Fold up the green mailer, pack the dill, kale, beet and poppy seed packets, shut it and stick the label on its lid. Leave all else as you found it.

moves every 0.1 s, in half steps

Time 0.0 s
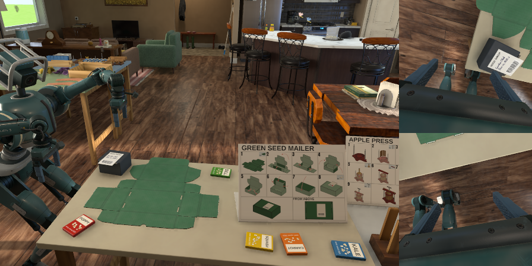C525 R348669513501600500491500400110e281610477 L401651606501600500490500400110e362608669

hold
R500496500 L500496500
R500484500e500484500 L500484500e500484500
R500468500e500466500 L500468500e500466500
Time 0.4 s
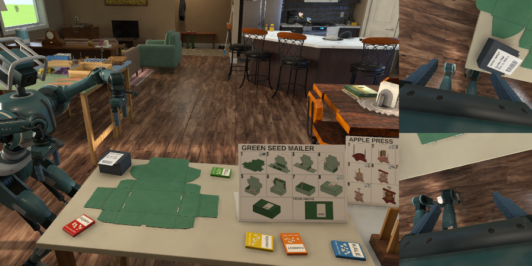C525 R348667513501600500491500400110e281609477 L401648606501600500490500400110e362607669

R500454500e500456500 L500454500e500456500
R500448500e499454502 L500448500e499454497
R500450500e499456502 L500452500e499456497
R500458500e500460500 L500458500e500460500
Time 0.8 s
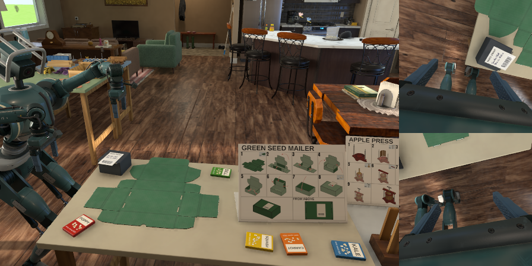C525 R348656513501600500491500400110e281600478 L401638606501600500490500400110e361598669

R500460500e500460500 L500460500e500460500
R500462500e500460500 L500460500e500460500
R500462500e500460500 L500462500e500460500
R500462500e500460500 L500462500e500460500
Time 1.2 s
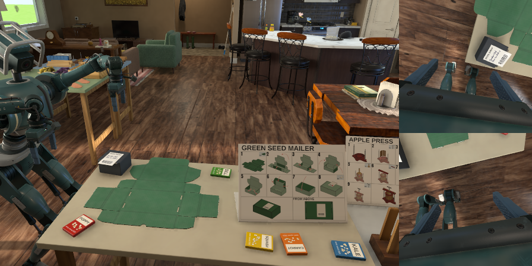C525 R348648513501600500491500400110e281591478 L401629606501600500491500400110e361589669

R500464500e500462500 L500464500e502462501
R500474500e501466498 L500472500e503464504
R500488500
hold
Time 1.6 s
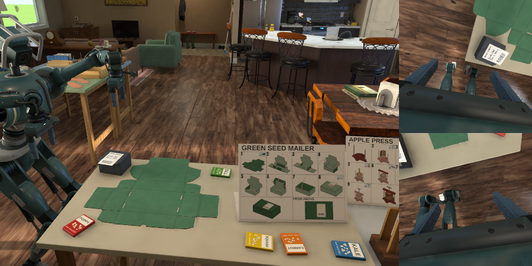C525 R348643513501600500491500400110e281584477 L401625606501600500490500400110e362582669

hold
hold
hold
R496522485510514498460 L496510531474468514490
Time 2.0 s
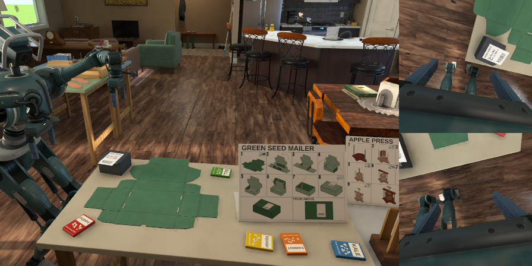C525 R348643512501600501490501400109e281585477 L400625606500600498492498400110e362582669

R496546471520528494460 L492518560447438528500
R500556482522528495460e470610470 L486512558439428536500
R504556495521522497460e476552489 L481500531443432537500
R508560506522516499460e484514497 L482488516445432543500
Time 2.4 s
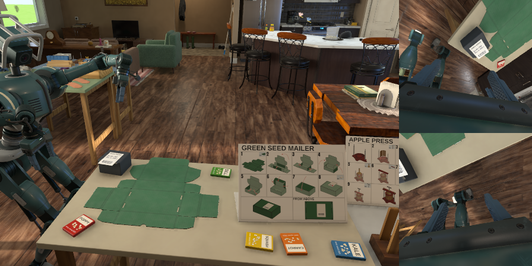C525 R348655509506598517472518406072e275602472 L398627616487587453546463419100e358593696

R512560517522512499460e499516497 L483478512444430549500
R521556530522508499460e512546493 L490466511443428555500
R527550541520504500460 L498456510443430560500
R529544551517500501460 L507450512443432564500
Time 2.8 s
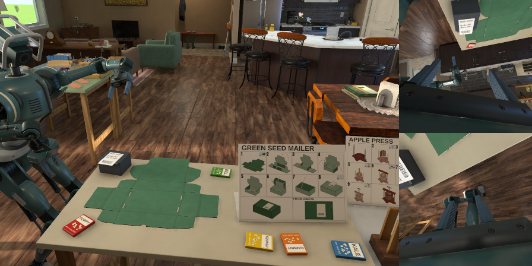C525 R353667516507594533468533411036e278613471 L396619618493554416591470472100e349603714

R535536558514496502460e554636512 L516446518444434567500e444528558
R537526563510492502500 L526446525445436571500e448522549
R534516569503488504500 L535448530446440574500e453518540
R532506568496486503500 L543456536444444577500
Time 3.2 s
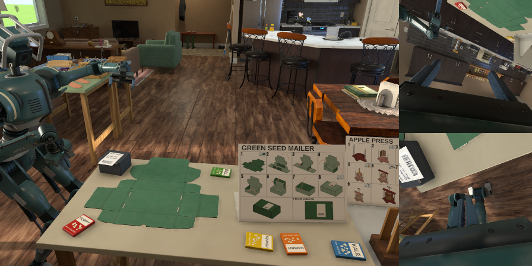C525 R360672530502592538473537411001e292638475 L402608624516519403596522520100e338609725

R532498564493484501500 L548462540443446579500
R531488556488484501500 L551472546443450579500
R529484551482484500500e587504536 L555484548445452580500
R528478540476486500500e581478529 L559498548444454582500
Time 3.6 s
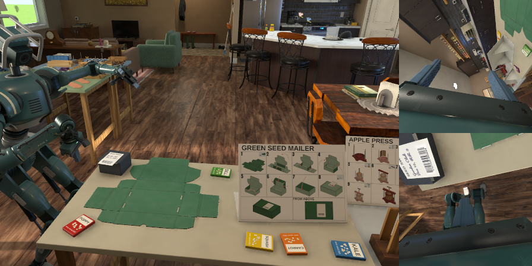C525 R367669542497596528484527405000e310646484 L414603633547499412554580527100e331611730

R528472526470486497500e576466527 L558508547442456581500
R529464509467490495500e569456523 L555524543445458580500
R529458494461494493500e561444520 L552536540444460582500
R522468490472496494500e541452512 L546546533447460581500
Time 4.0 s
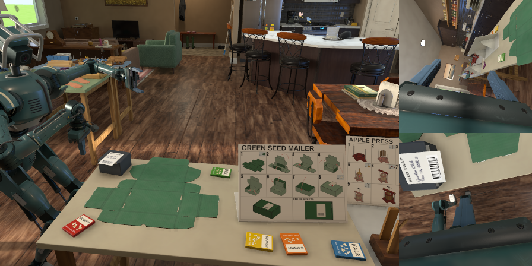C525 R373662543500600502490502400000e325636489 L425609642572502430492600495100e329607730

R509486495488498497500 L541558526449460580500
R501498498 L533566513452460579500
L525576503454460580500
R500500500500500500500 L514580493456460579500
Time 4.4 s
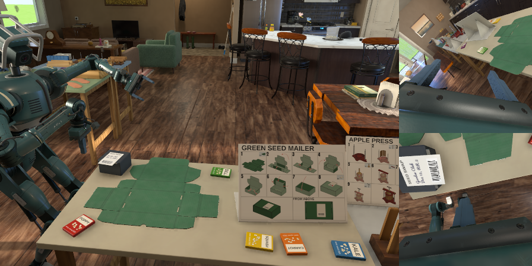C525 R373661542500600500491500400000e328634489 L432624645581527449447571454100e333600726

L503584484461460579500
L489586473466460577500e543466456
L476584462471458577500
L463580452478458576500
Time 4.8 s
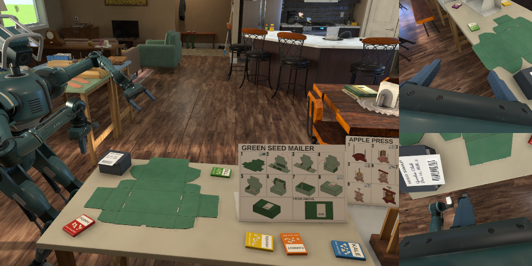C525 R373661542500600500491500400000e328634489 L429641638570561462439521423100e342593718

L451578444485458575500
L438568435493458572500e552474427
L423560429498458570500e552476416
L411550421506460567500e550480407
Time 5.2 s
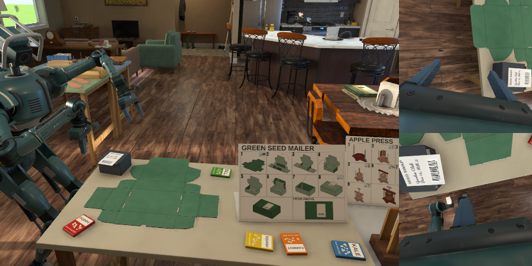C525 R373661542500600500491500400000e327633489 L414656624540589476464491407100e353589702

L400542416512464563500e547484396
L387528403521466559500
L376514389530472554500
L404506413524482538500
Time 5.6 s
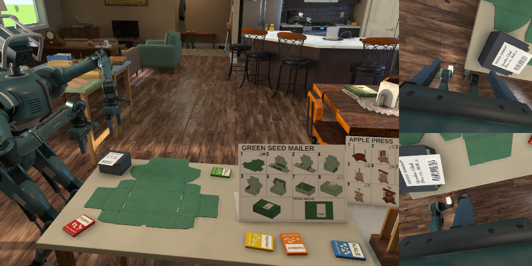C525 R373661542500600500491500400000e327633489 L390661603504600498489499401100e362586676

L458502463
L493500497
hold
hold
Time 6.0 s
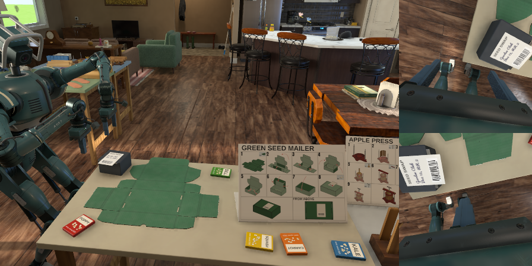C525 R373661542500600500491500400000e327633489 L387661601501600500491500400100e363586670

hold
L502500501499500502500
L504500502
hold
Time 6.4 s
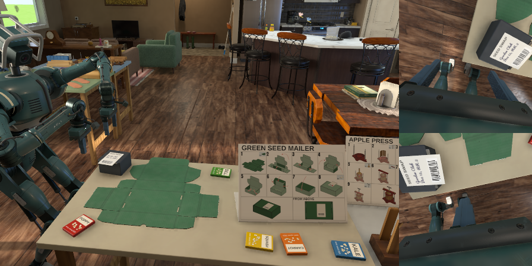C525 R373661542500600500491500400000e327633489 L388661601500600500491500400100e363586670

hold
L500500500
hold
B501502498
B502504495
B503506493
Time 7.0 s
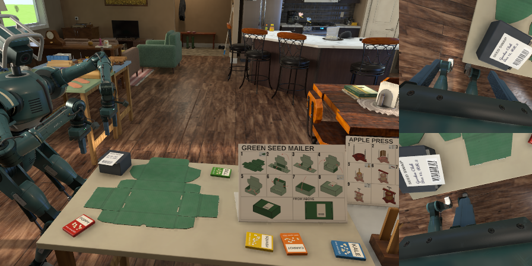C525 R373661542500600500490500401000e327633490 L389661601500600500490500401100e365586670

B504508491
B505509489
B506511487
B507513486
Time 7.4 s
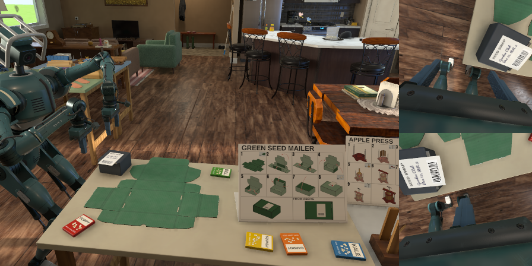C525 R374661543500600500486500401000e326633492 L391661601500600500487500401100e369586671

B508515484
B509516481
B510518479
B510519477
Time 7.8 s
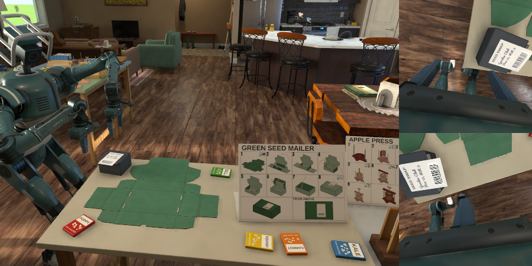C525 R374661544500600500481500402000e324633495 L395661601500600500481500402100e376586672

B511521476
B512522474
B514524472
B514526470
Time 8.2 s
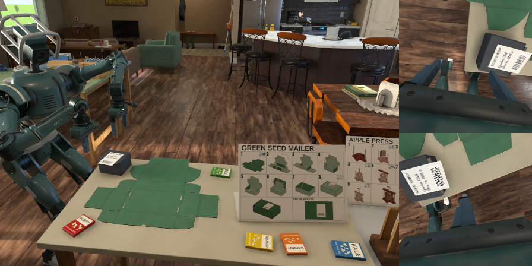C525 R376661545500600500473500404000e321633501 L401661601500600500473500404100e387586673

B515527469
B515528467
B517529466
B517531464
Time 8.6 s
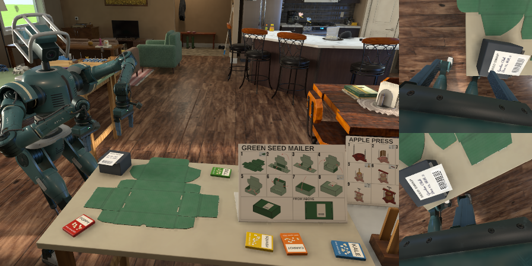C525 R377661547500600500464500407000e319633508 L407661600500600500464500407100e401586672

B518532463
B519533461
B519534460
B520535459
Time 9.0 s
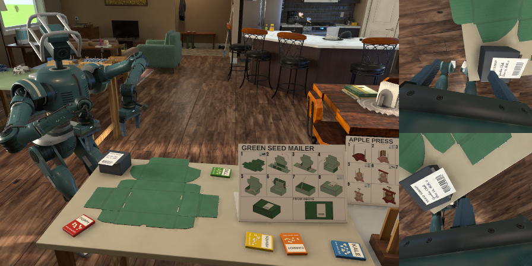C525 R379661549500600500453500412000e316633516 L415661597500600500453500412100e417586670

B520536458
B521536457
B521537456
B522538455
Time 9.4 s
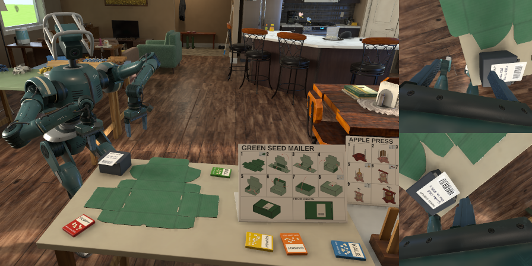C525 R381661550500600500442500419000e315633526 L424661594500600500442500418100e435586666

B522539454
B522539454
B523540454
B523540453
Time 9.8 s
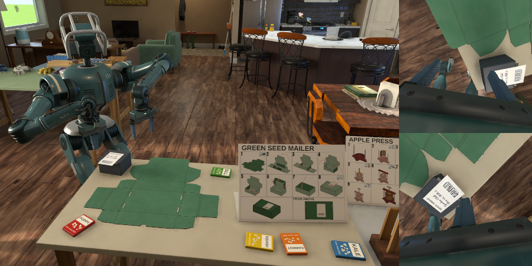C525 R384661552500600500431500427000e315633537 L432661589500600500432500427100e453586659

B523540453
B523540452
B524541452
B523541452
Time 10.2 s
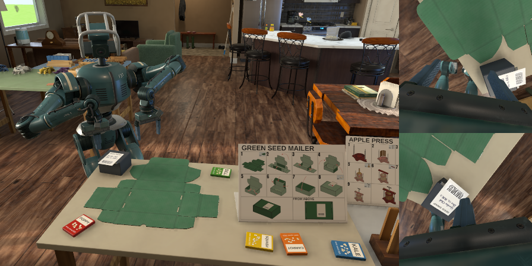C525 R387661552500600500422500438000e317633548 L440661583500600500422500438100e470586649

B523541452
B523541452
B524541452
B523540453
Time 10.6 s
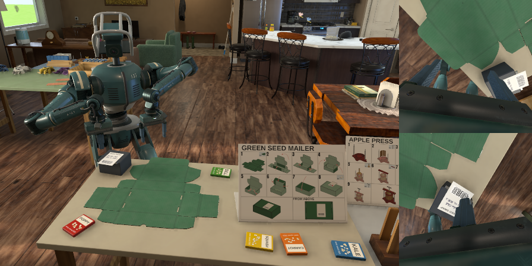C525 R390661553500600500414500450000e320633558 L447661575500600500414500450100e486586637

B523539454
B523539454
B522539454
B522539454
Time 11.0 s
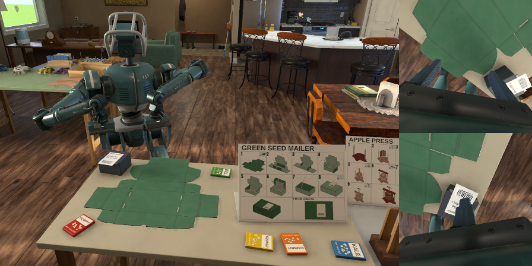C525 R393661553500600500407500462000e324633568 L452661567500600500408500462100e500586623

R500500500 B522538455
B521537456
B520536458
B520536458
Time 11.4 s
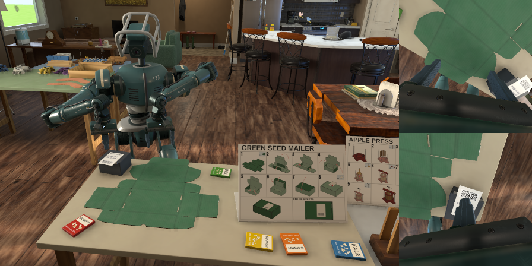C525 R396661553500600500403500474000e330633576 L456661559500600500403500474100e511586608

B520535459
B519534460
B518533462
B518532463
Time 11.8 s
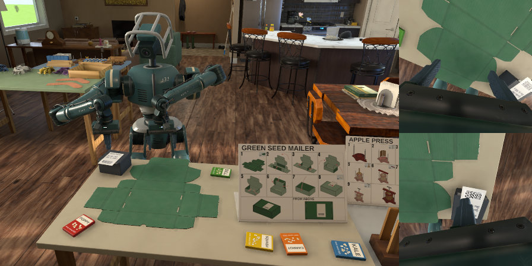C525 R399661552500600500401500486000e336633584 L459661552500600500401500486100e519586593

B517530465
B516529466
B515528467
B515526469
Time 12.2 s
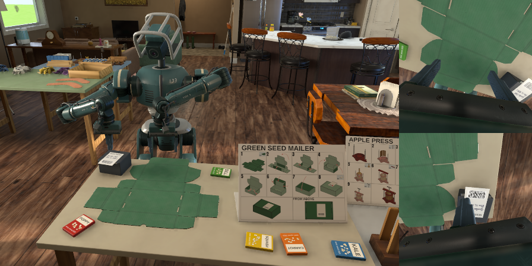C525 R401661551500600500400500496000e341633589 L461661545500600500400500496100e525586580

B514525471
B513524473
B512522474
B511520476
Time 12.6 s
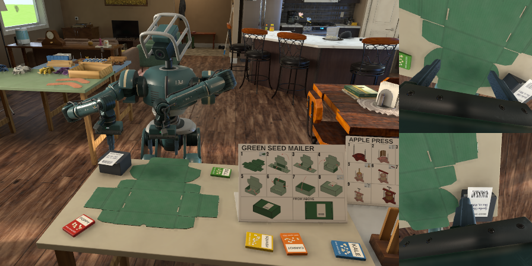C525 R402661550500600500400500504000e346633593 L462661539500600500400500504100e529586568

B511519478
B510518480
B509516482
B507514483
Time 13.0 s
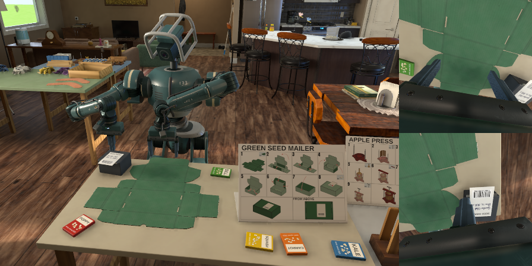C525 R403661550500600500400500510000e350633595 L462661535500600500400500509100e531586560

B506512485
B505511488
B505509490
B504507492
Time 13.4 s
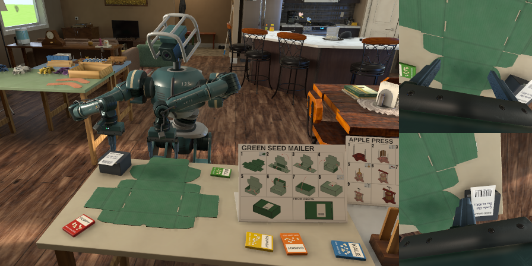C525 R404661549500600500401500513000e353633597 L462661532500600500401500513100e532586555

B503505494
B502503496
hold
hold
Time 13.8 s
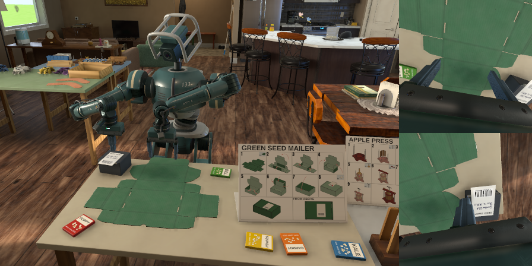C525 R404661549500600500401500514000e353633598 L462661532500600500401500514100e532586553

B502500500
B503501500
B505501500
B506500500
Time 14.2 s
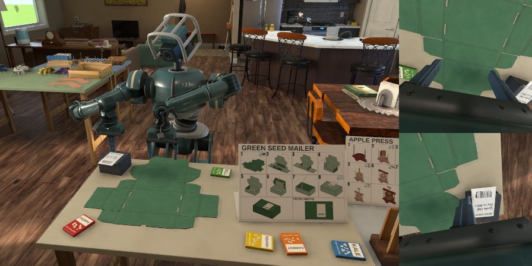C525 R404661548500600500401500514000e353633596 L462661530500600500401500514100e532586552

B508500500
B509500500
B510500500
B510500500
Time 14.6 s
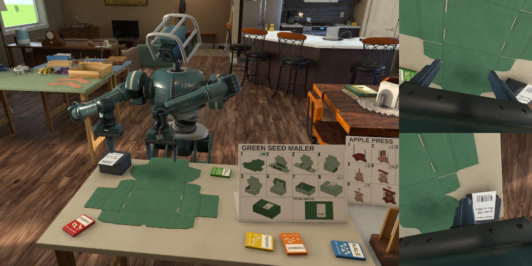C525 R403661544500600500401500514000e353633593 L462661526500600500401500514100e531586548

B510500500
B510500500
B510500500
B510500500
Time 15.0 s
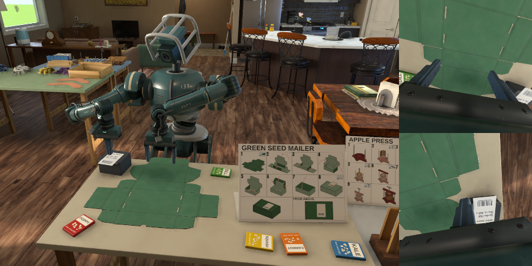C525 R403661540500600500401500514000e352633588 L461661522500600500401500514100e531586544

B510500501
B509500501
B507500500
B506500499
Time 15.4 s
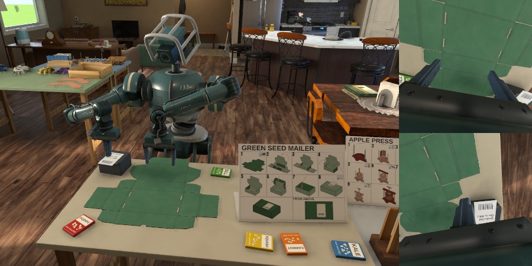C525 R402661536500600500401500514000e352633585 L461661519500600500401500514100e530586540

B505500500
hold
B501500500
hold
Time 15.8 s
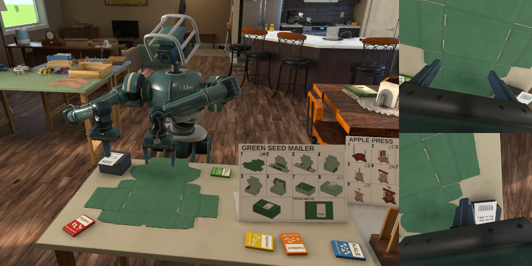C525 R402661535500600500401500514000e352633583 L460661518500600500401500514100e530586539

B502500500
hold
B503500500
B504500500
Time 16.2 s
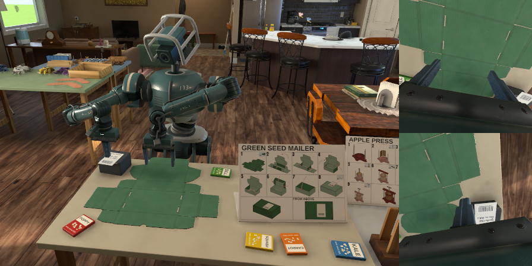C525 R402661534500600500401500514000e351633583 L460661517500600500401500514100e530586538

B505500500
B505500500
B505500500
B505500500
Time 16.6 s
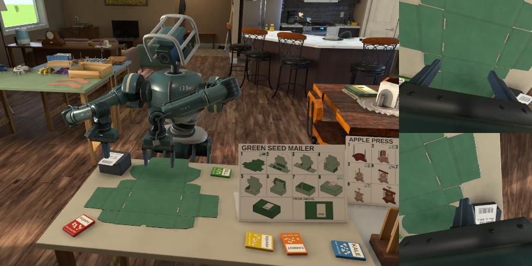C525 R402661532500600500401500514000e351633580 L460661514500600500401500514100e530586536

B505500500
B504500500
B503500500
B502500500
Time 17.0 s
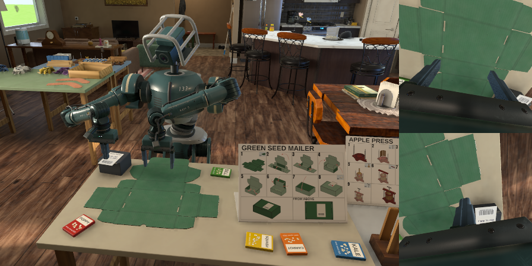C525 R402661530500600500401500514000e351633579 L460661513500600500401500514100e529586534

B502500500
hold
hold
hold
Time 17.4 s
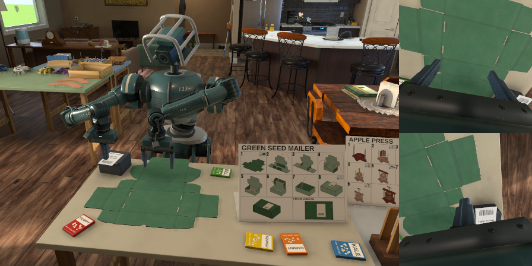C525 R401661530500600500401500514000e351633578 L460661512500600500401500514100e529586533

hold
B495505504
B488511510
B484514513
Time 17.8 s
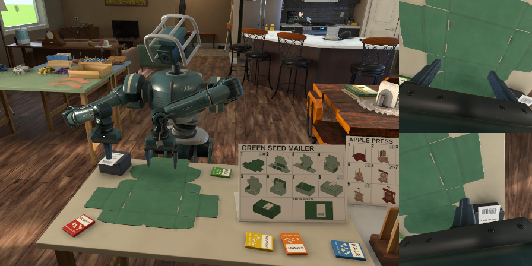C525 R406661531500600500401500512000e354633578 L465661515500600500401500512100e533586536

B488511510
hold
hold
hold
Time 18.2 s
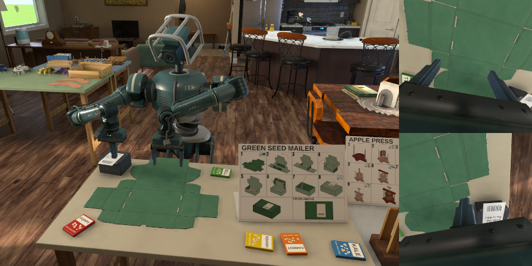C525 R410661532500600500401500511000e358633579 L468661516500600500401500511100e538586540

hold
hold
hold
R491548514499500502500e480490524 L489550506
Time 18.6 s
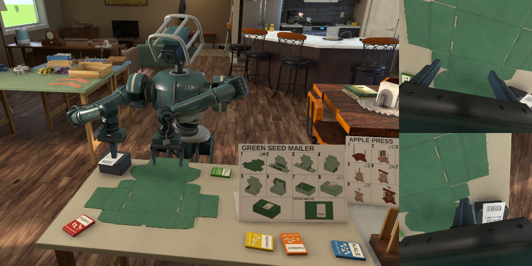C525 R410662532500600500401500511000e358633579 L468662516500600500401500511100e537586540

R481598526501500503500e465490546 L479598512
R476620533501500503500e469510552 L473622516
R478616532501500503500 L474618514
R485606528 L479610512
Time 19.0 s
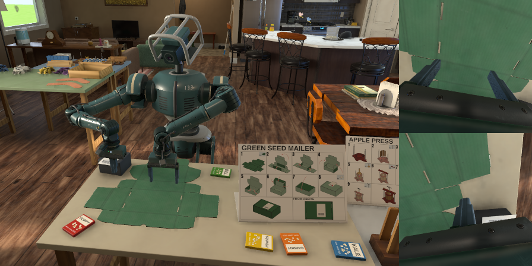C525 R405686539497600501401497511000e352635589 L463687520500600501401500511100e530598536

R488594521499500502500 L485594508e467554491
R492574512 L491572505e471538495
R496554505 L497552501e484530497
R500526500e505518504 L501528498
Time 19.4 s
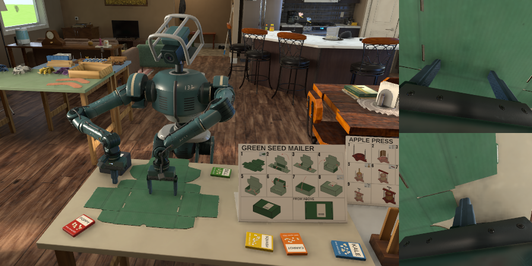C525 R404701541496600500401496512000e352640593 L461700520500600500401500511100e524607535

R500508500
L500508500500500500500
hold
R503504499 L500510500
R513502500 L500516500
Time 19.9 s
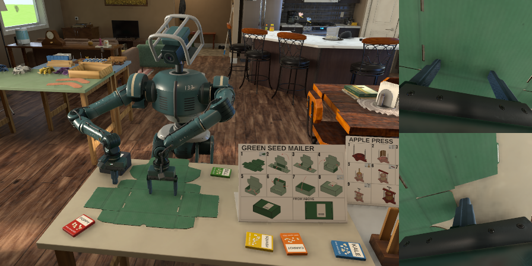C525 R404701541496600500401496512000e352641593 L461700520500600500401500511100e524608535

R523502498 L500524500
R521502499
R510500498
R510490498501498498500
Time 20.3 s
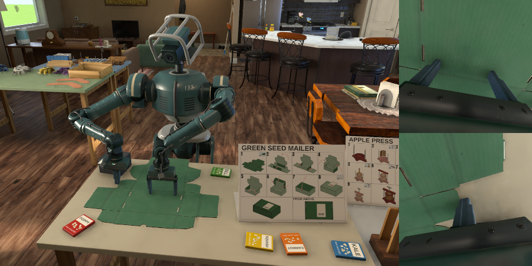C525 R406701541496600500401496512000e353643591 L461700520500600500401500511100e524608535

R512478497
R515470496
R517470497
R520470496
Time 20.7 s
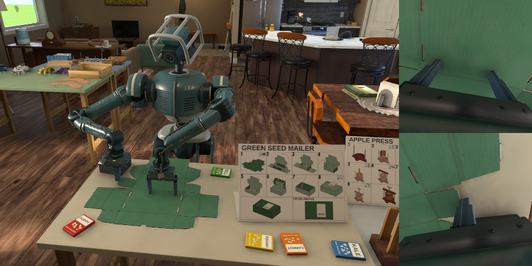C525 R407695541495600500401495511000e353641590 L461700520500600500401500511100e524608535

R517480497
R496518498
R478552501
R487544500
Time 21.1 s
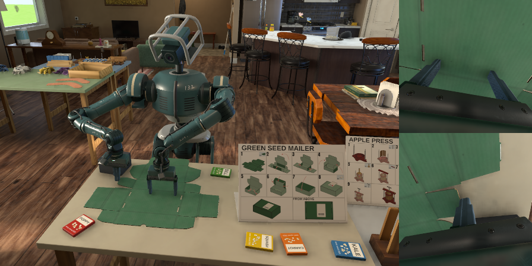C525 R406698541496600500401496511000e353642591 L461700520500600500401500511100e524608535

R506512496
R518482495
R520462494
R535454492
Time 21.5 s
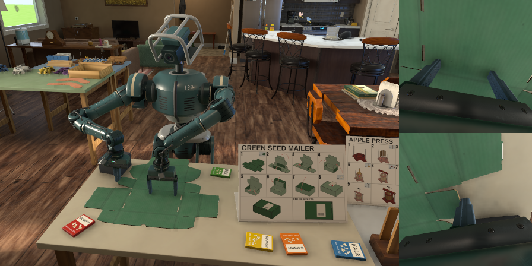C525 R408696541496600500401496511000e354642590 L461700520500600500401500511100e524608535

R551454491
R569464490
R583480488e544508443
R586502487
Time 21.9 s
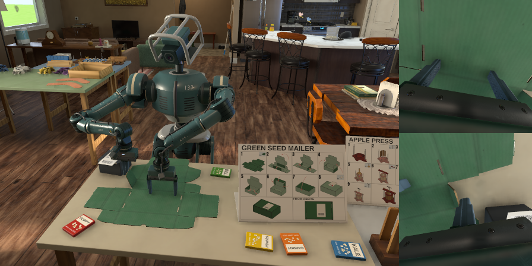C525 R420688540496600500401496511000e360642580 L461700520500600500401500511100e524608535

R574508488
R545508493
hold
R501500498
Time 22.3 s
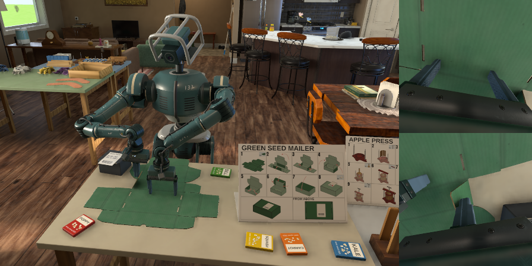C525 R430689538496600500401496511000e367645574 L461700520500600500401500511100e524608535

hold
R496498498
R471480500
R450460499500498500516
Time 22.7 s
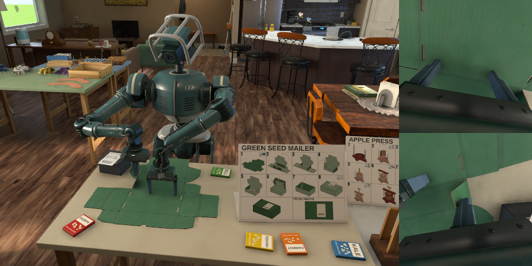C525 R427685539496600500401496511000e363642576 L461700520500600500401500511100e524608535

R450460485501488498500
R466472469503474499529
R495492445503456499500
R519510427504444497527
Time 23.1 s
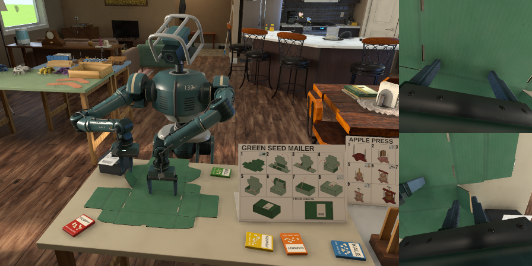C525 R421680533497600500400497492030e363639575 L461700520500600500401500511100e524608535

R533520416504436497500
R535522415504434497525
R537522411502432496500
R537524411502432496524
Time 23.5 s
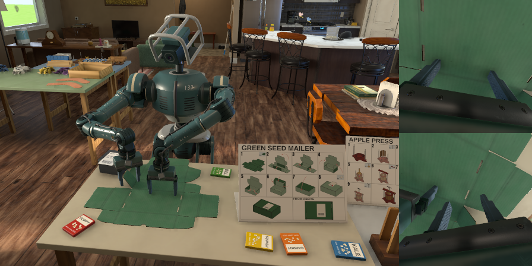C525 R429684515499600502415500447064e374639565 L461700520500600500401500511100e524608535

R540524410502430496500
R542524411504430497524
R542526411502430496500
R539528412502432496520
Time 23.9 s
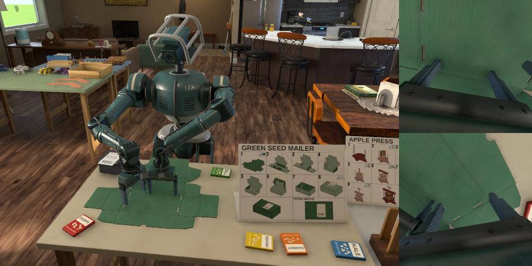C525 R437689497501600504452504412097e392636554 L461700520500600500401500511100e524608535

R533532425501444498500
R528534436501454498500
R520540452499464497500
R511544472498480499500
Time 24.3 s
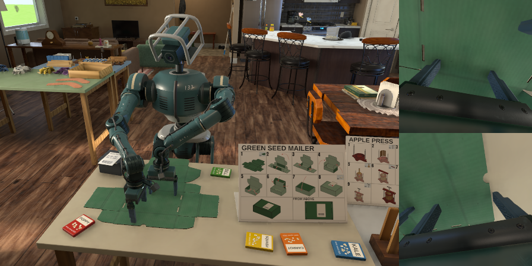C525 R443695484501600506486506401109e414634549 L461700520500600500401500511100e524608535

R502542490
R499526497
hold
R499508497
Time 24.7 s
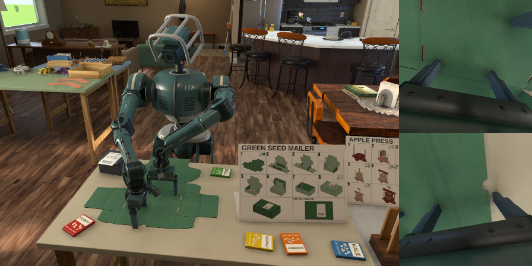C525 R444700483501600505489505401109e417635549 L461700520500600499401500511100e524608535

hold
hold
R502506510
R503504521
R503502521 L500524500501500498500
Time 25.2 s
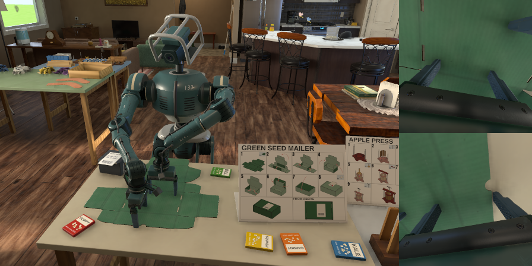C525 R444700484500600504489504401110e413637550 L461700520500600500401500511100e524608535

R501502516
R504492515
R506482516e486488498
R505476518
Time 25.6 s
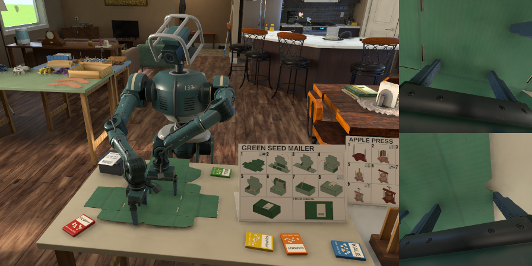C525 R444697485500600502488502401110e409636550 L461700520500600500401500511100e524608535

R506476520
R507476523
R507484519
R504518500
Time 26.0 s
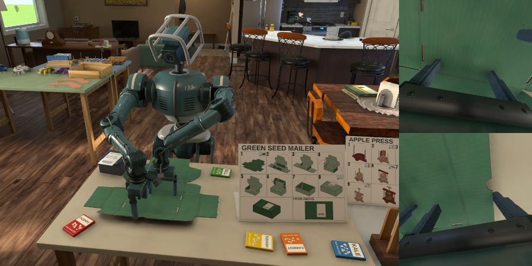C525 R444692487500600502488502401110e405634550 L461700521500600500401500512100e524608535

R502554477
R502552481
R502524501
R499490515
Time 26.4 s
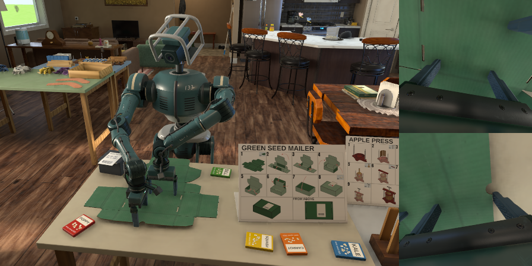C525 R444699485500600505489505401109e413636550 L461700521500600500401500512100e524608535

R500466518500498500495
R490458526503500499500
R477462535504500495484
R455470539505500494500 L504526497
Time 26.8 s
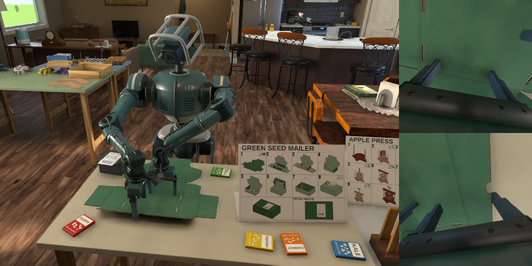C525 R443690489502600503489503401097e402634551 L461700521500600500401500512099e524608535

R439480540504500491479
R438488542503502488500e409504535
R447492543502502486476
R467500542502500486500
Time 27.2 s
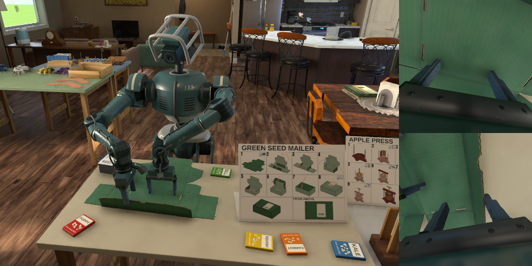C525 R431686497510599502490503401068e383635558 L461700521500600500401500512099e524608535

R487504538503500484476
R499514535503500484500
R500526533502500486488
R499536530502500490500
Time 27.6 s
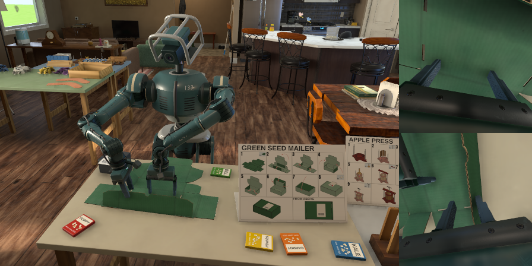C525 R430688505521598502491504401041e375639565 L461700521500600500401500512099e524608535

R502544525503500493500
R502546519
R502546514503500499500
R500554513
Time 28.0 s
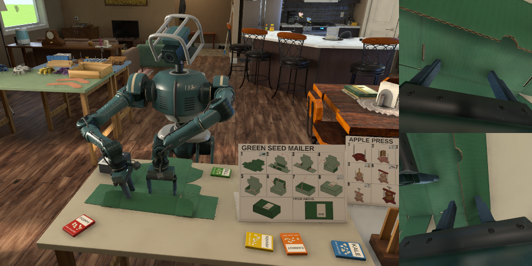C525 R430692508525597500490502400040e372642568 L461700521500600499401500512099e524608535

R499566515
R499566515
R500564513
hold
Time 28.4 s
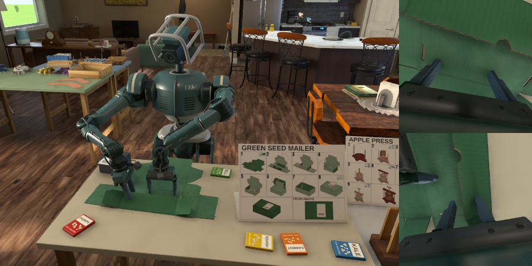C525 R430693509525597497490499400040e371643569 L461700521500600499401500512099e524608535

hold
hold
hold
R500558509
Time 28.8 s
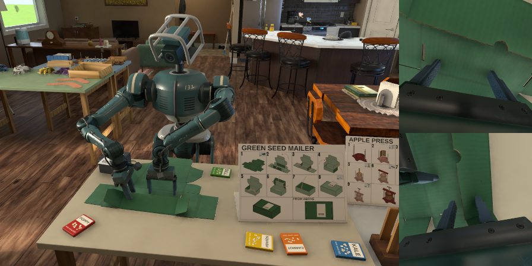C525 R430694509524597497490500400039e371644569 L461700521500600499401500512099e524608535

R498558508
R499556506
hold
hold
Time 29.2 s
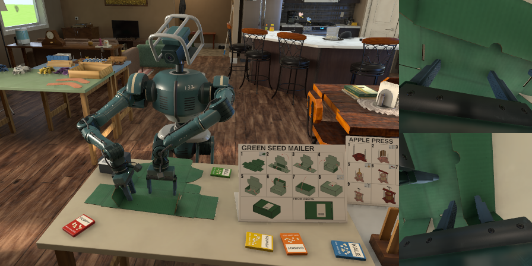C525 R430696510524597499491501400039e371644570 L461700521500600499401500512099e524608535

hold
hold
R498544504 L518484504503504499497
R498540504 L536450513502510501490e545452503
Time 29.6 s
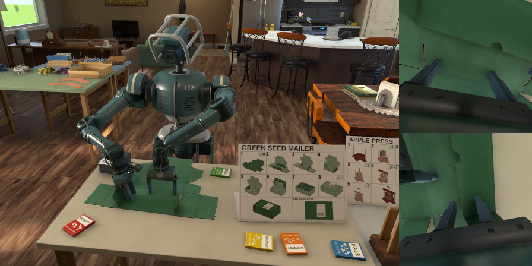C525 R430696510525597499491502400038e371644570 L462699521501600500401501513098e525607535

L562446518502508505500e576444507
R499538502 L593472524502504505491
L608496524502502505500
L608506524502500505494
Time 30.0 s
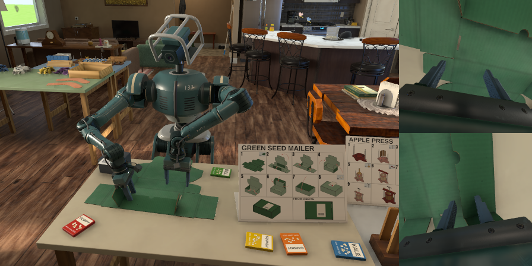C525 R430696510524597500491502400039e371644569 L480692526497600500402497518080e545598537

L594522522503500504500e604516524
L574536517503500504500e583538521
L540544508e544542510
L515542501
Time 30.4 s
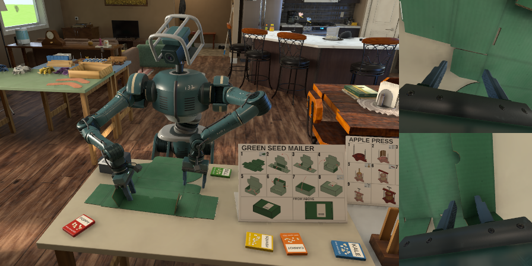C525 R430696510524597500491502400039e371644569 L496699530493600501402493518075e562605541

L500528496
hold
hold
L485504499
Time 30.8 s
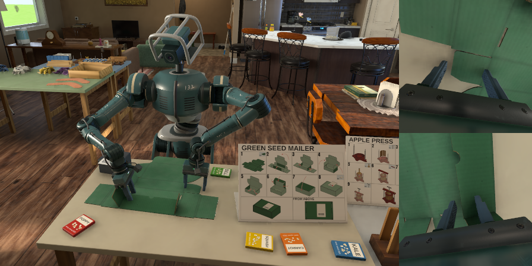C525 R430696510524597500491502400039e371644569 L496700530494600501402494517075e561606540

L475502502
L478500501
L488500497
L487488499
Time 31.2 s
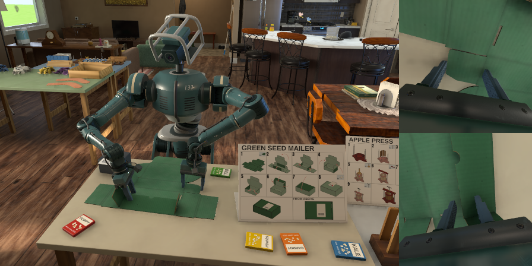C525 R430696510524597500491502400039e371644569 L493700531495600501402495517076e559606539

L486478498
L484472497
L482472496
L479472497
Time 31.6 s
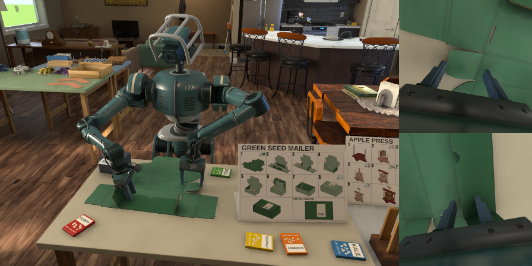C525 R430696510524597500491502400039e371644569 L492695531496600501402495517076e559603540

L481480498
L503518495
L522554490e513524501
L512548493
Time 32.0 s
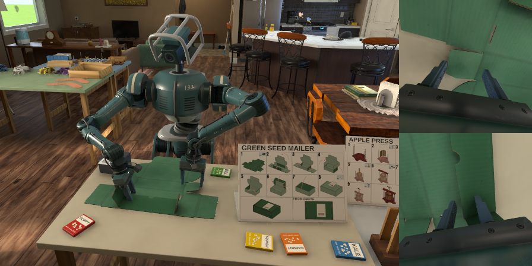C525 R430696510524597500491502400039e371644569 L494698531495600501402495517075e560604540

L490516498
L480484500
L478462499500500500497
L469454501497500501500
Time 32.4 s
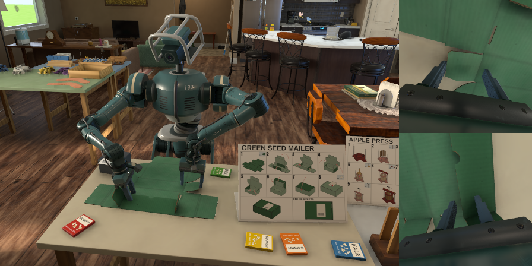C525 R430696510524597500491502400039e371644569 L492694531495600501402495517074e558602540

L457460502491500500484
L460478501476500500500
L470494499461500499477
L486502498462500500500
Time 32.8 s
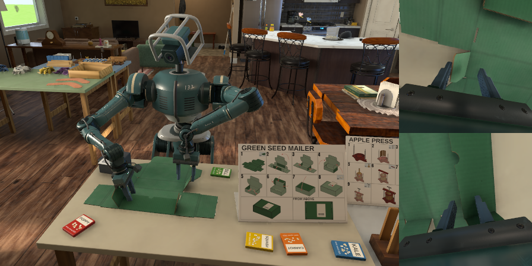C525 R430696510524597500490502400039e371644569 L485690532497599484402500517049e552598539

L494500495470500503478e483488499
L498502495475500506500e494494499
L500502496476500504478
L500502496476500504500
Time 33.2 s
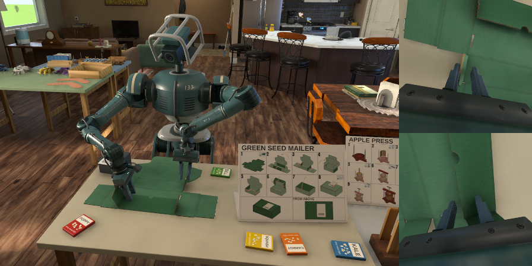C525 R430696510524597499490502400039e371644569 L485689532494593464402500517019e549597538

L498502495479500503481
L497502496486500502500
hold
hold
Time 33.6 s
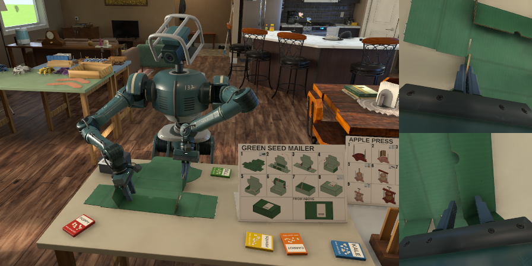C525 R430696510524597500490502400039e371644569 L484689531491588454402499517002e548599538

L504502495504500497500
L504498486523500493500
L502494477543500489500
L500494471554500488500
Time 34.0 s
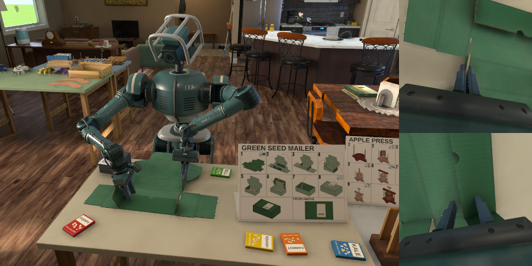C525 R430696510524597499490502400039e371644569 L484688529495596472402500518002e550595539

L498494471556500489500
L499498469555500491500
R499538506 L497500470555498491500
L497504470555498491500
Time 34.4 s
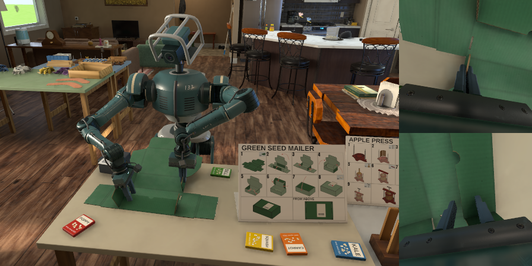C525 R430696509524597499490502400040e371644569 L483687524501600508402500518002e548600537

L495506469553500490500e446548483
L494512466534500494500
L492518461514500498500
L492528452
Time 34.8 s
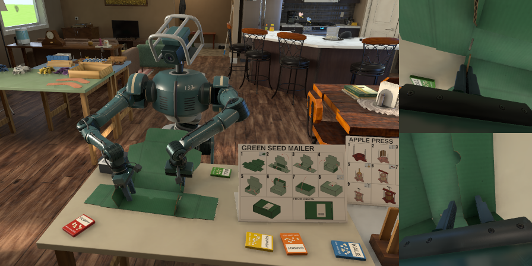C525 R430696509524597499490501400040e371644569 L483687519507593536402500519002e539609535

L491536454
L493532468
L495526482
hold
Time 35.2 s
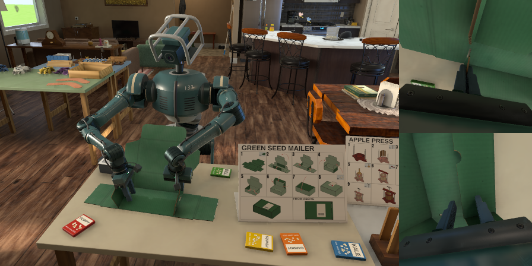C525 R430696509524597499490501400040e371644569 L482689514507593536402500518003e535612534

hold
hold
R496508500510506502506
R491480496509512504516e503480488
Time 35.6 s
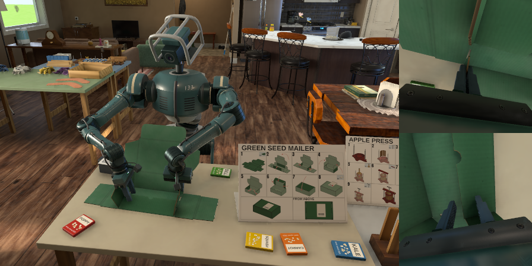C525 R430695510524597500489503401044e372644569 L482689513507593535402500518002e535612534

R487458490507514508500
R490444489504510511519 L498518495496498500500
R497448496504506515500 L498522486505500498500
R499456502504502520523 L498526475517502497500
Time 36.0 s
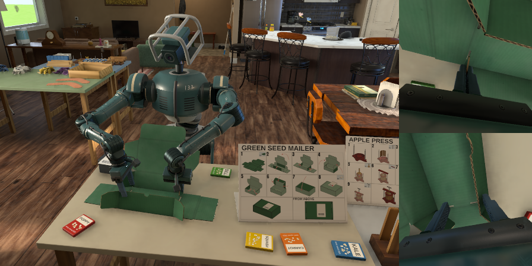C525 R428685508516599501481504402072e372638566 L482690512508592539402500519002e533614534

R493464501506496520500 L498530472523502493500
R483468494504492520520 L499534479522500490500
R454474476500480513500 L500538491510500487500
R421482456496466509513 L502540496498500486500
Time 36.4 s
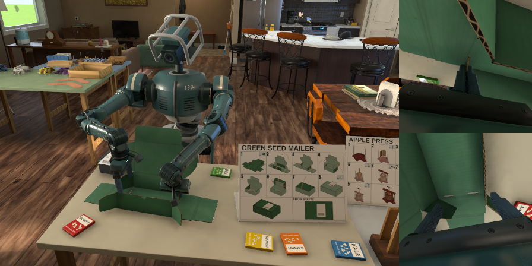C525 R424678507502600504488504401101e375632562 L481693509512583555402502520003e517625536

R404500446494458504500 L503536499493500488500
R410520447495458502500
R444554465497474501500
R476582489498490499500 L503520499494500493500
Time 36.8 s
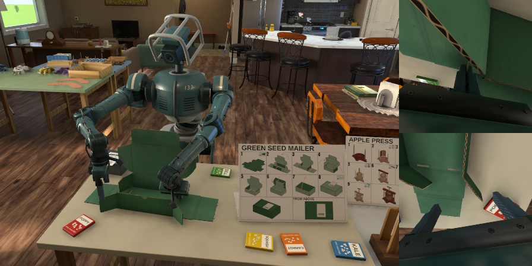C525 R406682497500600501514501401110e372631564 L481695508514583554402504520003e514627537

R492586518
R490570540499502502500e472526531
R494546555499506502500e462514538
R500526562500510500493
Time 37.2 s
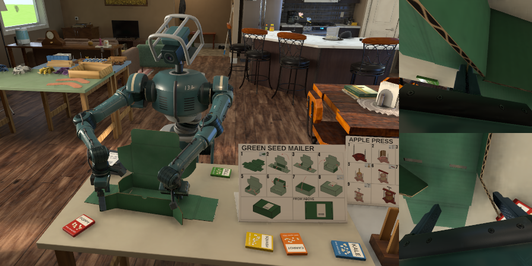C525 R405696504499600500513500401110e368637569 L481695508514582555402504520003e514627537

R514514560501518498500
R531508552501526498493
R549504532501530498500
R562502514501534498500
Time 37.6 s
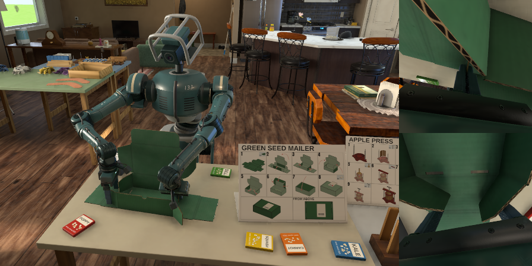C525 R410698515500600499496499400098e364639574 L481695509514582555402504520003e514627537

R571502500500528496500
R573502490500518491505
R575502486500508491500
R573502486500502491500 L501516498
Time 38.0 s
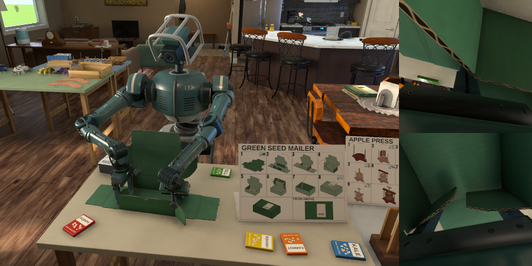C525 R425698513504600499480500402102e373643568 L482696509517582554402507521004e514627537

R558500490499498493496
R525496494499498497480
R474494503501500503500
R433492511501500507490e461480522
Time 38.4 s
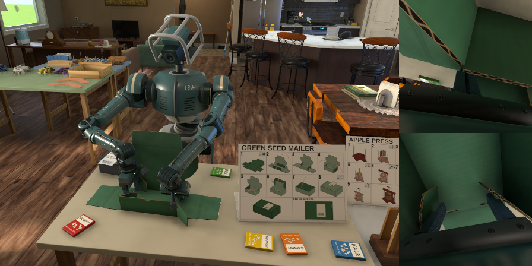C525 R427697513505600499480500402079e371642569 L482696509517582554402506521004e514627537

R414490515502504510485
R413490517503512508472
R419490517502530505500
R423488517501552503473
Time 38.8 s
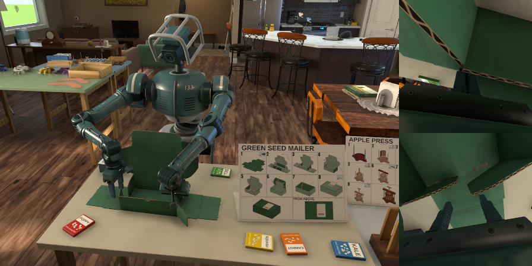C525 R409695517500600500465500406048e361639577 L482696509517582554402506521004e514627537

R428488517500564500500
R430488518500566500480
R435492516501566503500
R443496513501568503489
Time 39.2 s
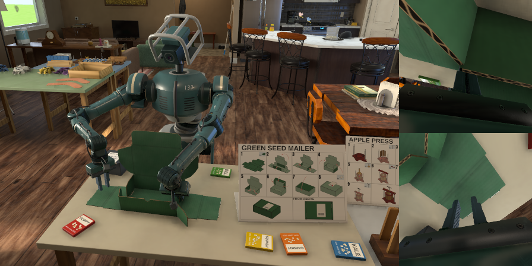C525 R396692521500600500429499430024e356637584 L482696509517582554402506521004e514627537

R452502513499572502500
R455504512499574502493e481492526
R456506513500574504500
R457504511498574504493
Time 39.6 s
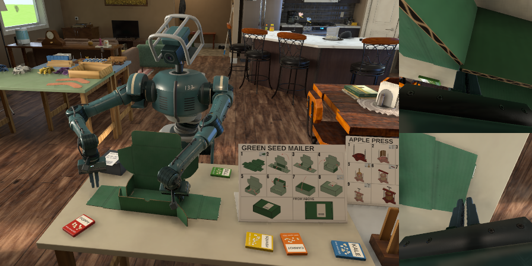C525 R386693523498600500403498476007e352636589 L482696509517582554402506521004e514628537

R462516511498568504500
R466528511499560502500
R479540508499540502500
R490544502
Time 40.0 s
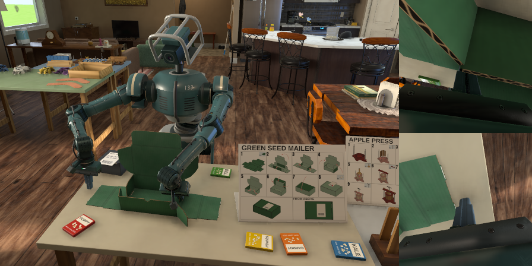C525 R380698526497600500402497519000e350638594 L482696509517582554402506521004e514628537

R498532499
hold
hold
R511508492503498499500 L495516497
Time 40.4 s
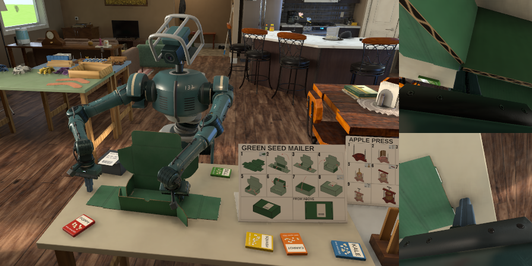C525 R380701526496600500402496520000e351639594 L482696509517582554402506521004e514627537

R523506484503496499500
R533504478501494498500 L495518497
R534502480500494500500
R524502487
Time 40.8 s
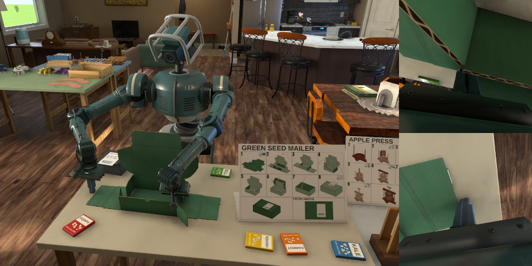C525 R384700523496600501402496518000e353640589 L482696509517582554402506521004e514628537

R511500492
R510490493499498497500
R511476494
R516468494
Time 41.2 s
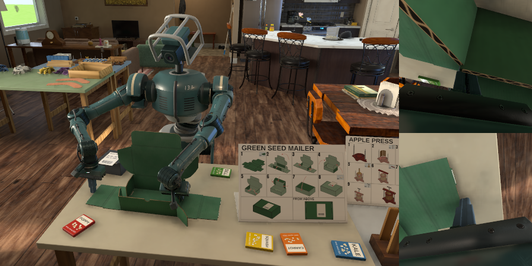C525 R385697522495600501402495517000e354639588 L482696509517582554402506521004e514628537

R518470495
R520470494
R525472494e502490490
R528474493e503488488
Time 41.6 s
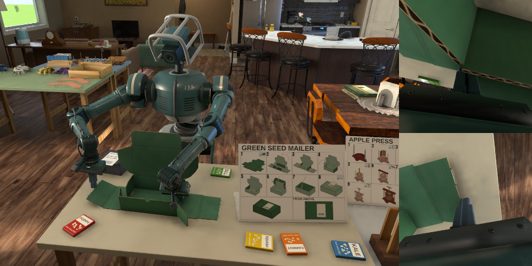C525 R387692522495600501402495518000e354638587 L482696509517582554402506521004e514628537

R527482495
R508512497
R488542501
R476558504
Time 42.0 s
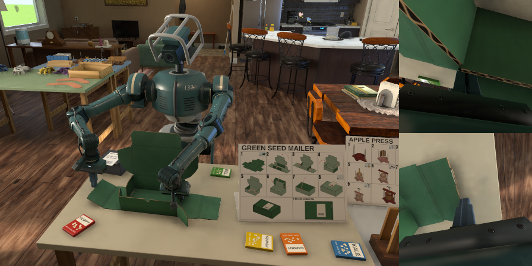C525 R386693522495600501402495517000e354637587 L482696509517582554402506521004e514628537

R479554503
R493532501
R508508497
R518482495
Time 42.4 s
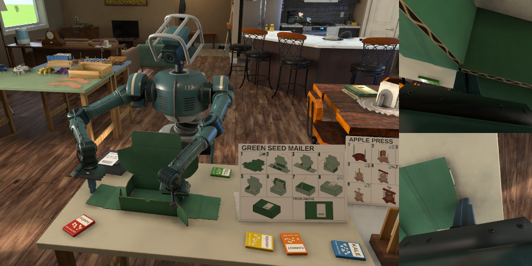C525 R385699522496600501402496517000e354639588 L482696509517582554402506521004e514627537

R522462495
R532454493499498497500
R541460493499498493500
R553484490499500478500
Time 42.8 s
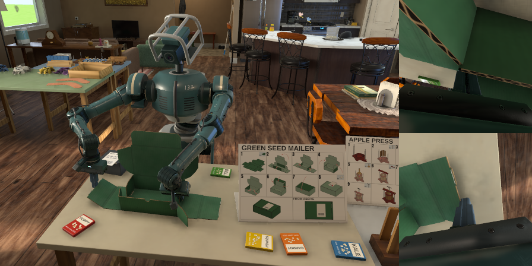C525 R389691522497600501401497517000e354638587 L482696509517582554402506521004e514627537

R563510488499500464500
R567538489501500461500
R561550493505500469500
R540524495510500483500
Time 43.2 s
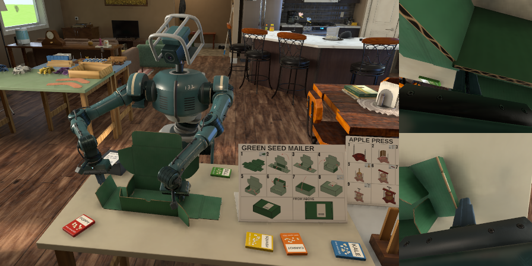C525 R400693520520598501403519517000e356641586 L482696509517583553402507521004e514627537

R527492495515500496510
R521460492519500502507
R520456494522498506520
R521456492522498504500e529478452
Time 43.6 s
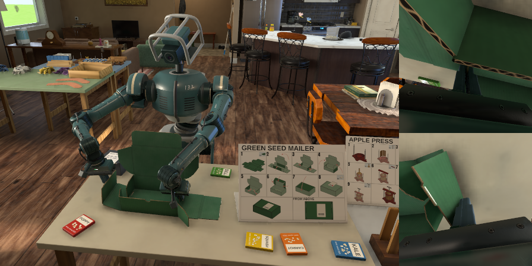C525 R405689519520597514403517519000e361641578 L482696509517584552402507521004e515626537

R520458494522498504536
R520464496518500500500
R524470496515502496540
R526478497512504488540e511486485
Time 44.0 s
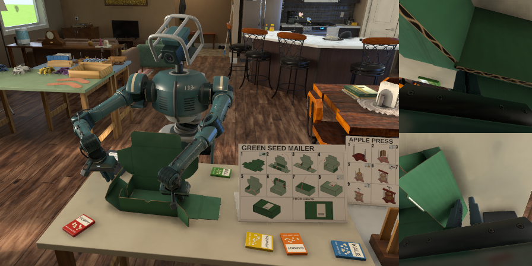C525 R409680518520594528403515522024e367636570 L482696508517583554402506521004e514627537

R528486498508504482540e504486491
R527496495506508478539e501498498
R531506490506510474540
R536520484504514469537
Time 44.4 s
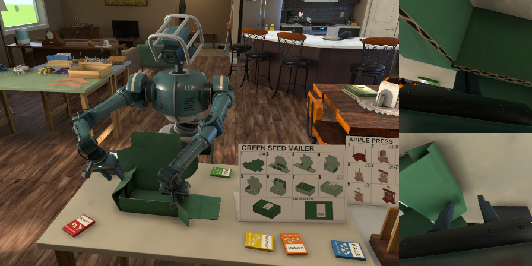C525 R415679518535588531408528527056e367637570 L482696508516583553402506520004e514627537

R541528477503514466515
R550518479503510479500
R560508486504504495486
R562500494505498509500
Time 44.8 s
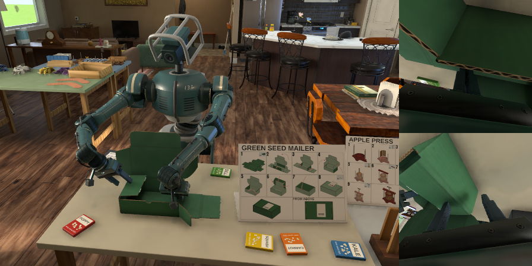C525 R425681514551581530415541533061e371641568 L481696509516583553402506520004e514627537

R554500499508492517484
R529510505510482536500
R505522509512474550481
R499530511511476547500e554470461 L500512500496498498500
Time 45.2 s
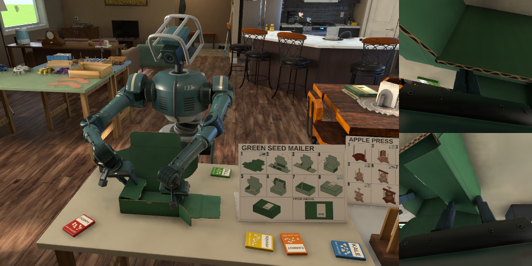C525 R430682515526588540405517525039e382637559 L481696509516583553402506520004e514627537

R497538512511482534484e539476474 L501508503497496501500
R495540511509490518500 L499502502498494504500
R498538510508496506493 L496498503499494506500
R496534509504500500500 L496492503499494506500
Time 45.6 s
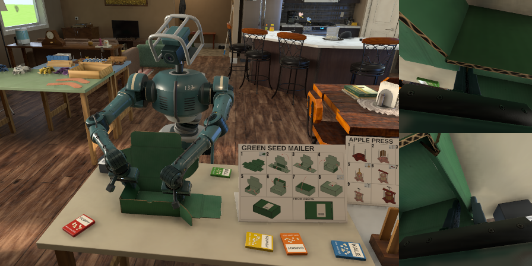C525 R429688516507587549401499516022e388635555 L483696509512584553402503519003e521625535

R493536510503502499492 L496490503501494507500
R494534508 L496492500
R495532506501502498493
R494524504 L494496499
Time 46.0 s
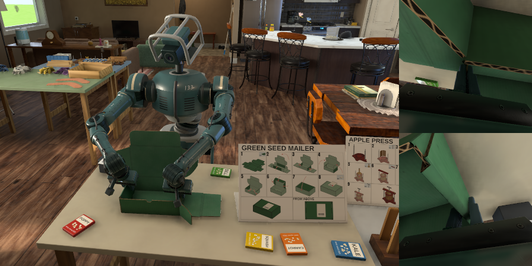C525 R427691517508587549401500516014e388636556 L483695509511584553402502517002e522624535

R494522504500500500494
R494520504
R493520506
R493526506
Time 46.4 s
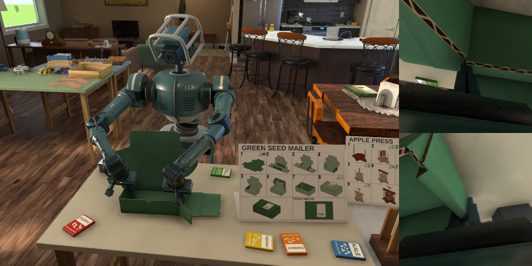C525 R427692517508587549401501515011e388637556 L483695509511584553402502517002e522624535

R493534506
R494538504
R494538504
R496538505
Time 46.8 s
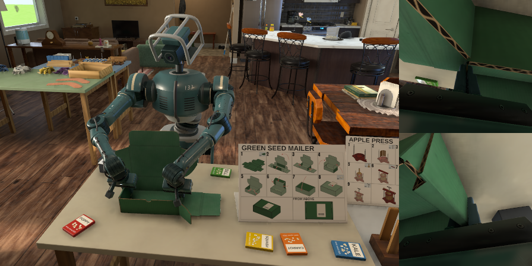C525 R426695517507587549401500515010e388638556 L483694509511584553401502517002e522624535

R496542505
hold
hold
hold
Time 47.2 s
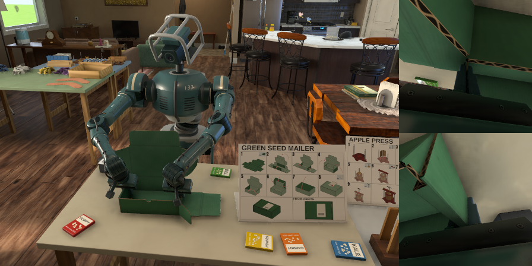C525 R426696517507589546401500514011e387638557 L483694509510585552401502517002e522624535

R496532509
L496500498
R501532507 L501500498 B500498500
R507530508 L508500497 B500494500
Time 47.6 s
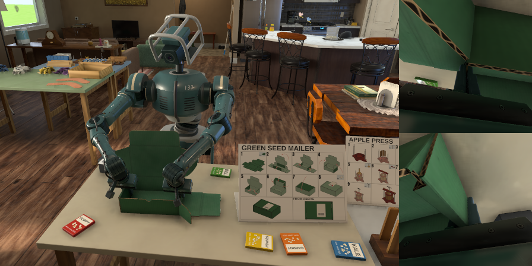C525 R426696517507589546401501514010e387638557 L483694509510585552401502517002e522624535

R516530508 L515500496 B500491500
R519530507 L520500496e519490498 B500489500
R522530506 L521500497 B500488500
R519530507 L520500496 B500488500
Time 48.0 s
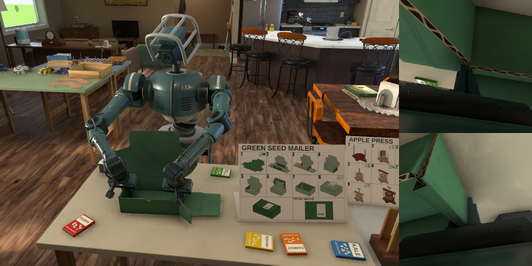C525 R426696517507589545401501514010e386638556 L483694509510585552401502517002e521622535

R514530507 L514500498 B500491500
R507530508 L508500497 B500494500
L501502498
hold
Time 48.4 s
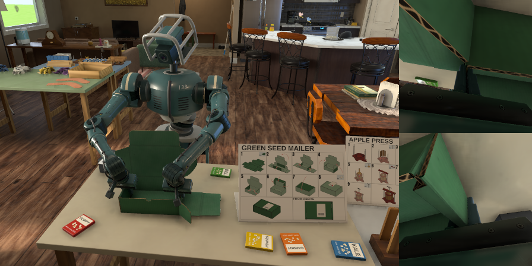C525 R426696517507589545401501514010e385639556 L483694509511585552401502517002e521622535

R496530509
hold
hold
R499504497500500500500 L503502499502494501514
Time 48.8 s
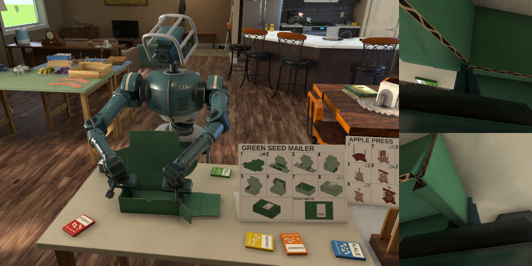C525 R426696517507589545401501514010e385639556 L483694509510585552401502517002e521622535

L508498502504488502529
L509482495503488504500
L506462487501490503536
L499438473501500503500
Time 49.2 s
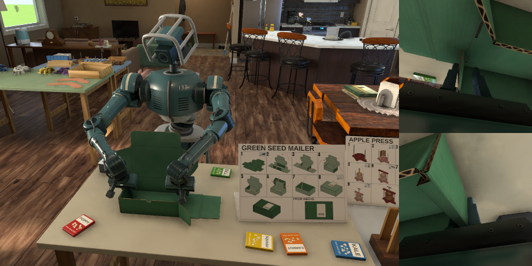C525 R427696516507590543401501514010e384638556 L484689508505584554400500509034e524620535

L496422461500512504529
L489438462495534511500
R492504503 L485464466490556517520
R471504506 L483486470488568521500e465482504
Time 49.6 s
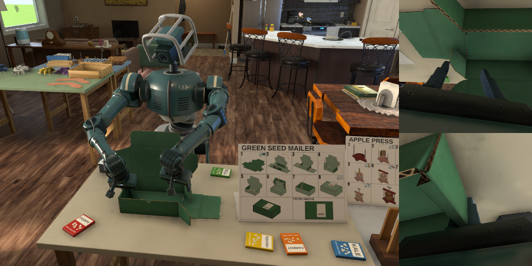C525 R426696516507590544401501513010e384638556 L482677500512587547408492539068e517616535

R444504507 L482496472487570523511e476482504
R432504508 L481500475485570522500e491484500
R430504507 L481502475485570522509e502484501
R430504509 L479500475487570523500e505482503
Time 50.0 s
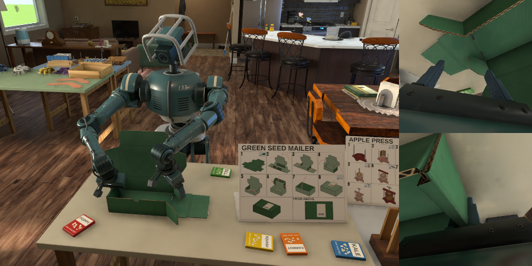C525 R413696517507590543401501513010e376638559 L478677495517594530442485580085e514612536

R430504509 L479500475487570523508e509484500
R430504509 L478502476487570523500e512488497
R434506509 L479500475487570523508e520486500
R457514506 L476500476487570523500
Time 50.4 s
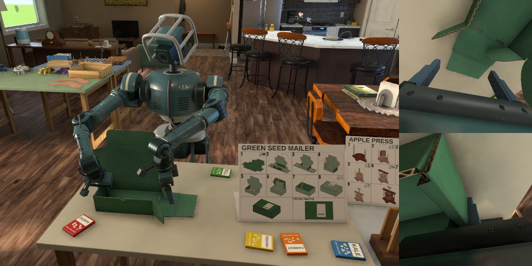C525 R400696518507590543401501513010e369637563 L473677490513598513492488599101e516609535

R480522504 L475502477487568523508
R491524505506502501500 L475512477487568523500
R491524505 L475530477488564521500
L483562483492542512500
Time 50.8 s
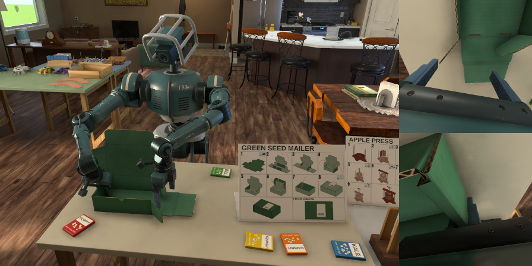C525 R400697518507590543401502513010e369637564 L468680486501600501540499592109e521611535

L495586496e495538497
L508586517
L517568534500496500500
L521544550500492500500
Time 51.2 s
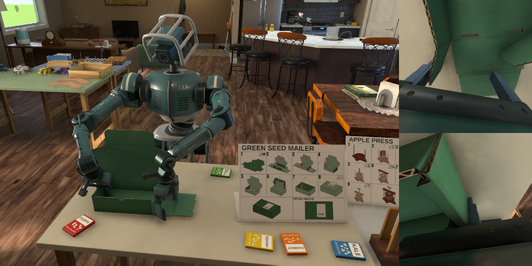C525 R400697518507590542401502513010e368637564 L471696491500600500541500591110e524617535

L516526556502490501493
L501512558502484501500
L483508556501476498494
L460504543501468498500e483488499
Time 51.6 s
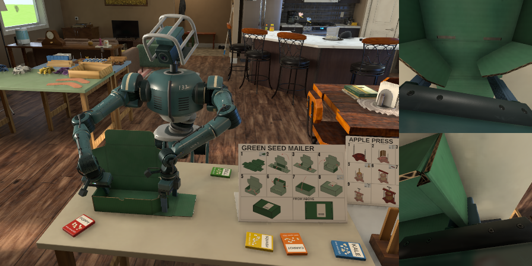C525 R400697518507590542401501513010e369637564 L470699503500600500527500596098e531616535

L443502528501466503500e464496496
L431502516502472505500e453502498
L426504507503480508505
L423502504503490508500
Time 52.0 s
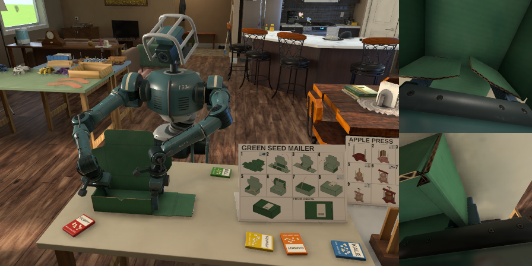C525 R399697518506590542401501513010e368637564 L457699506497600500509500600102e523616535

L422500506502498510500
L442500506501500507496
L482498500501500503481
L529496494500500496500
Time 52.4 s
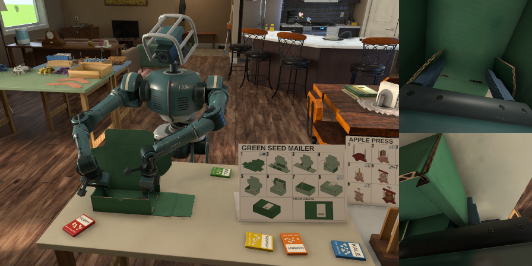C525 R399697518506590542401501513010e368637564 L449698507493600501509499600085e516618535

L569492490500500491490e548476496
L588490491500496491490e561470498
L587490492500488491472
L580490493501466494500
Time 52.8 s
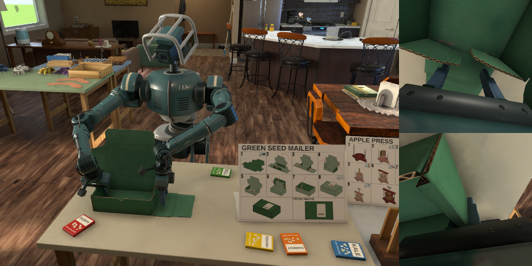C525 R399697518506590542401501513010e368637564 L466696506500600500501500600059e528613535

L575490495502446496472
L574490497501436498500
L572490496501434498478e562478514
L565492497501432498500e553480514
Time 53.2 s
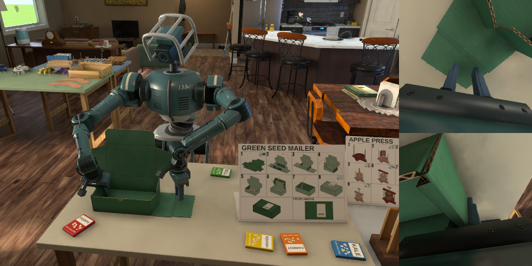C525 R399697518506590542401501513010e368637564 L482693505500600500456500590024e541609537

L556498498501430498488e542484513
L549502499499428497500e532488511
L545504499499426497493e528488511
L540504499499426497500e524488511
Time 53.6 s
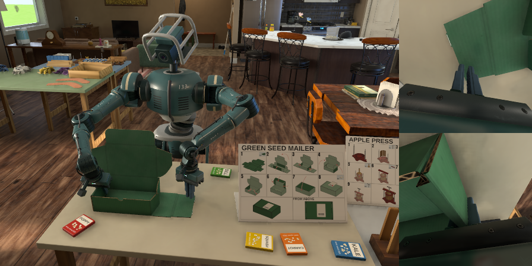C525 R399697518506590542401501514010e368637564 L493693505501600499416502554008e549606539

L542508500500426496492
L538518498500432496500
L534530498501440498500
L522542499501464498500
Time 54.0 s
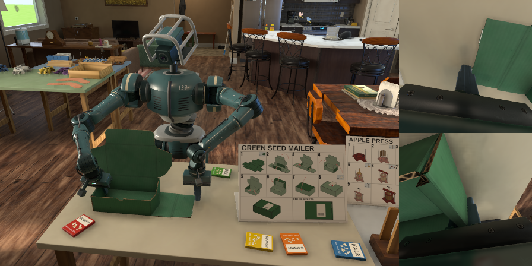C525 R399697518506590542401501514010e368637564 L501697505503600500401503511000e554606541

L507544499
L498530499500498500500
hold
hold
R501522507 L501510498
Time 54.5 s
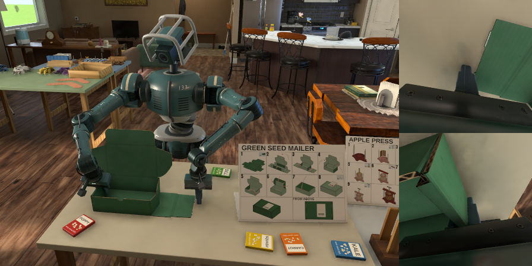C525 R399697518506590542401501514010e368637564 L501701505503600500400503508000e554609541

R506522505 L505510498 B500498499
R516522503 L514510498e505494503 B500495497
R526522501509500500500 L525510498501500498500e513494506 B500491496
R531522499507498499500 L531510499501498498500 B500488495
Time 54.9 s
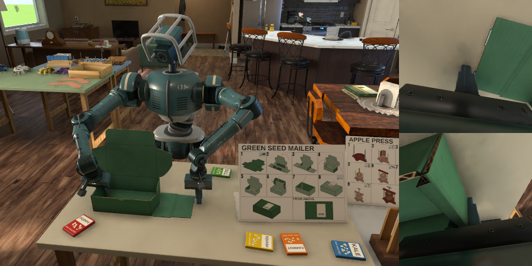C525 R399697518506590542401500514010e368637563 L501701505503600500400503508000e553608541

R533522500508498497500 L534510498 B500487495
R531520499508498497500 L531510499 B500488495
R524520500509498500500 L525510498 B500490495
R516520503 L516510499502498501500 B500493496
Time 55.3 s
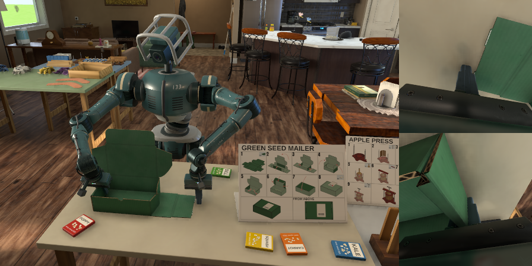C525 R399697518507590542401501514010e366638563 L501701505504600500400504508000e551608543

R506520505 L507510499
L498510499
L496510498500502500500
hold
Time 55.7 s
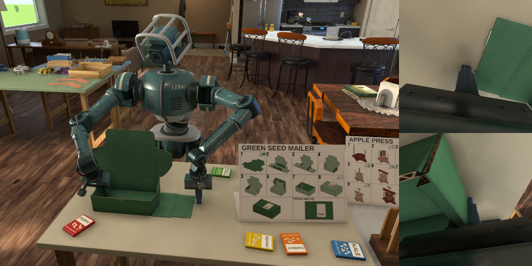C525 R399697518507590542401501514010e366638563 L501701505503600500400503508000e551608543

hold
R499504497500500500500 L491504491
L483504483500504500500e488516492
L475504477500506500500e483520490
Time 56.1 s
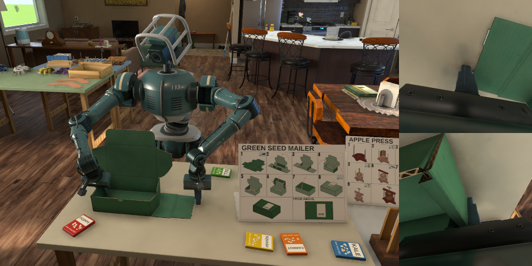C525 R399697517506591541401501514010e365638563 L500701504504600500400504509000e550609543

L478504481e481520489
L485504489500504500500
L486502491
L486492496
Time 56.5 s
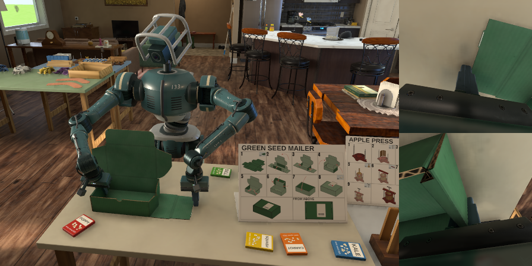C525 R398697517506591541401500514009e366637563 L498701502505600500401505511000e548611541

L486480498
L484470501
L481468502
L478468501
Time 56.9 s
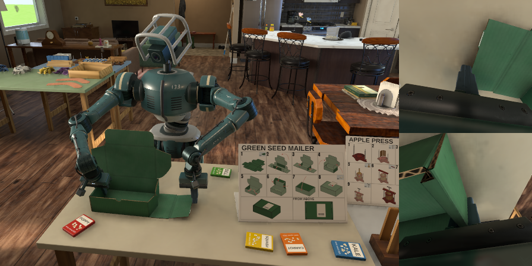C525 R398697517506591541401500514009e365637563 L497696502505600500401505511000e548609542

L475470502
L471472502
L472480502
L491510500500500504500
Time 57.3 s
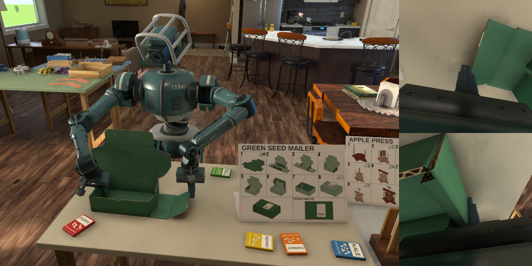C525 R398697517506591541401500514009e365637563 L494690502506600500401506511000e548606541

R508502502 L512540499e504518500
L525558498e512524503
L522552499e510526502
L509532500e504514502
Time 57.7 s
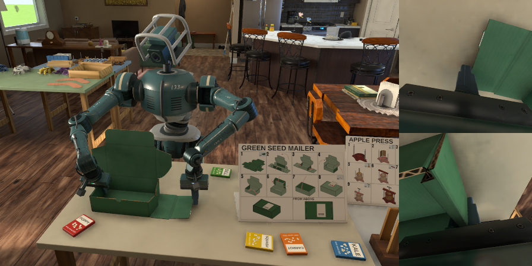C525 R399697517507591541401501514009e365637563 L498700501504600500401504511000e549611542

L491508500
L479480501
L472460502
L465452504500500504500
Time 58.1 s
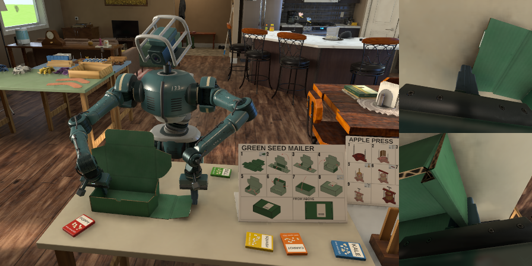C525 R398697517506591541401500514009e365638563 L496697502505600500401505511000e548609542

L458458505500500509500
L445480505503500521500
L433506506508500535500
L430534509511500538500
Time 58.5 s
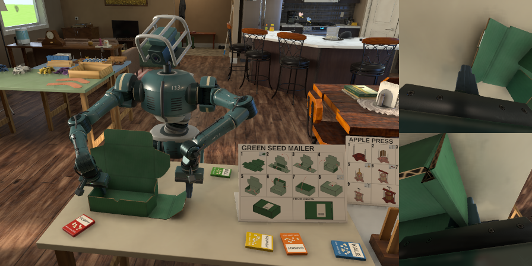C525 R396697518506591541401500515010e364638564 L490690502494600502401494510000e549609542

L429552511513500535500e487548490
L455530506515500516500
L469516505515500501510
L474502503518500491507
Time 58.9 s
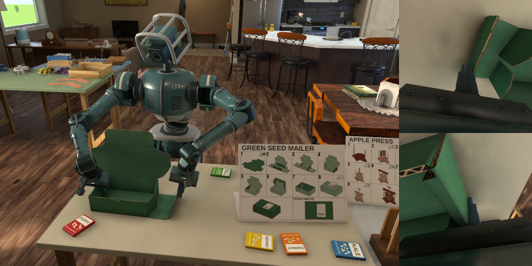C525 R397697518507591541401500515009e365637564 L480690504480597511403479509000e547613541

L471484502521500488520
L468470503525502490500
L467460504525502494532
L478464505521500499500
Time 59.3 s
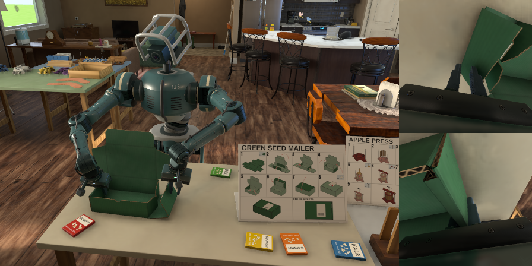C525 R398697517507591541401501515009e365637563 L475684504489596528401487507028e535612537

L476468504516498503528
L476476504514496509500
L473486505514496513526
L470496503513494519500e496514500
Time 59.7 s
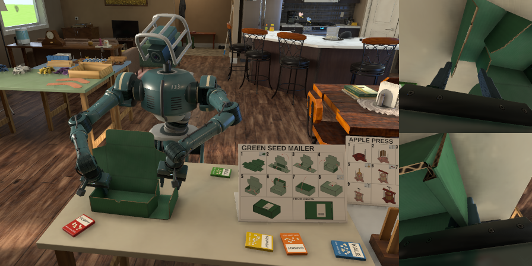C525 R399697517507591541401501515009e366637563 L471680505484592536402481504060e532613536

L467504500512490526524e504520502
L463516494510486531500
L457524489510486531494
L447516495509490519500
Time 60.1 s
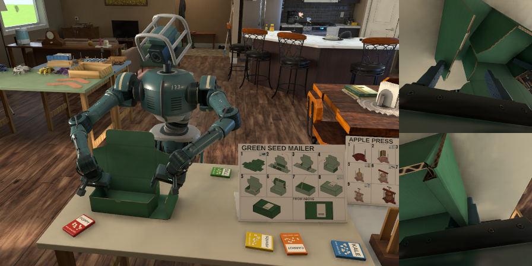C525 R399697517507591541401501515009e366638563 L463682504463583541408462493081e532620536

L438502506506498505478
L440492510503504493500
L448494511503508484481
L475508510501518465500
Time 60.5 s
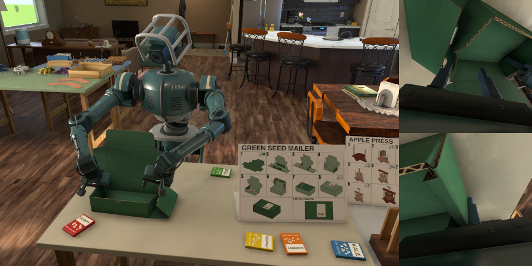C525 R399697517507591541401501515009e366637563 L451682506466583545407465493051e520621535

L501522512497526450481
L514528509498524453500
L517532506501518465488
L517532506503510479500
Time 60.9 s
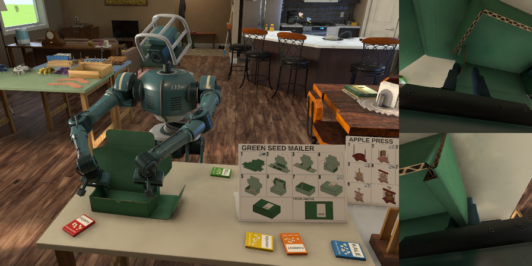C525 R399697517507591541401501515009e366637563 L452687508500588547400495509024e501621536

L513530506505506489495
L512524503504502495500
L508520502504500497495
L509516500e497504501
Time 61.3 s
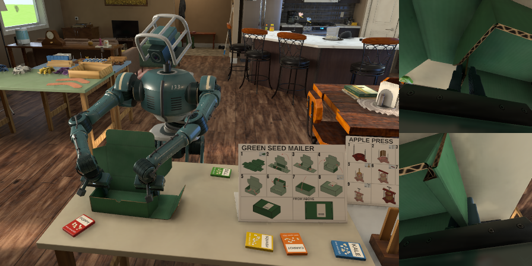C525 R399697517507591541401501515009e366637563 L455692509506587550401501511014e498625537

L507514499502500501497e501502503
L507510499
L505506498
L504506500
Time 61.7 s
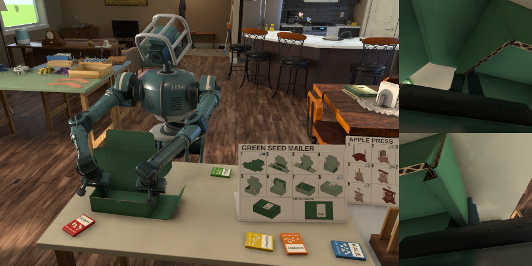C525 R399697517507591541401501515009e366637563 L456694509506586550401500511011e498626537

L505506498
L504510500
L503516499500500500503
L500518500
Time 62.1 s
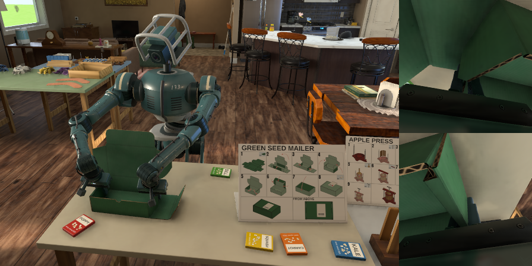C525 R399697517507591541401501515009e366638563 L457696509505587550401500511014e498627537

L500520500500500500495
L501526503
L501528503
L503526504
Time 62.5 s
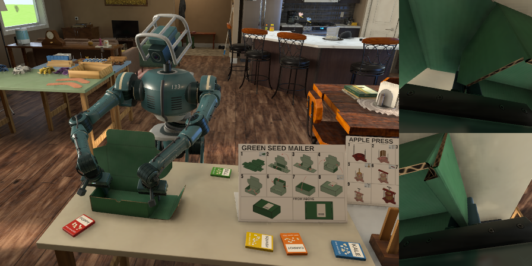C525 R399697518507591541401501515010e366638563 L456698508504589546401499510006e499627537

hold
L505522509
hold
L506520511
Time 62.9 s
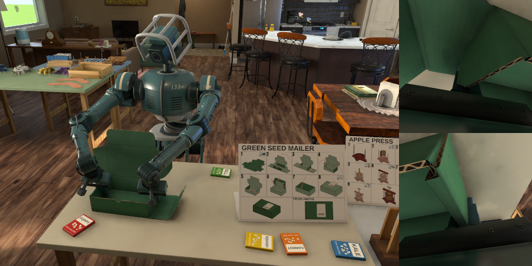C525 R399697518507591541401501515010e366638563 L456698507504590544400499510006e500627537

L506518516512500497500
R496504498502494501500 L504514520511496496500
R496504500504492500500 L505510522511494496500
R496504503504492500500 L503506521509492500500
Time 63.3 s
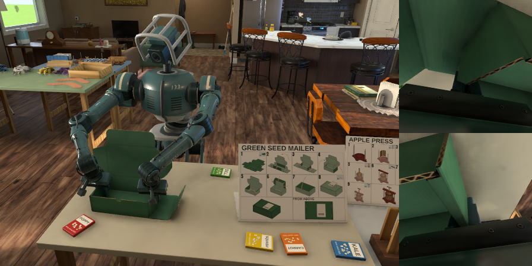C525 R399697517507591541401501513010e366638563 L456698509503590544400500507006e504625536

R498504504502494501500 L501502521506492501500
R498506504502494501500 L500500518504494500512
R496516503 L502498510505500498500
R499526502 L502492501507508499513
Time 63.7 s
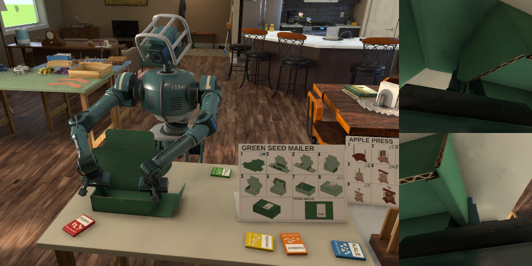C525 R398697518505591541400501510010e366638563 L456698511502590544400500504018e507624535

R499530502 L502474496506510501500
L502454492505506503500e499472497
L503428488504500506500
L506412487503498508511
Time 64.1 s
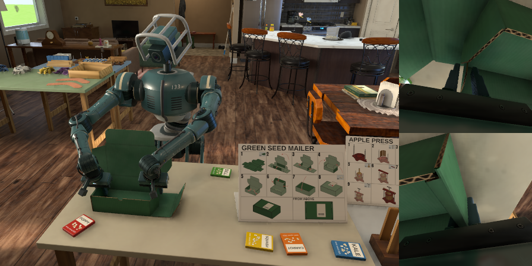C525 R398697517505592539400501510010e365638564 L457688511502588547400497509024e507619535

L531418486499498513500
L563436483497498516516
L593462482497500521500e613470509
L608486482496502522511e616484517
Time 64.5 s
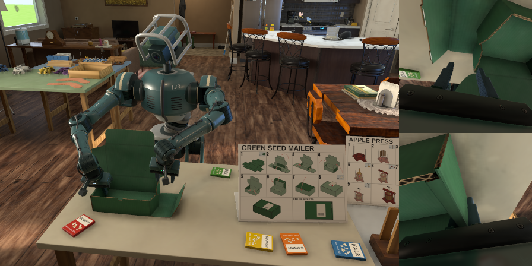C525 R398697517505592539400501510010e365638564 L469674508491589545401486508049e526611535

L602514484496502518500e600502523
L584530486497502512500e572514521
L546526491499502506500
L516512494
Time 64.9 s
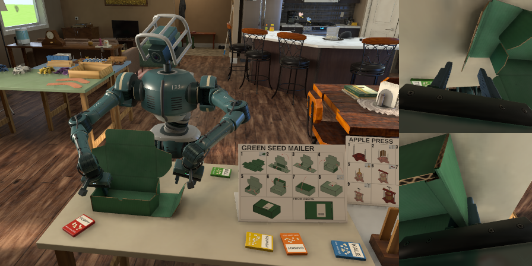C525 R398697517505592539400501510010e365638564 L487677505482589543403476510055e542612539

L501504498
hold
L497506496501500498497
L492524494
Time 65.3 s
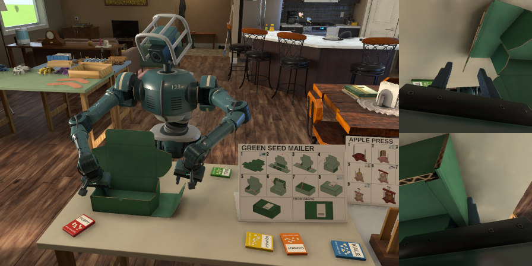C525 R398697517505592539400501510010e365638564 L487678505482589543403476510052e542612539

L486544493500500500497
L482554492500502500500
L480554491500502500497
L479554492500502500500
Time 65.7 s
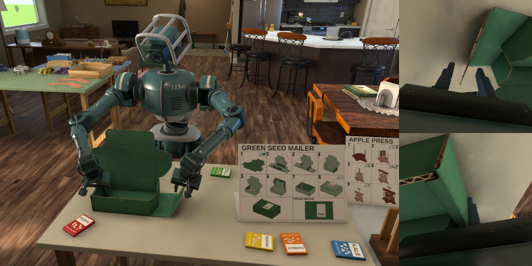C525 R398697517505592539400501510010e365638564 L484687504483589543404476511046e537618537

L481552493500502500485
L487534494
L491512496501500503478
L492502498
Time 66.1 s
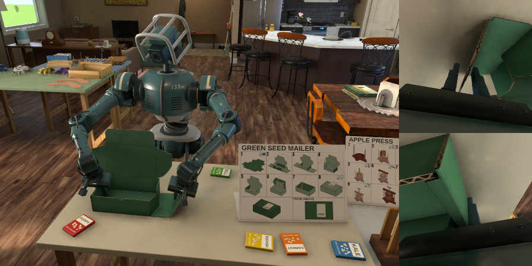C525 R398697517505592539400501510010e365638564 L481694503483588543404475512022e533623537

L492502498501500503478e496498498
L492504498501500503500e496498498
L495502497501500503500e498496499
L500490496501500498500
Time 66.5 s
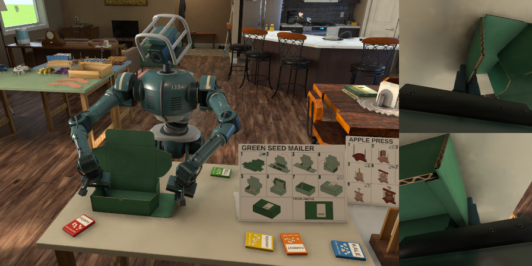C525 R398697517505592539400501510010e365638564 L479694504480588544405472512003e532623536

L497476496500500496500
L495468497499500493500
L490464498499498493500
L483460499499498493500
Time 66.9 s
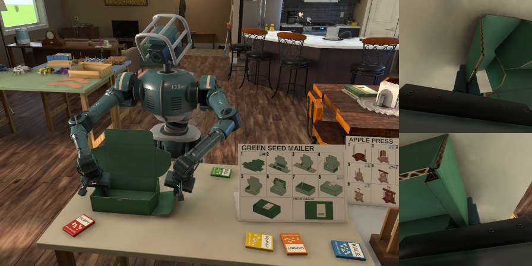C525 R398697517506592539401502510010e365638564 L477687504484589543403477512002e531617536

L474456499499500493500
L462456500499500488500
L453460500498500486500
L451468501498500481500
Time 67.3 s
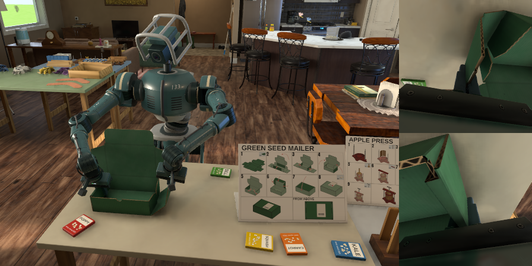C525 R398698517506592539401502510010e365638564 L471679505492590542402486512002e525613535

L448476502499500479500
L448482502497500479500e424482497
L448488502498500477500e415488502
L453494500498500475500
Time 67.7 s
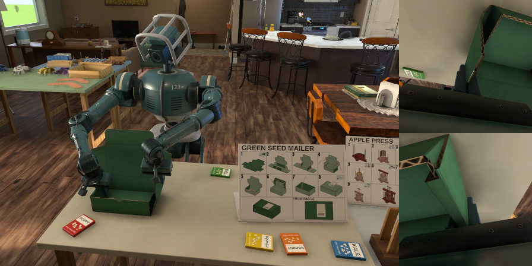C525 R398698517505592539401501510010e365638564 L461674506508591540401503512002e509610535

L465500499499500479500
L504506495501498503500
L545512493502498523500
L569524490504498529500
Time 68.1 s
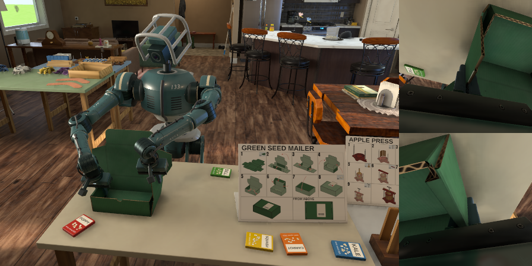C525 R399698517505592539400501510010e365638564 L462675506509591540401504512002e509610535

L567536489504498524500e591514499
L558548490502498519500e570522502
L550554492502500514514e555526506
L531538495e531518504
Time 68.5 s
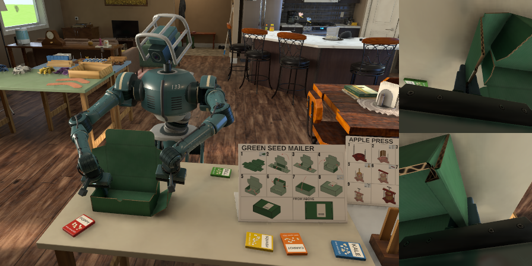C525 R399698517505592539400501510010e365638564 L474683504495591542401489513006e525615535

L513510495501498503526
L504490495
L506476496500500500515
L511448496502500501500
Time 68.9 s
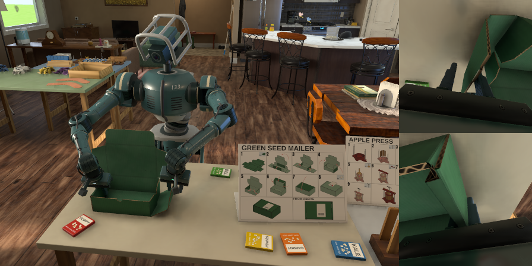C525 R399698517505592539400501510010e365638564 L477682504494591542402488512039e528614535

L522426495498498504500
L557444491490492507500e576458522
L584478486483488508500e596468532
L564498490487490505500e573486528
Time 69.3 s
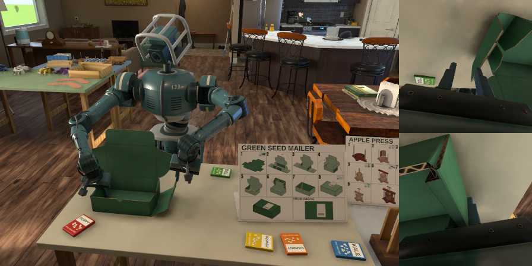C525 R399698517505592539400501510010e365638564 L488671502488593535402484508039e542606539

L522500495
hold
hold
hold
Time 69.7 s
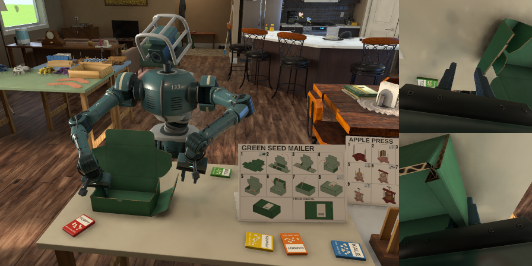C525 R399698517505592539400501510010e365638564 L491671502487594532402484507039e545606541

hold
L499506497
hold
hold
hold
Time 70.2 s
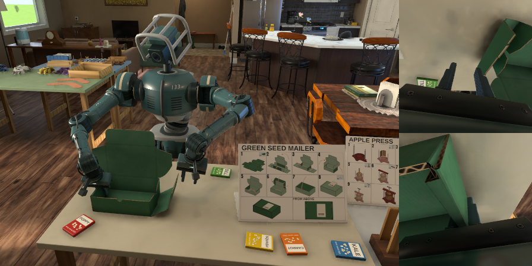C525 R399698517505592539400501510010e365638564 L491671502487594532402484507039e545606541

L487536499502498501505
L474566499501498503512
L455560501502498505500
L440530505505498509515
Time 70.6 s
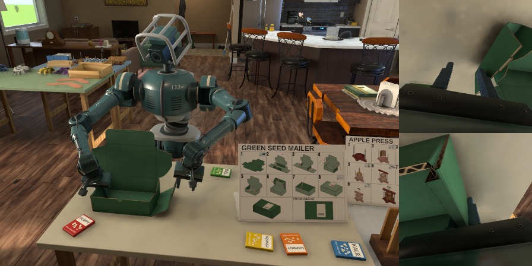C525 R399698517505592539400501510010e365638564 L486681503484593533402481506051e542612539

L437508508509496513500e471512491
L437498508511492519520
L438498506511490523500
L437506502510488527510
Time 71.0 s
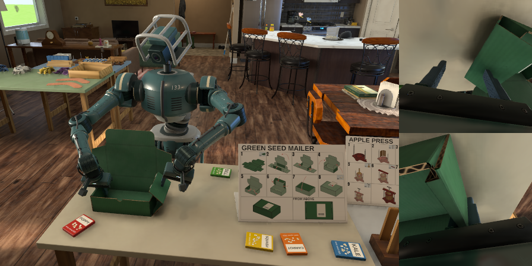C525 R399698517505592539400501510010e365638564 L473681505471588539405469499079e537615537

L437516493510488527500
L437520484510490520487
L435512492508496506500
L435502503505502494479e436494490
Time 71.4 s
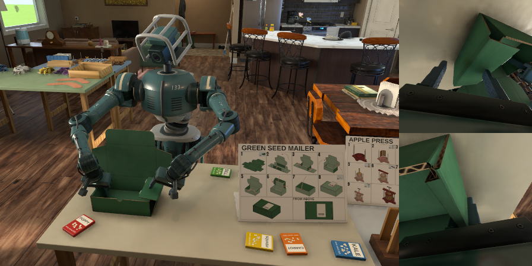C525 R399698517505592539400501510010e365638564 L459683504457580542410457491071e530622536

L440494510502506486500e434484491
L451496510500510480482e430486494
L475510510499518464500e410490495
L498522510500526449480e391490506
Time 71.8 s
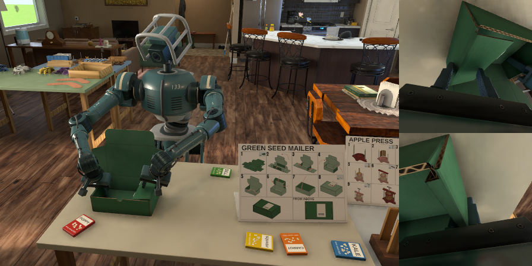C525 R398698517505592539400501510010e365638564 L451683506475585545404473498046e514619535

L502530510500524453500
L502538510502518468485
L502546510504510482500
L499544511506506492492
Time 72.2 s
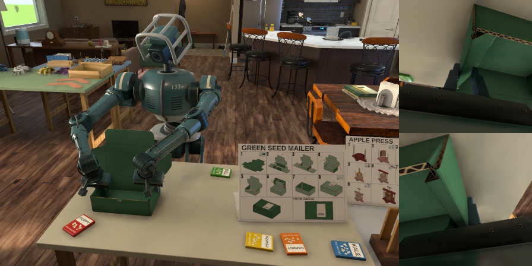C525 R398698517504592539400501509010e365638564 L453687507505588547401500511026e497621537

L503538508507502499500
L503538508506500501492
L504540506
L505536504502502501493
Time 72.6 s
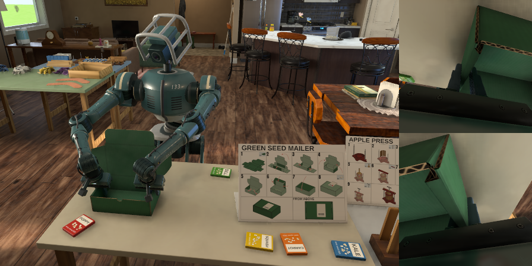C525 R398698517504592539400501509010e365638564 L455691508506587550401500512015e495625538

L505530503
L505528503502500501494
L506522501
L506524501
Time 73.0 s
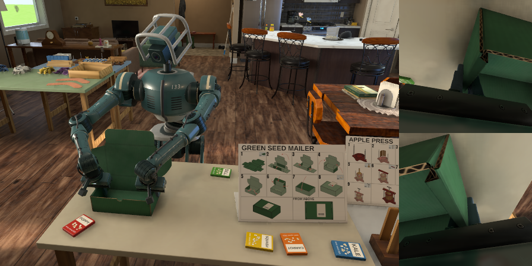C525 R398698517504592539400501509010e365638564 L455693508506587550401500512010e496626538

L505530503
L506534501
L504534500
L504538500
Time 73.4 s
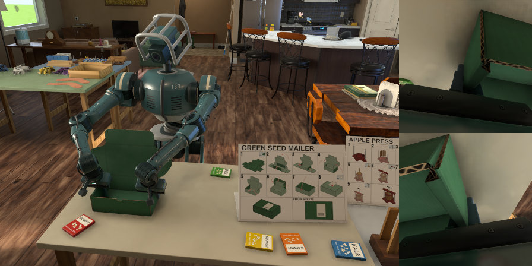C525 R398698517504592539400501509010e366638563 L456695508506587549401500512009e495627538

L504542500
L505544503
hold
hold
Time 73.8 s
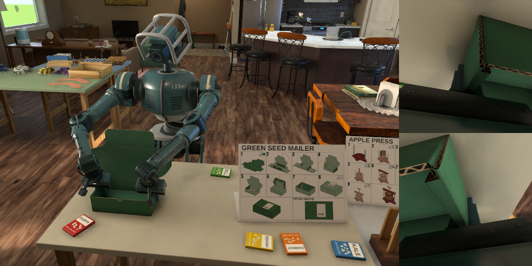C525 R398698517505592539400501509010e366638563 L456697507506589545401500512010e496627538

hold
L507534510
hold
R502520505 L506530507514500498500
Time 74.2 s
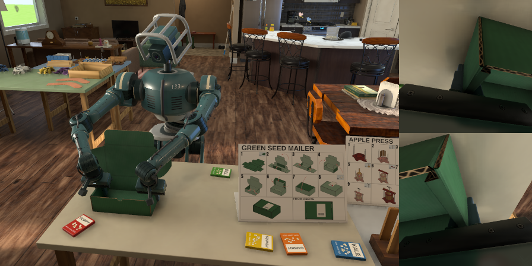C525 R398698517505592539400501509010e366638563 L455697507506590544401500513010e497627538

R501514503507498499500 L503522504510500498500
R504510502504498500500 L507514503507500499500
R517508501 L517508506506500501500
R534506503504496500500 L537506506
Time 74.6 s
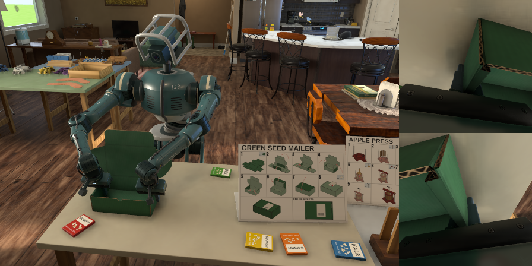C525 R399698517505592538400501510010e365638564 L456697506506591541401500513010e501625536

R555506506 L556504508e545486493
R573506514 L575504515e564480490
R596506527502498501500 L596506527
R599508542502498501500 L599506542
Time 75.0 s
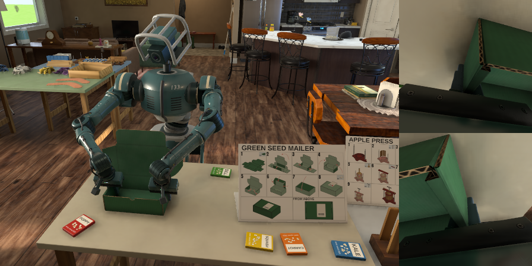C525 R413697519505592538400501510010e370640561 L470697508505591542401500513009e517620534

R580506555 L582504556
R558506560e500512504 L557504562
R542506557 L544504558
R531506543 L532504546
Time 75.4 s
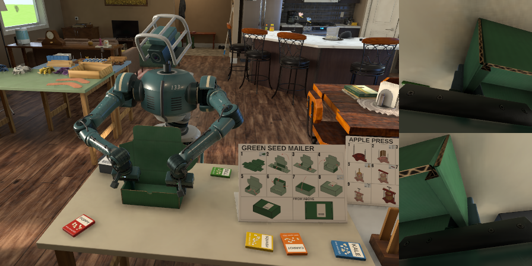C525 R427698530505592538401501510010e371642562 L484697519506591541401500513009e535615537

R516506523
L507504510
R502506505
hold
hold
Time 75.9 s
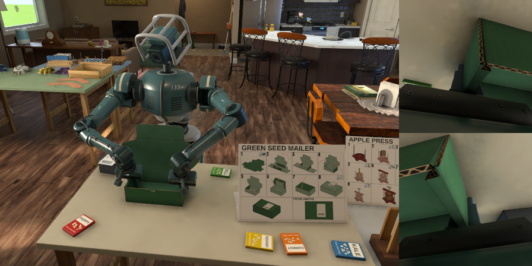C525 R428697533505592538401501510010e371643563 L486697522506591542401500513009e538615538

R500496500513500500511 L501498507512500499511
R498486495521502499522 L501488512516500499523
R498470490521502499500e522478482 L499474511514500498500
R500454491515502501515e515458478 L499458506510500498515
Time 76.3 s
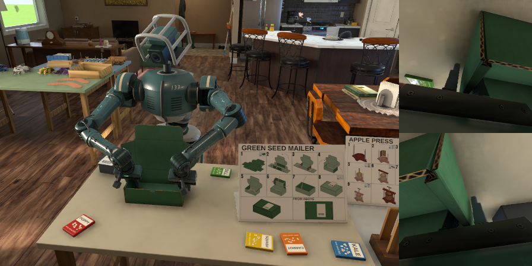C525 R428694532506588547401501511029e373641561 L486694523506588548401500513029e537615537

R499430493508502502500e501434478 L499430502e505462503
R497416492502502501507e491420482 L504416502504504502505e513452506
R483422470492506503500e487426490 L521424499501524512500
R466442444481512509511 L543444494502546525509
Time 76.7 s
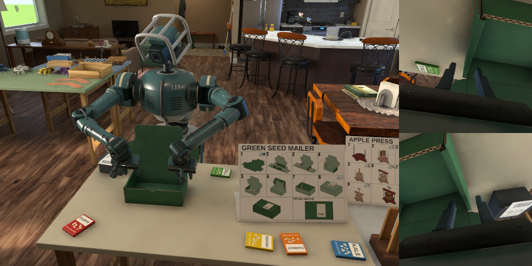C525 R426677527506589546401499515046e371624557 L488677523507587549403494525044e543606540

R448470414468518512500 L562468489501564536500
R437494395460520514515 L570488491503576541508
R430504385457522517500 L571500494502582543500e553508525
R427504382454524518515 L571502500502586543508e550506526
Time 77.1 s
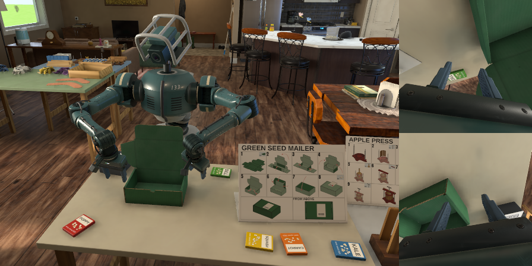C525 R414675508501597523404495529066e370620557 L501674522508588547430471565057e552607544

R427502382455524516500 L563500512502586543500e554504532
R426502384455522516515 L553500525503586541508
R426502384454522518500 L546500535504586539500
R429506387454522518509 L541500545504586539508
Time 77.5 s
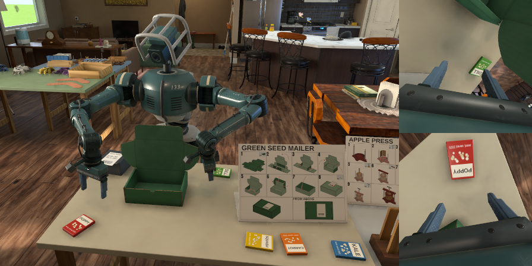C525 R398675484490599492412495546089e372618557 L513674526509590543493457590073e563609551

R442528407463518513500e524512491 L534500554504586539500
R458550434473512510500 L529500560505586537508
R479540466484506506500 L527500566505586537500
R494518489492502503500 L525500569505588537508e544504552
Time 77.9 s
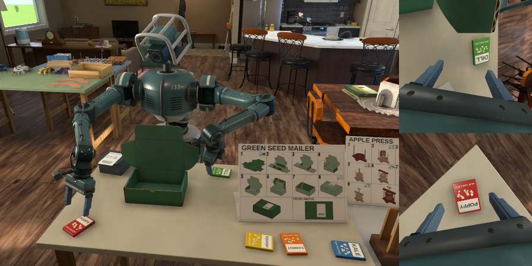C525 R389682469481595474417499556094e376621555 L520674538510591540559462572089e574611561

R501502498 L522500570503588537500e540504552
L522500572503586537508e541508559
L522502572505586536500e540510561
L520508571505584536505e537510563
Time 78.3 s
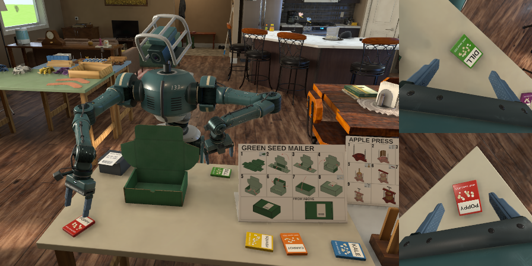C525 R389682469481594473417499556094e376622555 L525675554510593535597483519105e583613573

L517528559503572530500
L512548545502554523500
L506538525503530512500
L503514508
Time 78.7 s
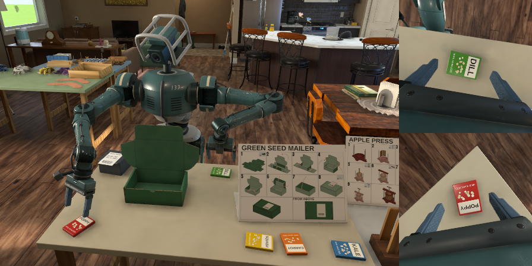C525 R389682469481594473417499556094e376622555 L528682563508594534598500478110e588615581

hold
hold
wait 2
L500500500
L501498503
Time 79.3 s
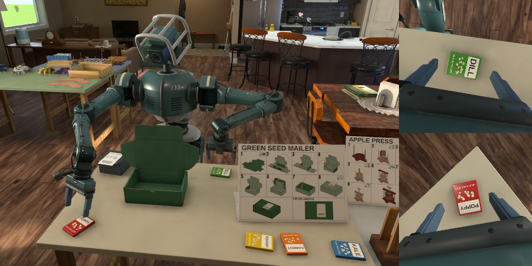C525 R389682469481594473417499556094e376622555 L528682563508594534598500478110e588615581

hold
hold
hold
R501542503500502500500 L502544496
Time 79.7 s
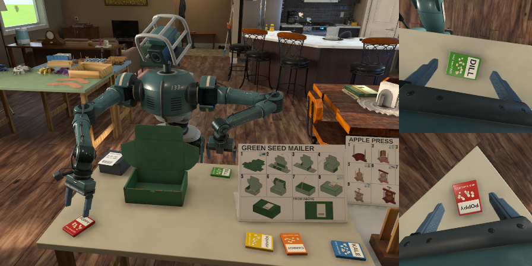C525 R389683469481594473417499556094e376622555 L528682564508594534598500478110e588615582

R504580506498502499500 L501584494
R504588506498502499500 L502590496500502500500
R501566503498502499469e513528501 L500570500499502502479
R500536500 L499540502
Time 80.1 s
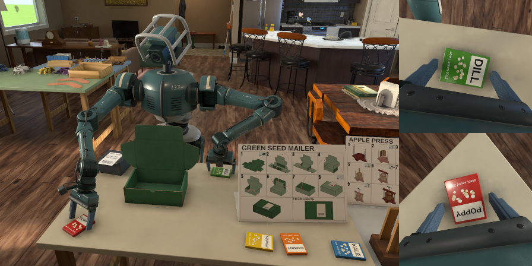C525 R389699470481594472418500558089e378630555 L528699563508594534597500477105e586619577

R500512500
hold
hold
L500500500
hold
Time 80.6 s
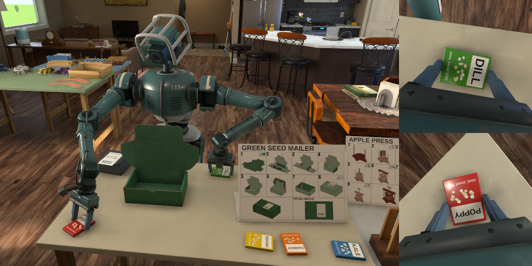C525 R389700470481594472418500558068e379630555 L528700563508594534597500477093e585620577

hold
L501458498
L498418495500498500500
L493404481498490499500
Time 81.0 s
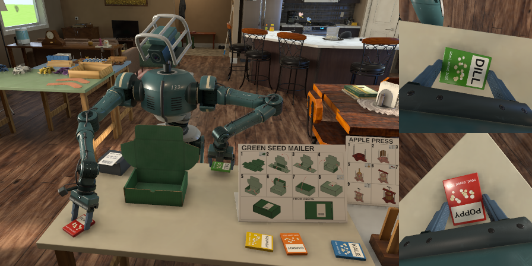C525 R389699470481594472418500558068e379630555 L528689562507594533598500479093e587618579

L487412465499480497500
L481430442497468496500
L473448421495456497500e481476465
L467470401494444499500
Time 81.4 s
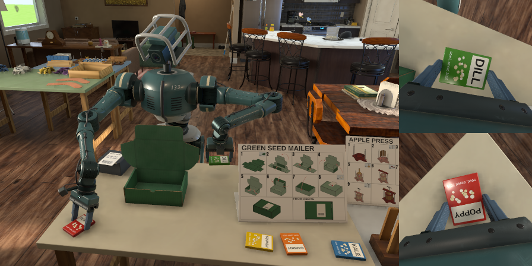C525 R389700470481594472418500557068e379630555 L523675549500595531600499505093e585614576

L460486388492436498500
L449498388492430498500
L437502393492426498500
L416502410494422499500
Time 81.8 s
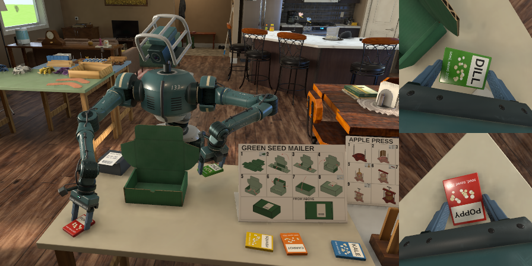C525 R389699470481594472418500558068e379630555 L511674526486596523584499555093e577612563

L396502434496420503500e452490447
L383500463500422504500
L379502485503426508500
L377512500503432508500
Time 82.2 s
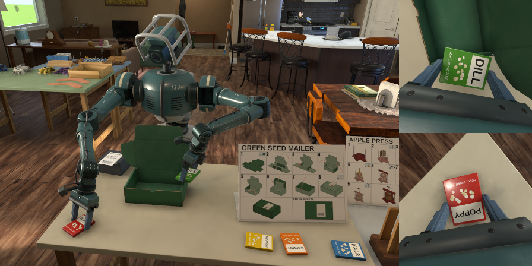C525 R389699470481594472418500558068e379630555 L486675519473595512542501591093e566611552

L383526505503436508500
L407550505504452506500e453516465
L438574506502468505500e462524473
Re497502501 L470584503501482503500e475534484
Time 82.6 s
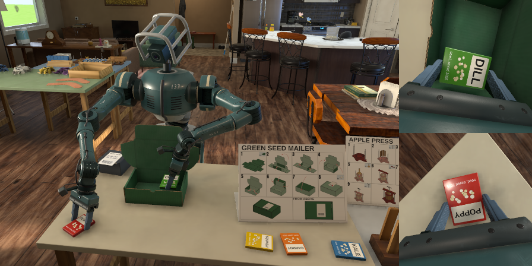C525 R389700470481594472418500557068e379630555 L469687520467594504511500599093e555614545

L491584505e486542493
L501566503e491528496
L501548503499502502511e494524499
L500524500e498512499
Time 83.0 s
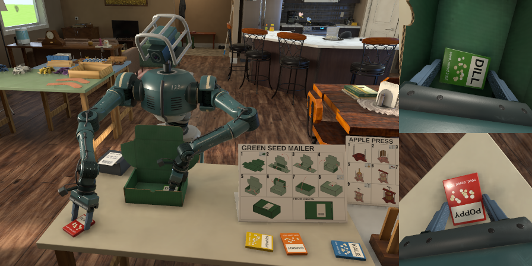C525 R389699470481594472418500558068e379630555 L469699520466594504510499599104e553621544

Le498502499
R500502500
hold
hold
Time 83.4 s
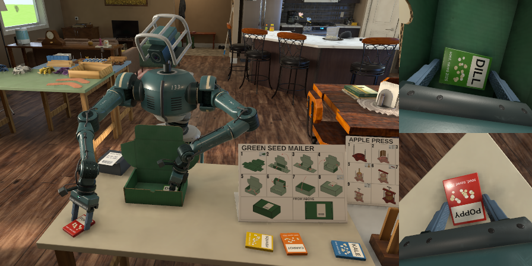C525 R389700470481594472418500558068e379630555 L469699520466594504511500599104e553621544

hold
hold
R500460500 L500460500
R504420502500496500500 L503420499500500500497
R515402511500484500500 L509400500
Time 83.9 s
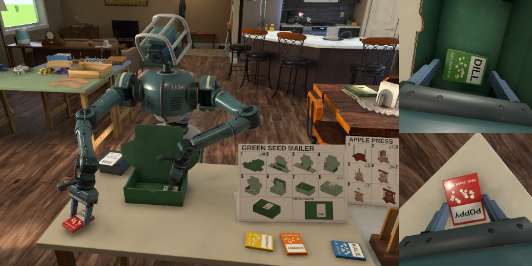C525 R390691470481594472417500556068e376626556 L469691520466594504510500599103e554618544

R528414524502470501500 L518404500501500498493
R544430538502452501500e445458523 L528408498e525452518
R558448551501436498500e444470525 L539410496499500497489
R570470564501422498500e448482526 L559412497500500496500
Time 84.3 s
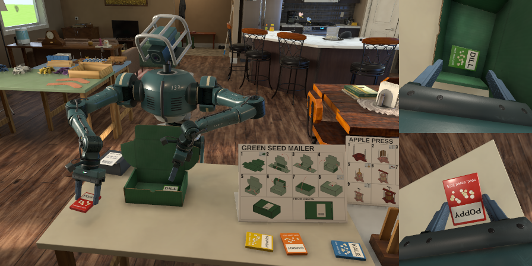C525 R398676478491594467404500526068e365618560 L475671519467594503510500599087e560608549

R581486571501414498500 L574414497500500496486
R583498577503410499500 L585420502500502496500
R585498577503410499500 L592426510500502496485
R584502579503408499500 L597444528501502494500
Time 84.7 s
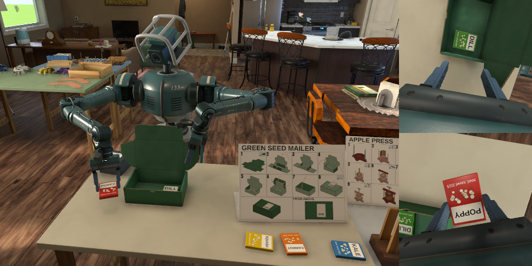C525 R416673493512594468407500463068e357618565 L492653520470595503511500599065e572604559

R584502579501408498500e493506506 L600462547501502494485
R582502580501410498500e504500497 L596480565501500494500
R581502582501412498500 L586494571501500494500
R577510580503412499500 L553502547
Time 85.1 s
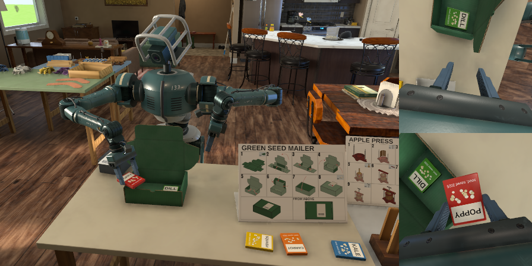C525 R433674511530594483450500413068e357619565 L512648532474596503511500599050e585607577

R571524575503416499500 L520502518
R544552547500446500500
R517574519500480500500
R505584504
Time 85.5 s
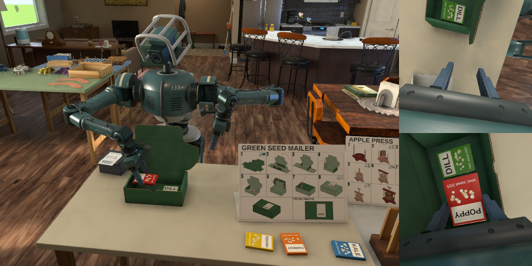C525 R443684521534594496488500401068e361626563 L515648534475597503511500599050e586608579

R499582502500500500500e507536503
R498564499e505524503
R498546499498500499515
R500524500 L500502500
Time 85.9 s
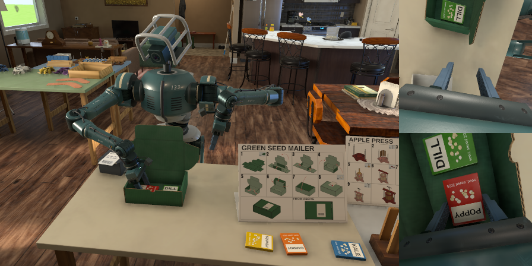C525 R443698521534594496489500401068e363632563 L515648534475597503511500599050e586607579

R500506500500500500500
hold
hold
hold
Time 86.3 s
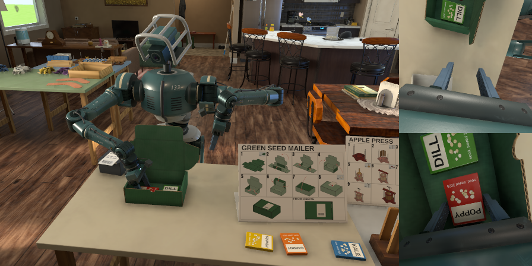C525 R443699521534594496489500401077e363632563 L515648534475597503511500599050e586607579

hold
hold
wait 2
R500458500 L521500455499466502510
R500416500 L540500410496430503520
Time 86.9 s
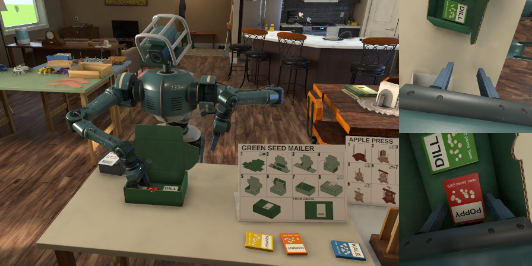C525 R443696521534594496489500401083e362631563 L516648531474597501502500600054e586608579

R501396498 L551500391496416503500
R500400500e493448497 L551500391497414501517e491490482
R499400497e495446496 L552500390496414500500e487486476
R499398497e499448497 L552498390495414502511e484486473
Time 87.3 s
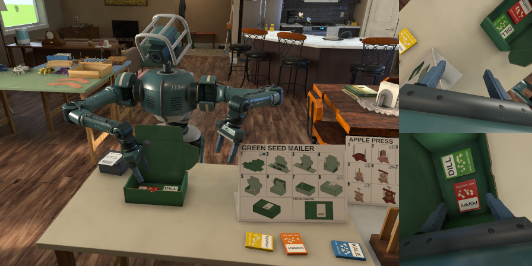C525 R443674521534594496489500401083e361620563 L527648508478596483444501583080e584606576

R500400500e501452498 L554500390495414502500e491496482
R500400500500502500500e503452499 L555500391495414502511e472488456
R498400499e504452500 L555500393496414500500e463484447
R496398498502502501500e507452499 L555498393496414500512e456484444
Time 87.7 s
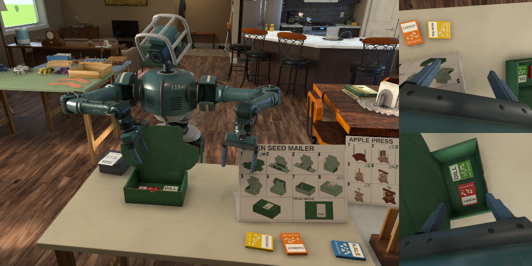C525 R443652521534594496488500401083e361610563 L538648485491595470406501534100e579604567

R496398500502502501500e509450500 L555500393495414502500e447486440
R497400501502504501503 L553500401495420502500e439486436
R493400501501506503500 L533500438496448500500e458494458
R485402504500510504509
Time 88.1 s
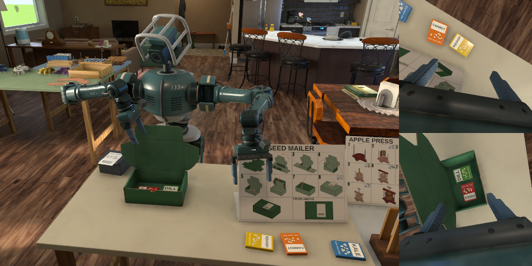C525 R442631521533594496485501401086e363599563 L547648466506594468402500482110e568601556

R462416515500526509500
R443438522503540512500 L500496500
R455468516502530510500
R482490505
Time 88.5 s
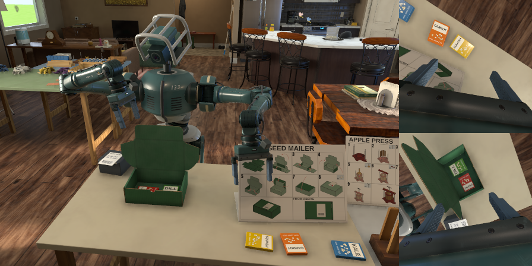C525 R433617525525596491465500406095e360591568 L548648466507594467402500481110e568601556

R498500499502502501500 L501502498
hold
hold
B500501499
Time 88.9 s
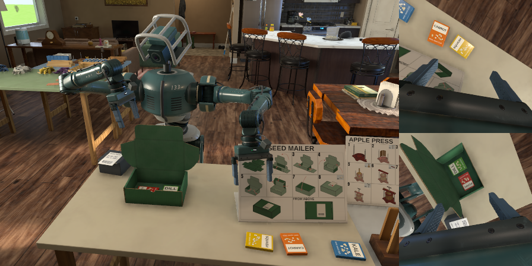C525 R433617525524597491464500407095e360591568 L548648466507594467402500481110e568601555

B499504498
B497508497
B496511497
B496513496
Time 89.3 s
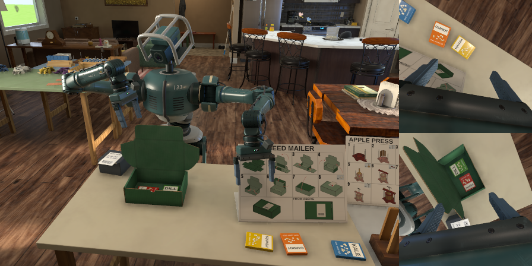C525 R435617526524597491463500407095e363591569 L550648466507594467402500482110e570601555

B495516494
B494519492
B493522492
B493525491
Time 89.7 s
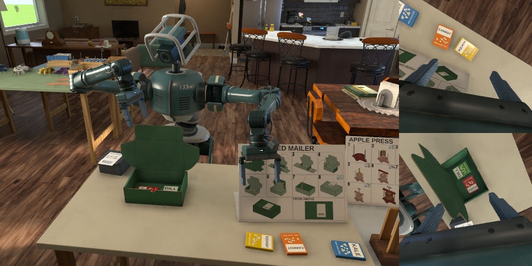C525 R442617528524597490461500408095e369591572 L555648465506594466401500484110e576601554

B492527490
B491529489
B490531489
B490533488
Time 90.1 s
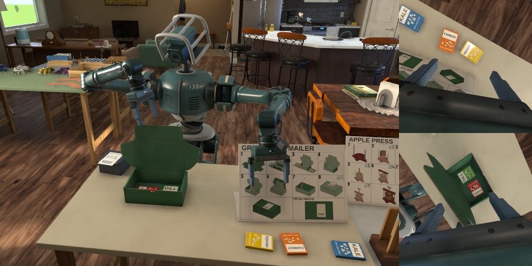C525 R451617531524597489458500409095e380591577 L563648464505594466401500487110e587601553

B489534487
B489536486
B488538486
B488539486
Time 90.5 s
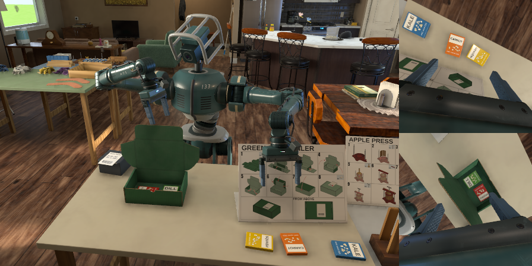C525 R464617534523597489454500411095e394591583 L572648463503594466400500491110e599601550

B488539486
B488540485
B488540485
B488540485
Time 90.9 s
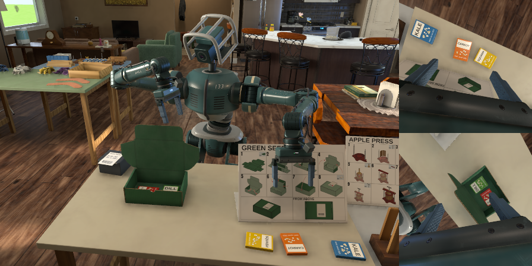C525 R477617536523597488450500413095e409591589 L582648461502594466400500495110e613601547

B488541485
B488541485
B488539486
B488538486
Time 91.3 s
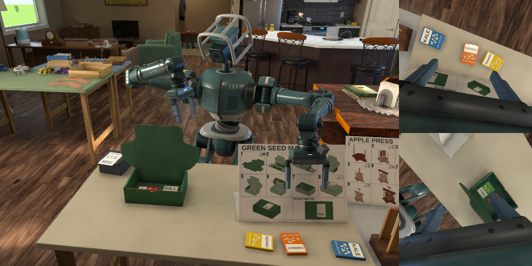C525 R490617538522597487447500415095e425591594 L592648458500594466400500500110e627601543

B488538486
B489537486
B489535487
B490533488
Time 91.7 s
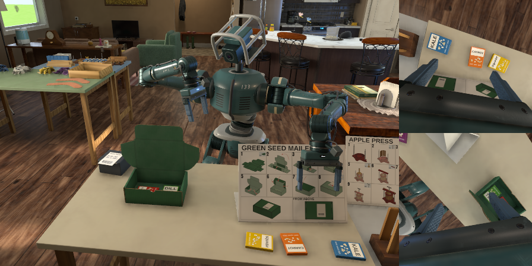C525 R503617540522597486443500418095e440591598 L601648456499594466400500504110e639601539

B490531489
B491529489
B491527490
B492525491
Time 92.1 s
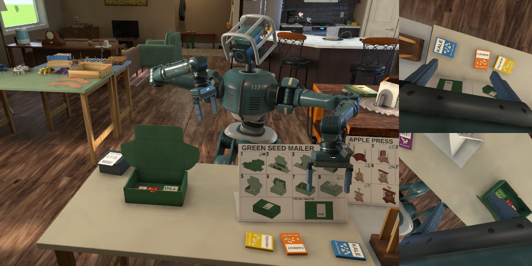C525 R512617541521597485441500419095e452591600 L608648454498594466400500507110e649601535

B493523492
B494520492
B495517493
B496514495
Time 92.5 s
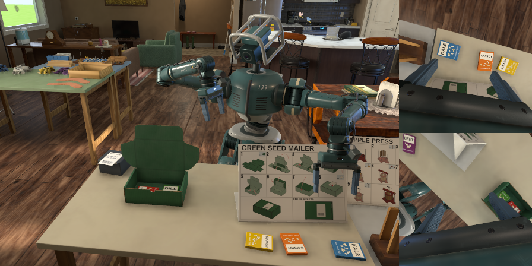C525 R519617541521597484439500421095e462591602 L613648452497594466400500509110e657601532

B497511496
B497508497
B498505498
hold
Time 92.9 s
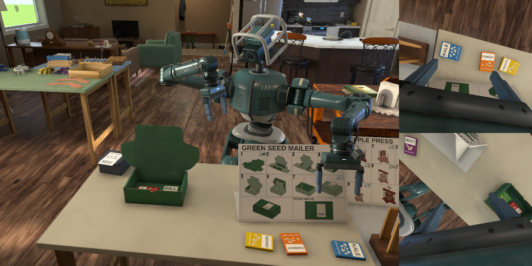C525 R521617541521597484438500421095e464591603 L614648451497594466400500510110e659601531

hold
B500501500
B499502499
B499504499
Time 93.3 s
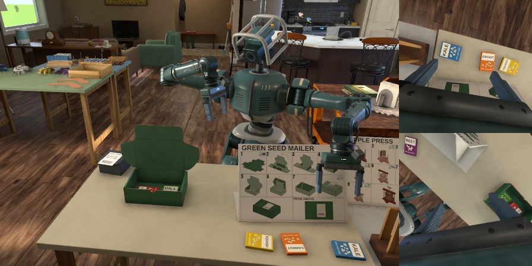C525 R522617541521597484438500421095e464591603 L615648451497594466401500510110e660601531

B499504499
B498505498
B498506498
B498507497
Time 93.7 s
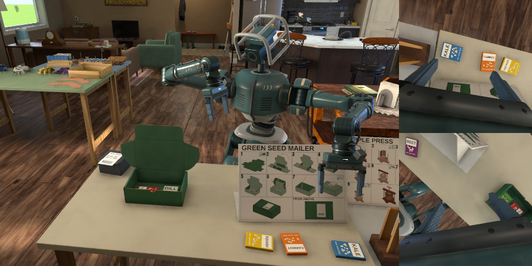C525 R524617541521597484438500422095e467591603 L616648450497594466401500511110e662601530

B498507497
B497507497
B497508497
B497509497
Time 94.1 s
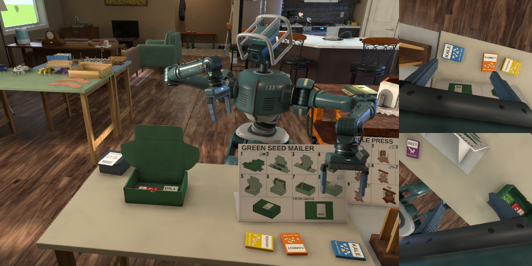C525 R526617541521597484437500422095e470591604 L618648450496594466401500512110e664601529

B497510497
B497510497
B497510496
B497510496
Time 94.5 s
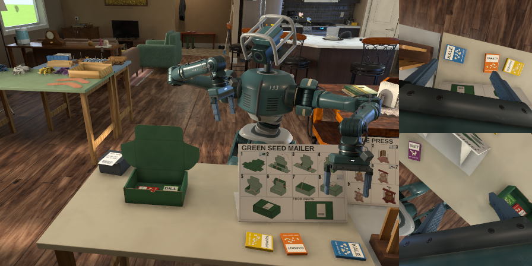C525 R530617541520597484436500423095e474591604 L620648449496594466401500513110e667601528

B497510496
B497510496
B497510496
B497511496
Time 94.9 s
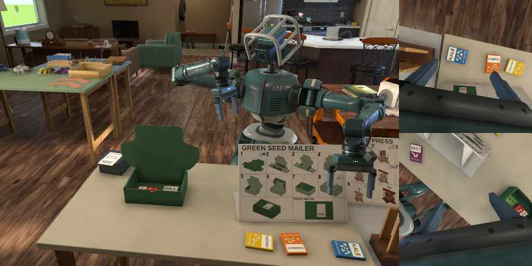C525 R533617541520597484435500424095e478591605 L623648448496594466401500514110e670601526

B497511496
B497510496
B497509497
B497509497
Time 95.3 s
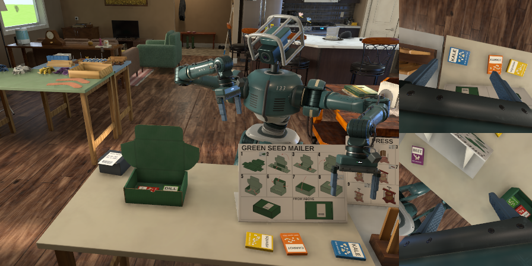C525 R536617541520597483435500424095e482591605 L625648447495594466401500515110e673601525

B497509497
B497508497
B497508497
B498507497
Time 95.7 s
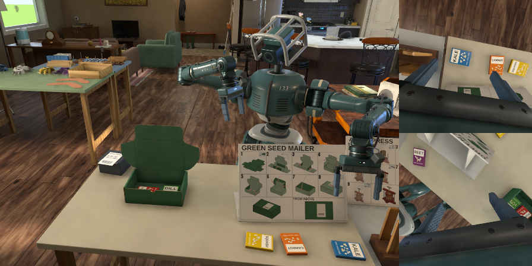C525 R539617541520597483434500425095e485591606 L627648446495594466401500516110e676601523

B498506498
B498505498
B498505498
B499504498
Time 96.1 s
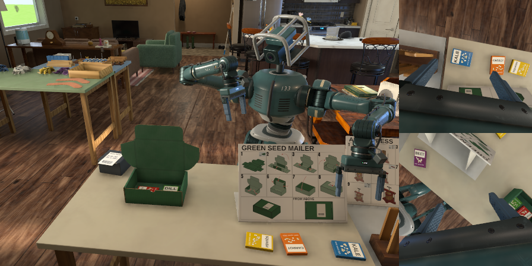C525 R541617541520597483434500425095e488591606 L628648445495594466401500516110e678601522

B499503499
hold
hold
hold
hold
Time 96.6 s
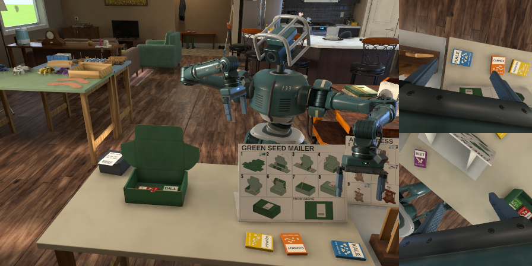C525 R541617541520597483433500425095e488591606 L628648445495594466401500516110e679601522

hold
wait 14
R546530502499482497503 L501544494
R592560506500466496504 L502590486
R613574504500460496500 L504614482
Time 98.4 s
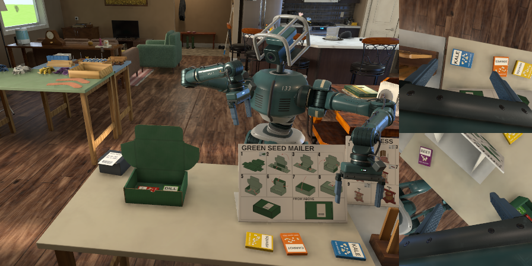C525 R551623542523596486443501418099e490594602 L629657444495594466401500516110e678605521

R610570505498458495500e535530448 L503608484
R608570509498458495500e541532446 L502602490e486536493
R608570509500458496504e548534445 L501592494e487530494
R611572508500460496500e555538444 L502556496
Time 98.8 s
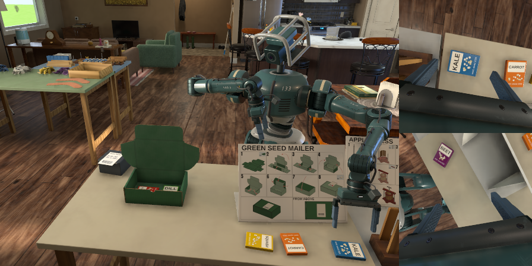C525 R574638543529595493471502404103e499601590 L629679441495594466401500516110e675613520

R611570508498460495500e560538447 L500520500
R608570509498458495500
R607570508498458495504
R607572508498460495500
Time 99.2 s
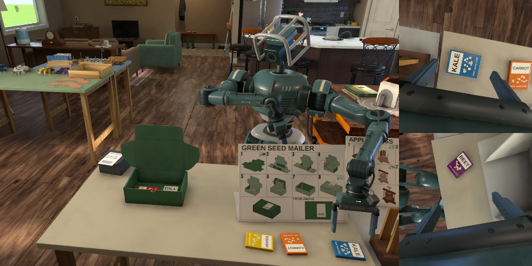C525 R598654544533594502501502400107e514610579 L629682441495594466401500516110e675614520

R607570508498460495500
R607572508498460495500
R600576507498462495503e592544477
R581584507500468496500e582542485
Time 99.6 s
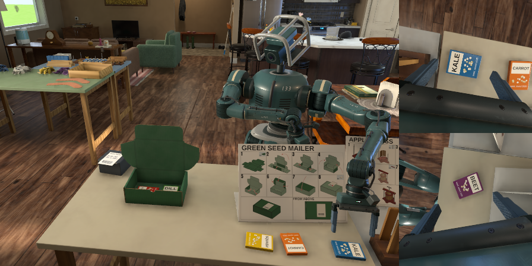C525 R620669546534593512531501405110e533620572 L629681441495594466401500516110e675614520

R558584503499476497500
R530556501
R509520500
hold
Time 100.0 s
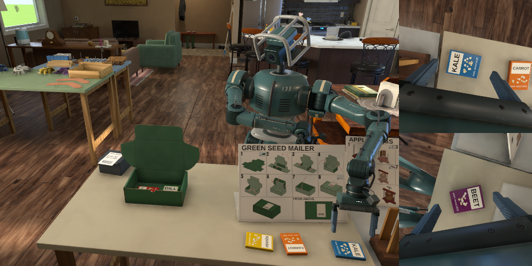C525 R628681546534593515541500409110e542626571 L629681441495594466401500516110e675614520

hold
R498500499500500500500
hold
R500524500 L499524497
R500564500 L498564495
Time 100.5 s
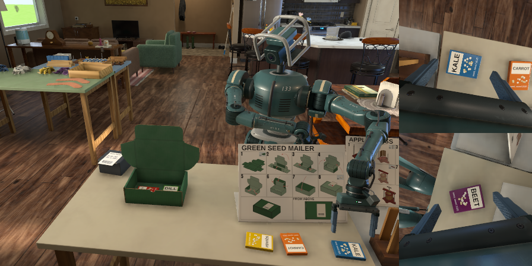C525 R628683546534593515541500409110e542627571 L629683441495594466401500516110e674615519

R500588500 L498588495
R500582500 L500582496
R500556500500500500479 L501556498499500502479
R500524500
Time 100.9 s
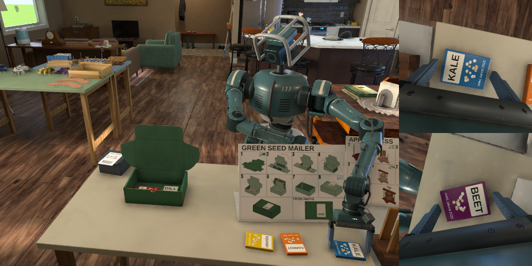C525 R628699546534593516541500409108e544636573 L629699440494594467401500516105e670623519

L500504500
hold
hold
R500500500
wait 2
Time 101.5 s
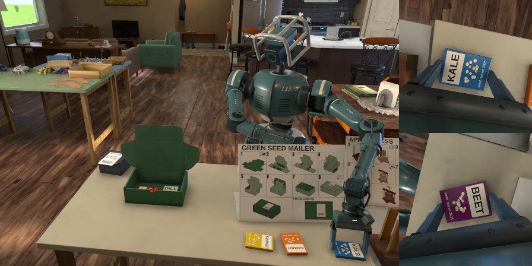C525 R628699546534593515541500409093e544637573 L629700440494594466401500516093e670624519

R500460500e492472494 L500458500e506474501
R498418499 L500418500
R496398500 L499394502
R491402500500502500500 L501402503
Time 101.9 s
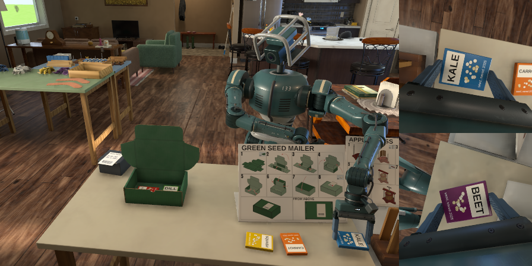C525 R627683546534593515540500409093e541627571 L629683440494594466401499516093e674615519

R484404497500504500500 L498400499
R475406497500506500500e472448498 L497400501e508456506
R464412496500510500500e462448502 L496400503500502500500e505456504
R452416495500512500500e453454507 L496400505500504500500e504458506
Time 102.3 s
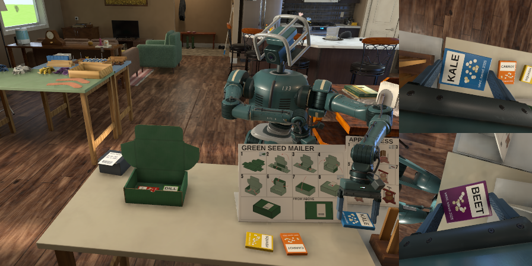C525 R622666546535593513536499407093e536618571 L628664441494594466401499517093e676608520

R433426493503516499500e436462514 L495402506501506498500e499478502
R417432492503522499500e424466522 L492402507501506498500e497464507
R403440490500526500500 L489404510500508500500e493456506
R395446488500526500500 L484400515500512500500e492458507
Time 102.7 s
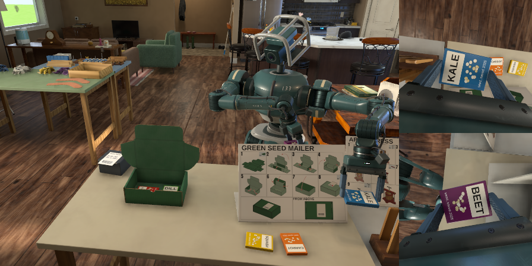C525 R606651544537593508521499402093e520611576 L627643442492594466402500522093e675600521

R391450488500526500500 L482404520500516500500e492462507
R390452490502526501500 L475408526500520500500
R390452490502528501500 L464414538500528500500
R391452488502528501500 L453424553500538500500
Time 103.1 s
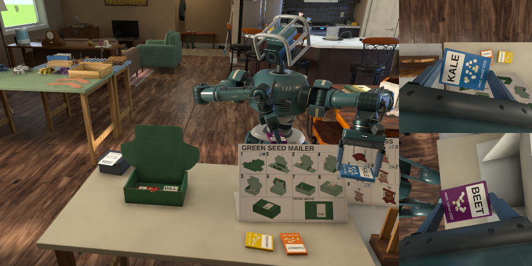C525 R582640542538593500501500400093e503607586 L622624449487594468407500537093e674592523

R391452488500528500500 L437448572500552500500
R391452488500528500500 L426472587500562500500
R391452488499528502500e453476553 L420488595500568500500e507496503
R390452490499526502500e460476552 L418498599502570501500e500496500
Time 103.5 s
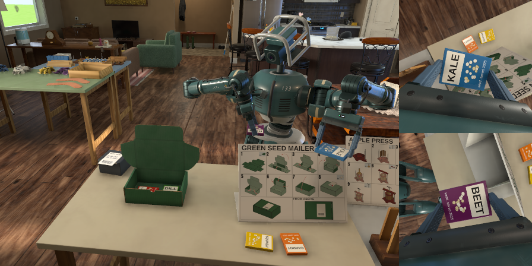C525 R558630540537593492480500402093e491603598 L607616466475594476431501572093e675590524

R390452490502526501500e466480548 L418502601502570501500e490500498
R389452488502528501500e473482543 L416502600502570501500e479502492
R391452488500528500500e478482538 L418500601502570501500e469500490
R398456492500526500500e482484534 L419500601502572501500e463498489
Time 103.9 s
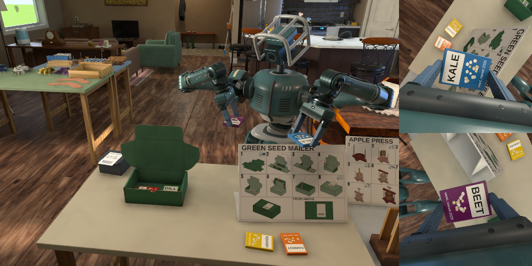C525 R535619538535593485461500408093e485599607 L589616488467594491476500597093e672590523

R435472496499516502500 L422502600502570501500e455500488
R477490498499506502500 L420502600500570500500e446500488
L423500599500570500500e434498489
L428500592502566501500e433496493
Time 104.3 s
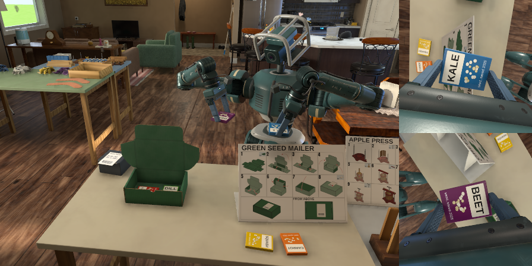C525 R526616537533593483455500411093e484598610 L573616509468594509529500596093e660590520

L455500558502540501500
hold
L502498501
hold
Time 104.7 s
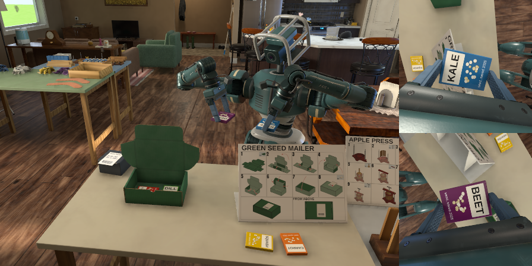C525 R526616537533593483455500411093e484598610 L567616517469594516545500589093e654589520

L500500500500500500500
hold
hold
B501498501
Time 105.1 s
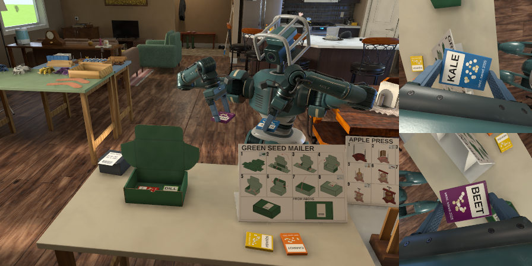C525 R526616537533593483455500411093e484598610 L567616517469594516545500589093e654589520

B502495502
B502491503
R498500499 B503489504
B504487506
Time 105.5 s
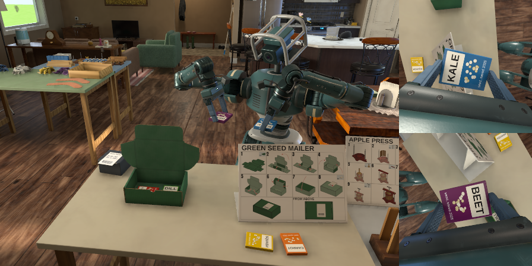C525 R523616537534593483456500410093e481598610 L565616518469594515544500590093e652589521

B505484507
B505481507
B506479508
B507477509
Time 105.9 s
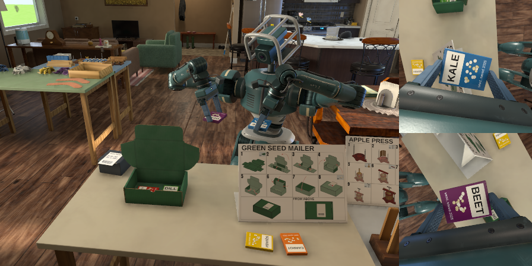C525 R517616537534593484458500409093e474598609 L559616518469594514542500591093e646589524

B508475511
B508473511
B509471512
B509469513
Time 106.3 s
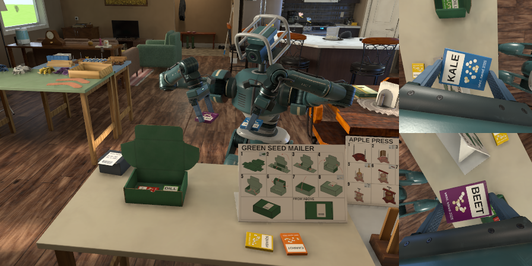C525 R507616536534593485461500408093e459598606 L549616519468594513539500592093e636589529

B510467513
B510466514
B511465514
B511463515
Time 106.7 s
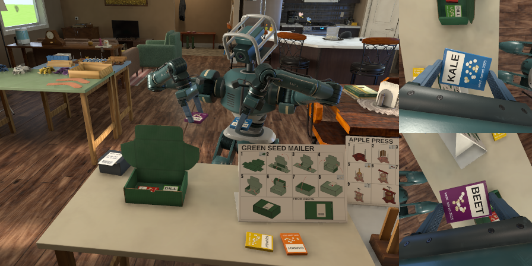C525 R497616536535593486465500406093e449598603 L540616520468594512535500594093e628589532

B512462515
B512461516
B512460516
B512460517
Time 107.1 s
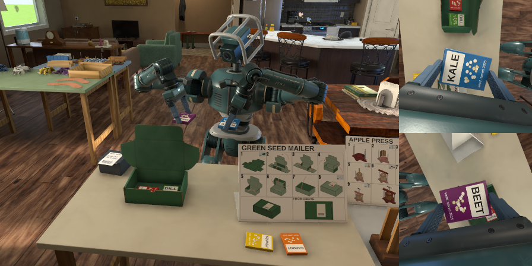C525 R485616534536593488469500405093e433598599 L528616520467594511531500595093e615589536

B513460517
B513459516
B512459516
B512460516
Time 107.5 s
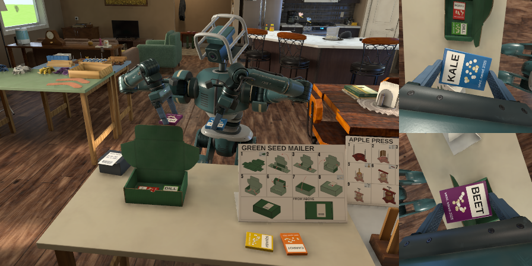C525 R471616531536593490474500403093e417598594 L516616520467594509526500597093e602589540

B512461516
L501500498 B512461516
B512461516
B512462515
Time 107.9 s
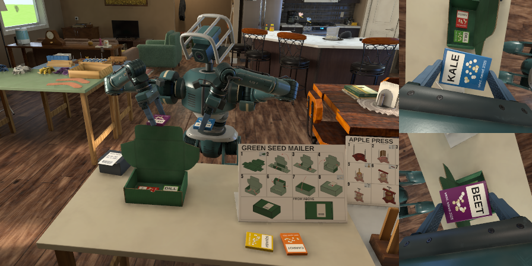C525 R458616528537593492479500402093e398598587 L503616519467594507521500598093e586589544

B511464515
B510465515
B510467514
B510468513
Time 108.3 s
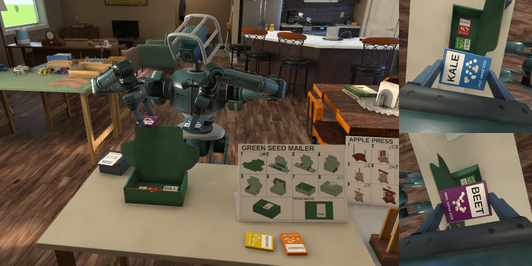C525 R449616525537593493483500402093e389598583 L494616518466594506517500599093e577589546

B509470512
B508472511
B508474510
B508476510
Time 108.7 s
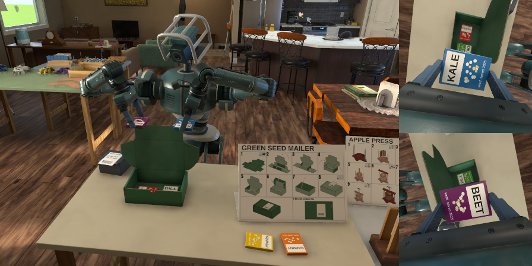C525 R440616523537593494486500401093e378598578 L486616516466594505514500599093e568589547

B507478509
B506480508
B505483507
B504486506
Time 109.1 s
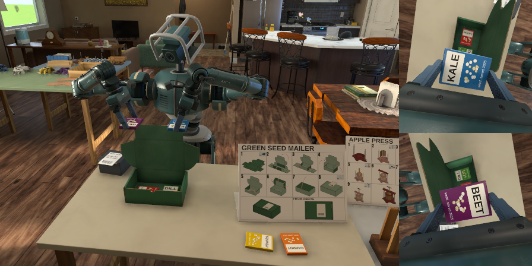C525 R434616520537593495488500401093e370598574 L480616515466594504512500599093e561589548

B503488505
B502491504
B502494502
B501496501
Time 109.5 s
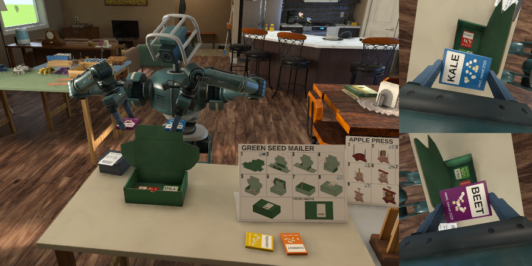C525 R432616519537593496489500401093e367598572 L478616515466594504511500599093e558589549

hold
hold
hold
hold
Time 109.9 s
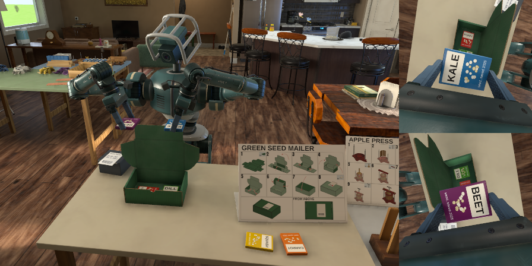C525 R432616519537593496489500401093e366598572 L477616515466594504511500599093e557589549

hold
hold
R509552504 L493552506
R519604507 L484604510
R523630507 L480628510e513552491
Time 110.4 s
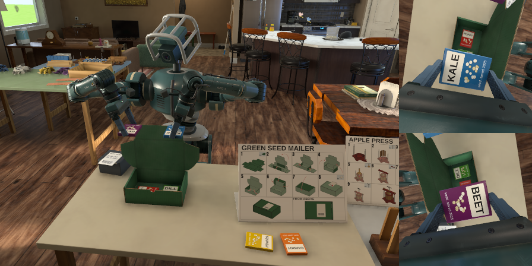C525 R434626520537593496489500401093e365603572 L476627516466594504511500599093e559594548

R523624508e489552504 L480624510e507548490
R524624511e492550503 L481624513e502548490
R523624508e497552501 L481626511e498548490
R521626508e500556500 L483626512e498526495
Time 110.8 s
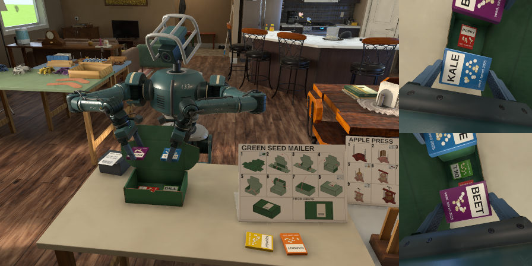C525 R439653522537593496489500401093e363615573 L472654518466594504511500599093e559605546

R521624508e504556500 L484624510e489556490
R516620508e506554501 L487618509e488568492
R511616505e509548500 L490616507
R505604504e508544502 L496602503
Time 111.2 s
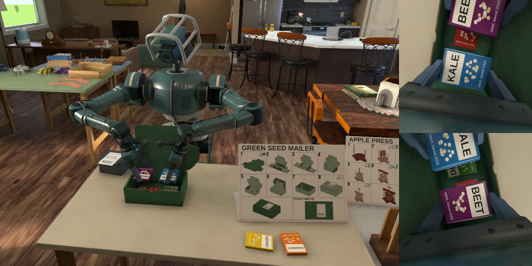C525 R443679523537593496489500401093e364626573 L469680520466594504511500599093e557616544

R501590503 L499590502
R500568500 L500568500
R500548500500500500511 L499548502500500500511
R500524500 L500524500
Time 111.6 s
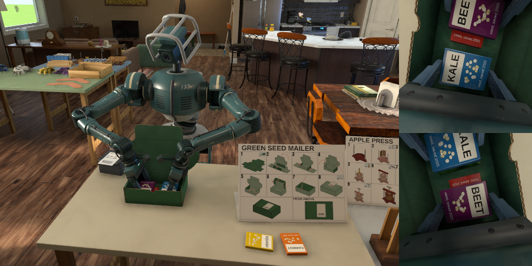C525 R443695523538593496489500401096e365634573 L468695520466594504511500599094e555624544

hold
hold
hold
hold
R498456499 L503456499
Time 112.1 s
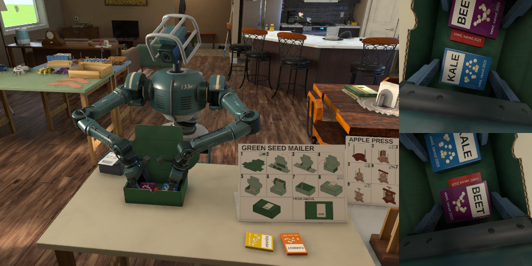C525 R443695523537593496489500401104e365633574 L468696520466594504511499599104e556623544

R496414500499500502495 L505414498500500500495
R486396502501500503500 L514394498498500499500e520444505
R471402504503500504488e494470499 L526400501501500498487e526444510
R454406505e472454518 L544402496502500496500
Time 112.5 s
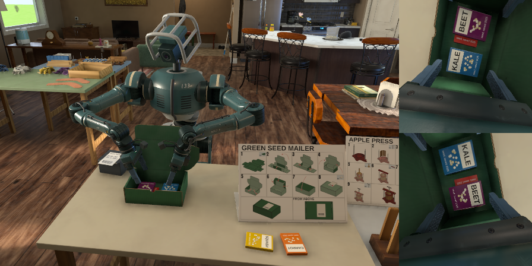C525 R439676523536593496489500401091e363626574 L472676520466594503511500599091e560614545

R438412509503500504487e463446527 L561408498502500496487
R422410512502500505500 L578408499502500496500
R412416518504498506481 L590416502503500495481
R406424531505498509500 L599424515503500493500
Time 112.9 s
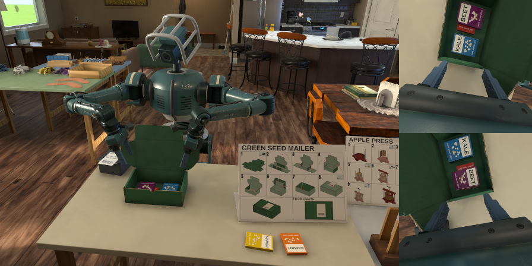C525 R424657526533594497489501401069e354616582 L487657520469595504510499599069e571607552

R407434547505500509481 L602436537503500493481
R424458577505500509500 L596462565503500493500e573488570
R443482597503498508500 L582486580502500492500e568498572
R470496570502498505500 L550500559e543504549
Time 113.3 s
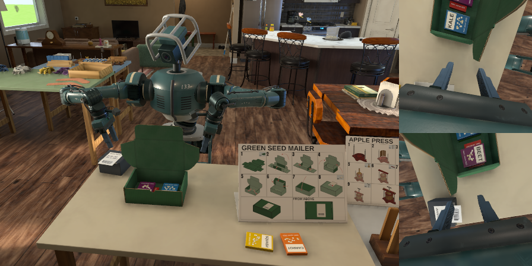C525 R408648541527596500490502401050e345613597 L507648531474596505510497599050e586604566

hold
L502504501
hold
R499502502
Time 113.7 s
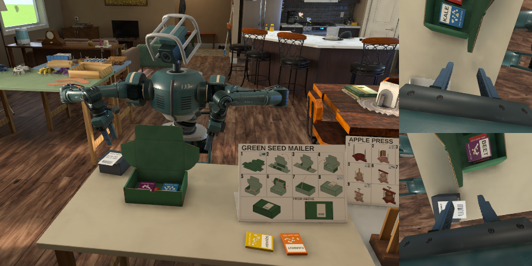C525 R406648544526597500490503401050e344612599 L510648534475597506510497599050e588605568

hold
R512508499501500503500 L487508499501500498500
R533518496501500507500 L466518502501500494500
R548526492502500510500 L448526502500500491500
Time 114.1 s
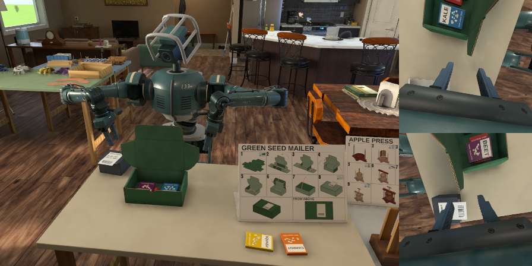C525 R409649544524597501490503401050e345613596 L506650535477597506510496599050e586604565

R553528492502500510500e527498451 L444530502499500488500
R553528492499498511500e533496449 L445530501499500488500
R553528492499498511500e535496450 L445528501498500490500
R542522495500500509460 L457522502499500493460
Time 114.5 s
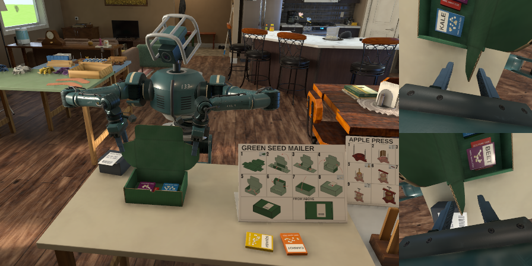C525 R421656542516599502490503401050e352612585 L494656535485599505509496599050e574603555

R521510499500500504460 L479510501500500496460
R504502500500500500460 L497502501500500500460
R498500499500500500465 L500500500500500500462
L500500500
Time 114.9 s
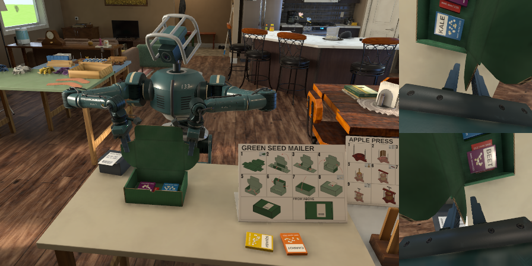C525 R423657542514599502490504401017e354612583 L492658535487599505509496600020e572603553

hold
R500500500
hold
hold
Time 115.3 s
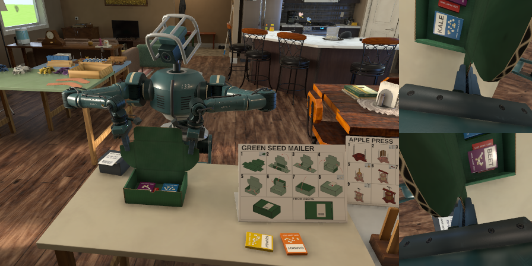C525 R423657542514599502490504401002e354612582 L492658535487599505509496599002e571603553

hold
R502500501501486498500 L499500502499514502500
R505498504499460497500 L497498505499540502500
R507498510500442496500 L496498509501558503500e494502495
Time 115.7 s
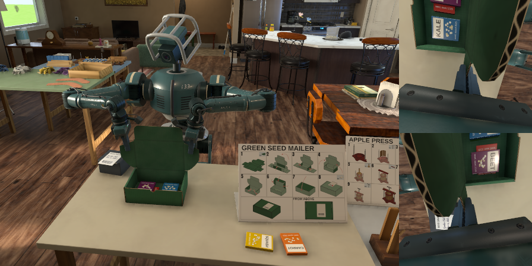C525 R423657543514599504509503400002e354613582 L492657536487599507528497596002e571604552

R510498511500436496500 L492498512501564503500e486498491
R515498511500434496500 L487498514500566504500
R519498511501434498500 L484500515500566504500
R525500514501434498500 L480500515500566504500
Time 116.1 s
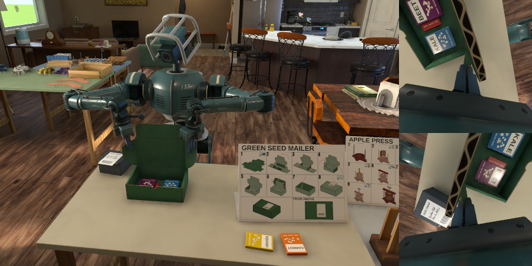C525 R425657545511599511553503415002e356614580 L491657538490599513569497573002e569604551

R528500515500434496500 L475500519501566503500
R534500518500434496500e525498474 L469498523499564502500e465498479
R539500520501436498500 L465498528500562504500e461496480
R545498521502438496500 L462500529500562504500e459498479
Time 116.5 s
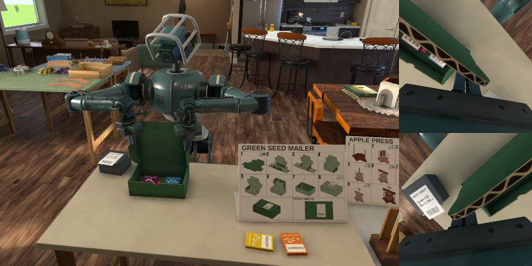C525 R429657549506599515587502451003e359614576 L488658543498599517595497531005e564605548

R546500519502440496500 L459500527501560507500e455502479
R543504511505442494500 L457502515505556509500e457506480
R542510495509446491500 L457506502509552509500
R537518478519460489500 L458516485520540509500
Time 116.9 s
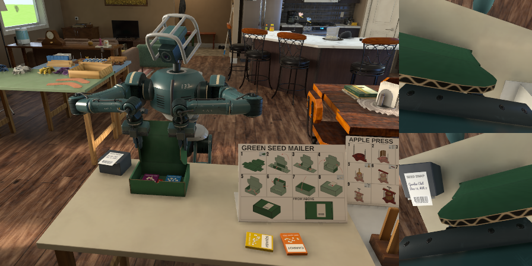C525 R434658550500597522600502493007e366615570 L483658545506597522599497487009e556606544

R530530465532476488500e547514467 L462530467533522509500
R523546456542492486500e551514466 L467546458544506510500
R519562454547502489500e557522467 L470562455548496507500
R516576461549506490500e567530465 L472576460549492503500
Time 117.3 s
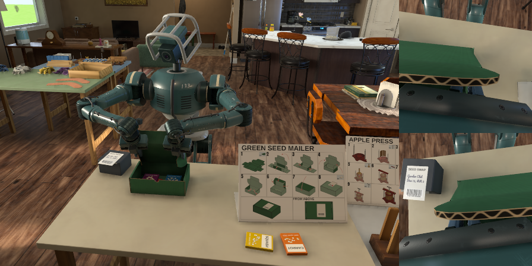C525 R434665541503583556600495501009e377618563 L481665536508583556598504479010e545615540

R517584468546508491500e574536469 L475582468546492502500
R516568479533506496500e566534476 L476568480533492500500
R518540491511504501500 L477538492
L479516501495498497500
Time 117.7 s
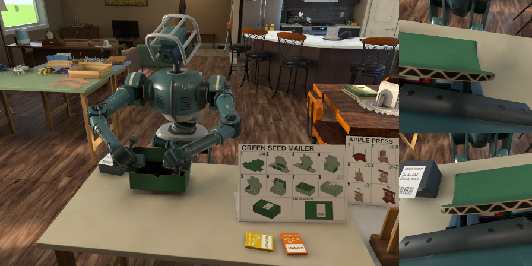C525 R434674537509566574599490497008e389624558 L481675532506567574598510484009e534627539

L479508503
hold
hold
R512510499492508507510e498486499
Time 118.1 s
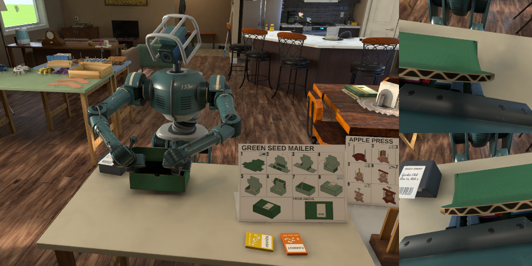C525 R434675537509567574599491496008e388624558 L480675533506567574598510484009e534627539

R505510498492518512500e492476498
R499510497495522515500
R488506492495520515500 L491506500
R488498468490512511500
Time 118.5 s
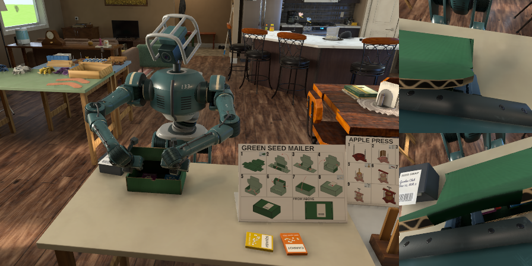C525 R432676536513570571599499483018e386622559 L478675533506568573598509484002e533627539

R484486444483508508505
R472476443479512512500
R452472460476524522500
R427468490473542534500e423442532
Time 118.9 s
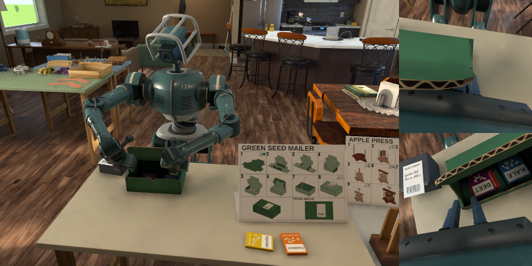C525 R425671526512581557595508469023e385616559 L478675533506568573598508484002e533626539

R417468521473560543493e393434558
R442480557476568542500e390446574
R478494585480572537487e408460574
R504504604486572535500e424466573
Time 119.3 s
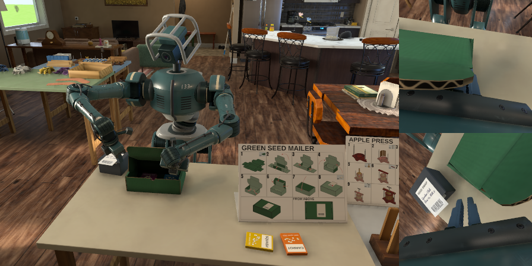C525 R415667540510592537562523425010e363605573 L478675533506568573598508484002e533626539

R519510610488570530496e445474560
R530514611487570527500e462478548
R541516610487568527495e479480530
R562520589487560523500e511476494
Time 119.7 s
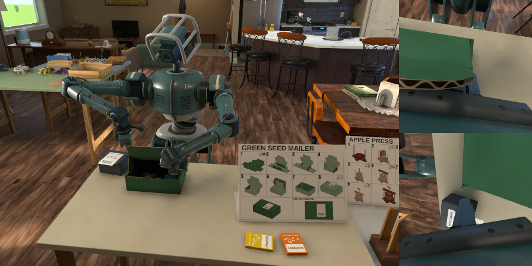C525 R422670562506597523513522403000e354599584 L478675533507568573598507483002e532626539

R585524564487550518500
R603528535489538515500
R612530511489526508500
R609534494489518504500
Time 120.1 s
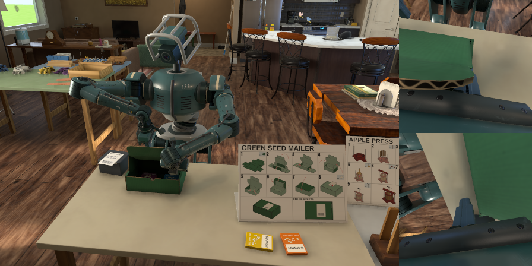C525 R443676568502599513486513402000e369596571 L478675533507568573598508484002e532626539

R598536484492512503500e603510436 L499506497495498502510
R577536481495508502500e584516453 L496508489496500498507
R555534477e560520471 L494508480496502494514e470488499
R540532477e543522478 L490504475495502491500
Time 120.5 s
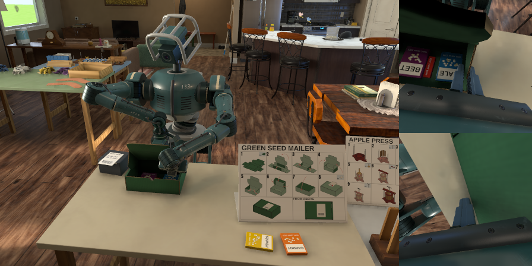C525 R458684564501599510481510402000e387599560 L477676530510569572598504483014e529626539

R537530478e537524482 L489502473495502491512
R527522484e527516489 L490498460492502494500
L491490445486500498500
L497478437477492498500
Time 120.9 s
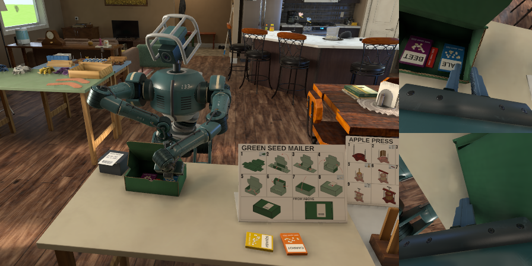C525 R463687562502599510481510402000e393602557 L475675521512574566598499483022e519623539

L507470439469482495500
L524458445458464485500
L539446454448444478497e598426498
L533434467444432483500
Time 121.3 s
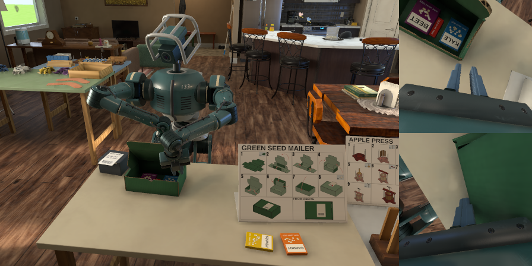C525 R463687562502599510481510402000e393602557 L481665509505591541598488516019e529612538

L512428479443426491493
L486428491445424499500
L471426500447422504495e556432526
L460426505447422508500e534430527
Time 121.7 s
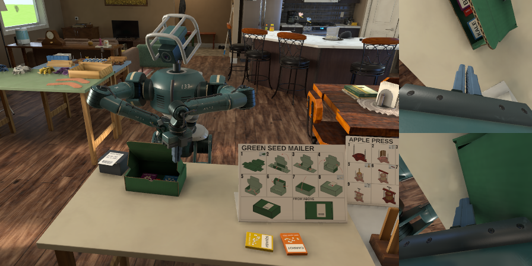C525 R463687562502599510481510402000e393602557 L477649508492600500573506568005e547597543

L452426508446424512495e512430526
L437438512446428517500e482434520
L420454515449434520500e450438512
L407482520455448521500
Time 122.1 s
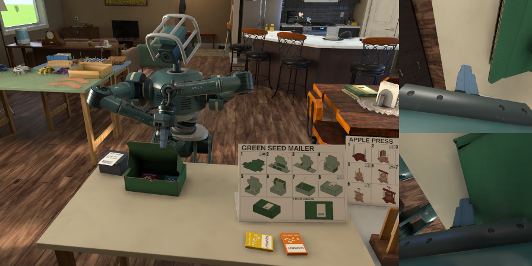C525 R463687562502599510481510402000e393602557 L463637511490590457530544585000e544583547

L399506523464462521500
L428514517478480514500
L471506506490492507500
hold
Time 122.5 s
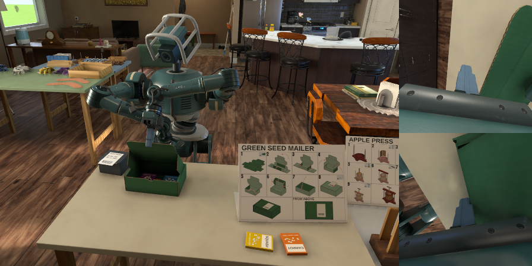C525 R463687562502599510481510402000e393602557 L451639514490582443515558580000e530580546

hold
hold
hold
L493518519524498496500
L486536535541498493500
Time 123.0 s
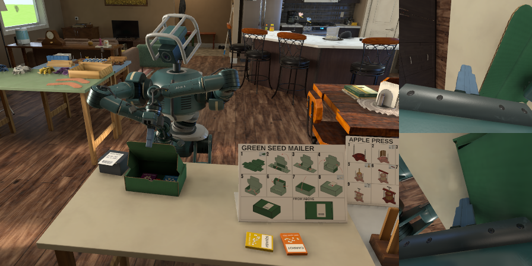C525 R463687562502599510481510402000e393602557 L450640515491585448515552584000e529581546

L487542533533498496500e478522490
L496538518514500498500e489514495
L500538496507500499500
L499552484510500498500
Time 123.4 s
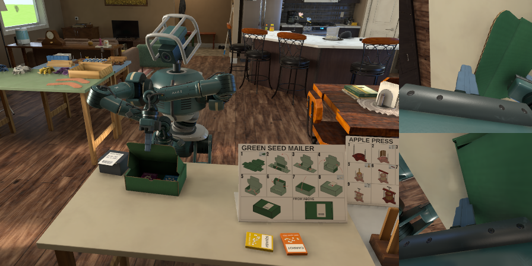C525 R463687562502599510481510402000e393602557 L448647518493592462515539591000e526585544

L499562479510500498500
R500500496500500500500 L500568482511500496500
L501572489515500496500
L502580501525502494500
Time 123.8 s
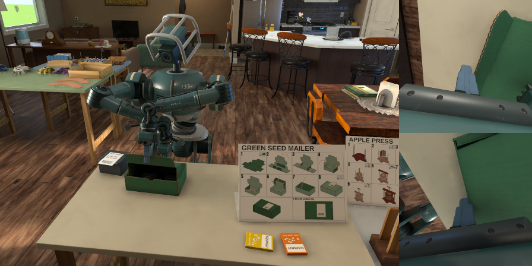C525 R463687562502599510482511402000e393602557 L448659514495595470516530594000e524594541

L504584515539502492500e479558488
L505582527551500491500e474566490
L507572537550500492500e479564492
L510560540543500494500e486556496
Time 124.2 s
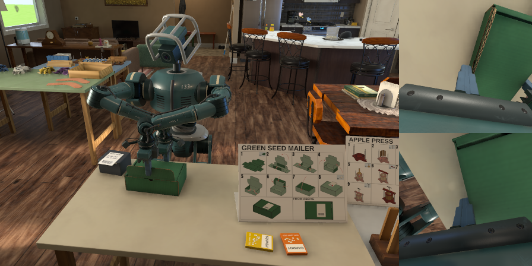C525 R463687562502599511482511402000e393602557 L448674518500600502517498599000e519606539

L510554531527500495500e492540498
L509562518
L508564515
hold
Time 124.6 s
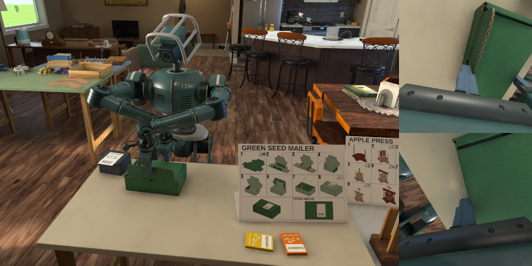C525 R463687562502599510482510402000e393602557 L449675520500599512517488598000e518609539

R499502497 L500504496500500500510
L500504496500500500505
hold
L501506507
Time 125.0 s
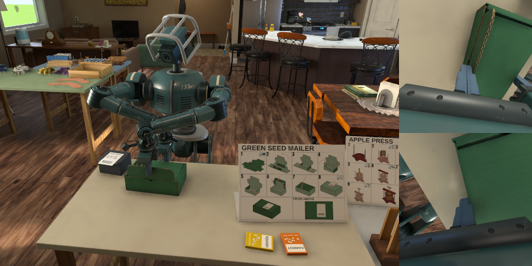C525 R463687562502599510482510402000e393602557 L448674519500599512517488598000e518609539

hold
hold
L499510493496500498500
L496514480489502499500
L496520471485502499500
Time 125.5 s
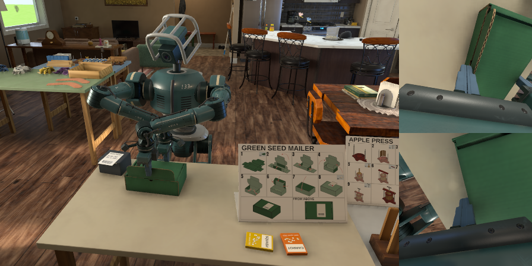C525 R463687562502599510482510402000e393602557 L448675517500600508517492598000e517609539

L495526469482502500500
L494528466479500501500e497502501
L495532469479500503500e500500500
L495536473479500503500
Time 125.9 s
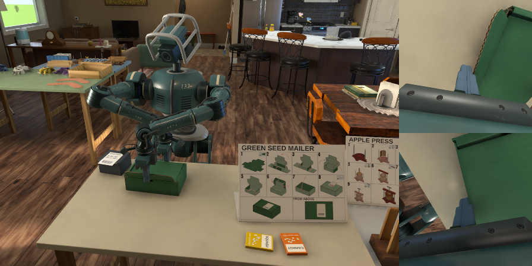C525 R463687562502599510482510402000e393602557 L447678509499600494517506598000e516608539

L495538478481500502500
L497542483484502501500
L497544488488502501500
L498542495491500500500
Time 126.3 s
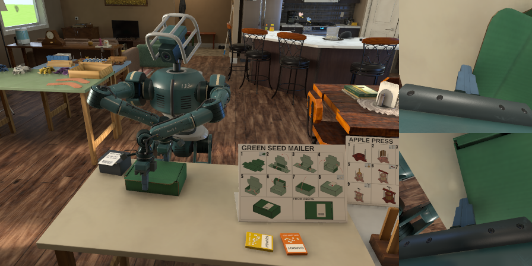C525 R463687563502599511482511402000e393602557 L446684504497598482517518597000e515611539

L500540500
L500538504
R499500493 L502536510503502499500
L502526519510502498500
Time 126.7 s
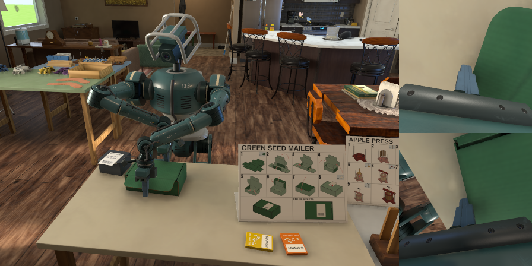C525 R463687563502599511482511402000e393602557 L446691503497598481517519597000e514615539

L504514529517500497500
L505498536521500497500
L507484537520500496500
L505482527514500498500e501486498
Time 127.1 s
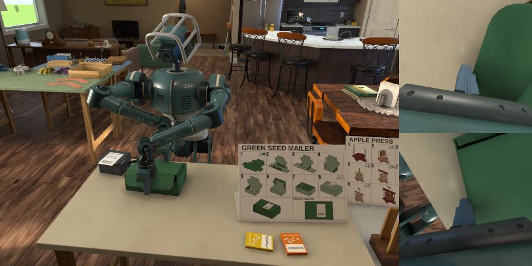C525 R463687562502599511482511402000e393602557 L447691509499600494518506598000e515616539

Le501488498
L502498505
hold
hold
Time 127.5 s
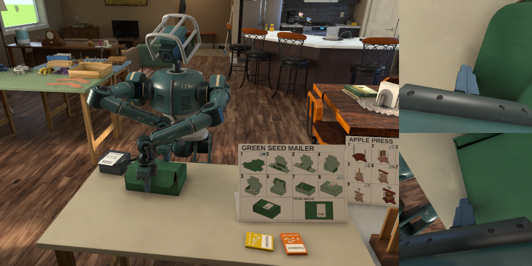C525 R463687562502599510482511402000e393602557 L447690511499600497518503598000e515615539

L503484512505500498500
L505466522508500497500
L505456527508500497500
L506458529508500497500
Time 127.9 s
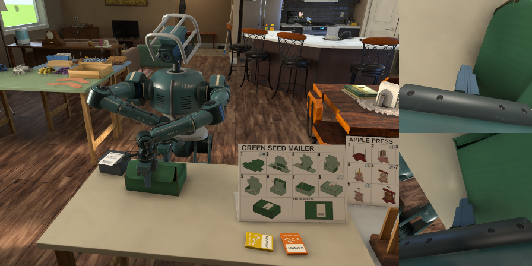C525 R463687562502599510482511402000e393602557 L448684514501600501518499598000e516612539

L505456531
L505460531504500500500
L506488534512500497500
L506520534520500496500
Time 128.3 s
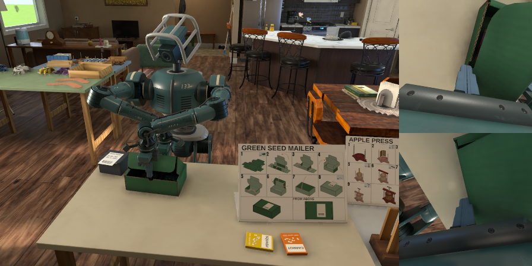C525 R463687562502599510482510402000e393602557 L449677521502600506518494598000e518609539

L503534521517500497500
L500528509
L501518503
hold
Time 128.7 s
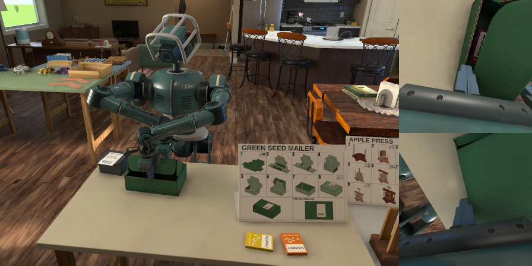C525 R463687562502599510482510402000e393602557 L449682523503599514518486597000e517613539

hold
hold
R498496499 L501508503
R493488501 L501510503
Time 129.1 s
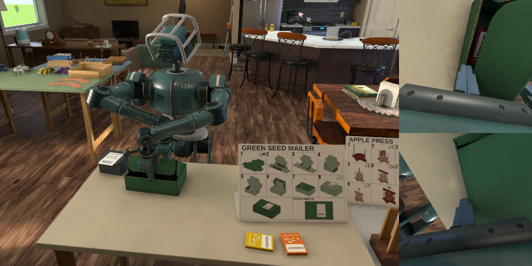C525 R463687562502599511482511402000e393602557 L449683523503599514518485597000e517613539

R469466505495500502500
R447442504488500503500
R451428473479502503500
R469428439471502504500
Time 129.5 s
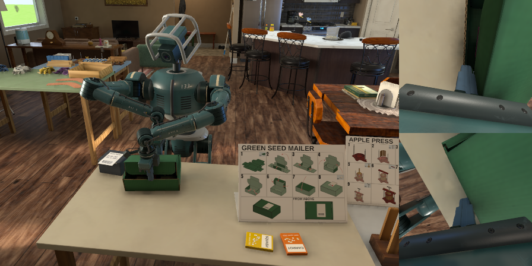C525 R454676562500600502482502402000e385595562 L449683522502599514516486598000e517614539

R482442416466502506500e492448521
R484462406462502506500e502458514
R486486407460504505500
R499500502500500500500 L500500500500500500500
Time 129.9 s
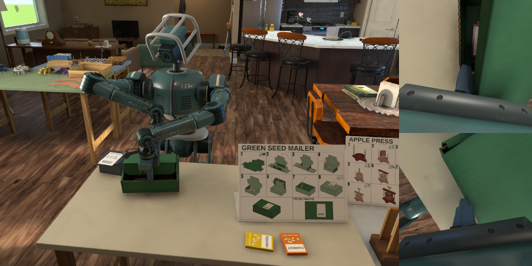C525 R453674556497600491485491402000e385589563 L450680518501598519514481597000e517613539

R501494507504500500500 L499502502
hold
R501498494493502501500
hold
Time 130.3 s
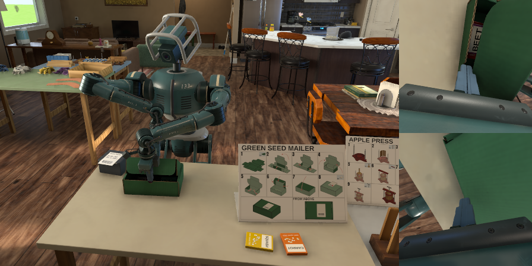C525 R453673557498600494485493401000e385590563 L449681518501599517514483598000e516614539

hold
hold
hold
R499490479494494499500e497488505 L507500499500498500520
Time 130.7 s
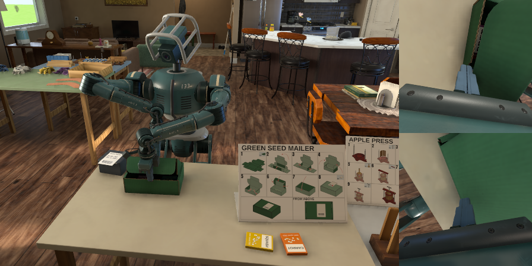C525 R453673557498600493485492401000e385590563 L449680518501599516514484598000e517613539

R497482459489490499500e494484508 L516500499500494500510
R497482454485490499500 L518500500500494500500
R497490459485492499500 L518500500501494498490
R497502468484494501500 L517500497501494498500
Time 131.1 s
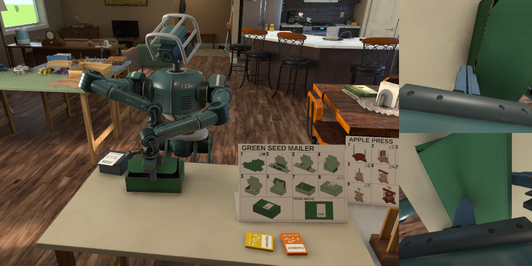C525 R452670548499598482492482402000e384587565 L453680518501599516509484598000e520613538

R499512478486498502500 L515500501
R500510487 L511502510503498499500
L504502520
R495510496 L501508516
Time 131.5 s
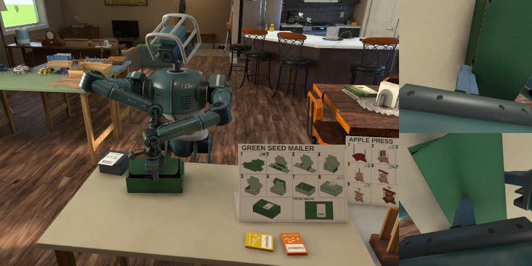C525 R453670546499597477493477403000e385587565 L455681519501599517507483598000e523613538

R495512496 L500512509
R494516493496502500500
R495520491493502501500
R495524491493502501500 L498496504
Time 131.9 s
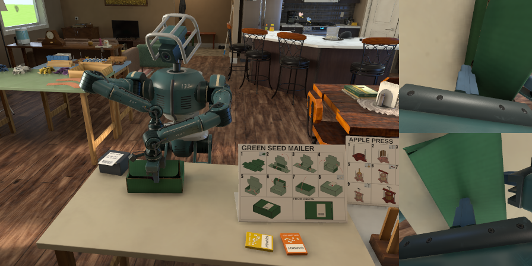C525 R453671545499596473493473404000e385588564 L456684520502599517507483598000e523615538

R494528489496502503500
R495524491499502502500
hold
hold
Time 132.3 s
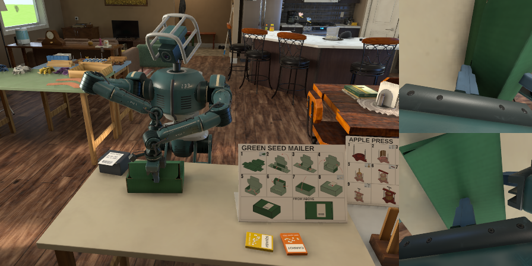C525 R453673544499596471493471405000e385588564 L456683520502599516507483598000e523614538

L496490503506498501500
R495512497 L496486503506494501500
R495510497 L496484505506492501500
R495508497 L496484505506494501500
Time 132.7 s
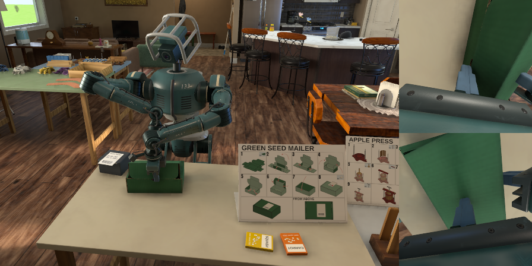C525 R453673544499596471493471405000e385588564 L456682520501598519503481598000e523614538

L496486505508496502500
R496508498 L497494507511498501500
L498498510511500501500
L499498513509502500500
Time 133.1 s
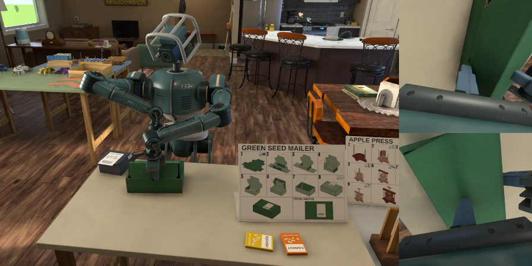C525 R452673544499596471493471404000e385588564 L455681521500597525501475597000e522615538

R497510496499498502500 L499498513509502500500
L499498513509500500500
R497512496499496502500 L498500510508500502500
R499512497500494500500
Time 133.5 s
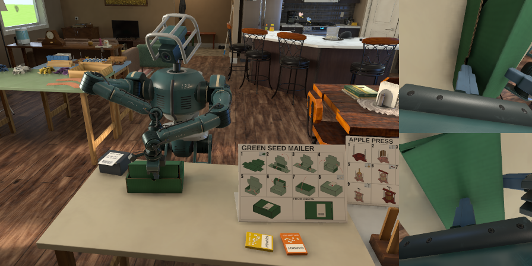C525 R452674543499595470495470405000e385589564 L455680522500596529502471596000e522616538

R499510497500494500500
R501508498500496500500 L499498502
hold
R500506500
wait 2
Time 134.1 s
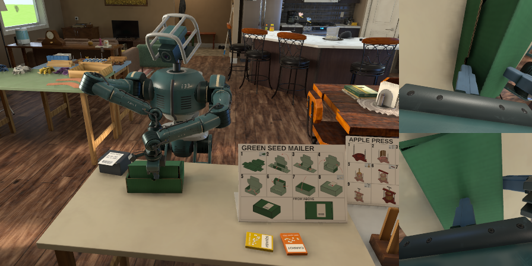C525 R452674543500595470497470405000e385589564 L455680522500596529502471596000e522616538

R501516498502500501500 L504494482491500500500e498482499
R500526496504500502500e508510493 L511486463483500499510e507476499
R500530496506500501500e506514492 L522480466482500500508e523474498
R500530496509500500500e506516492 L534476480484500501517
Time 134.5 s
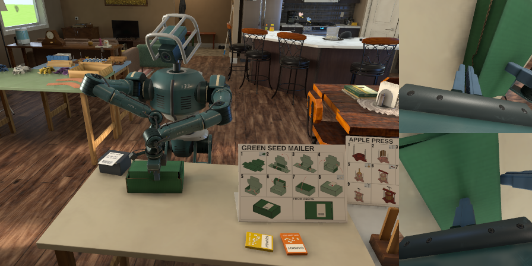C525 R452679542499596472498472404000e386592562 L459677517500598519502481598007e527610538

R501528498512500499500 L549468490485500499500
R500524500511500501500 L562458496483500499519
R500516500506500501500 L569454499482500500500
L565456502484500501500
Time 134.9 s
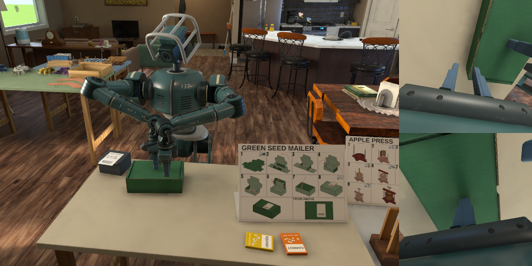C525 R452682542499598478498478403000e387594562 L470670516500600508502492600030e539605540

L541472502
hold
L500500500501500498500
hold
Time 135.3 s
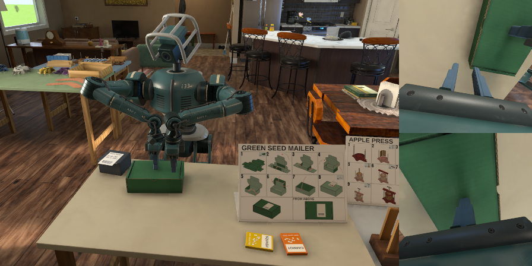C525 R452682542500598478498478402000e387594562 L475666516500600504502496600030e545602541

R497502501503500499510 L506498501500502500510
R486472502505502498506 L536478499498504499500
R469440505509504500511 L570454497497506501518e560470524
R443436509519506498500 L585440498497506501500e575468533
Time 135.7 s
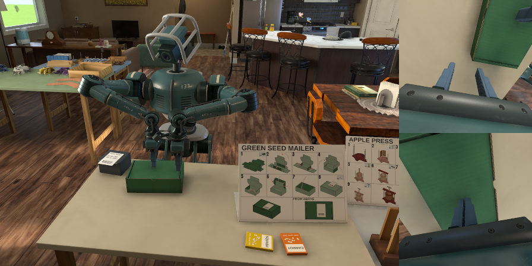C525 R449676542500598482496482402002e382591565 L482661516500600503504497600049e552599543

R417460512529508496520 L589440500497508501511
R395482513536512495500 L588444497496508498500
R384494516539514496513 L588442497496508498511
R379498518542514495500e426524558 L587442499498508499500
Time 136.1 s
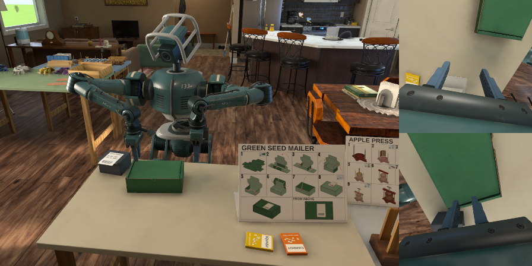C525 R425670546504599509487510401033e360594580 L504647515500600500511500599070e571595554

R379500518542512495513 L580446498498508499500
R380500516542512495500 L552466498498504499500
R381504517542514495511
R388514514537512495500e476526524
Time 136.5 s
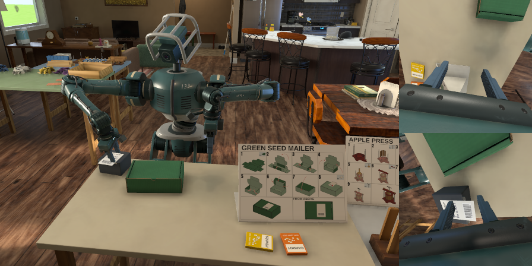C525 R400670549511592538479539410052e351600588 L513641515500600499513501599070e575595557

R404524512532510497500e489518510
R444518507520506500500e497512501
Le499494502
hold
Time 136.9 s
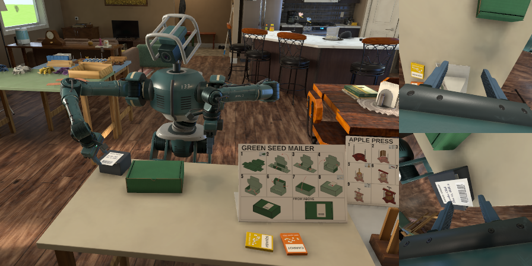C525 R390673551514587548477550416052e351602588 L512641515500600499513501599070e575594557

R500500500
R499504502
R503520508
R505538513
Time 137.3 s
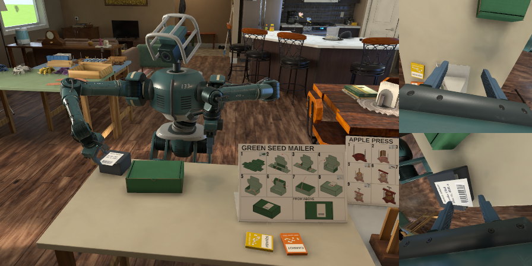C525 R390674551513587548477549416052e351603588 L513641515500600499513501599070e575594557

R506546516
R506544516
R508526521
R509508524
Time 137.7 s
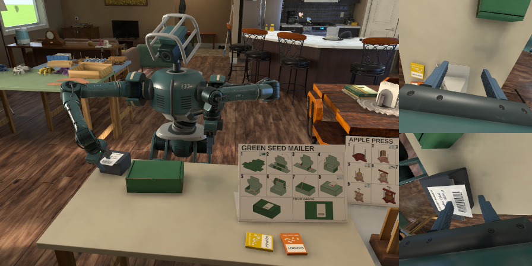C525 R392683555513587548477550416052e350606589 L512641515500600499513501599070e575594557

R508500526
R507498523500500500486
R503494512
R501490503500500500477
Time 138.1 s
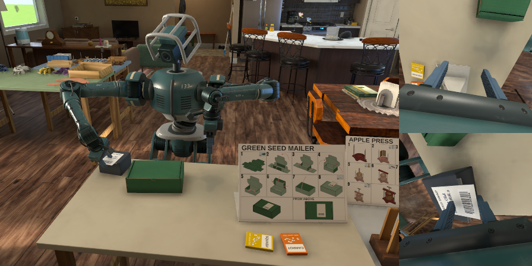C525 R393682559513587547477549416039e348606591 L512641515500600499513501599070e575594557

R501490503
R501490503501500498481
R501490503
R501490503503500499483
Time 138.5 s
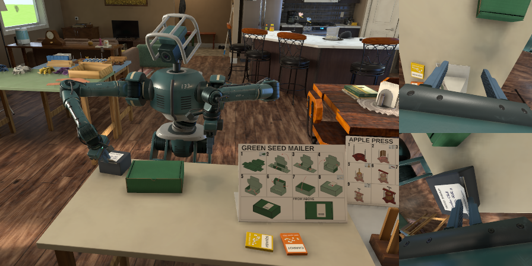C525 R393680559513587547477549416012e348605592 L512641515500600499513501599070e575594557

hold
hold
R499500497
R499498497
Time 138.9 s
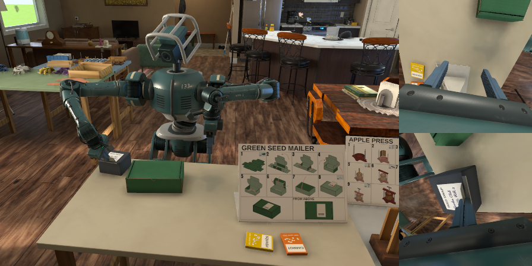C525 R393679559514587548477550416000e348605592 L512641515500600499513501599070e575594557

R499488502e501486503
R502478505497500501500e498482508
R504470511495500502500e492488518
R504468515492500503500e488490525
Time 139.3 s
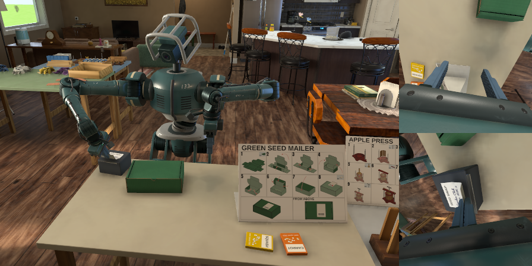C525 R393675560513588546477548416000e347603594 L512641515500600499513501599070e575594557

R503466517490500502500
R505464518488500503500
R506460520488500503500
R507458523487500505500
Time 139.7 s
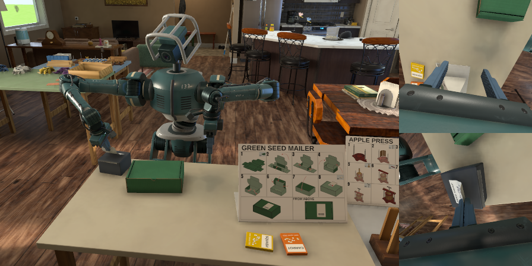C525 R394667564511592538476540412000e344600602 L512641515500600499513501599070e575594557

R507454523485500504500
R506450520485500504500
R504442515
R502440505e499482513
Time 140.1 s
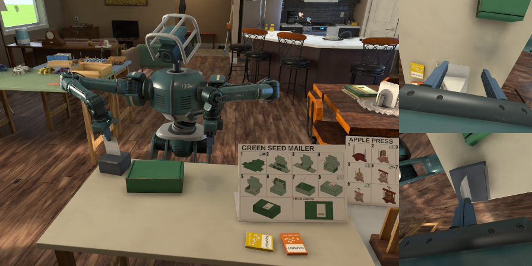C525 R396656569508595529475530408000e342599609 L512641515500600499513501599070e575594557

R500460500500500500500e502482505
hold
hold
hold
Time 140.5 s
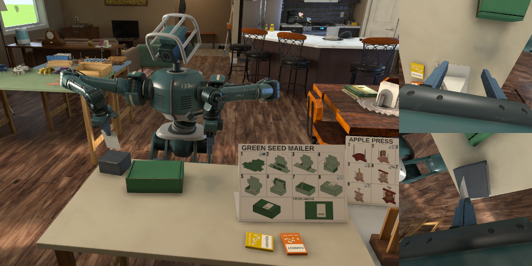C525 R396651569508595529475530408000e342596610 L512641515500600499513501599070e575594557

R539494483506524492500
R578490466512550484500
R603492455516566479500
R611498452517574477500e524488454
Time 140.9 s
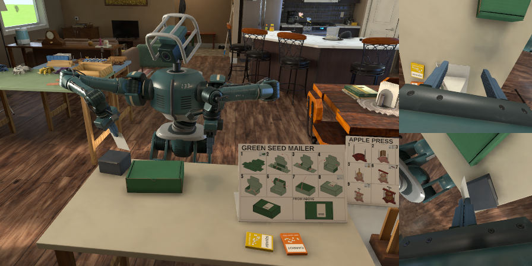C525 R409650563526591531452540422000e345595602 L513641515500600499513501599070e575594557

R615500448518578475500e521492459
R619500443516580475500e520498461
R620502441517582473500e519502465
R616504442517580473500e521500465
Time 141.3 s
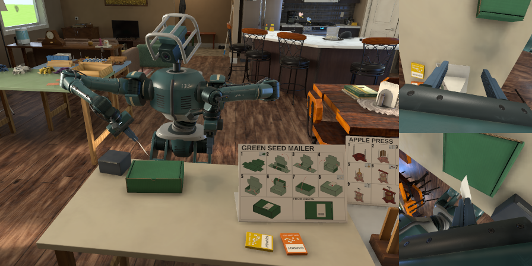C525 R434650551557580518428559464000e350593593 L512641515500600499513501599070e575594557

R601518446516570476500
R580530456513556482500e520518463
R545524475508534488500e508522479
R515510492
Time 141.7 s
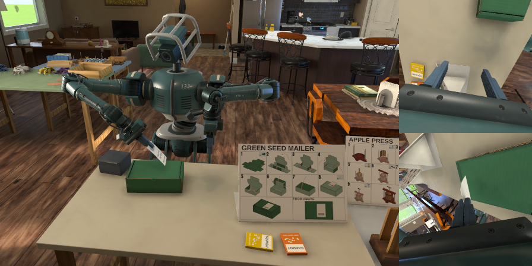C525 R450654542570571500429570500000e354596586 L513641515500600499513501599070e575594557

hold
hold
R502518501
R501534503
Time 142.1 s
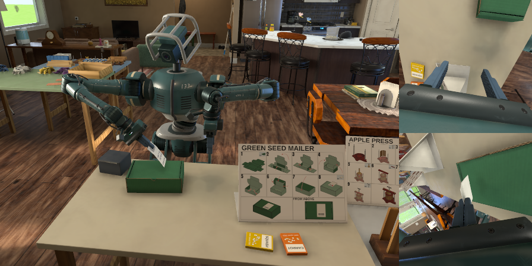C525 R451656542571571499429571500000e354597586 L512641515500600499513501599070e575594557

R496542503
R492540503
R484536501
R476532500
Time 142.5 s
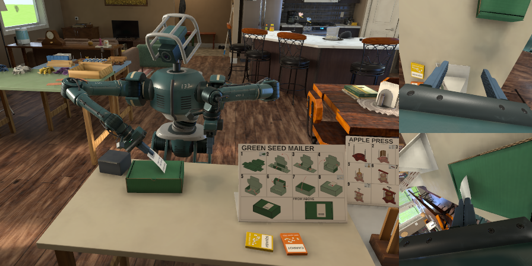C525 R449664543571571499429571500000e353601585 L512641515500600499513501599070e575594557

R474532499
R476536500
R479536501e496514503
R484536501
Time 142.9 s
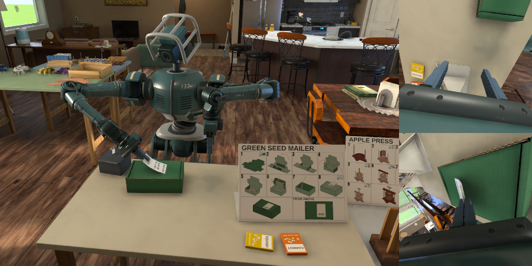C525 R444671542571570499430571500000e351606587 L512641515500600499513501599070e575594557

R491534500
R496532500500500500513
R498520499
hold
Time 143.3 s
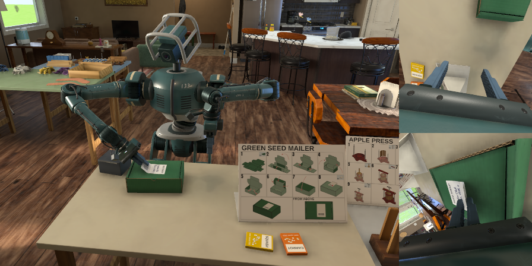C525 R442678542571570499430571500013e351609587 L512641515500600499513501599070e575594557

hold
R497496501499500502500
R482478500499500506500
R471464500499500515496
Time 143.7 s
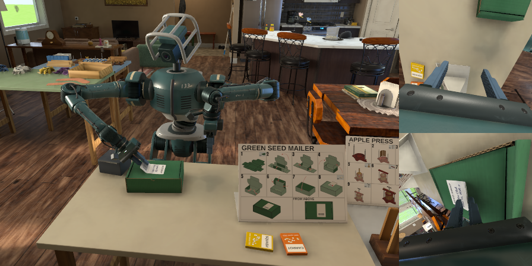C525 R441676542570572499428570500013e350607588 L513641515500600499513501599070e575594557

R496472500502500538500
R531490499502500563495e588400424
R552502498499500577500e633404401
R554508497497500576495
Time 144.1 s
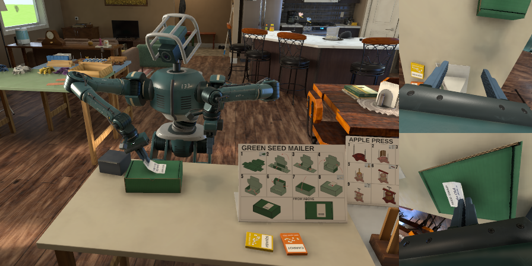C525 R445673543536593500407536500003e366590576 L513641515500600499513501599070e575594557

R547518498497500563500
R538532500499500548500
R520542500500502529500
R506542501
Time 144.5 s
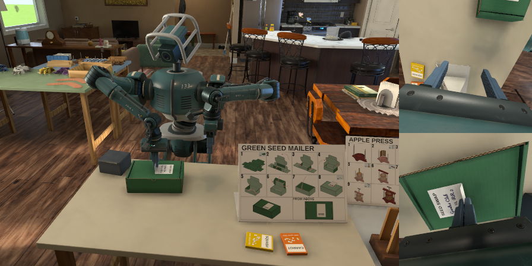C525 R453678542500600499400500500000e393583563 L513641515500600499513501599070e575594557

R499536502
R499532502503500499515
R499518502
R495504502503500499528e498496504
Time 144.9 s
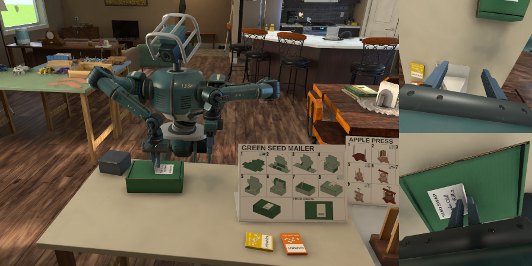C525 R453679542499600499400499501014e394583563 L513641515500600499513501599070e575594557

R497498501
R500492500499500497540
R502496501499500497538
R500506500
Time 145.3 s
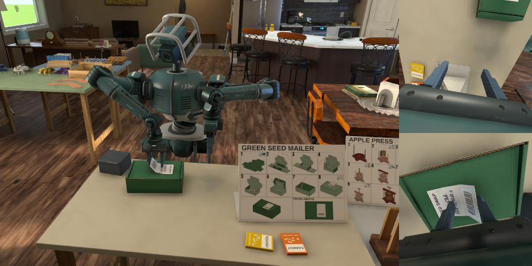C525 R453678542500600499400500500049e394582564 L513641515500600499513501599070e575594557

R500520500500500500500
R500528500
R500522500
hold
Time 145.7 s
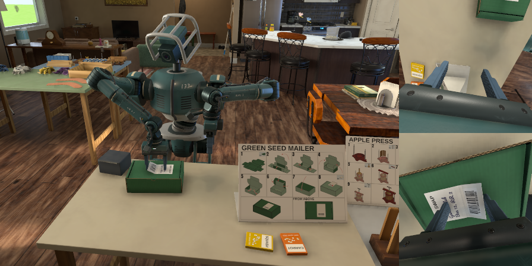C525 R453682542500600499400500500069e394584562 L512641515500600499513501599070e575594557

hold
hold
R498494499499500502506
R501478498499500502511
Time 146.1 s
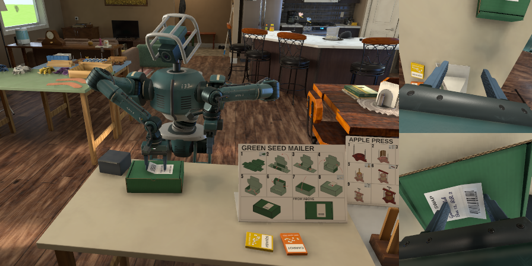C525 R453681542501600499400501500073e394583563 L512641515500600499513501599070e575594557

R504462497
R507458499
R518480500
R529504500
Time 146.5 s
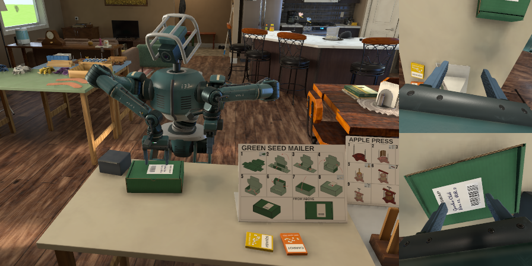C525 R455675542500600499400500500080e394581564 L512641515500600499513501599070e575594557

R522522501e527508489
R509530500e520510490
R500532500
R500530500
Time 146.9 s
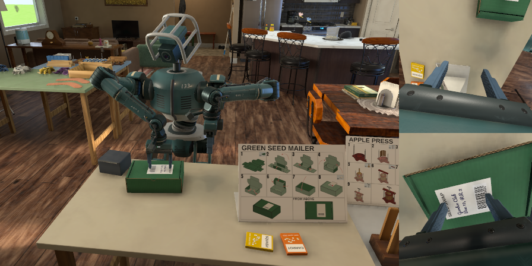C525 R458680542500600499400500500080e398584562 L512641515500600499513501599070e575594557

R500520500
hold
hold
hold
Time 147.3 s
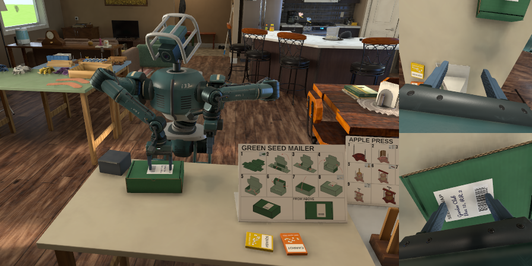C525 R458682542501600499400501500080e398585561 L512641515500600499513501599070e575594557

R488468503
R472432507502502501497
R447428510500504500500e438456542
R418450519500504500500e423464550
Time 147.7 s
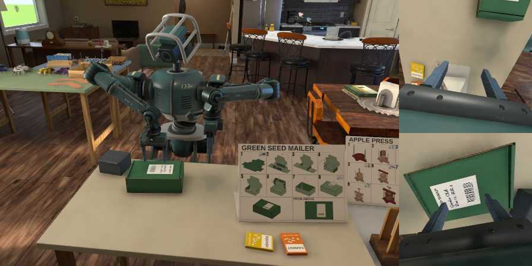C525 R449670544500600499400500502077e391579566 L513641515500600499513501599070e575594557

R396470524500506500500
R384484525502506501497e385512561
R379492527502508501500e371544568
R376496528502508501500e374558580
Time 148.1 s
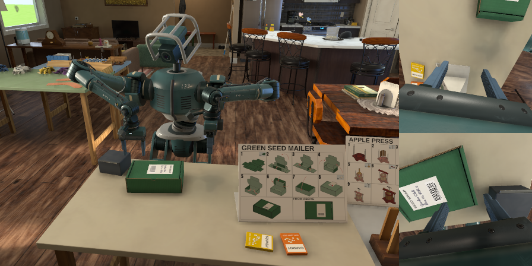C525 R425667549501600499400501507074e367580580 L512641515500600499513501599070e575594557

R376498528502508501500e386564592
R375498527501506503496e401568602
R375496526499506502500e414574612
R384496525499508502500
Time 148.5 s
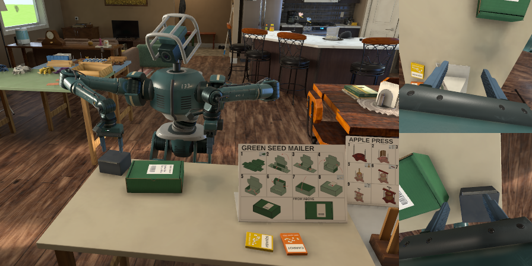C525 R399666555501600499401501512070e345595602 L512641515500600499513501599070e575594557

R426500516
R471500504
hold
R500500500502500501500
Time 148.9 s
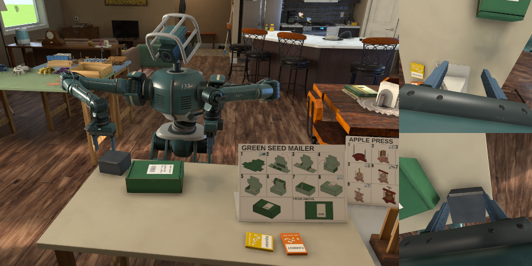C525 R392666557500600499401500514070e341600611 L513641515500600499513501599070e575594557

hold
hold
hold
hold
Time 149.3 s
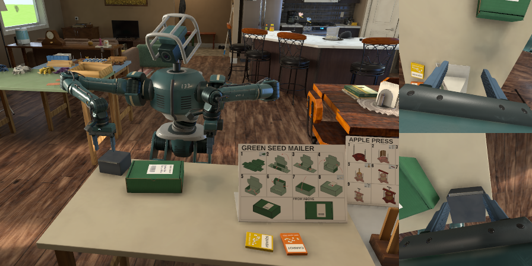C525 R392666557500600499401500514070e341600611 L512641515500600499513501599070e575594557

hold
hold
hold
hold
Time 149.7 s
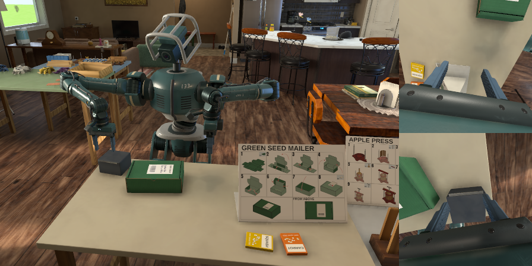C525 R392666557500600499401500514070e341600611 L512641515500600499513501599070e575594557

done
